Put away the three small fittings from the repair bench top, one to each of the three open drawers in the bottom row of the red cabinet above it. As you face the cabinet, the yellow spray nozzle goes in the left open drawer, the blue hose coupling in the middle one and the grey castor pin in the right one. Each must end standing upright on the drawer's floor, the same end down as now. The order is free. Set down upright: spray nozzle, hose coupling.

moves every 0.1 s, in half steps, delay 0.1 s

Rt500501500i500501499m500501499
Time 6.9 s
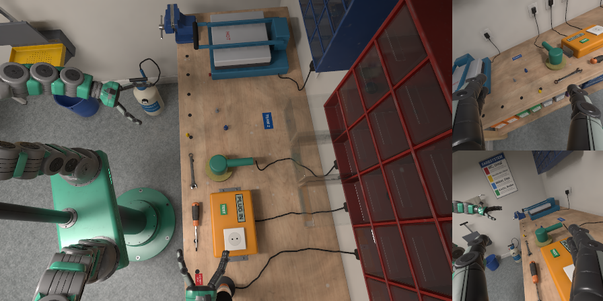C571 R477715238502507600595530496126t500425646i512574647m488574647e418685162 L415717374587550493474533409126t500575645i512426647m488426647e309652346

Rt500499498i500514493m500514493
Rt500512504i500521489
Rt500529507i500521488
Rt500529507i500518487
Rt500533503i500512490
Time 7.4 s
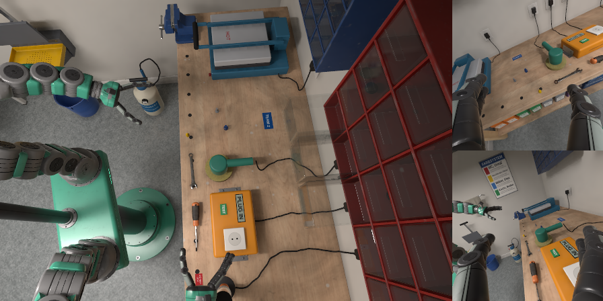C571 R477715238502507600595530496126t500442650i512593636m488586640e418685162 L415717374587550493474533409126t500575645i512426647m488426647e309652346

Rt500534498
Rt500533496
Rt500531494
Rt500529490
Rt500528487
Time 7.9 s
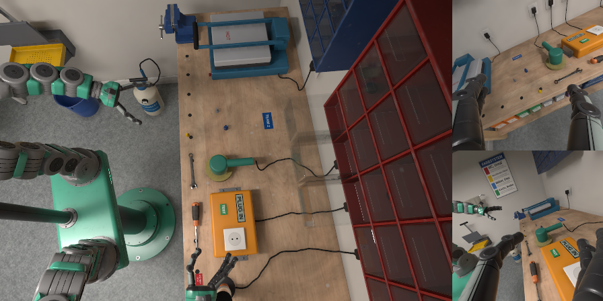C571 R477715238502507600595530496084t500494647i512603628m488587640e418685162 L415717374587550493474533409126t500575645i512426647m488426647e309652346

Rt500526484
Rt500520484
Rt500513485
Rt500508486
Rt500506486e506484506
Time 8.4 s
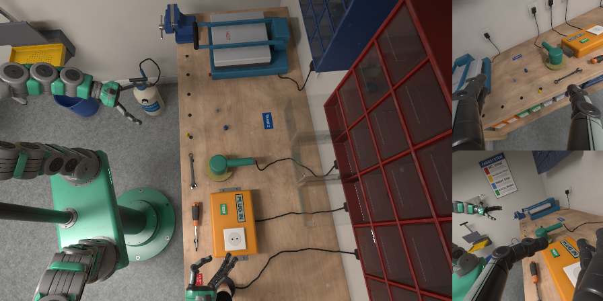C571 R477716238502507600595530496055t500523624i512603628m488587640e418685162 L415717374587550493474533409126t500575645i512426647m488426647e309652346

Rt500505484e511474510
Rt500503486e512476512
Re512478512
Re510478513
Rt500500499e511478514
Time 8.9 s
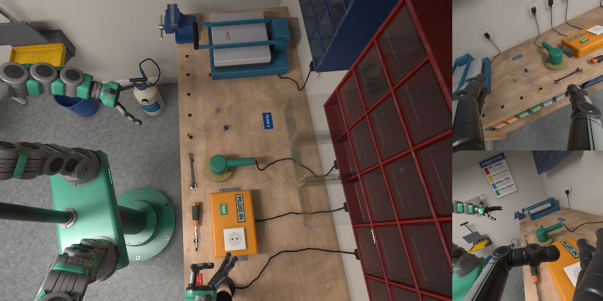C571 R477716238502507600595530496050t500528606i512603628m488587640e421679165 L415717374587550493474533409126t500575645i512426647m488426647e309652346

Rt500500501e511480514
Rt500500501e512482516
Rt500500499e513482518
Re513484518
Rt500500499e513486518
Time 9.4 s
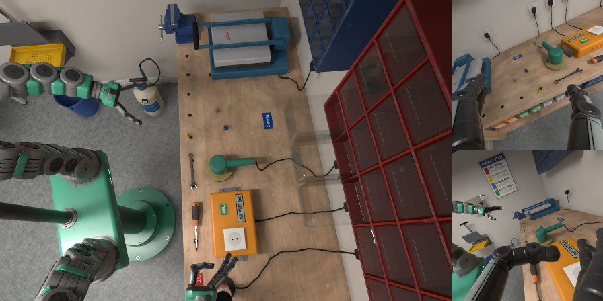C571 R477715238502507600595530496050t500528606i512603628m488587640e424674169 L415717374586550493474533409126t500575645i512426647m488426647e309652346

R499500503e512488519
R499500510499500503500 L497500507500498500500
R496498521499502503500 L492500514500496500500
R494494539500504504500 L487500524500492500500
R492492556498508508500 L482500535500488500500
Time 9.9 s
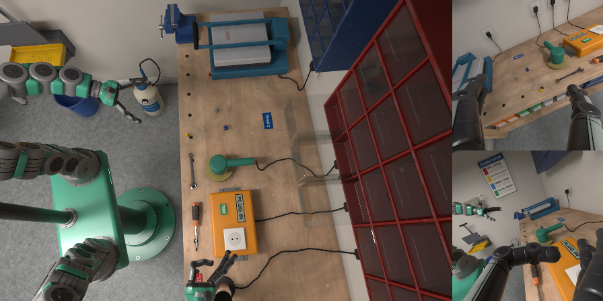C571 R477715243504507600595532494051t500528605i512603628m488587640e424672174 L414717377587550496477533408126t500575645i512426647m488426647e308652346

R493490577497510511500 L473500545500486500500
R489490593499510514500 L469500549500484500500
R488490603498512515500 L470500547500484500500
R487490609496514517500 L475500539500486500500
R489492608498514515500 L482500528500490500500
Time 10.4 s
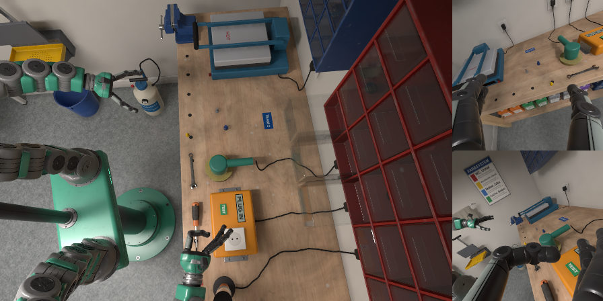C571 R475713268513510599588544484051t500528605i512603628m488587640e418666190 L407717389586550508490533406126t500575645i512426647m488426647e306652344

R490494610499514517500 L487500517500494500500
R492498608497514518500e477486566
R490500610496514517500e480488564
R493502610498516515500e485496556
R495502611499516517500
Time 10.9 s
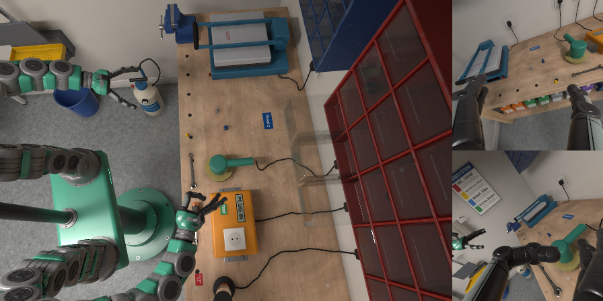C571 R472712298523513596578556473051t500528605i512603628m488587640e413664206 L405717391586550510492533406126t500575645i512426647m488426647e306652344

R493506610499516517500
R493506610499516517500
R493508607499516517500e519522542
R493510607499514517500e518510567
R495514606497514518500e516500587
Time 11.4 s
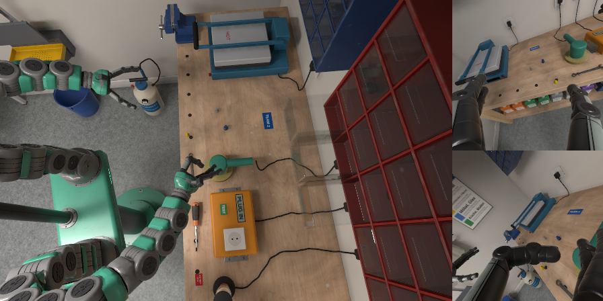C571 R471714324532517593566567465051t500528605i512603628m488587640e417668215 L405717391586550510492533406126t500575645i512426647m488426647e306652344

R497518610497516518500e506488609
R496520608499516517500
R497522610502516518500
R499524609502518518500
R501528608499518517500
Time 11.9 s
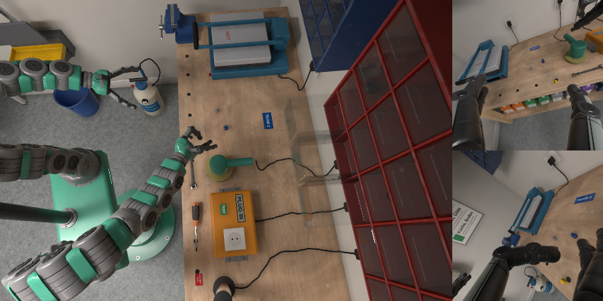C571 R471721356540525588546577457051t500528605i512603628m488587640e417664252 L405717391586550510492533406126t500575645i512426647m488426647e306652344

R501532608501516516500
R499536606502516518500 L500500500500500500500
R500542603502518518500
R504542601502518518500e454528639
R502548591502516515500e450536629
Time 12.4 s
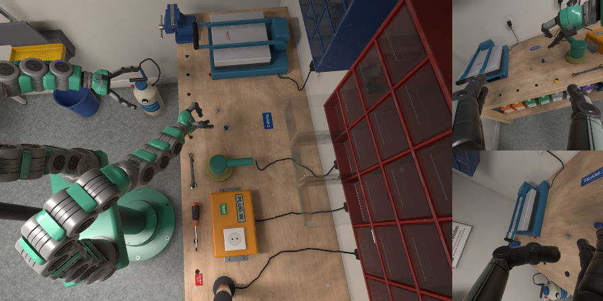C571 R471730381547532582529583452051t500528605i512603628m488587640e411666281 L405717391586550511493533406126t500575645i512426647m488426647e306652344

R503546581501514513500e449544616
R502550572501514513500e446554606
R503556566502514515500e449566597
R503560562502512515500e460574581
R504564549503510512500e475574562
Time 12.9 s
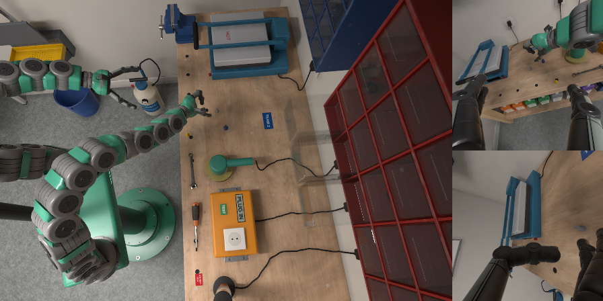C571 R473745402551540576509586450051t500528605i512603628m488587640e399682314 L405717391586550510493533406126t500575645i512426647m488426647e306652344

R504558537502510511500e485564544
R503540524501508506500e491546527
R501526516500504504500e495530515
R501514506
R501506502
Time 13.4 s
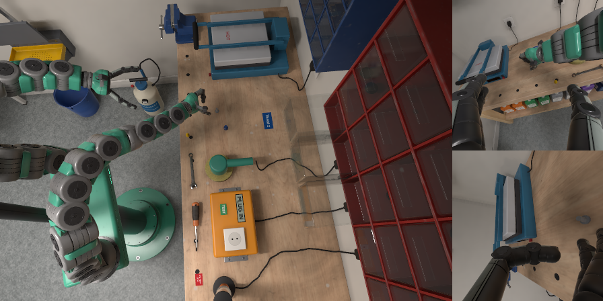C571 R474755408553542573501586450051t500528605i512603628m488587640e397693321 L405717391586550510492533406126t500575645i512426647m488426647e306652344

hold
hold
R505502504
R511506507
R521512511
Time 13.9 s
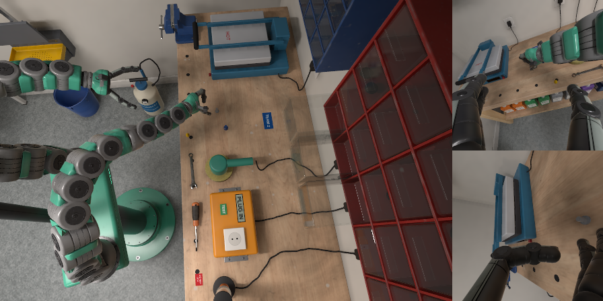C571 R475756409553542573501586450051t500528605i512603628m488587640e398694321 L405717391586550510492533406126t500575645i512426647m488426647e306652344

R528518515e528534504
R532522518
R528524515
R522520512
R515518505
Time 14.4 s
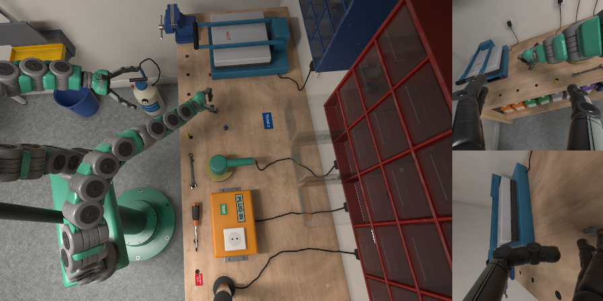C571 R482762413553543573500586449051t500528605i512603628m488587640e407702322 L405717391586550510492533406126t500575645i512426647m488426647e306652344

R508512505 L500500500
R505508504e507522493
Re503516493
R502502499
hold
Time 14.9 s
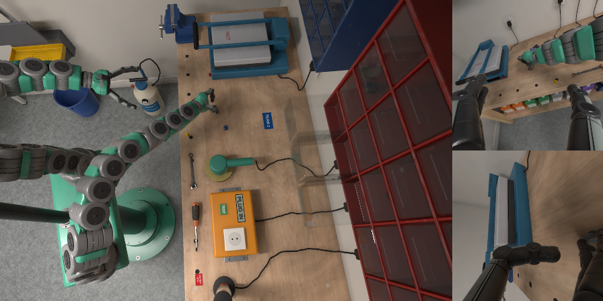C571 R483764414553542573501586450051t500528605i512603628m488587640e408705321 L405717391586550510492533406126t500575645i512426647m488426647e306652344

hold
hold
hold
Ri500489509
hold
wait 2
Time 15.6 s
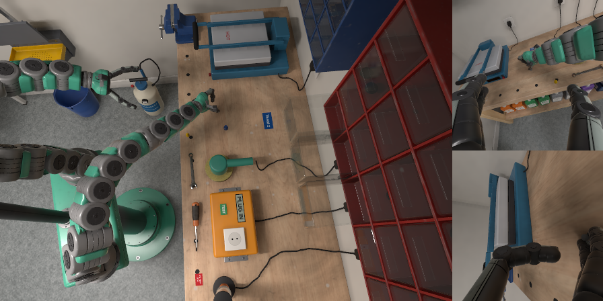C571 R483764414553542573501586450046t500528605i512594635m488587640e409705321 L405717391586550510492533406126t500575645i512426647m488426647e306652344

Ri500497503
Ri500496503
Ri500495503m500501500
hold
Rm500502500
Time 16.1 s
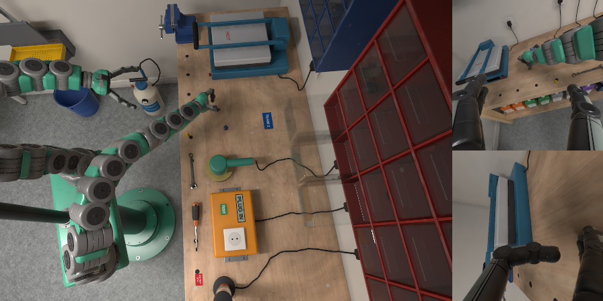C571 R483764414553542573501586450044t500528605i512589639m488588640e409705321 L405717391586550510492533406126t500575645i512426647m488426647e306652344

Ri500501498
hold
hold
hold
hold
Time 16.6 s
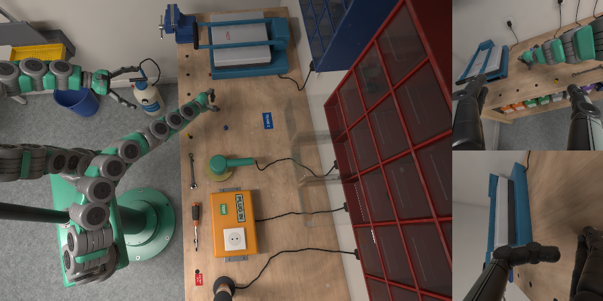C571 R483764414553542573501586450045t500528605i512590637m488589640e409705321 L405717391586550510492533406126t500575645i512426647m488426647e306652344

hold
hold
hold
hold
hold
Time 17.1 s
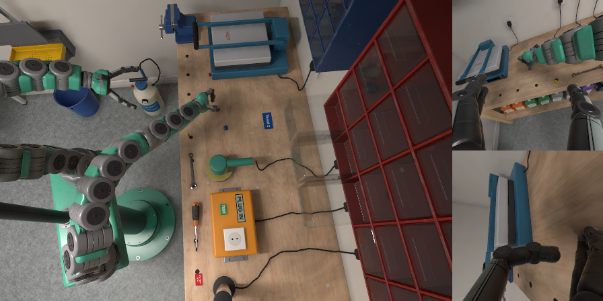C571 R483764414553542573501586450045t500528605i512591637m488589640e408705321 L405717391586550510492533406126t500575645i512426647m488426647e306652344

hold
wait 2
R500494500
R502486499
R501478497
R501468494
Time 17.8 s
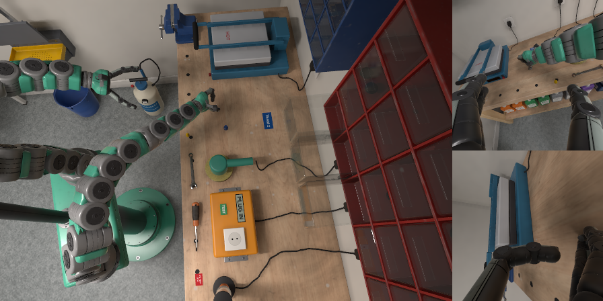C571 R484762414553542574501587450045t500528605i512591637m488589640e408703321 L405717391586550510492533406126t500575645i512426647m488426647e306652344

R504454488503500501500e495462491
R506442480504500502500e495452484
R510430466504502502500
R510422456505502504500
R516414446505502504500
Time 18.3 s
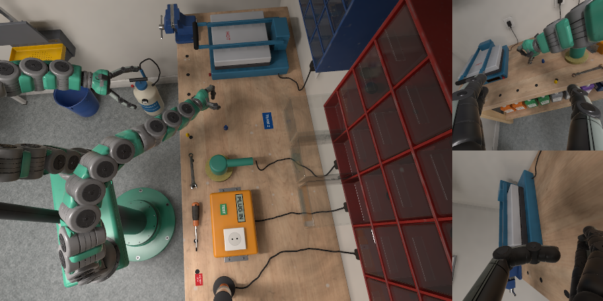C571 R485747408553541574499588452045t500528605i512591637m488589640e407688316 L405717391586550510492533406126t500575645i512426647m488426647e306652344

R517410440505502504500
R518414435503504505500
R517412433505504504500
R518414430504504502500
R520418429504504502500e523440411
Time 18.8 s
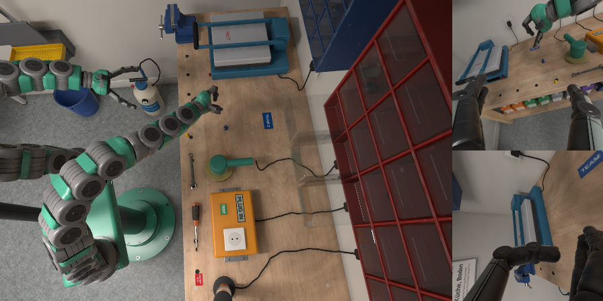C571 R490722391553538575495590458045t500528605i512591637m488589640e412666296 L405717391586550510492533406126t500575645i512426647m488426647e306652344

R522418428506504501500e510448421
R523416430506506501500e493454436
R522418428504506502500
R522418425506506501500
R524422424506506501500
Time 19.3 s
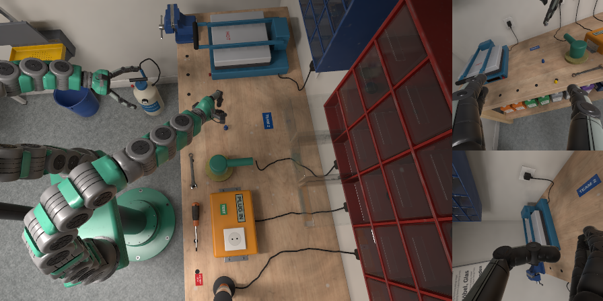C571 R495699371556536575492592462045t500528605i512591637m488589640e409654279 L405717391586550510492533406126t500575645i512426647m488426647e306652344

R523424427506506501500
R526420423506508501500
R524420424506506501500
R526422423506508499500
R525422426506508499500
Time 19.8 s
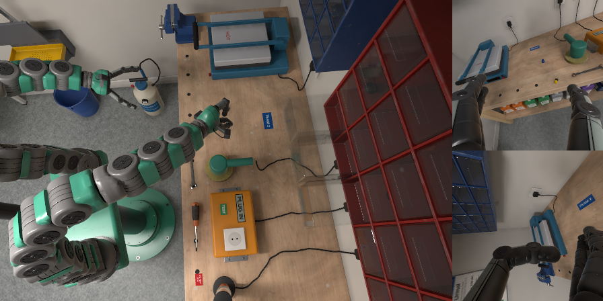C571 R501680353560533573488594467045t500528605i512591637m488589640e405648271 L405717391586550510492533406126t500575645i512426647m488426647e306652344

R524420424506508499500
R526422423506508499500
R526426423506510499500
R529424421505510497500
R528424424505510497500
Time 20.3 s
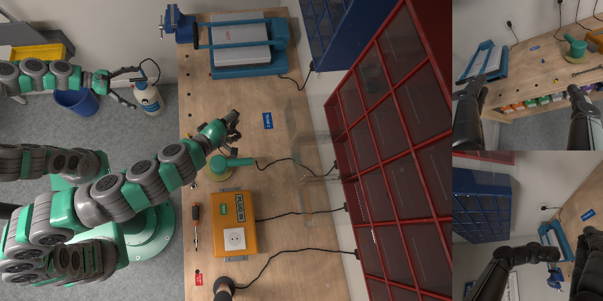C571 R509657330568528568487596474045t500528605i512591637m488589640e402640259 L405717391586550510492533406126t500575645i512426647m488426647e306652344

R530428423505510497500
R532430422507512496500
R532426422507514496500
R532430422507514496500
R534430422506512494500
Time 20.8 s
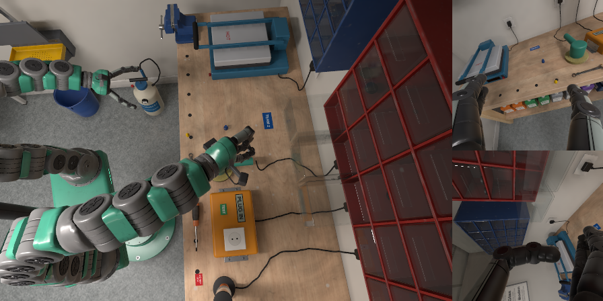C571 R517638308576523561487597480045t500528605i512591637m488589640e405636250 L405717391586550510492533406126t500575645i512426647m488426647e306652344

R536430421505514492500
R539432422506516491500
R542432423506516491500
R549438423505516492500
R555446426505516492500
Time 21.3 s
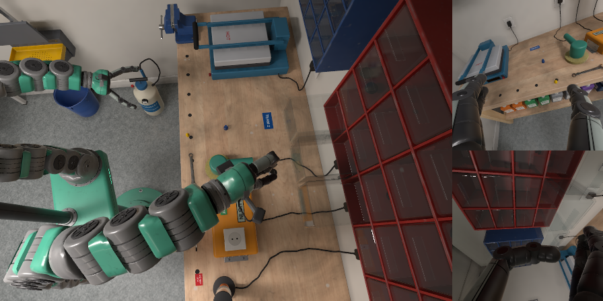C571 R528619287584516551490598485045t500528605i512591637m488589640e414635241 L405717391586550510492533406126t500575645i512426647m488426647e306652344

R561450432505516490500
R568464442505516490500
R567480456504514491500
R561494474502512492500
R551502487502508492500e546526502
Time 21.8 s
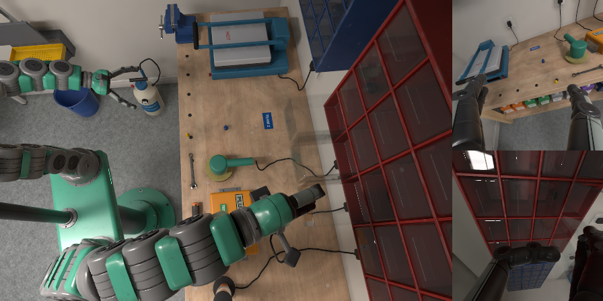C571 R544609270592510538493599489045t500528605i512591637m488589640e433642233 L405717391586550510492533406126t500575645i512426647m488426647e306652344

R538508498503506493500
R523504502
R512502500
hold
hold
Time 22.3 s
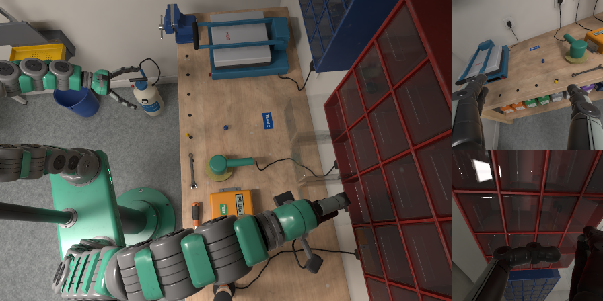C571 R552610268594507534496599490045t500528605i512591637m488589640e438645234 L405717391586550510492533406126t500575645i512426647m488426647e306652344

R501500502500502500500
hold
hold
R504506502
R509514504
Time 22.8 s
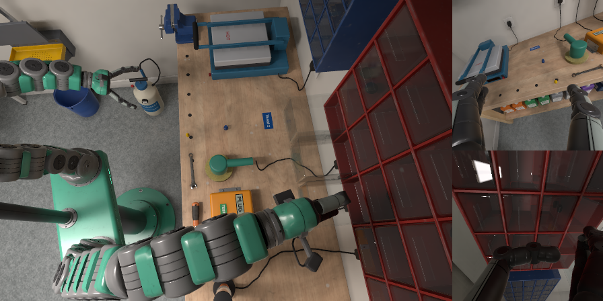C571 R552610269594507534496599491045t500528605i512591637m488589640e438645235 L405717391586550510492533406126t500575645i512426647m488426647e306652344

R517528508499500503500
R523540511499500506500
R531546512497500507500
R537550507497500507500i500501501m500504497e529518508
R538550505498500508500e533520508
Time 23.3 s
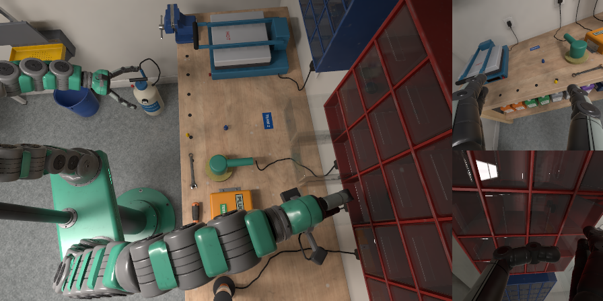C571 R557618271594510534493599489045t500528605i512591637m488589640e441648236 L405717391586550510492533406126t500575645i512426647m488426647e306652344

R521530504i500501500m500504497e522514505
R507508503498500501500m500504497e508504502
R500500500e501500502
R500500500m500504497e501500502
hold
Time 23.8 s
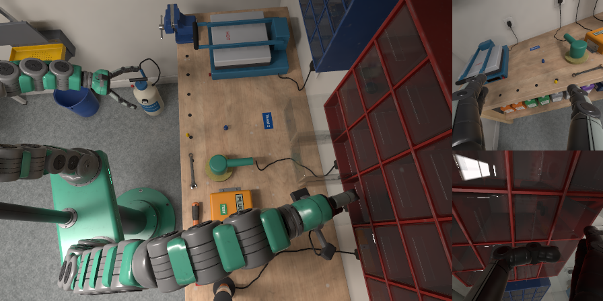C571 R562625272593514534490599488046t500528605i512592637m488590639e446651237 L405717391586550510492533406126t500575645i512426647m488426647e306652344

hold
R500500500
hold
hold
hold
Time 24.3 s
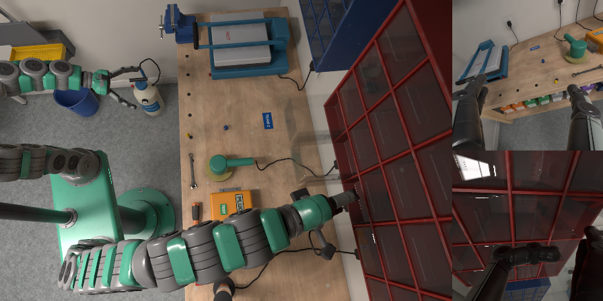C571 R562625272593514534490599488047t500528605i512592637m488591639e446651237 L405717391586550510492533406126t500575645i512426647m488426647e306652344

hold
Ri500507495m500508494
Ri500511491
Rm500507494
Rm500508493
Ri500503498
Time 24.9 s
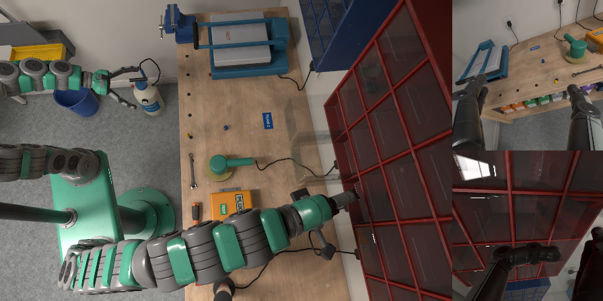C571 R562625272593514534490599488054t500528605i512601630m488598634e446651237 L405717391586550510492533406126t500575645i512426647m488426647e306652344

Rm500507494
Rm500503497
hold
hold
Rm500501499
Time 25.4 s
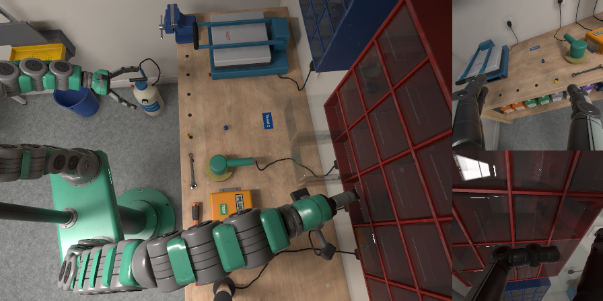C571 R562625272593514534490599488059t500528605i512604628m488603628e446651237 L405717391586550510492533406126t500575645i512426647m488426647e306652344

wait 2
R504506500501502502500
R509512499503504505500
R515518498504508507500
R517518497505510509500e517510520
R513514499504508507500e510504527
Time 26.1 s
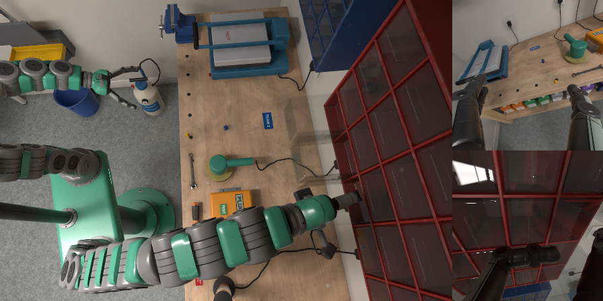C571 R565628271594517530485598491059t500528605i512604628m488604628e449653239 L405717391586550510492533406126t500575645i512426647m488426647e306652344

R510516501501506506500e505502527
R504510500500504504500e502502518 L500500500
hold
R498498501
L500500500
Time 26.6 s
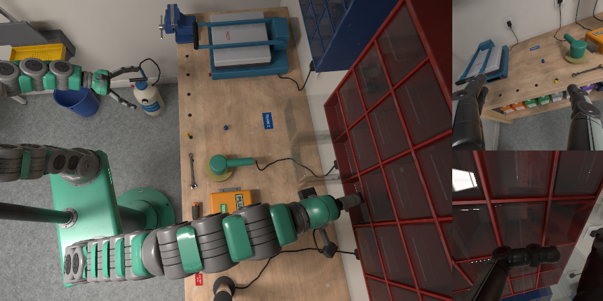C571 R566630271594520527481598493059t500528605i512604628m488604628e450653243 L405717391586550510492533406126t500575645i512426647m488426647e306652344

R500500500
hold
L500500500
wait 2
R501502497
R501506494503498501500
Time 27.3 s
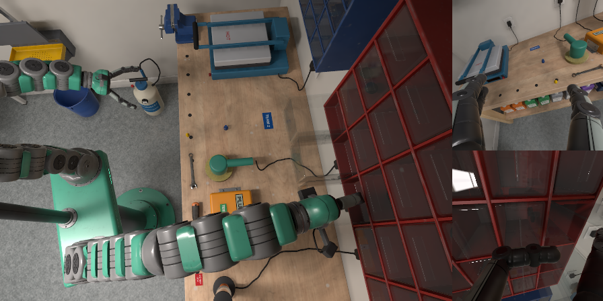C571 R566631271594520527481598493059t500528605i512604628m488604628e450653243 L405717391586550510492533406126t500575645i512426647m488426647e306652344

R500508496
R500510496500500500500
R500512500
R502512499
R500504500
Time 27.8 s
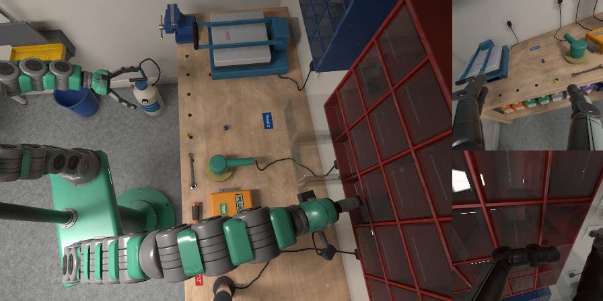C571 R566633270594520528481598493059t500528605i512604628m488603628e447651242 L405717391586550510492533406126t500575645i512426647m488426647e306652344

Ri500501498
hold
Ri500500499m500501499
hold
R503496501i500503497
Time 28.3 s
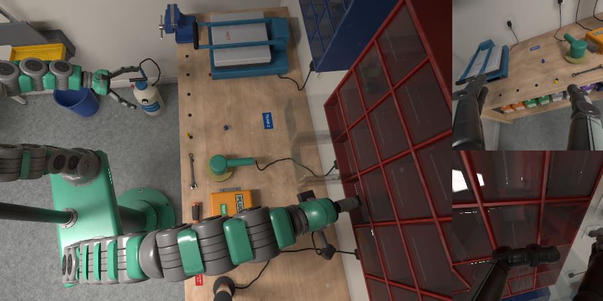C571 R566633270594520528481598493058t500528605i512603628m488603629e447651242 L405717391586550510492533406126t500575645i512426647m488426647e306652344

R506494501501498497500i500505495m500500499
R508494502502498496500
R510496505502498496500i500500501
R513496510501496494500i500496504m500501500
R515496509503496493500i500498502m500501500
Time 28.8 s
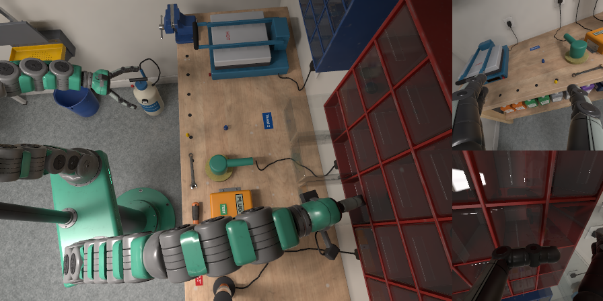C571 R568632271594518529483598494058t500528605i512604627m488602629e451654242 L405717391586550510492533406126t500575645i512426647m488426647e306652344

R514496508503496493500i500500501m500501500
R511496507i500503498
hold
hold
hold
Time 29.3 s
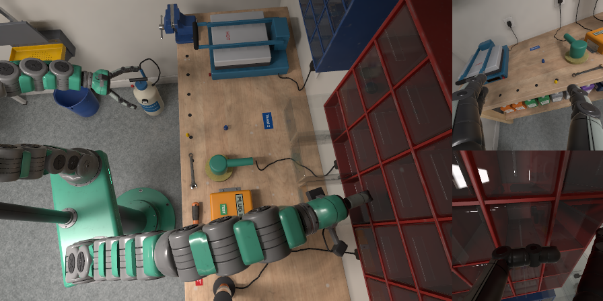C571 R571631273594514532487599495059t500528605i512604628m488604628e454657242 L405717391586550510492533406126t500575645i512426647m488426647e306652344

R496500498499502503500
R491500494498502504500
R488500491498502504500
R489502490499502506500
R492506495
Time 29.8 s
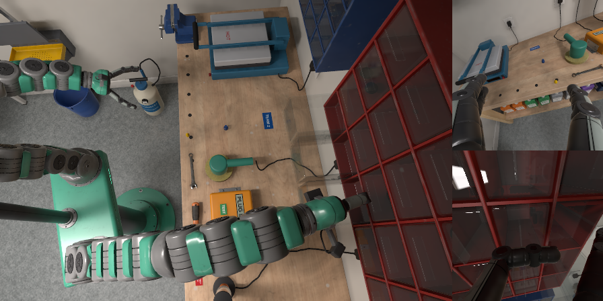C571 R569631271594517530484599494059t500528605i512604628m488604628e452655242 L405717391586550510492533406126t500575645i512426647m488426647e306652344

R493508497
R494508499498502501500
R496506498
hold
Ri500500499m500503497
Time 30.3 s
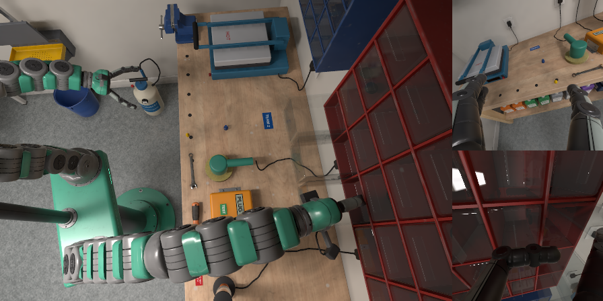C571 R568633270594518529483598494058t500528605i512603629m488603629e449653242 L405717391586550510492533406126t500575645i512426647m488426647e306652344

R504500502502498499500i500501498
R508500505501498497500i500500499m500503497
R510500505501498497500
R511500507501498494500i500503497
R512500509503498493500i500504497m500502497
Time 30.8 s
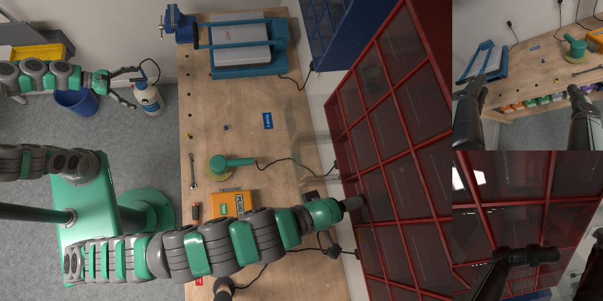C571 R569633271594517530484599494058t500528605i512602629m488604628e451655242 L405717391586550510492533406126t500575645i512426647m488426647e306652344

R512500509503498493500i500501500
R510502505i500498503m500503497
R508500505502498496500m500504495
R505496504
R503494501i500499501m500503497
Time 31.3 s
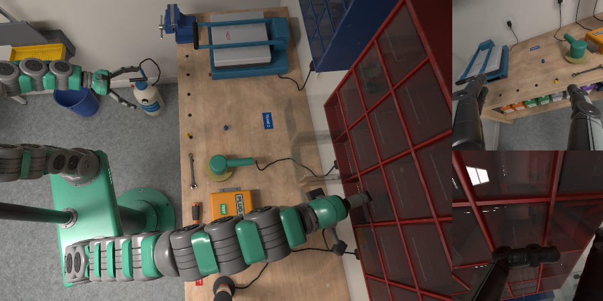C571 R572632273594513532488599496059t500528605i512602630m488605627e454657242 L405717391586550510492533406126t500575645i512426647m488426647e306652344

R500492500i500501498m500503496
R500490500500498500500i500502498m500502498
R503488501m500499501
R503492501e529528501
R503496501501498497500e507508500
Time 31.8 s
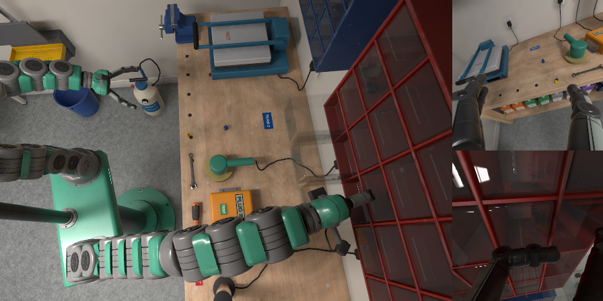C571 R572630273593513533487599496059t500528605i512603629m488605627e459662243 L405717391586550510492533406126t500575645i512426647m488426647e306652344

R500498500e502502499
hold
hold
hold
R499500498e510510496
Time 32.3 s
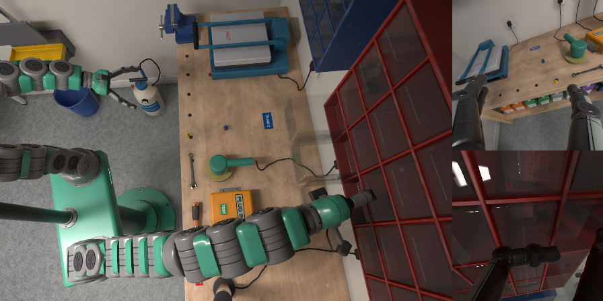C571 R572630273593512534489599496059t500528605i512603628m488604628e460663243 L405717391586550510492533406126t500575645i512426647m488426647e306652344

R497500499500498500500e504502491
R496502498498496501500e494490487
R494500499500496500500e498496489
R496502498501496502500e508508490
R497502499e503502493
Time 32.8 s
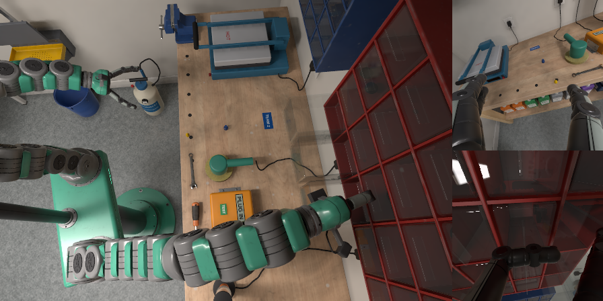C571 R572630273592513536488599495059t500528605i512603628m488604628e461663240 L405717391586550510492533406126t500575645i512426647m488426647e306652344

R496500498498496501500e492490495
R493500497e488488496
R493500497
R492500495
R490500495499500503500e486490504
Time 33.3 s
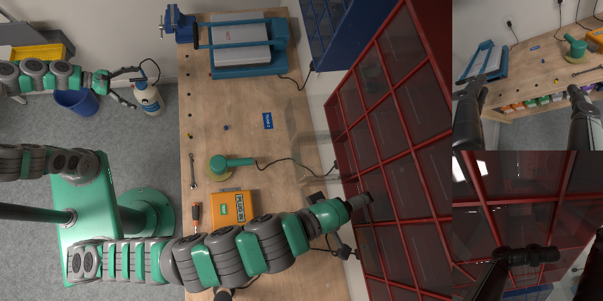C571 R570630272591514538487599494059t500528605i512603628m488604628e456659239 L405717391586550510492533406126t500575645i512426647m488426647e306652344

R488498496e491496505
R492500498499500503500
R492498495
R495500496
hold
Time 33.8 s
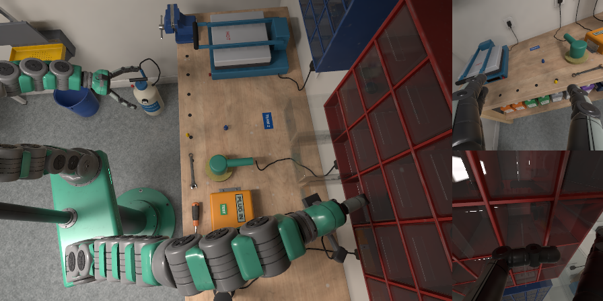C571 R568630271591515538486599494059t500528605i512603628m488604628e453656239 L405717391586550510492533406126t500575645i512426647m488426647e306652344

hold
hold
hold
R500500500
hold
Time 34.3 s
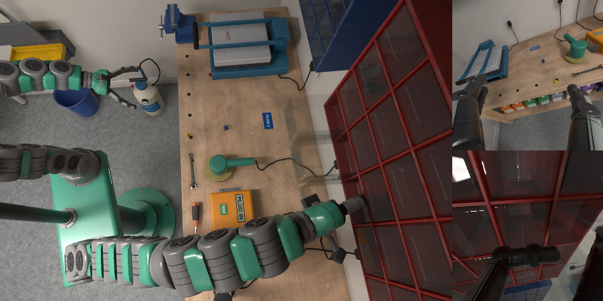C571 R568630271591516538486599494059t500528605i512603628m488604628e453656239 L405717391586550510492533406126t500575645i512426647m488426647e306652344

R502500499498504501500
R502498496498508501500
R501498497499506503500
R499498498501504502500
R500502500
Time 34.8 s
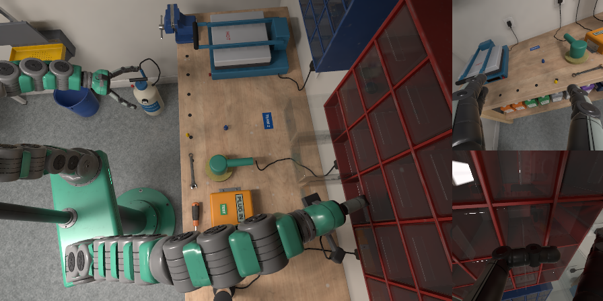C571 R568630270592517535484598494059t500528605i512603628m488604628e454657241 L405717391586550510492533406126t500575645i512426647m488426647e306652344

R496500500498502501500
R494502499
hold
R494500499i500501499m500502498
Rm500501498
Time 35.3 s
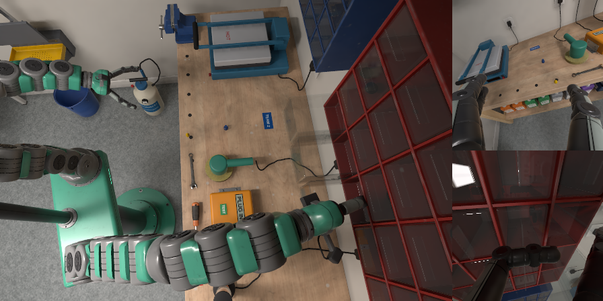C571 R567630270593518533483598494058t500528605i512603629m488603628e451655240 L405717391586550510492533406126t500575645i512426647m488426647e306652344

R494500499m500503496
Ri500502497
Ri500502497m500506494
R497498499i500501499m500505495
Rm500503497
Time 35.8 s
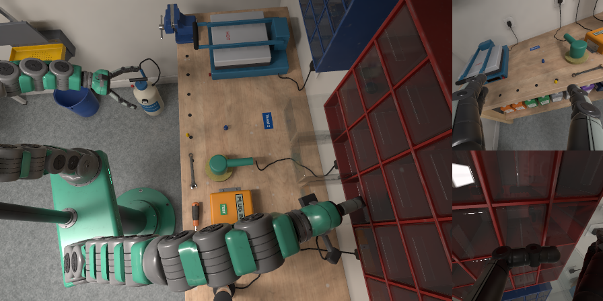C571 R566630270593518533483598494058t500528605i512602628m488604628e450653240 L405717391586550510492533406126t500575645i512426647m488426647e306652344

Ri500501500m500499501
hold
hold
hold
hold
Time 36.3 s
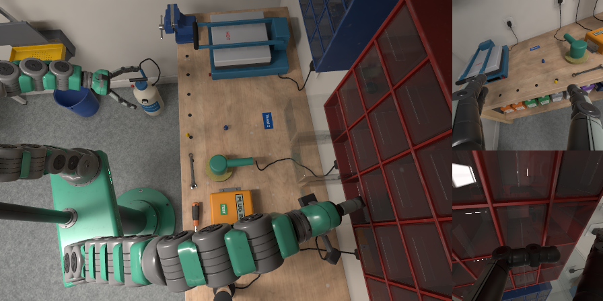C571 R566630270593518533483598494059t500528605i512604628m488604628e449653240 L405717391586550510492533406126t500575645i512426647m488426647e306652344

R502500499500502500500
R504502500500504500500
R506502499500506500500
R506502499499506498500
R506502499501506497500
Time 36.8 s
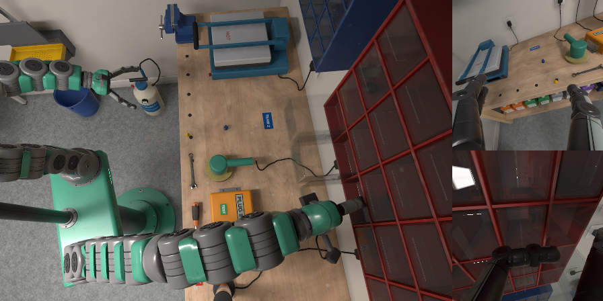C571 R567630269594518530483598494059t500528605i512604628m488603628e450653241 L405717391586550510492533406126t500575645i512426647m488426647e306652344

R505504497501508497500
R505508497
R505512497
R503512498
R500510500
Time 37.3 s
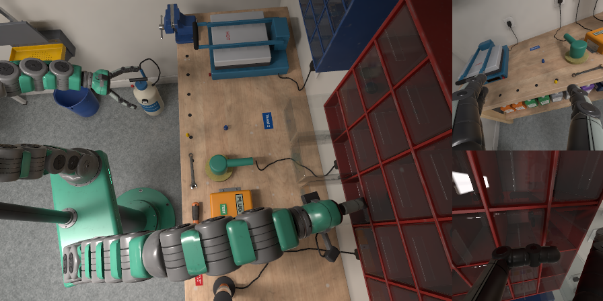C571 R568632269595516527485599495059t500528605i512604628m488603628e448652242 L405717391586550510492533406126t500575645i512426647m488426647e306652344

R500506500
Ri500501498m500503496
R503502501
R506500501i500500499m500504496
R508500505502500496500m500505495
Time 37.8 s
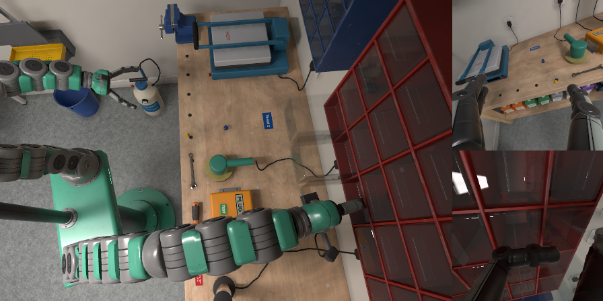C571 R569633269595516527484599495058t500528605i512603628m488603629e448653242 L405717391586550510492533406126t500575645i512426647m488426647e306652344

R510500505i500503497
R510500505501498494500i500505495m500503497
R510502505501498494500i500503498
R510502505503498493500i500500501
R511502507503498493500i500496504m500501498
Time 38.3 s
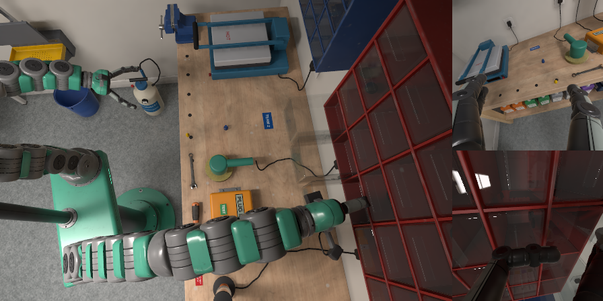C571 R571632270595513528487599496059t500528605i512603628m488605627e449654242 L405717391586550510492533406126t500575645i512426647m488426647e306652344

R509502506i500496504
R506502506
R503496505501500497500i500501499m500504495
R499492503i500504496
R498488501i500505495
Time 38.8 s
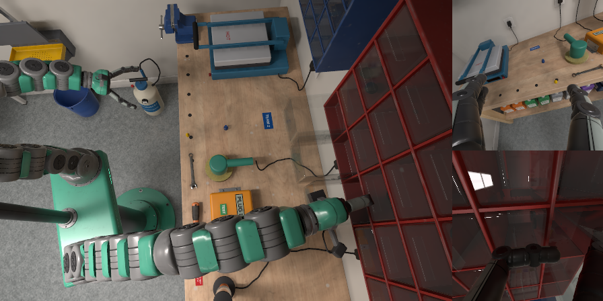C571 R573632271595510529490600497057t500528605i512601631m488603629e451656243 L405717391586550510492533406126t500575645i512426647m488426647e306652344

R498484501i500503497m500504496
R497482502502496499500i500501500m500502498
R494480501502494499500
R492484502500494500500m500500499
R490492506498496504500
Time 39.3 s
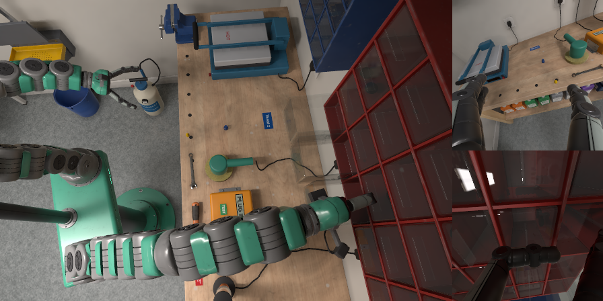C571 R571627271595509531491600497059t500528605i512604628m488603628e454658243 L405717391586550510492533406126t500575645i512426647m488426647e306652344

R491496505
R490496504498500504500m500503497e531530497
R494500501e534534493
hold
R500500500
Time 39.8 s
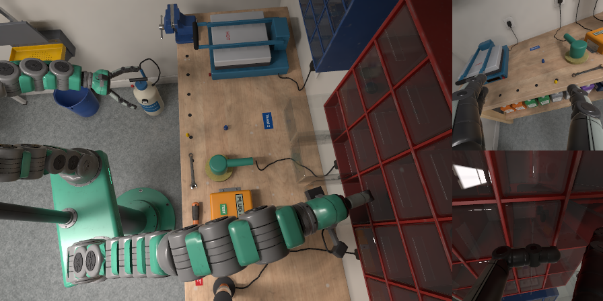C571 R569627273594513532488599495057t500528605i512602629m488601631e460663243 L405717391586550510492533406126t500575645i512426647m488426647e306652344

hold
R500502500t500500501 L500500500
hold
hold
hold
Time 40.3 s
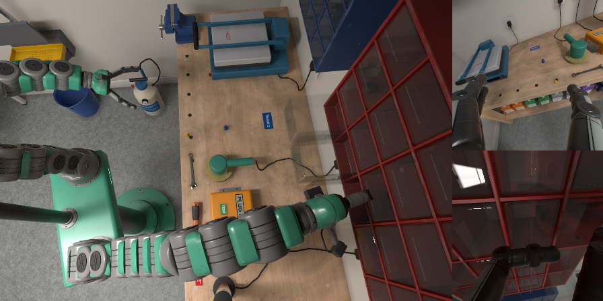C571 R569627272594513532488599496057t500528606i512602629m488601630e461664243 L405717391586550510492533406126t500575645i512426647m488426647e306652344

hold
R500500500500498500500e471466494
R498500501e453448492
R492498498500498500500
R492502498
R492498498500498500500
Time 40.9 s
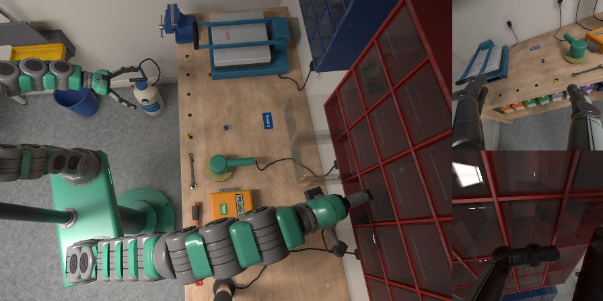C571 R569627272593513534488599495057t500528606i512602629m488601630e453656241 L405717391586550510492533406126t500575645i512426647m488426647e306652344

R496502500
hold
R498500501
hold
hold
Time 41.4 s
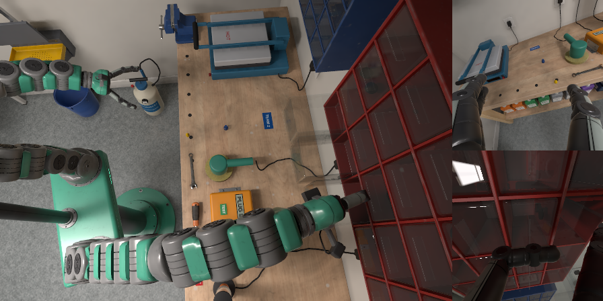C571 R568627273593513534488599495057t500528606i512602629m488601630e452655240 L405717391586550510492533406126t500575645i512426647m488426647e306652344

R500502500
R498504501
R497504499
R497504499i500505495
hold
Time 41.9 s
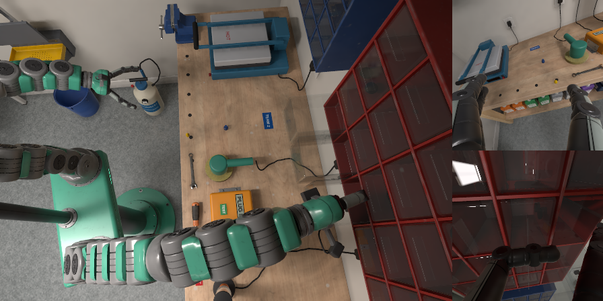C571 R568628273593513534488599495057t500528606i512602630m488601630e450654240 L405717391586550510492533406126t500575645i512426647m488426647e306652344

R500504500
R499504498499500503500
R496504498
R494504499499500503500
R493506497
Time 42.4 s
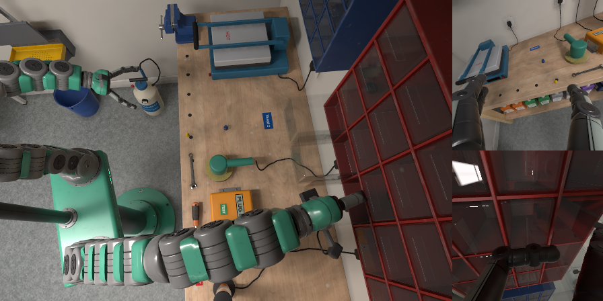C571 R567628272593514534487599495057t500528606i512602630m488601630e449653240 L405717391586550510492533406126t500575645i512426647m488426647e306652344

R493506497499500503500
R493508497500500504500
R493506497499500503500
R492504498499500503500m500506494
R492506498498500504500i500500499
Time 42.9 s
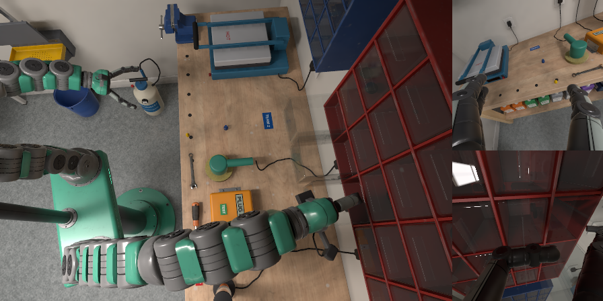C571 R565630271593517534485599494058t500528606i512605627m488602630e446650239 L405717391586550510492533406126t500575645i512426647m488426647e306652344

R494506499i500499500
R497502499499500503500t500500499
Ri500502498
hold
R500500500
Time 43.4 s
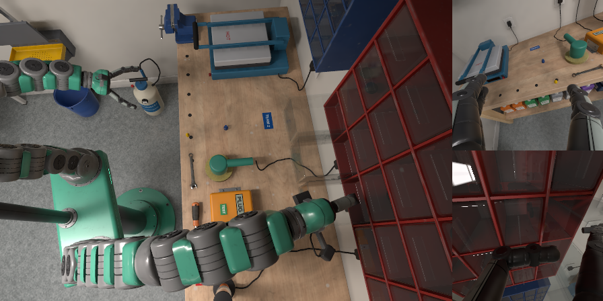C571 R564631271592519534482598493058t500528606i512601631m488605627e446650239 L405717391586550510492533406126t500575645i512426647m488426647e306652344

Ri500503497m500501499
hold
Rt500500502i500504496m500504496
R496494498
R491486496m500503497
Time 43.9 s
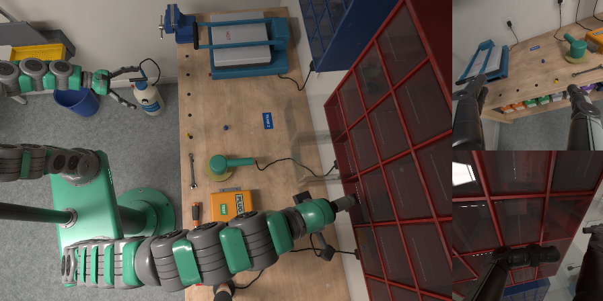C571 R564631271592519534482598493059t500528606i512602630m488605626e446650239 L405717391586550510492533406126t500575645i512426647m488426647e306652344

R487474494501500497500
R482464494501500494500
R479454492504500491500m500499501
R473446491504498488500m500497503
R470440490506498487500t500500499m500497503
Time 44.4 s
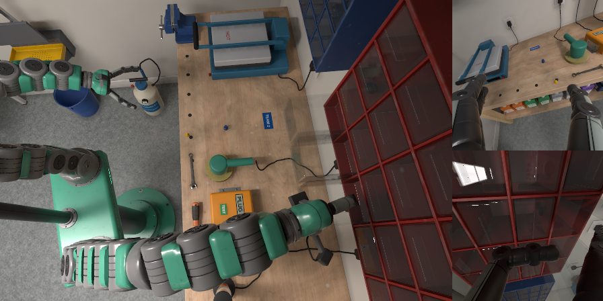C571 R559621269593514534487599495061t500528607i512604628m488608624e442647238 L405717391586550510492533406126t500575645i512426647m488426647e306652344

R467438492506500487500m500497503
R451452500503498489500
R430468508499494494500
R418492523496492498500m500499501
R422520537494490501500
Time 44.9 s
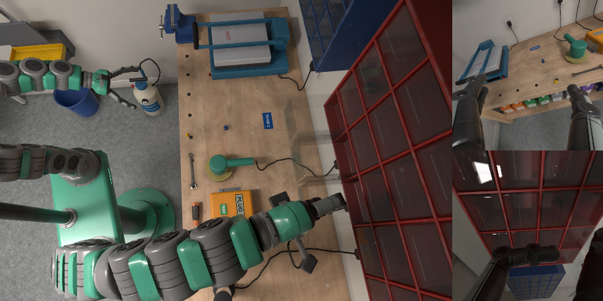C571 R545609269593504538497600497059t500528606i512604628m488604628e424637235 L405717391586550510492533406126t500575645i512426647m488426647e306652344

R425538551492490502500
R432552561490490504500
R439562566490488504500
R446570569491488505500
R450570568493490504500
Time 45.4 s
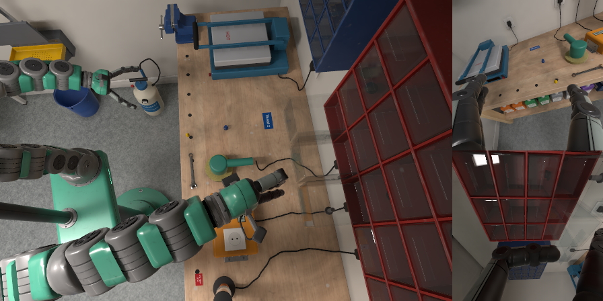C571 R526621285589506546498600491059t500528606i512604628m488604628e405634235 L405717391586550510492533406126t500575645i512426647m488426647e306652344

R456574569492490502500t500500501
R459576570490490504500
R460576569490490504500
R463578570492490502500
R466582570492490502500
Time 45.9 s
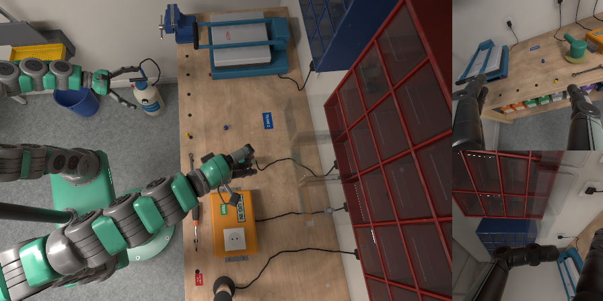C571 R514642304584511553497599483059t500528607i512604628m488604628e399638239 L405717391586550510492533406126t500575645i512426647m488426647e306652344

R467580569490492504500
R469582568489492502500
R470580570491492501500
R470584570492492502500
R472584569492492502500
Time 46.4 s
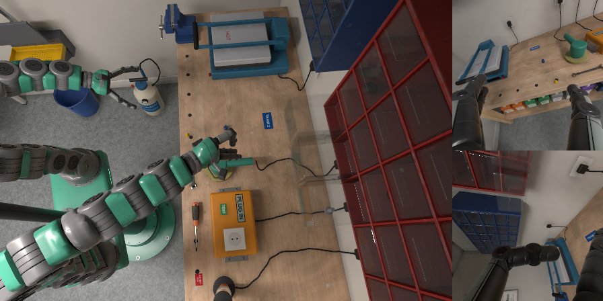C571 R505664323580516558498597476059t500528607i512604628m488604628e400643246 L405717391586550510492533406126t500575645i512426647m488426647e306652344

R473584571490492504500
R475586570489492502500
R475586567491492501500
R475584567491494501500
R477582566491494501500e508528563
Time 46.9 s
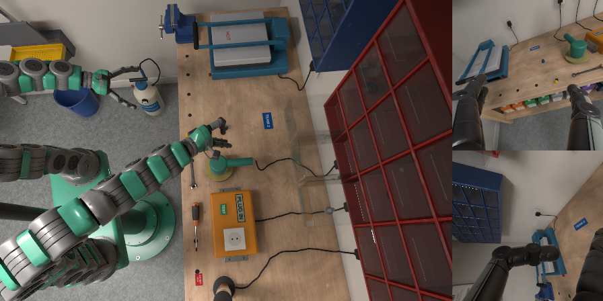C571 R498688342575522562499595468059t500528607i512604628m488604628e404650258 L405717391586550510492533406126t500575645i512426647m488426647e306652344

R478586567490494504500e511530564
R480590566490494504500e515534563
R479590565491494501500e514536564
R478588563491494501500
R480590564489494502500
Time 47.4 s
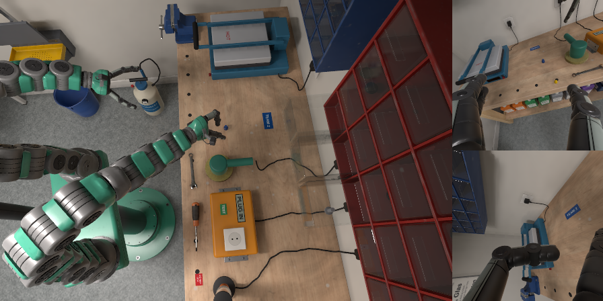C571 R493709358572528564499592460059t500528607i512604628m488604628e407657273 L405717391586550510492533406126t500575645i512426647m488426647e306652344

R482592563489494502500
R483590560491496501500
R485594559490496504500
R483594557490494504500e506550571
R485592552489494502500e504552568
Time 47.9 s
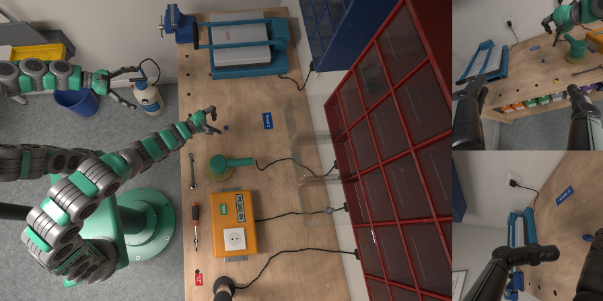C571 R488736376568536564499587451059t500528607i512604628m488604628e411672295 L405717391586550510492533406126t500575645i512426647m488426647e306652344

R488584545491496501500
R490566537494498501500
R494550525496498500500
R496532517497498499500
R496518509
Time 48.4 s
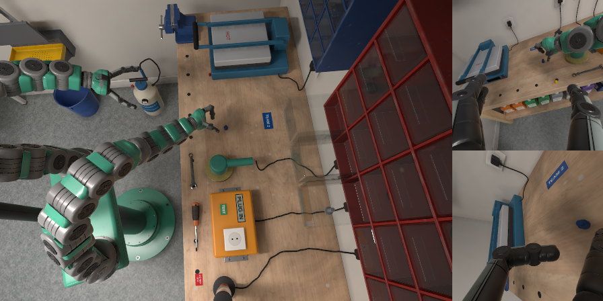C571 R485755386565542563500584445059t500528607i512604628m488604628e412682307 L405717391586550510492533406126t500575645i512426647m488426647e306652344

R498506504498500501500
hold
hold
R502502499
Rm500492507
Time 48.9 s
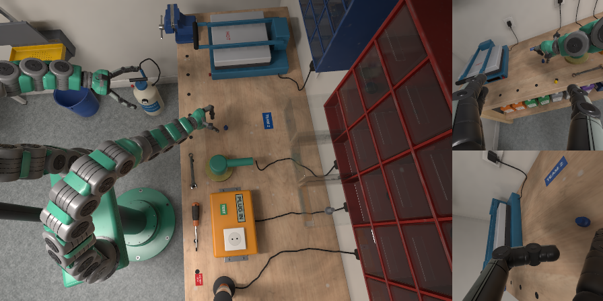C571 R485757387565542563500583444059t500528607i512604628m488604628e412683308 L405717391586550510492533406126t500575645i512426647m488426647e306652344

Rm500488510
Rm500488510
Rm500490507
hold
Rm500497502
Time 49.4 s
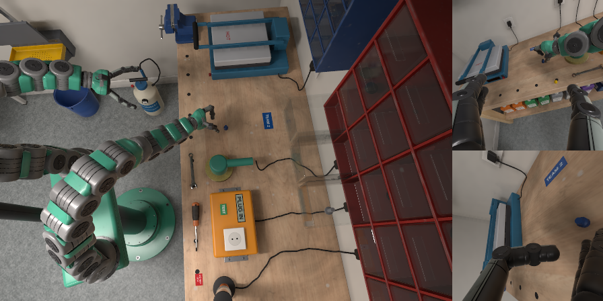C571 R485757387565542563500583444053t500528608i512604628m488590639e412683308 L405717391586550510492533406126t500575645i512426647m488426647e306652344

Rm500496502
Rm500496502
Rt500500501m500497502
Rm500496502
Rm500497501
Rm500498500
Rt500500499m500499500
R504502502t500500498
R512506504t500500497
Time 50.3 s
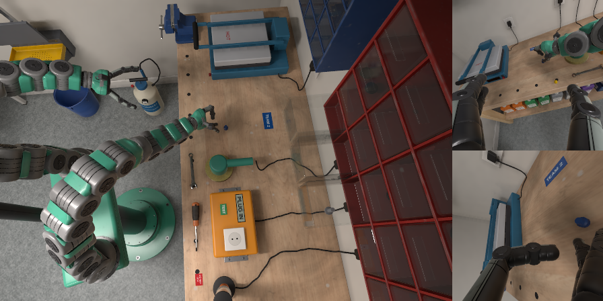C571 R485757387565542563500583444049t500528608i512604628m488582643e412683308 L405717391586550510492533406126t500575645i512426647m488426647e306652344

R524516509
R534526514
R537528515
R531522512
R521518508502500499500
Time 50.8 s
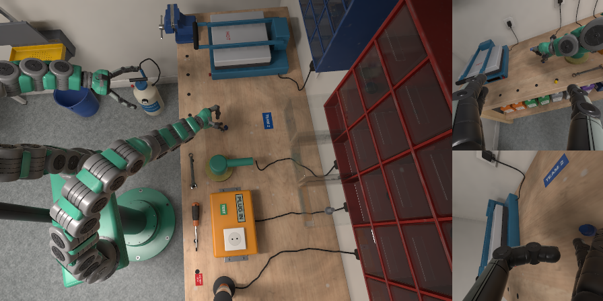C571 R493762390565543563500583444049t500528605i512604628m488582643e420689311 L405717391586550510492533406126t500575645i512426647m488426647e306652344

R512516504
R506512501
hold
hold
hold
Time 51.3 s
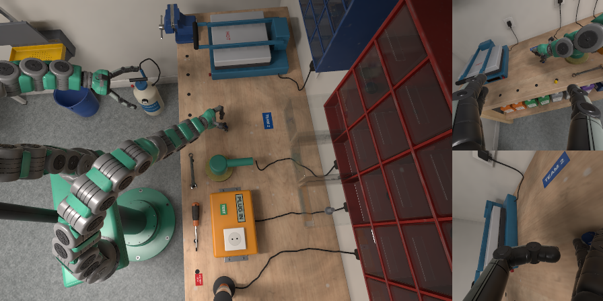C571 R495765391565542563500583444049t500528605i512604628m488582643e422692311 L405717391586550510492533406126t500575645i512426647m488426647e306652344

Ri500495504
Ri500492507
Ri500494506
Ri500499501m500501500
Ri500503497
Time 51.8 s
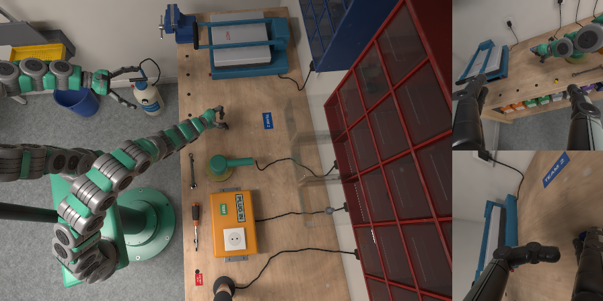C571 R495765391565542563500583444044t500528605i512596635m488582643e422691311 L405717391586550510492533406126t500575645i512426647m488426647e306652344

Ri500498501
Ri500499501m500502499
Ri500504497
Ri500505496m500503497
Ri500505496m500505496
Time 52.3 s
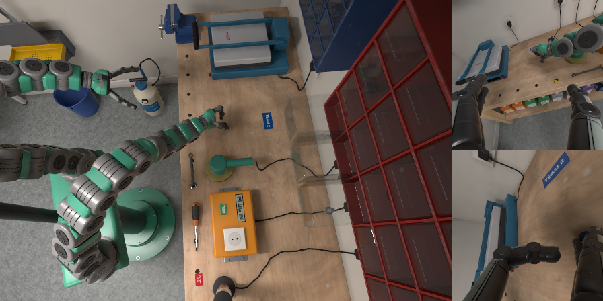C571 R495765391565542563500583444045t500528605i512597634m488582643e422691311 L405717391586550510492533406126t500575645i512426647m488426647e306652344

Ri500504497
Ri500505496
Ri500505496m500502500
Rm500497503
Rm500495504
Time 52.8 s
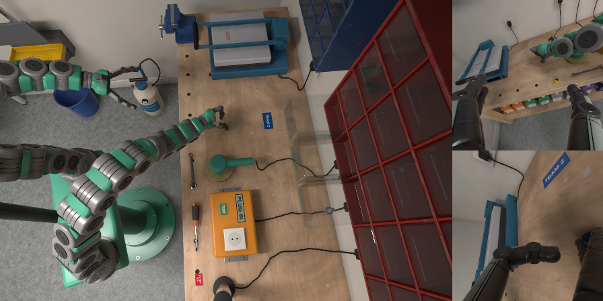C571 R495765391565542563500583444048t500528605i512601631m488585642e422691311 L405717391586550510492533406126t500575645i512426647m488426647e306652344

Rm500494504
Rm500498501
Rm500501499
hold
hold
hold
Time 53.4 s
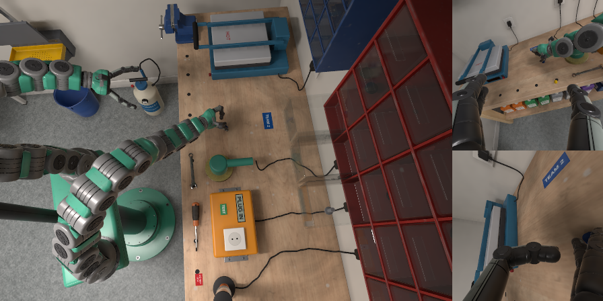C571 R495765391565542563500583444046t500528605i512600631m488581644e422691311 L405717391586550510492533406126t500575645i512426647m488426647e306652344

hold
Ri500505495
Ri500507494
Ri500507493
Ri500506494
Ri500501500
Ri500498502
Ri500496504
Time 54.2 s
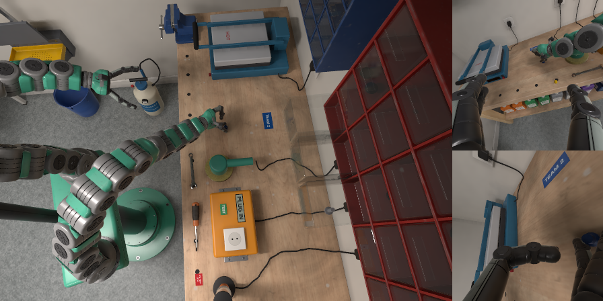C571 R495765391565542563500583444050t500528605i512607625m488582643e422692311 L405717391586550510492533406126t500575645i512426647m488426647e306652344

Ri500499501
hold
hold
Ri500496504
Ri500492507
Ri500493506
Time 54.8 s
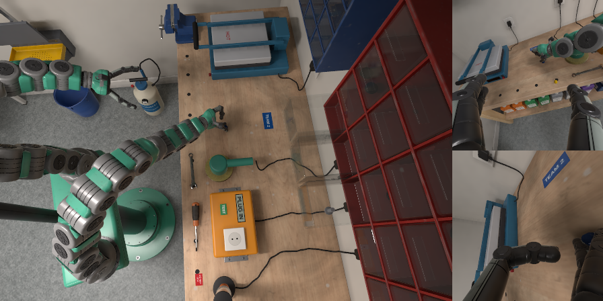C571 R495765391565542563500583444047t500528605i512602630m488582643e422691311 L405717391586550510492533406126t500575645i512426647m488426647e306652344

hold
Ri500500499m500502499
Ri500505496
Rm500504498
Ri500505496m500504497
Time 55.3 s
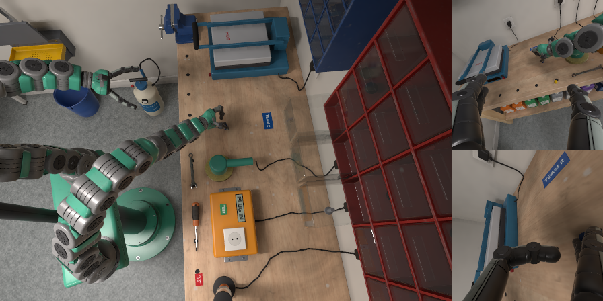C571 R495765391565542563500583445045t500528605i512596635m488582643e422691311 L405717391586550510492533406126t500575645i512426647m488426647e306652344

hold
Rm500502498
Rm500500499
Rm500499501
Ri500501499m500497503
hold
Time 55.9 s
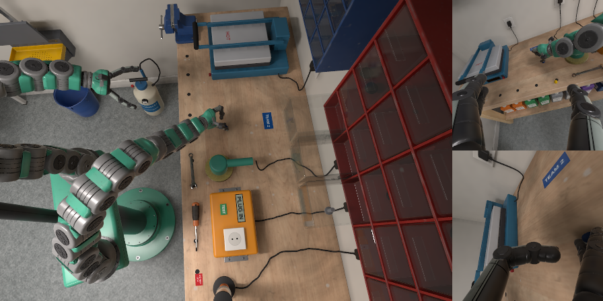C571 R495765391565542563500583444047t500528605i512599632m488584642e422691311 L405717391586550510492533406126t500575645i512426647m488426647e306652344

Rm500499501
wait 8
Ri500505495
Ri500508492
Ri500509491
hold
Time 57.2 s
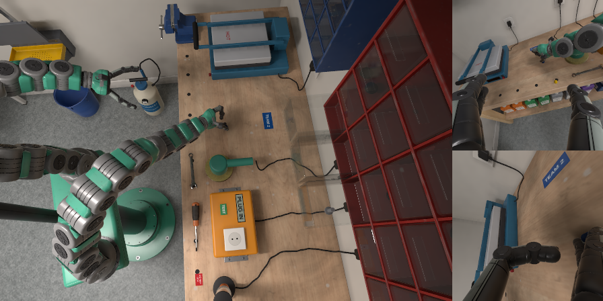C571 R495765391565542563500583444046t500528605i512600632m488583643e422691311 L405717391586550510492533406126t500575645i512426647m488426647e306652344

Ri500508492
Ri500507493
Ri500502498
Ri500499501
hold
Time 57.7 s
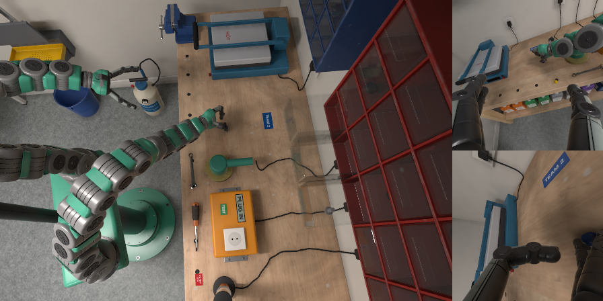C571 R495765391565542563500583444049t500528605i512605627m488583643e422691311 L405717391586550510492533406126t500575645i512426647m488426647e306652344

Ri500500499
hold
Ri500502498
Ri500504496
Ri500499501
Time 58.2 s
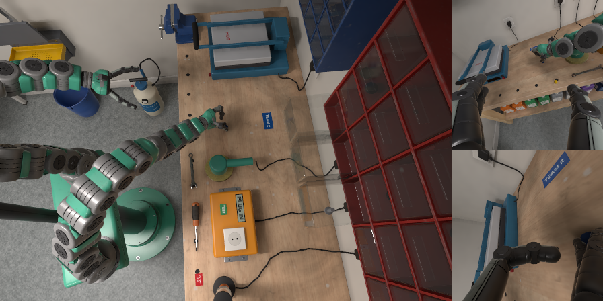C571 R495765391565542563500583444047t500528605i512601630m488582643e422691311 L405717391586550510492533406126t500575645i512426647m488426647e306652344

Ri500495504
hold
Ri500496503
Ri500502498m500501499
Ri500505496
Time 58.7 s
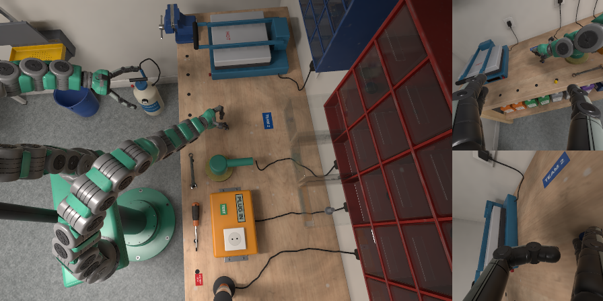C571 R495765391565542563500583444043t500528605i512594636m488582643e422691311 L405717391586550510492533406126t500575645i512426647m488426647e306652344

Rm500502498
Rm500503498
Rm500502499
Rm500501500
Ri500502498m500499501
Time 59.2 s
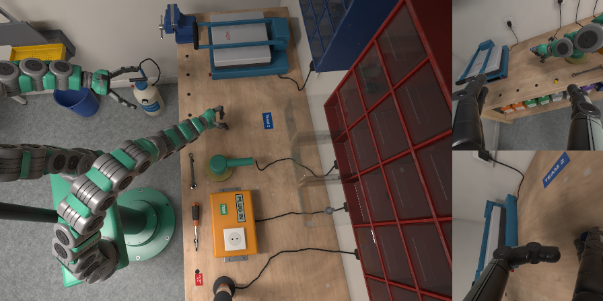C571 R495765391565542563500583444046t500528605i512598633m488583642e422691311 L405717391586550510492533406126t500575645i512426647m488426647e306652344

Rm500497502
Ri500503497m500497502
Rm500499501
Rm500501499
hold
Rm500502498
Rm500504498
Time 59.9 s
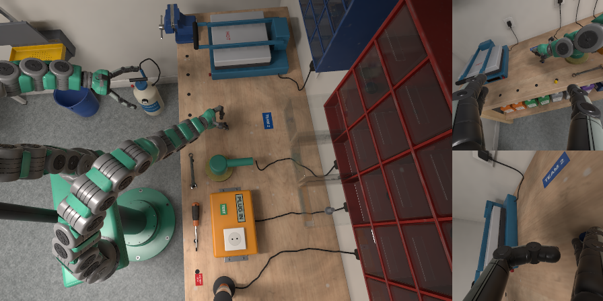C571 R495765391565542563500583444044t500528605i512597634m488581643e422691311 L405717391586550510492533406126t500575645i512426647m488426647e306652344

Rm500505498
Rm500503499
Rm500503499
Rm500503499
hold
hold
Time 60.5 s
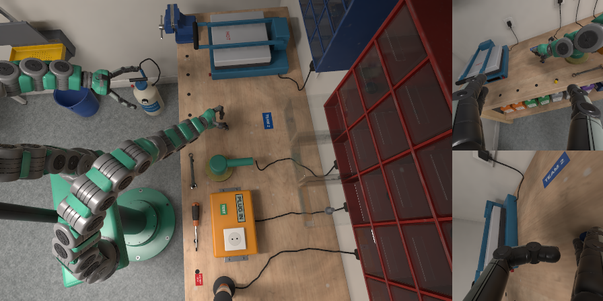C571 R495765391565542563500583444045t500528605i512598634m488582643e422691311 L405717391586550510492533406126t500575645i512426647m488426647e306652344

Ri500500501m500501499
Ri500501499m500505496
hold
Ri500504496m500505496
hold
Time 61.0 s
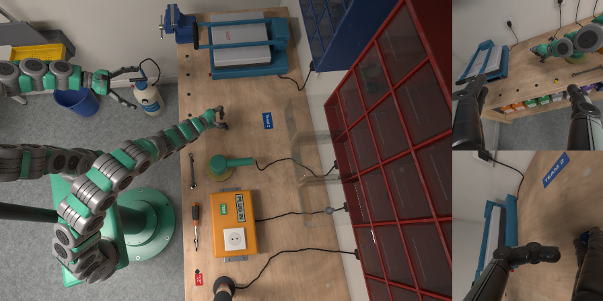C571 R495765391565542563500583444046t500528605i512598633m488583642e422691311 L405717391586550510492533406126t500575645i512426647m488426647e306652344

Ri500503497m500502499
Rm500500501
Rm500495504
hold
Rm500499501
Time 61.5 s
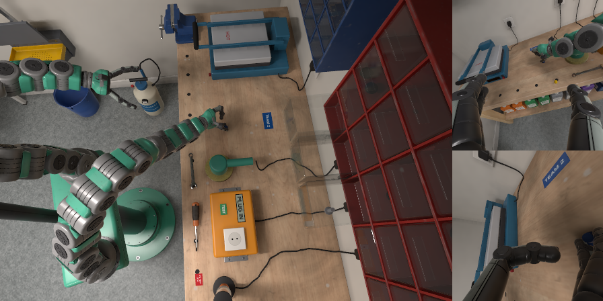C571 R495765391565542563500583444047t500528605i512600631m488583643e422691311 L405717391586550510492533406126t500575645i512426647m488426647e306652344

hold
hold
Rm500501499
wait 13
Ri500504497
Ri500505495
Ri500505495
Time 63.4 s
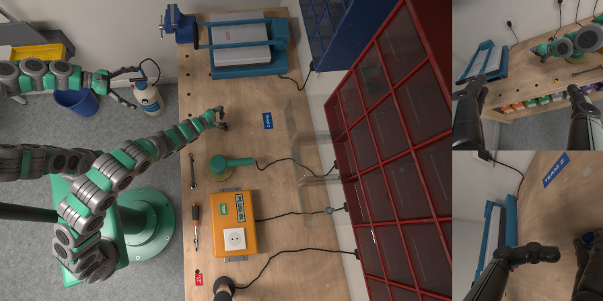C571 R495765391565542563500583444049t500528605i512605627m488582643e422691311 L405717391586550510492533406126t500575645i512426647m488426647e306652344

Ri500502498
Ri500504496
Ri500503497
Ri500500499
Ri500498502
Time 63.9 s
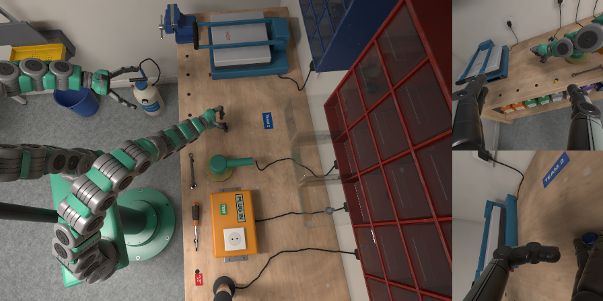C571 R495765391565542563500583444050t500528605i512606626m488582643e422691311 L405717391586550510492533406126t500575645i512426647m488426647e306652344

Ri500498502
hold
hold
R500492500
R500480500
R492468498
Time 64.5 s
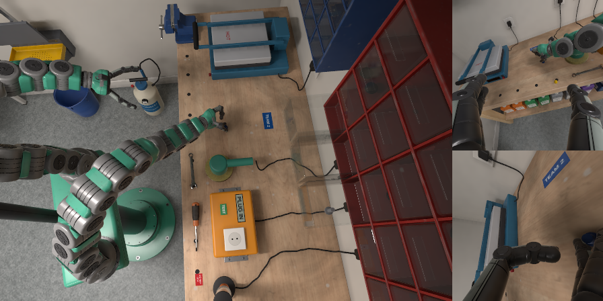C571 R495764391565542563500583445049t500528605i512604628m488582643e422691311 L405717391586550510492533406126t500575645i512426647m488426647e306652344

R481462495
R464472491500502500500e452472502
R453484489500504500500
R461494491
R475500494
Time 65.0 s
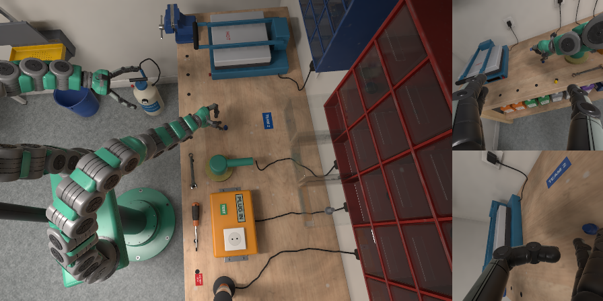C571 R487757389566542562500583445049t500528605i512604628m488583643e411684310 L405717391586550510492533406126t500575645i512426647m488426647e306652344

R488502496498502501500
hold
hold
hold
R508506502
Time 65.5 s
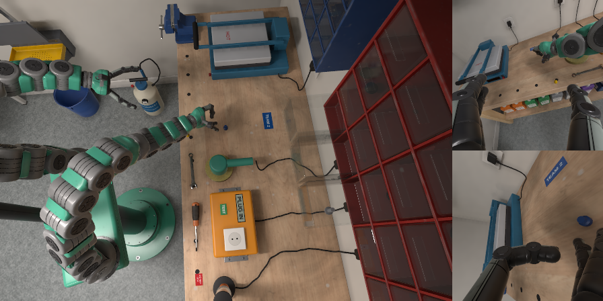C571 R485757389567542562499583444049t500528605i512604628m488583643e409683311 L405717391586550510492533406126t500575645i512426647m488426647e306652344

R518512506
R531520509
R541526510
R536524509
R524518509
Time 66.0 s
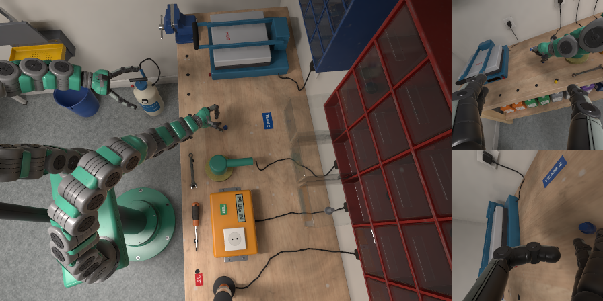C571 R492762390567543561498583444049t500528605i512604628m488583643e417689312 L405717391586550510492533406126t500575645i512426647m488426647e306652344

R515516505
R511514503
hold
hold
hold
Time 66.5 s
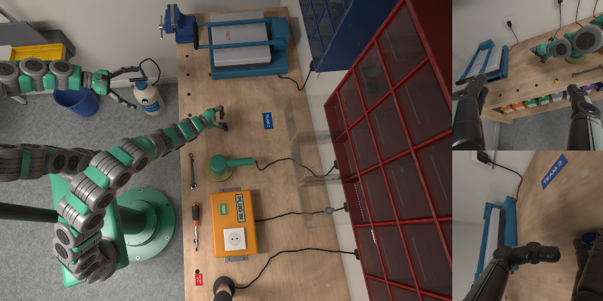C571 R495765391567542561498583444049t500528605i512604628m488583643e420692313 L405717391586550510492533406126t500575645i512426647m488426647e306652344

hold
Ri500494505
Ri500488509
Ri500488509
Ri500487509
Ri500487508
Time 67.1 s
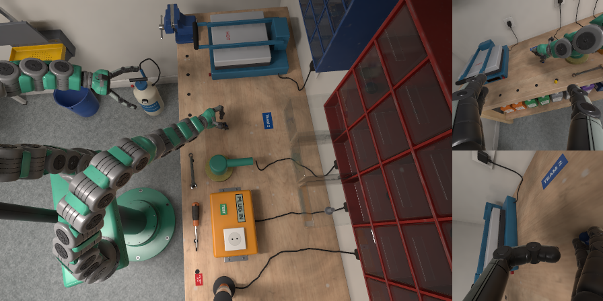C571 R495765391567542561499583444044t500528605i512595635m488581643e420692313 L405717391586550510492533406126t500575645i512426647m488426647e306652344

Ri500487508m500503498
Ri500487508m500507497
Ri500488507m500511494
Ri500488507m500514493
Ri500487507m500513493
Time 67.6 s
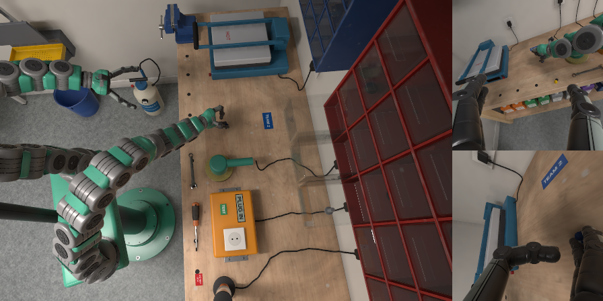C571 R495765391567542561499583444039t500528605i512590639m488578645e420692313 L405717391586550510492533406126t500575645i512426647m488426647e306652344

hold
hold
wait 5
R500496500
R500488500
R499478498
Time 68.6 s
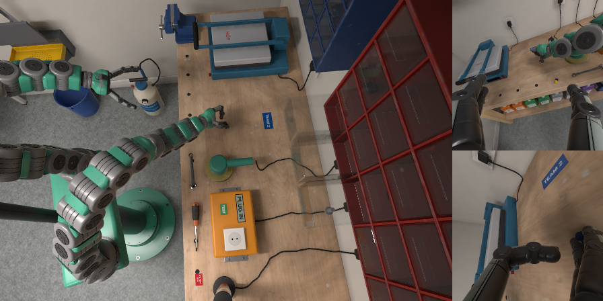C571 R495764391567542561499583444040t500528605i512590638m488578645e420691313 L405717391586550510492533406126t500575645i512426647m488426647e306652344

R501470497
R501458490502498499500
R501444483503496498500
R501430476504496500500
R504418472506496499500
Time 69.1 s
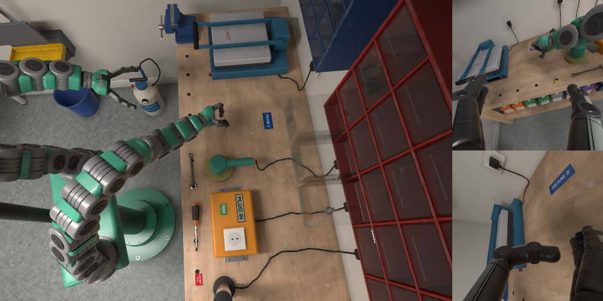C571 R495751388566540564500584446040t500528605i512590638m488578645e419682305 L405717391586550510492533406126t500575645i512426647m488426647e306652344

R505414466505496497500e499448442
R507414463505496497500e497450438
R508410460505496497500e500450434
R507416458504496500500e501454433
R507414458506496499500e498456436
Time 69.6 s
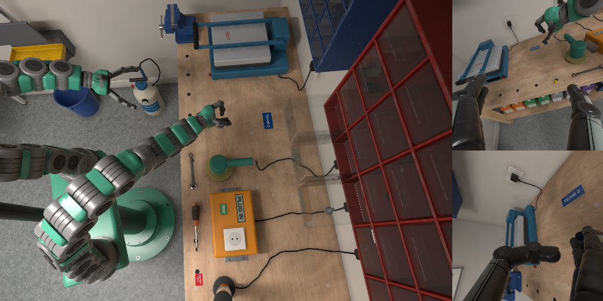C571 R496728378564536568504587450040t500528605i512590638m488578645e419669288 L405717391586550510492533406126t500575645i512426647m488426647e306652344

R509412457506498499500e496458437
R510418456506500499500
R510418456506500499500
R512416455506500499500
R512418458506500499500
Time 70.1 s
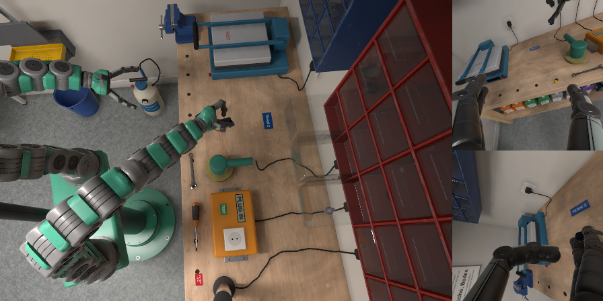C571 R499704366565530570506589456040t500528605i512590638m488578645e417658272 L405717391586550510492533406126t500575645i512426647m488426647e306652344

R512420455504500500500
R513418452504502500500
R514418454506502499500
R514420454506502499500
R516420453506504499500
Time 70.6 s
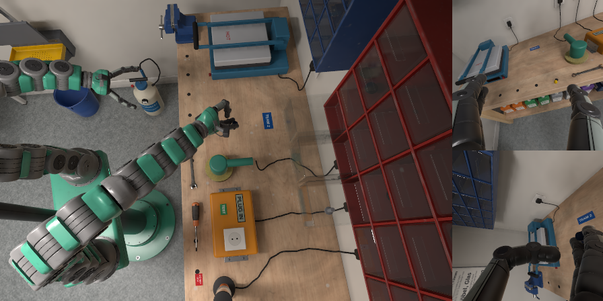C571 R503682353566526571506592460040t500528605i512590638m488578645e414650260 L405717391586550510492533406126t500575645i512426647m488426647e306652344

R516418453505504497500
R516422453506504499500
R517420452506506499500
R519418451506508499500
R519418451508508498500
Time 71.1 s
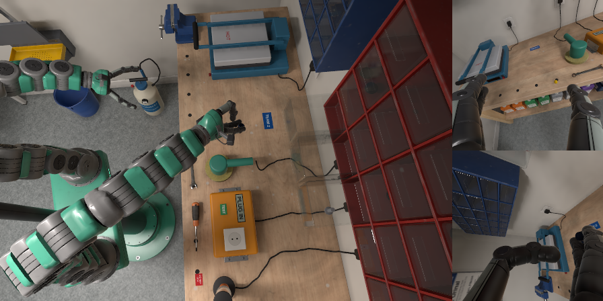C571 R507660340570522568505593465040t500528605i512590638m488578645e409643253 L405717391586550510492533406126t500575645i512426647m488426647e306652344

R520422452508508498500e497482476
R522424451506508499500e499482479
R523422450506508499500
R525426449505508497500
R525424449507510496500
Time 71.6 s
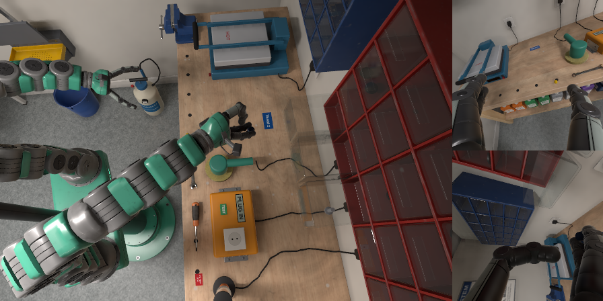C571 R513639326575517564504595470040t500528605i512590638m488578645e409638248 L405717391586550510492533406126t500575645i512426647m488426647e306652344

R528426450508512498500
R531428451508512498500
R534430449508512498500
R539434448506512499500
R544438449505514497500
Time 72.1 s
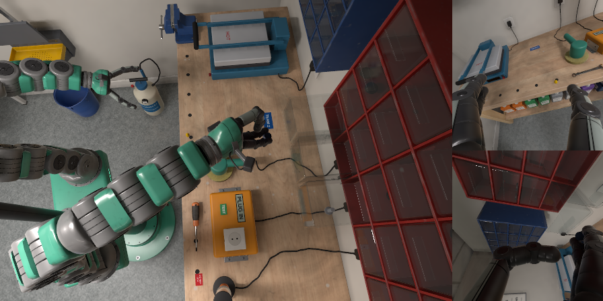C571 R521621314581513557503597475040t500528605i512590638m488578645e411635248 L405717391586550510492533406126t500575645i512426647m488426647e306652344

R551442450507514496500
R561452451509514495500
R567472456509516495500
R567492468507516496500
R558508480505512497500
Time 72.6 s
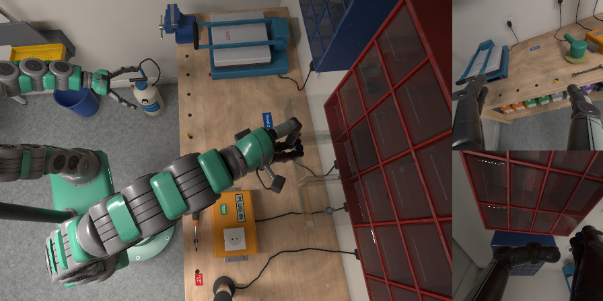C571 R538609300589508546501598480040t500528605i512590638m488578645e427640251 L405717391586550510492533406126t500575645i512426647m488426647e306652344

R548518490505510497500
R533518496503508498500
R520508497
R511502498502502499500
hold
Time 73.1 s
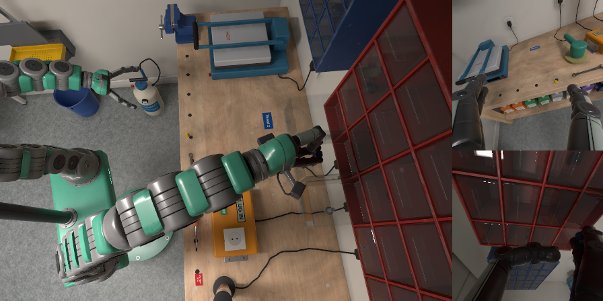C571 R546612298591506541501598482040t500528605i512590638m488578645e434644253 L405717391586550510492533406126t500575645i512426647m488426647e306652344

hold
hold
R504508500
R510514501
R518526503499500503500
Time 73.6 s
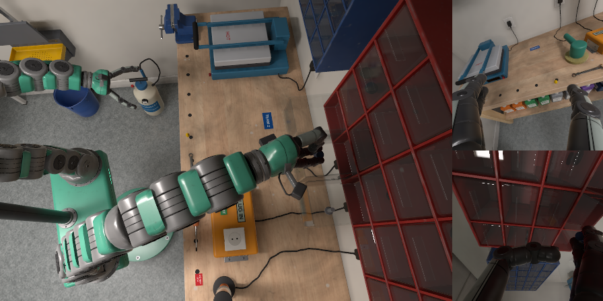C571 R548613298591506541501598483040t500528605i512590638m488578645e434644253 L405717391586550510492533406126t500575645i512426647m488426647e306652344

R525536503498500504500
R533544503499500506500
R538548505497500507500
R541550505496500509500
R541550505496500509500
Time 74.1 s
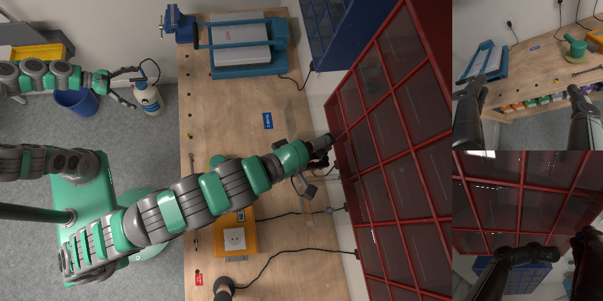C571 R557625299591512541495598480040t500528605i512590638m488578645e442650255 L405717391586550510492533406126t500575645i512426647m488426647e306652344

R533540503498500508500
R525534503497500507500
R517522501498500504500
R509512499499500503500
R506512501499500503500
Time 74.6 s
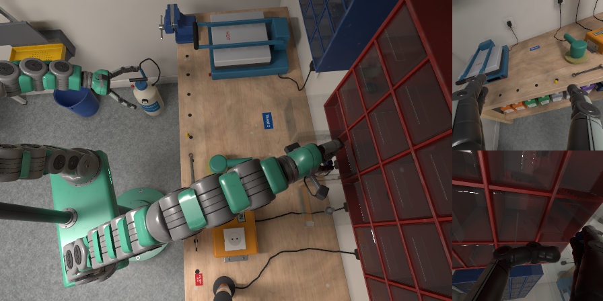C571 R562633300590518540490597478040t500528605i512590638m488578645e450656257 L405717391586550510492533406126t500575645i512426647m488426647e306652344

R504512502499500503500
hold
R500504500
hold
hold
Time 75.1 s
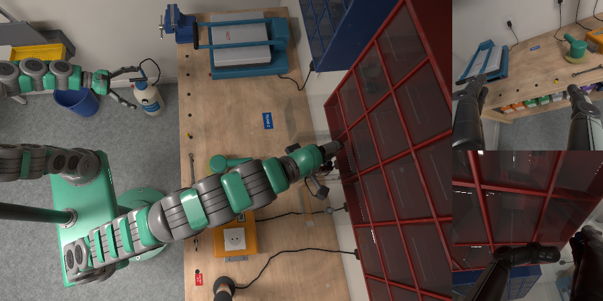C571 R563634300590519540489597478039t500528605i512589639m488577646e450656257 L405717391586550510492533406126t500575645i512426647m488426647e306652344

Ri500506496m500500499
Ri500512491
hold
Ri500512490m500501500
Ri500512490
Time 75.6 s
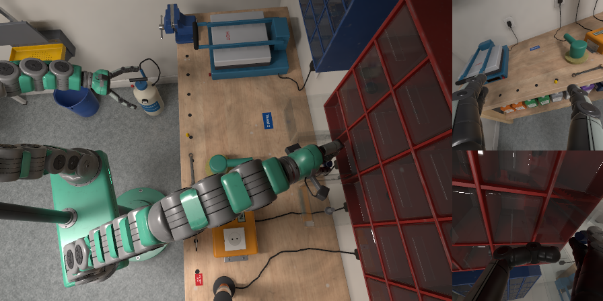C571 R563635300590519540489597478042t500528605i512598633m488576645e450657257 L405717391586550510492533406126t500575645i512426647m488426647e306652344

Ri500510490
Ri500509492
hold
hold
Ri500509491
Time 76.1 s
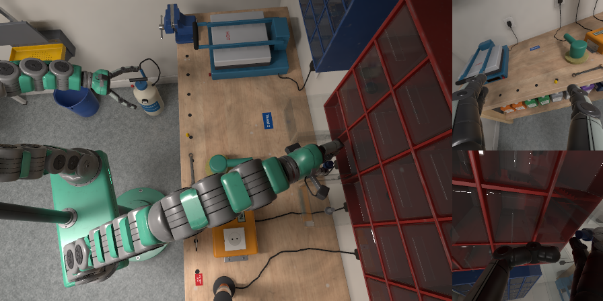C571 R563634300590519540489597478045t500528605i512601631m488578645e450657257 L405717391586550510492533406126t500575645i512426647m488426647e306652344

hold
Ri500508492
Ri500505495
R502504499i500504496
R499496498500500500500i500505495
R496488498501500497500i500506494
R486476497503500493500
R477468498503500493500i500503497
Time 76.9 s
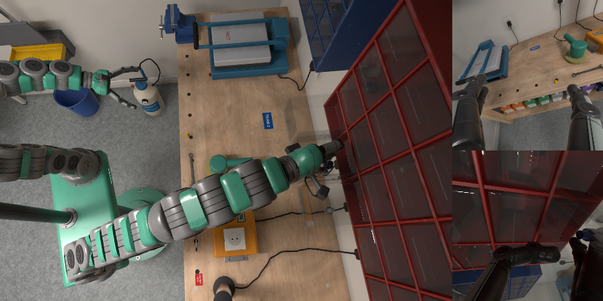C571 R562632300590518540491597478046t500528605i512603628m488578645e448655256 L405717391586550510492533406126t500575645i512426647m488426647e306652344

R466456498504500491500i500501499
R460450496504500491500
R457450496504500491500i500499500
R455448495502500492500
R444452497501498494500i500501499
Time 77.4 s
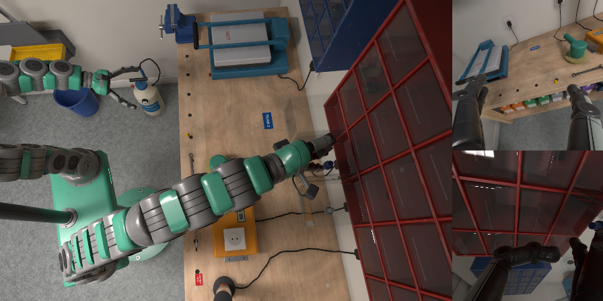C571 R552620299591508541499598482045t500528605i512602629m488578645e436646253 L405717391586550510492533406126t500575645i512426647m488426647e306652344

R430456501500494496500i500504497
R414474509494488499500
R408498514489484502500i500502498
R400516521490480504500
R405532528489480505500
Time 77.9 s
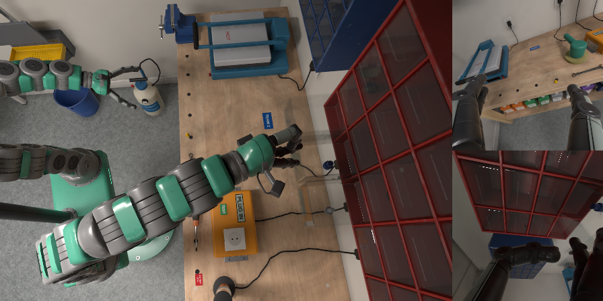C571 R534614301588507547504598479046t500528605i512604628m488578645e419637248 L405717391586550510492533406126t500575645i512426647m488426647e306652344

R412544536489482505500
R416550535488482503500
R421560539489482505500
R425564542489484505500
R428566544489484502500
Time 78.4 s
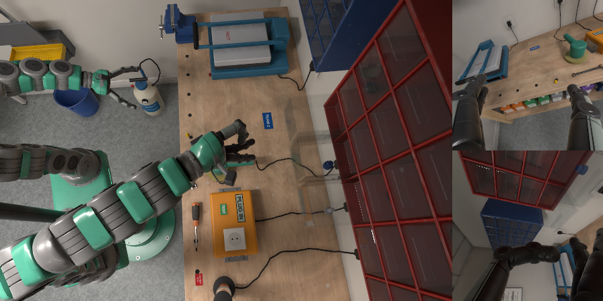C571 R507628311578513561507595471046t500528605i512604628m488578645e398633238 L405717391586550510492533406126t500575645i512426647m488426647e306652344

R433570544489484502500
R436574544489484502500
R436572544489486502500
R438576545489486502500
R441580546489486502500
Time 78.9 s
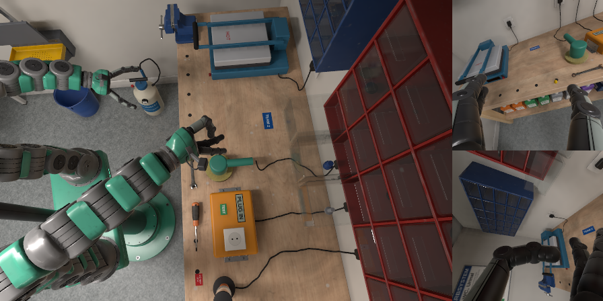C571 R490645322570518569511593464046t500528605i512604628m488578645e391636235 L405717391586550510492533406126t500575645i512426647m488426647e306652344

R443576545491488501500
R443580545491488501500
R445580543491488501500
R447584544491488501500
R450582545491490501500
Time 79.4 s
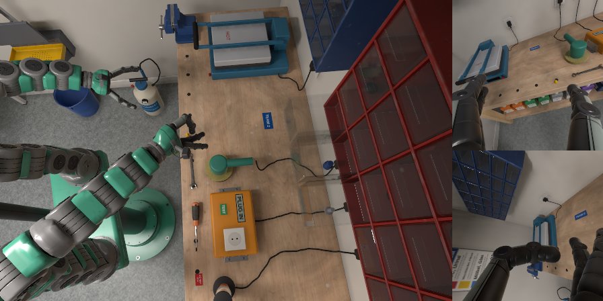C571 R473669335562524575516589458046t500528605i512604628m488578645e389642237 L405717391586550510492533406126t500575645i512426647m488426647e306652344

R450586545491490501500
R452582544490490499500
R450588545490490499500
R453588543493492500500e502522541
R453588543493494500500e499522548
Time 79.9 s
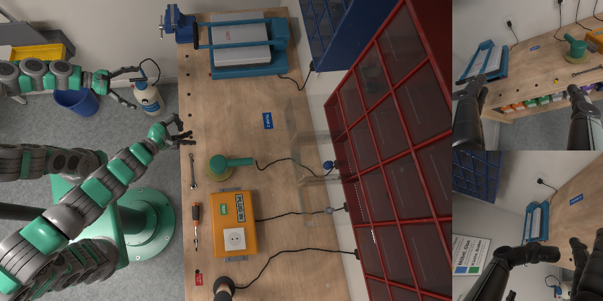C571 R461690346556529577520586453046t500528605i512604628m488578645e389646243 L405717391586550510492533406126t500575645i512426647m488426647e306652344

R453588543493494500500e501524551
R455588542493494500500e502526553
R460586541492494498500e502528557
R460594541492494498500e502532564
R460594541493494500500e500534568
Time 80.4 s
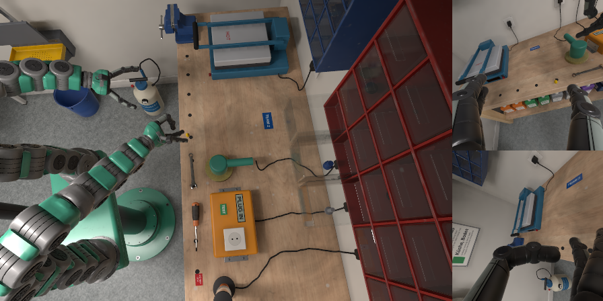C571 R447717359552535578524582448046t500528605i512604628m488578645e389655261 L405717391586550510492533406126t500575645i512426647m488426647e306652344

R461592540493496500500e499536571
R465590538494498499500e498540574
R465598538493498500500e498546577
R468596536493498500500e498548577
R472590531494498499500e497548572
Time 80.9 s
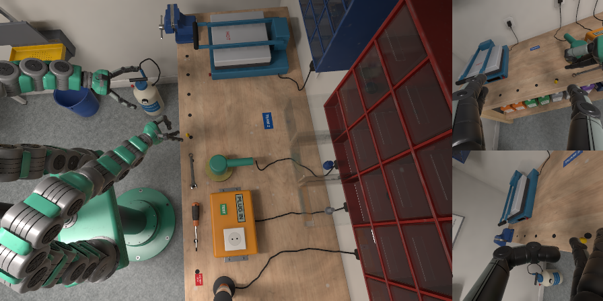C571 R437743370550539577526578444046t500528605i512604628m488578645e389667282 L405717391586550510492533406126t500575645i512426647m488426647e306652344

R478576525494498499500
R483560518
R490544513497500499500
R494528509
R496512505
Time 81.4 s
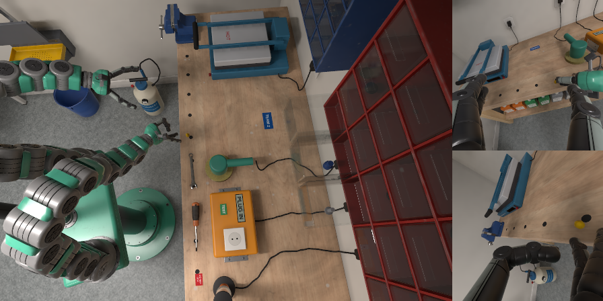C571 R433760375549542576527576441046t500528605i512604628m488578645e389676293 L405717391586550510492533406126t500575645i512426647m488426647e306652344

R498504501
hold
hold
R505502504
R511506507
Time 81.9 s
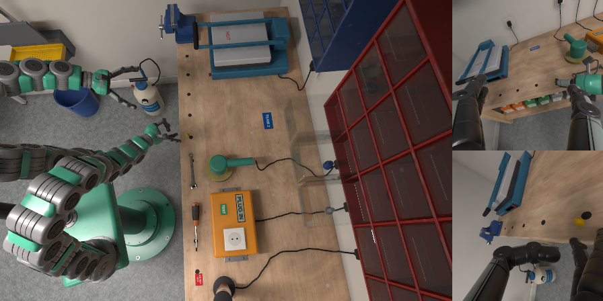C571 R433761376549542576527576441046t500528605i512604628m488578645e390676294 L405717391586550510492533406126t500575645i512426647m488426647e306652344

R520512513
R528520518e521518522
R529524520e525522525
R528524518
R520518513
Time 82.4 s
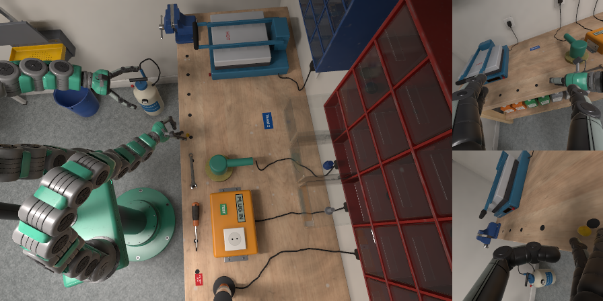C571 R440766381549542576527576441046t500528605i512604628m488578645e396681299 L405717391586550510492533406126t500575645i512426647m488426647e306652344

R512514509
R508512505
R505510504
R504506502
hold
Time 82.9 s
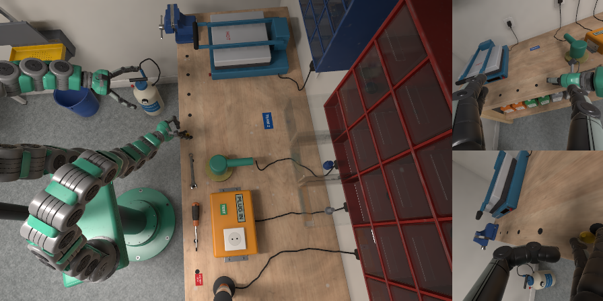C571 R442769382549542576527575440046t500528605i512603628m488578645e399683301 L405717391586550510492533406126t500575645i512426647m488426647e306652344

hold
Ri500500499
Ri500499500
R499500503
R499498503i500500499
Ri500502499
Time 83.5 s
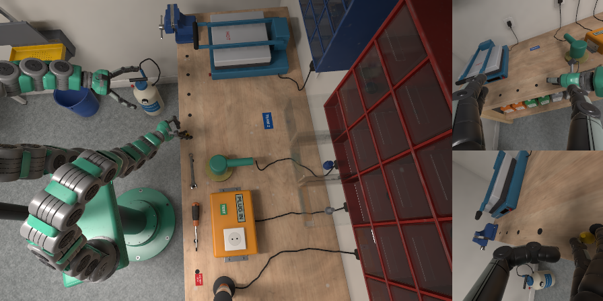C571 R442769383549542576527575440045t500528605i512602629m488577645e399683301 L405717391586550510492533406126t500575645i512426647m488426647e306652344

Ri500502499
hold
hold
Ri500490509
Ri500486511
hold
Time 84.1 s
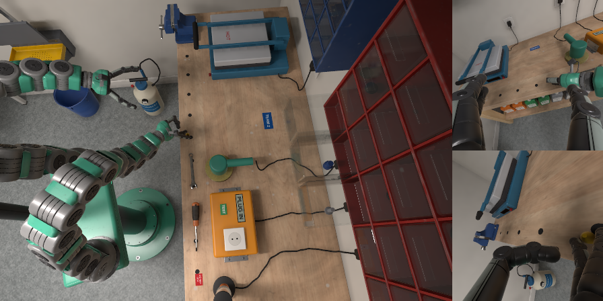C571 R442769383549542576527576441043t500528605i512598633m488577646e399684301 L405717391586550510492533406126t500575645i512426647m488426647e306652344

Ri500493505
Ri500492505
Ri500491505
hold
Ri500493504m500505497
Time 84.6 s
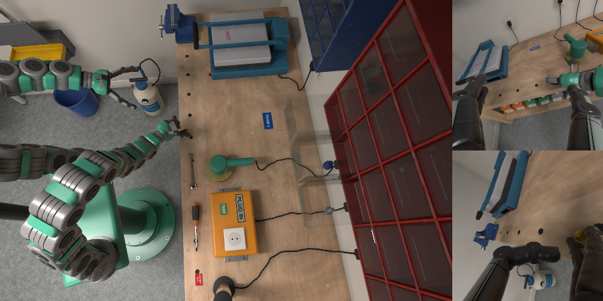C571 R442769383549542576527576441037t500528605i512592637m488572648e399684301 L405717391586550510492533406126t500575645i512426647m488426647e306652344

Ri500495503m500507497
Rm500508496
hold
hold
hold
hold
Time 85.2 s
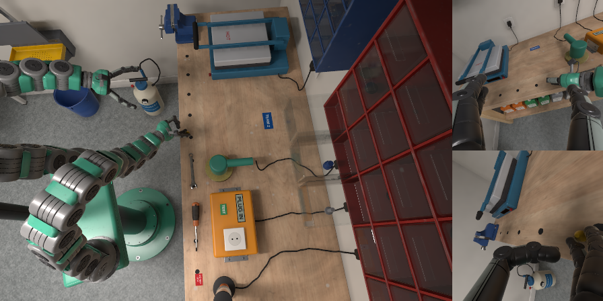C571 R442769383549542576527576441038t500528605i512592637m488572647e399684301 L405717391586550510492533406126t500575645i512426647m488426647e306652344

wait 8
Ri500509493m500505498
Ri500515488m500508497
Rm500510496
Ri500510491m500505498
Ri500503497m500499500
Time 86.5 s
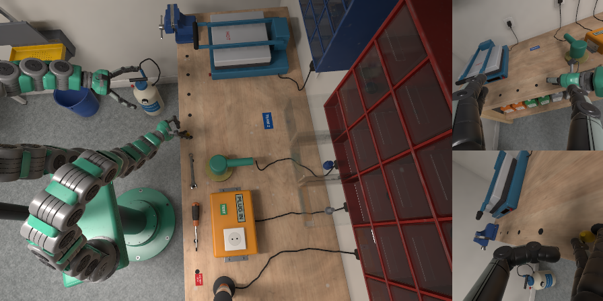C571 R442768383549542576527576441049t500528605i512607625m488580644e399683301 L405717391586550510492533406126t500575645i512426647m488426647e306652344

R500500500i500499501m500495502
Ri500499501m500494502
Rm500497501
Ri500499501m500501500
Ri500498502
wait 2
Ri500490508
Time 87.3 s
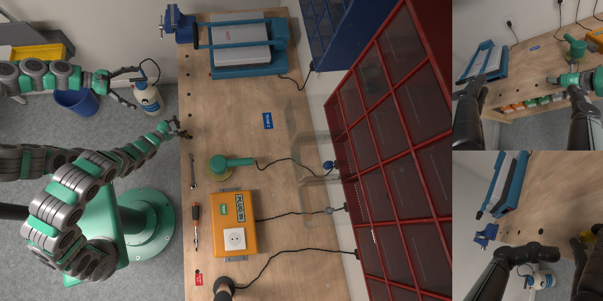C571 R442769383549542576527576441046t500528605i512604628m488577645e399683301 L405717391586550510492533406126t500575645i512426647m488426647e306652344

Ri500488509
Ri500489509
Ri500491506
Ri500487508
Ri500486508m500502498
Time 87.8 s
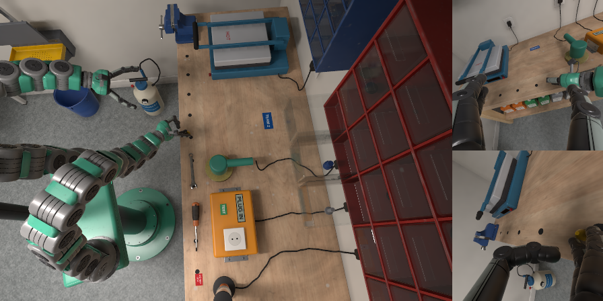C571 R442768383549542576527576441040t500528605i512593637m488576646e399683301 L405717391586550510492533406126t500575645i512426647m488426647e306652344

Rm500505497
Rm500508495
Rm500504498
Rm500500501
Rm500497502
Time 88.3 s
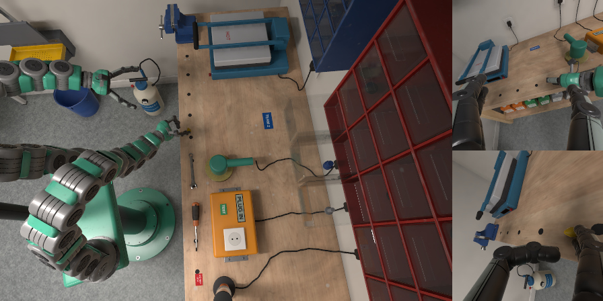C571 R442768383549542576527576441036t500528605i512581644m488580643e399683301 L405717391586550510492533406126t500575645i512426647m488426647e306652344

hold
hold
hold
hold
hold
hold
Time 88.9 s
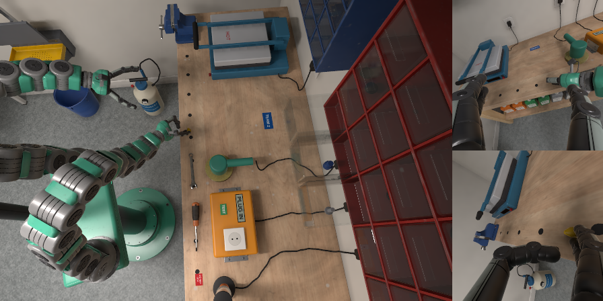C571 R442768383549542576527576441034t500528605i512581644m488577645e399683301 L405717391586550510492533406126t500575645i512426647m488426647e306652344

Ri500499500
Ri500515491
Ri500520487
Ri500519487
Ri500513490
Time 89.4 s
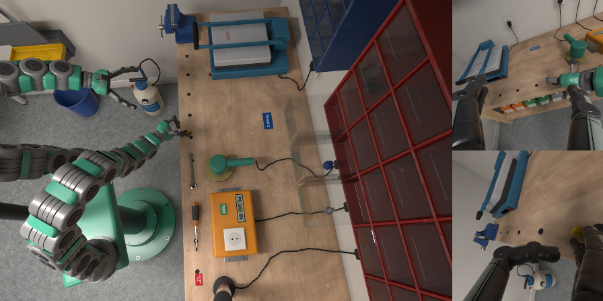C571 R442768383549542576527576441043t500528605i512597634m488577645e399683301 L405717391586550510492533406126t500575645i512426647m488426647e306652344

hold
hold
hold
hold
R500492500
R497480499
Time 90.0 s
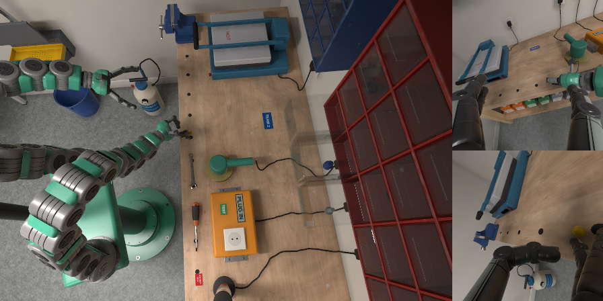C571 R442768383549542576527576441046t500528605i512604628m488577645e399683300 L405717391586550510492533406126t500575645i512426647m488426647e306652344

R491468494
R481464488
R469474479e462474481
R459486476500498500500e461482482
R465496477
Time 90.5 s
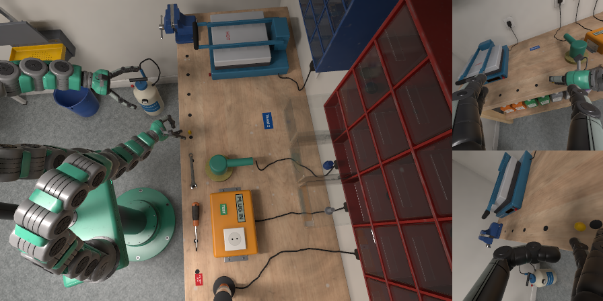C571 R435761379549542577528576441046t500528605i512604628m488577645e391677295 L405717391586550510492533406126t500575645i512426647m488426647e306652344

R476504484
R489502493
hold
hold
hold
R508504505
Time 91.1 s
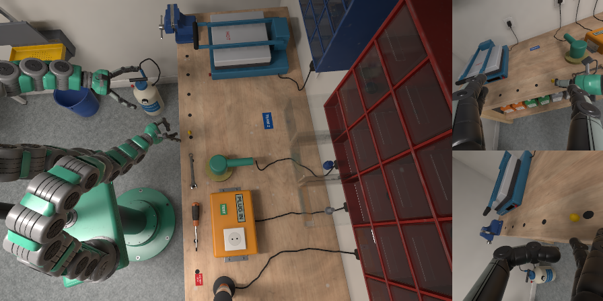C571 R432761376549542577528576441046t500528605i512604628m488577645e389676294 L405717391586550510492533406126t500575645i512426647m488426647e306652344

R513508510
R523512519
R532518525
R538522528
R537522526
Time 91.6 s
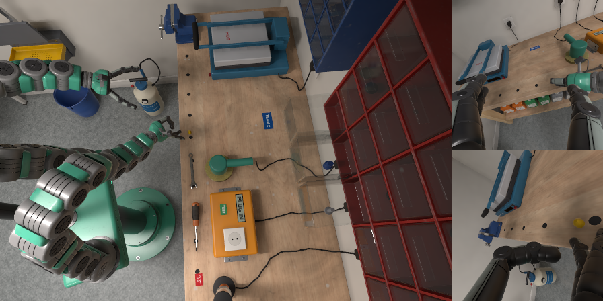C571 R438764381548542577528576441046t500528605i512604628m488577645e396680299 L405717391586550510492533406126t500575645i512426647m488426647e306652344

R527518521e521520522
R518516515
R511514510
R508510505
R504504502
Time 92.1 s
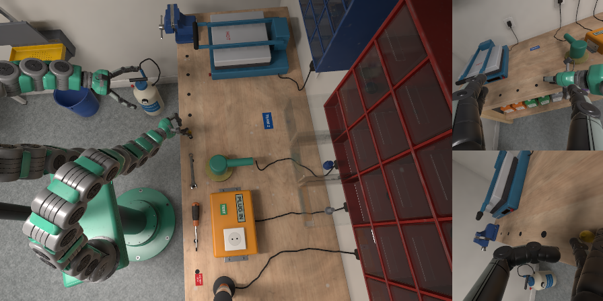C571 R444769386548542577528576441046t500528605i512604628m488577645e400684303 L405717391586550510492533406126t500575645i512426647m488426647e306652344

Ri500501499
Ri500502497
hold
Ri500500499
R501500502i500498501
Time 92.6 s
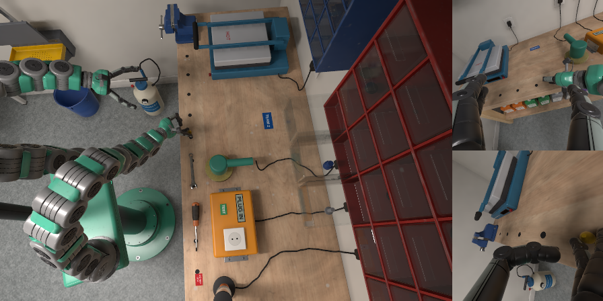C571 R444769386549543576528575440046t500528605i512604627m488577645e400684303 L405717391586550510492533406126t500575645i512426647m488426647e306652344

R501496502i500502498
Ri500505495
Ri500504497
Ri500502499
Ri500501500
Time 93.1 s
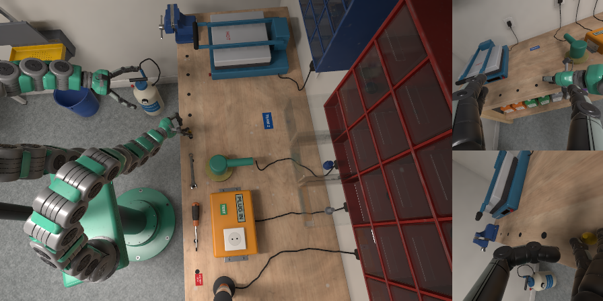C571 R444768386549542577528576441046t500528605i512604627m488577645e400684303 L405717391586550510492533406126t500575645i512426647m488426647e306652344

Ri500493506
Ri500485512
Ri500487510
Ri500490507
Ri500486509m500502500
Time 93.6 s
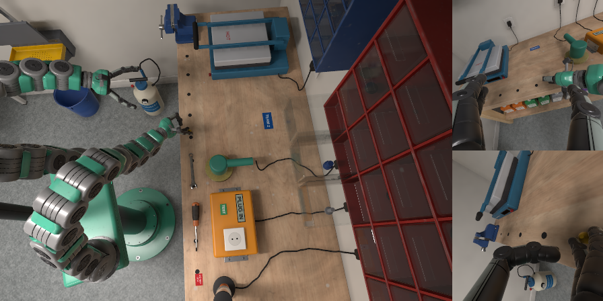C571 R444768386549542577528576441040t500528605i512595635m488575646e401684303 L405717391586550510492533406126t500575645i512426647m488426647e306652344

Ri500482510m500505498
Ri500479511m500508497
Ri500479510m500514494
Rm500518491
Ri500483509m500521490
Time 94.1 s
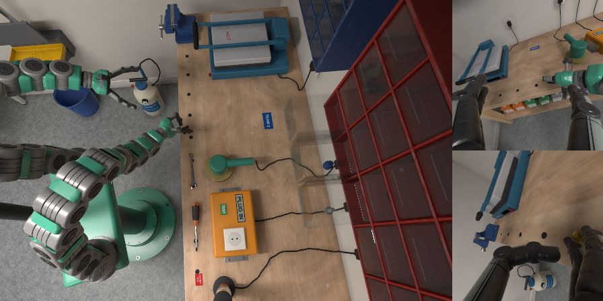C571 R444768386549542577528576441034t500528605i512588639m488569649e401684303 L405717391586550510492533406126t500575645i512426647m488426647e306652344

hold
hold
hold
hold
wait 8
R500494500
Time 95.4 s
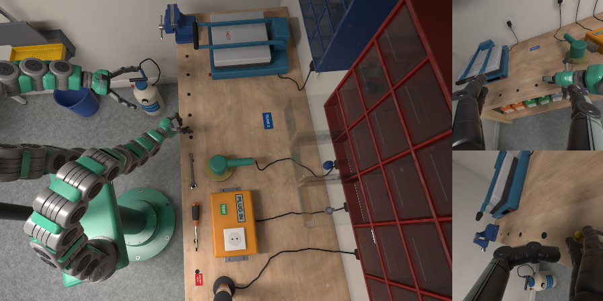C571 R444768386549542577528576441036t500528605i512590639m488572648e401684303 L405717391586550510492533406126t500575645i512426647m488426647e306652344

R500488500
R502478499
R502468499
R502456496502500499500
R504444491504498500500
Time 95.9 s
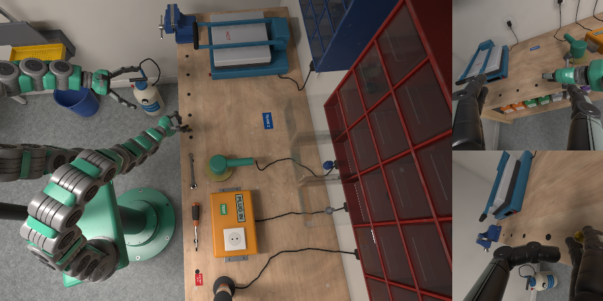C571 R445761386549541577528576441036t500528605i512590639m488572648e399679299 L405717391586550510492533406126t500575645i512426647m488426647e306652344

R506430487506498499500e496462455
R507418484508498498500e491456451
R509412480509498499500e494456445
R514412477509500499500
R518410475509500499500
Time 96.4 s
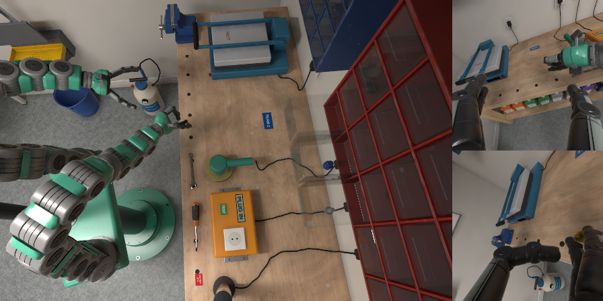C571 R447739381548535580529580447036t500528605i512590639m488572648e398668285 L405717391586550510492533406126t500575645i512426647m488426647e306652344

R518412475509500499500
R521412473511500498500
R523408472511502498500
R523412472509502499500
R523416469507502500500e496468448
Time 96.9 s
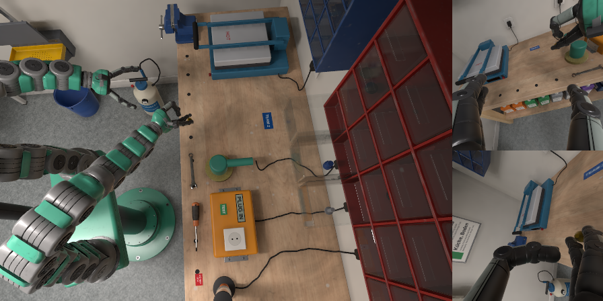C571 R452715373550528582530584454036t500528605i512590639m488572648e398658269 L405717391586550510492533406126t500575645i512426647m488426647e306652344

R525414468509502499500e495470449
R528416469509502499500
R528418469510504501500
R532416468510504501500
R532416468509504499500
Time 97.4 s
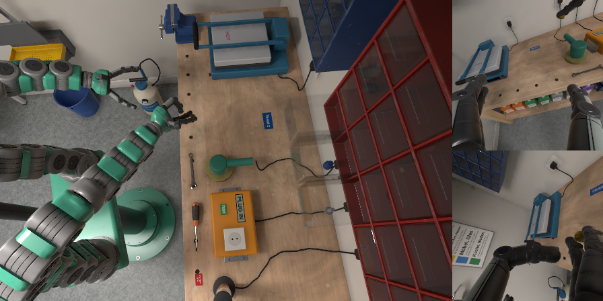C571 R459694366552521583528587460036t500528605i512590639m488572648e398652258 L405717391586550510492533406126t500575645i512426647m488426647e306652344

R531418467509506499500
R533420466509506499500
R536420466509506499500
R538420467509508499500
R538422467509508499500
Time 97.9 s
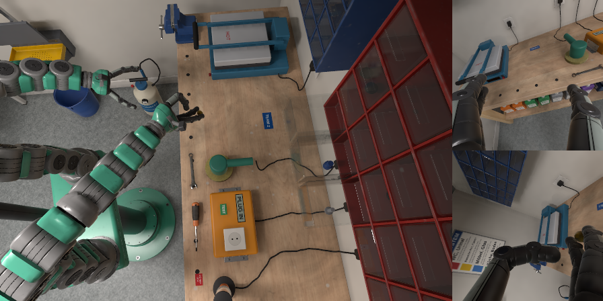C571 R469669356557514581526590466036t500528605i512590639m488572648e397645247 L405717391586550510492533406126t500575645i512426647m488426647e306652344

R540424466510508501500
R543422467510508501500
R544426468509508499500
R547426466509510499500
R549426465509510499500
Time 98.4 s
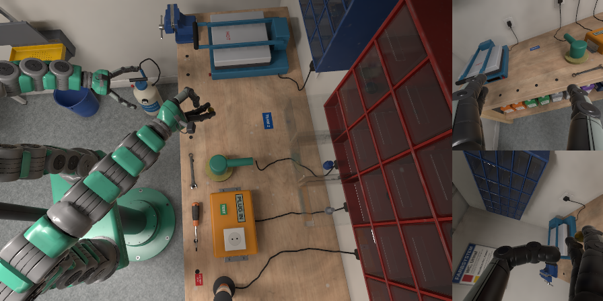C571 R482649346562508578523593471036t500528605i512590639m488572648e397640244 L405717391586550510492533406126t500575645i512426647m488426647e306652344

R550428467509510499500
R552428466509512499500
R555432466509512499500
R560434468510512501500
R564442470510514501500e527496517
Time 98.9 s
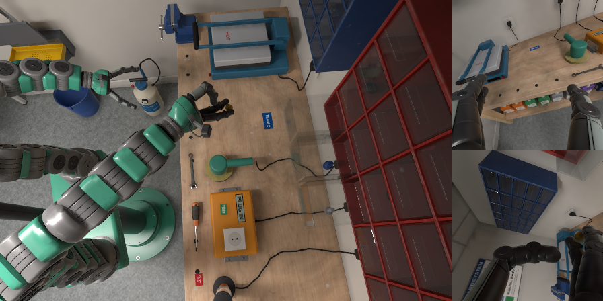C571 R495631338569504572521595476036t500528605i512590639m488572648e399637245 L405717391586550510492533406126t500575645i512426647m488426647e306652344

R566442469511514498500e532498518
R569448471511514498500
R576456474511514498500
R582460473511516498500
R587472477511516498500
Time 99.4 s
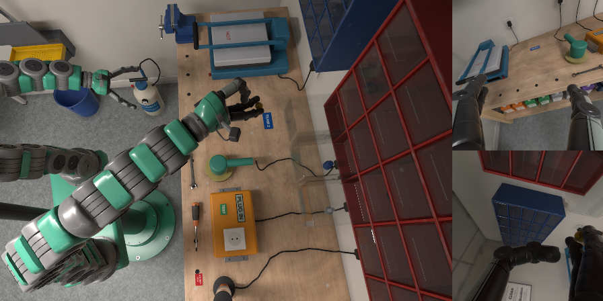C571 R517616329578498562517597482036t500528605i512590639m488572648e411637254 L405717391586550510493533406126t500575645i512426647m488426647e306652344

R587482484511516498500
R587496489510516496500
R577504492508516498500
R565508495508512498500
R551510499508510498500
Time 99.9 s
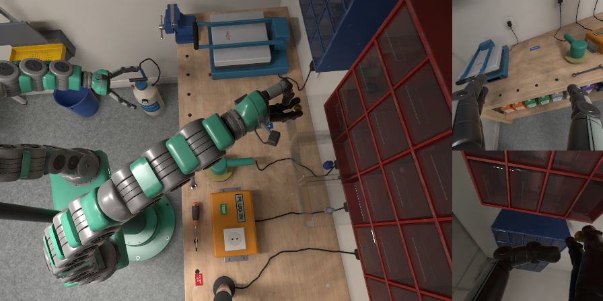C571 R538614326585494552516598486036t500528605i512590639m488572648e427644264 L405717391586550510493533406126t500575645i512426647m488426647e306652344

R537506499
R525506499503504498500
R511502498502504499500
hold
hold
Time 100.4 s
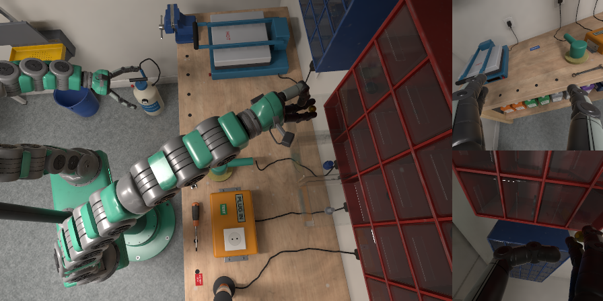C571 R544615326587492548516598488036t500528605i512590639m488572648e432647266 L405717391586550510492533406126t500575645i512426647m488426647e306652344

hold
R504502500501498502500
R509506499503498505500
R515510498507496507500
R521514496509494511500
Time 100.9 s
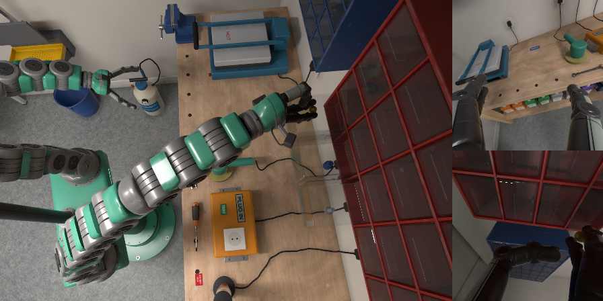C571 R545616326587493549513599491036t500528605i512590639m488572648e434648266 L405717391586550510492533406126t500575645i512426647m488426647e306652344

R529526498508496514500
R536536501504496514500
R540542504501498513500
R537542507497500511500
R534544510496502509500
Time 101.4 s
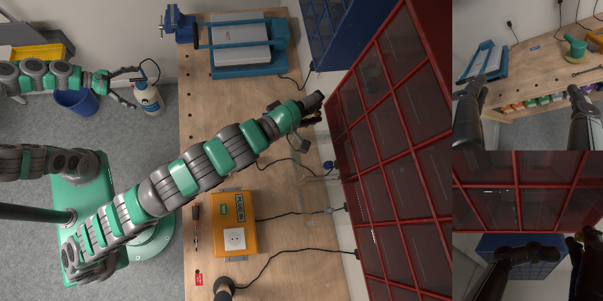C571 R555626326586503551500600494036t500528605i512590639m488572648e445656268 L405717391586550510492533406126t500575645i512426647m488426647e306652344

R524530504497502507500
R517524504497500507500
R509514504
R506510501499500503500
R503508501
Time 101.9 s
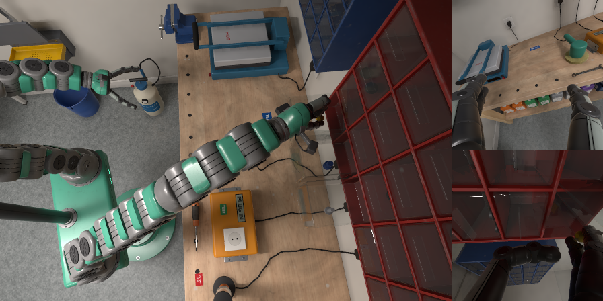C571 R559632327586508550495600492036t500528605i512590639m488572648e452663271 L405717391586550510492533406126t500575645i512426647m488426647e306652344

hold
R501502502498500501500
hold
hold
Ri500506496m500506497
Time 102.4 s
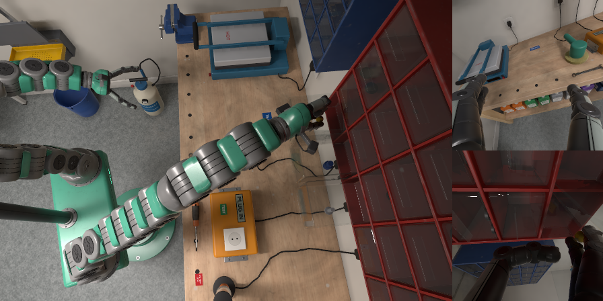C571 R559632327586510550494599491036t500528605i512590639m488572648e453664272 L405717391586550510492533406126t500575645i512426647m488426647e306652344

Ri500517486m500515493
Ri500518484m500520489
Ri500516484m500520488
Ri500507492m500509494
R500502500i500502498m500496503
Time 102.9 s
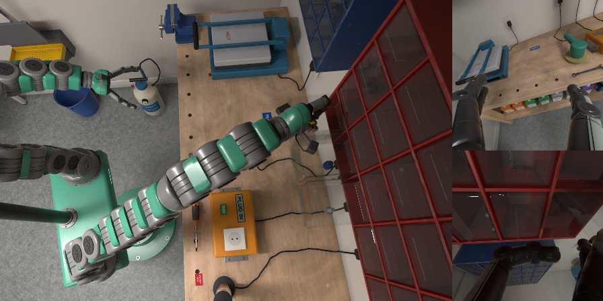C571 R559632327586509550495599491053t500528605i512606626m488590638e453665272 L405717391586550510492533406126t500575645i512426647m488426647e306652344

Ri500500499m500492505
Ri500501498
Ri500499500m500495503
hold
Ri500504497
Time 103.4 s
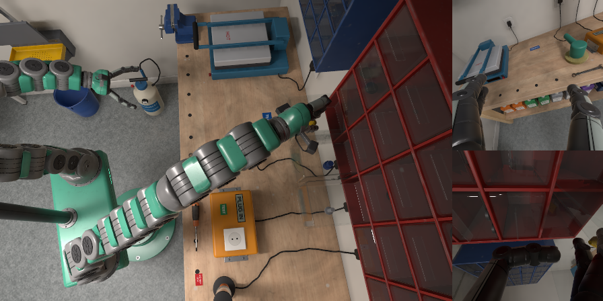C571 R559632327586509550494599491048t500528605i512603628m488582643e453664271 L405717391586550510492533406126t500575645i512426647m488426647e306652344

Ri500500501
Ri500502498m500495502
Ri500500499m500494502
Ri500502498m500494502
Ri500505495m500494501
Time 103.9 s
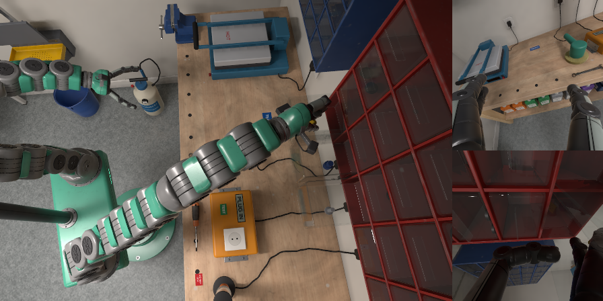C571 R559632327586509550494599491045t500528605i512602629m488576646e453664271 L405717391586550510492533406126t500575645i512426647m488426647e306652344

Ri500504496m500496501
Ri500500499
Ri500501498
Ri500503497
Ri500505495
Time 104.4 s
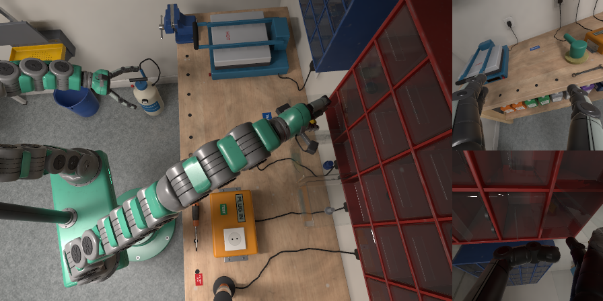C571 R559632327586509550494599491043t500528605i512603629m488572647e453664271 L405717391586550510492533406126t500575645i512426647m488426647e306652344

Ri500503497
Ri500501499
Ri500502497
hold
Ri500502498
R497494499502500499500i500502498
R493486497502500496500i500502498
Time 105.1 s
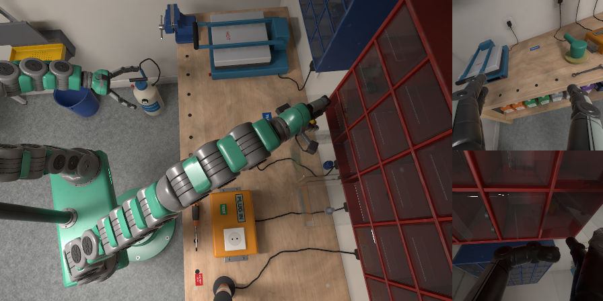C571 R559632327586509550495600492043t500528605i512604628m488572647e452663271 L405717391586550510492533406126t500575645i512426647m488426647e306652344

R486476497503500493500i500500499
R478468495504500491500
R468460494504498491500
R463454493505498490500i500503497
R460450492504500488500
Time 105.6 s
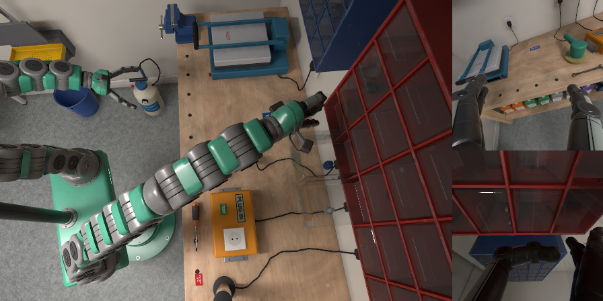C571 R554625326586501551502600495042t500528605i512600631m488572647e445656268 L405717391586550510492533406126t500575645i512426647m488426647e306652344

R457450491503500489500
R446450493503500493500
R434452491
R423470493
R412480491500498500500
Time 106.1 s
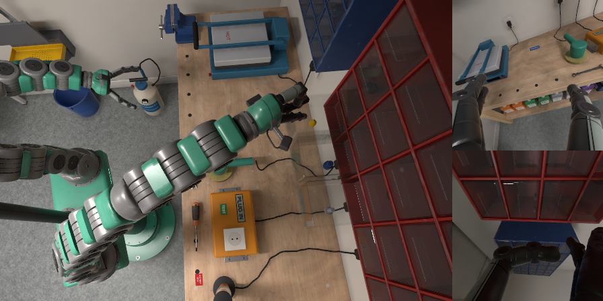C571 R536610324586493551510600498042t500528605i512601630m488572647e425643262 L405717391586550510492533406126t500575645i512426647m488426647e306652344

R411500493
R406506492
R418510492e408476491
R433508494e423484501
R453508496
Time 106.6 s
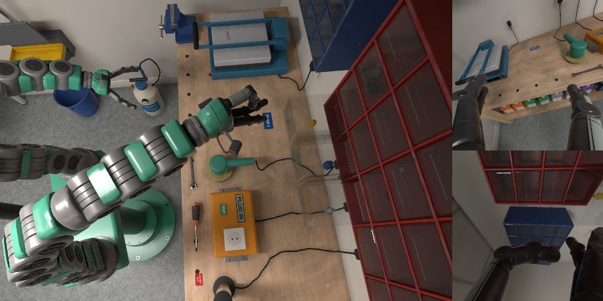C571 R514612322585492551510599498042t500528605i512601630m488572647e400635257 L405717391586550510492533406126t500575645i512426647m488426647e306652344

R467504499
R483500499498500501500
hold
hold
hold
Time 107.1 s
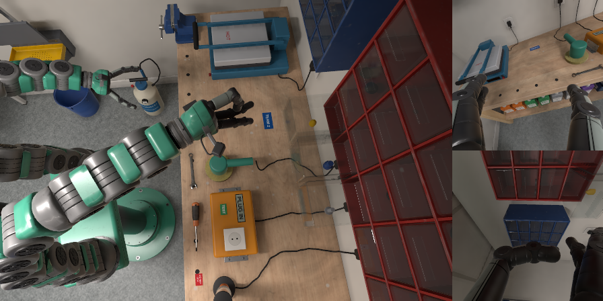C571 R509612321585493552509600498042t500528605i512601630m488572647e395634257 L405717391586550510492533406126t500575645i512426647m488426647e306652344

hold
hold
hold
hold
hold
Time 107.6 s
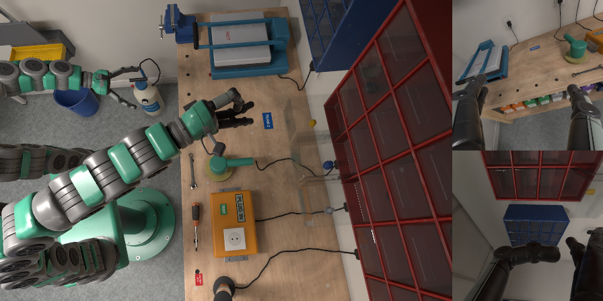C571 R509612321585493552509600498042t500528605i512601630m488572647e396634257 L405717391586550510492533406126t500575645i512426647m488426647e306652344

hold
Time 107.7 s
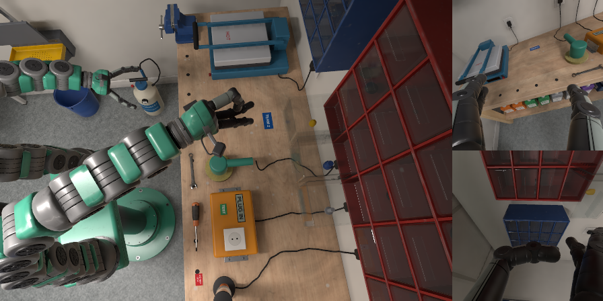C571 R509612321585493552509600498042t500528605i512601630m488572647e396634257 L405717391586550510492533406126t500575645i512426647m488426647e306652344

hold
hold
hold
hold
hold
hold
hold
hold
hold
hold
hold
hold
hold
hold
hold
hold
hold
hold
hold
hold
hold
hold
hold
hold
hold
hold
hold
hold
hold
hold
hold
hold
hold
hold
hold
hold
hold
hold
hold
hold
Ri500502498
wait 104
done
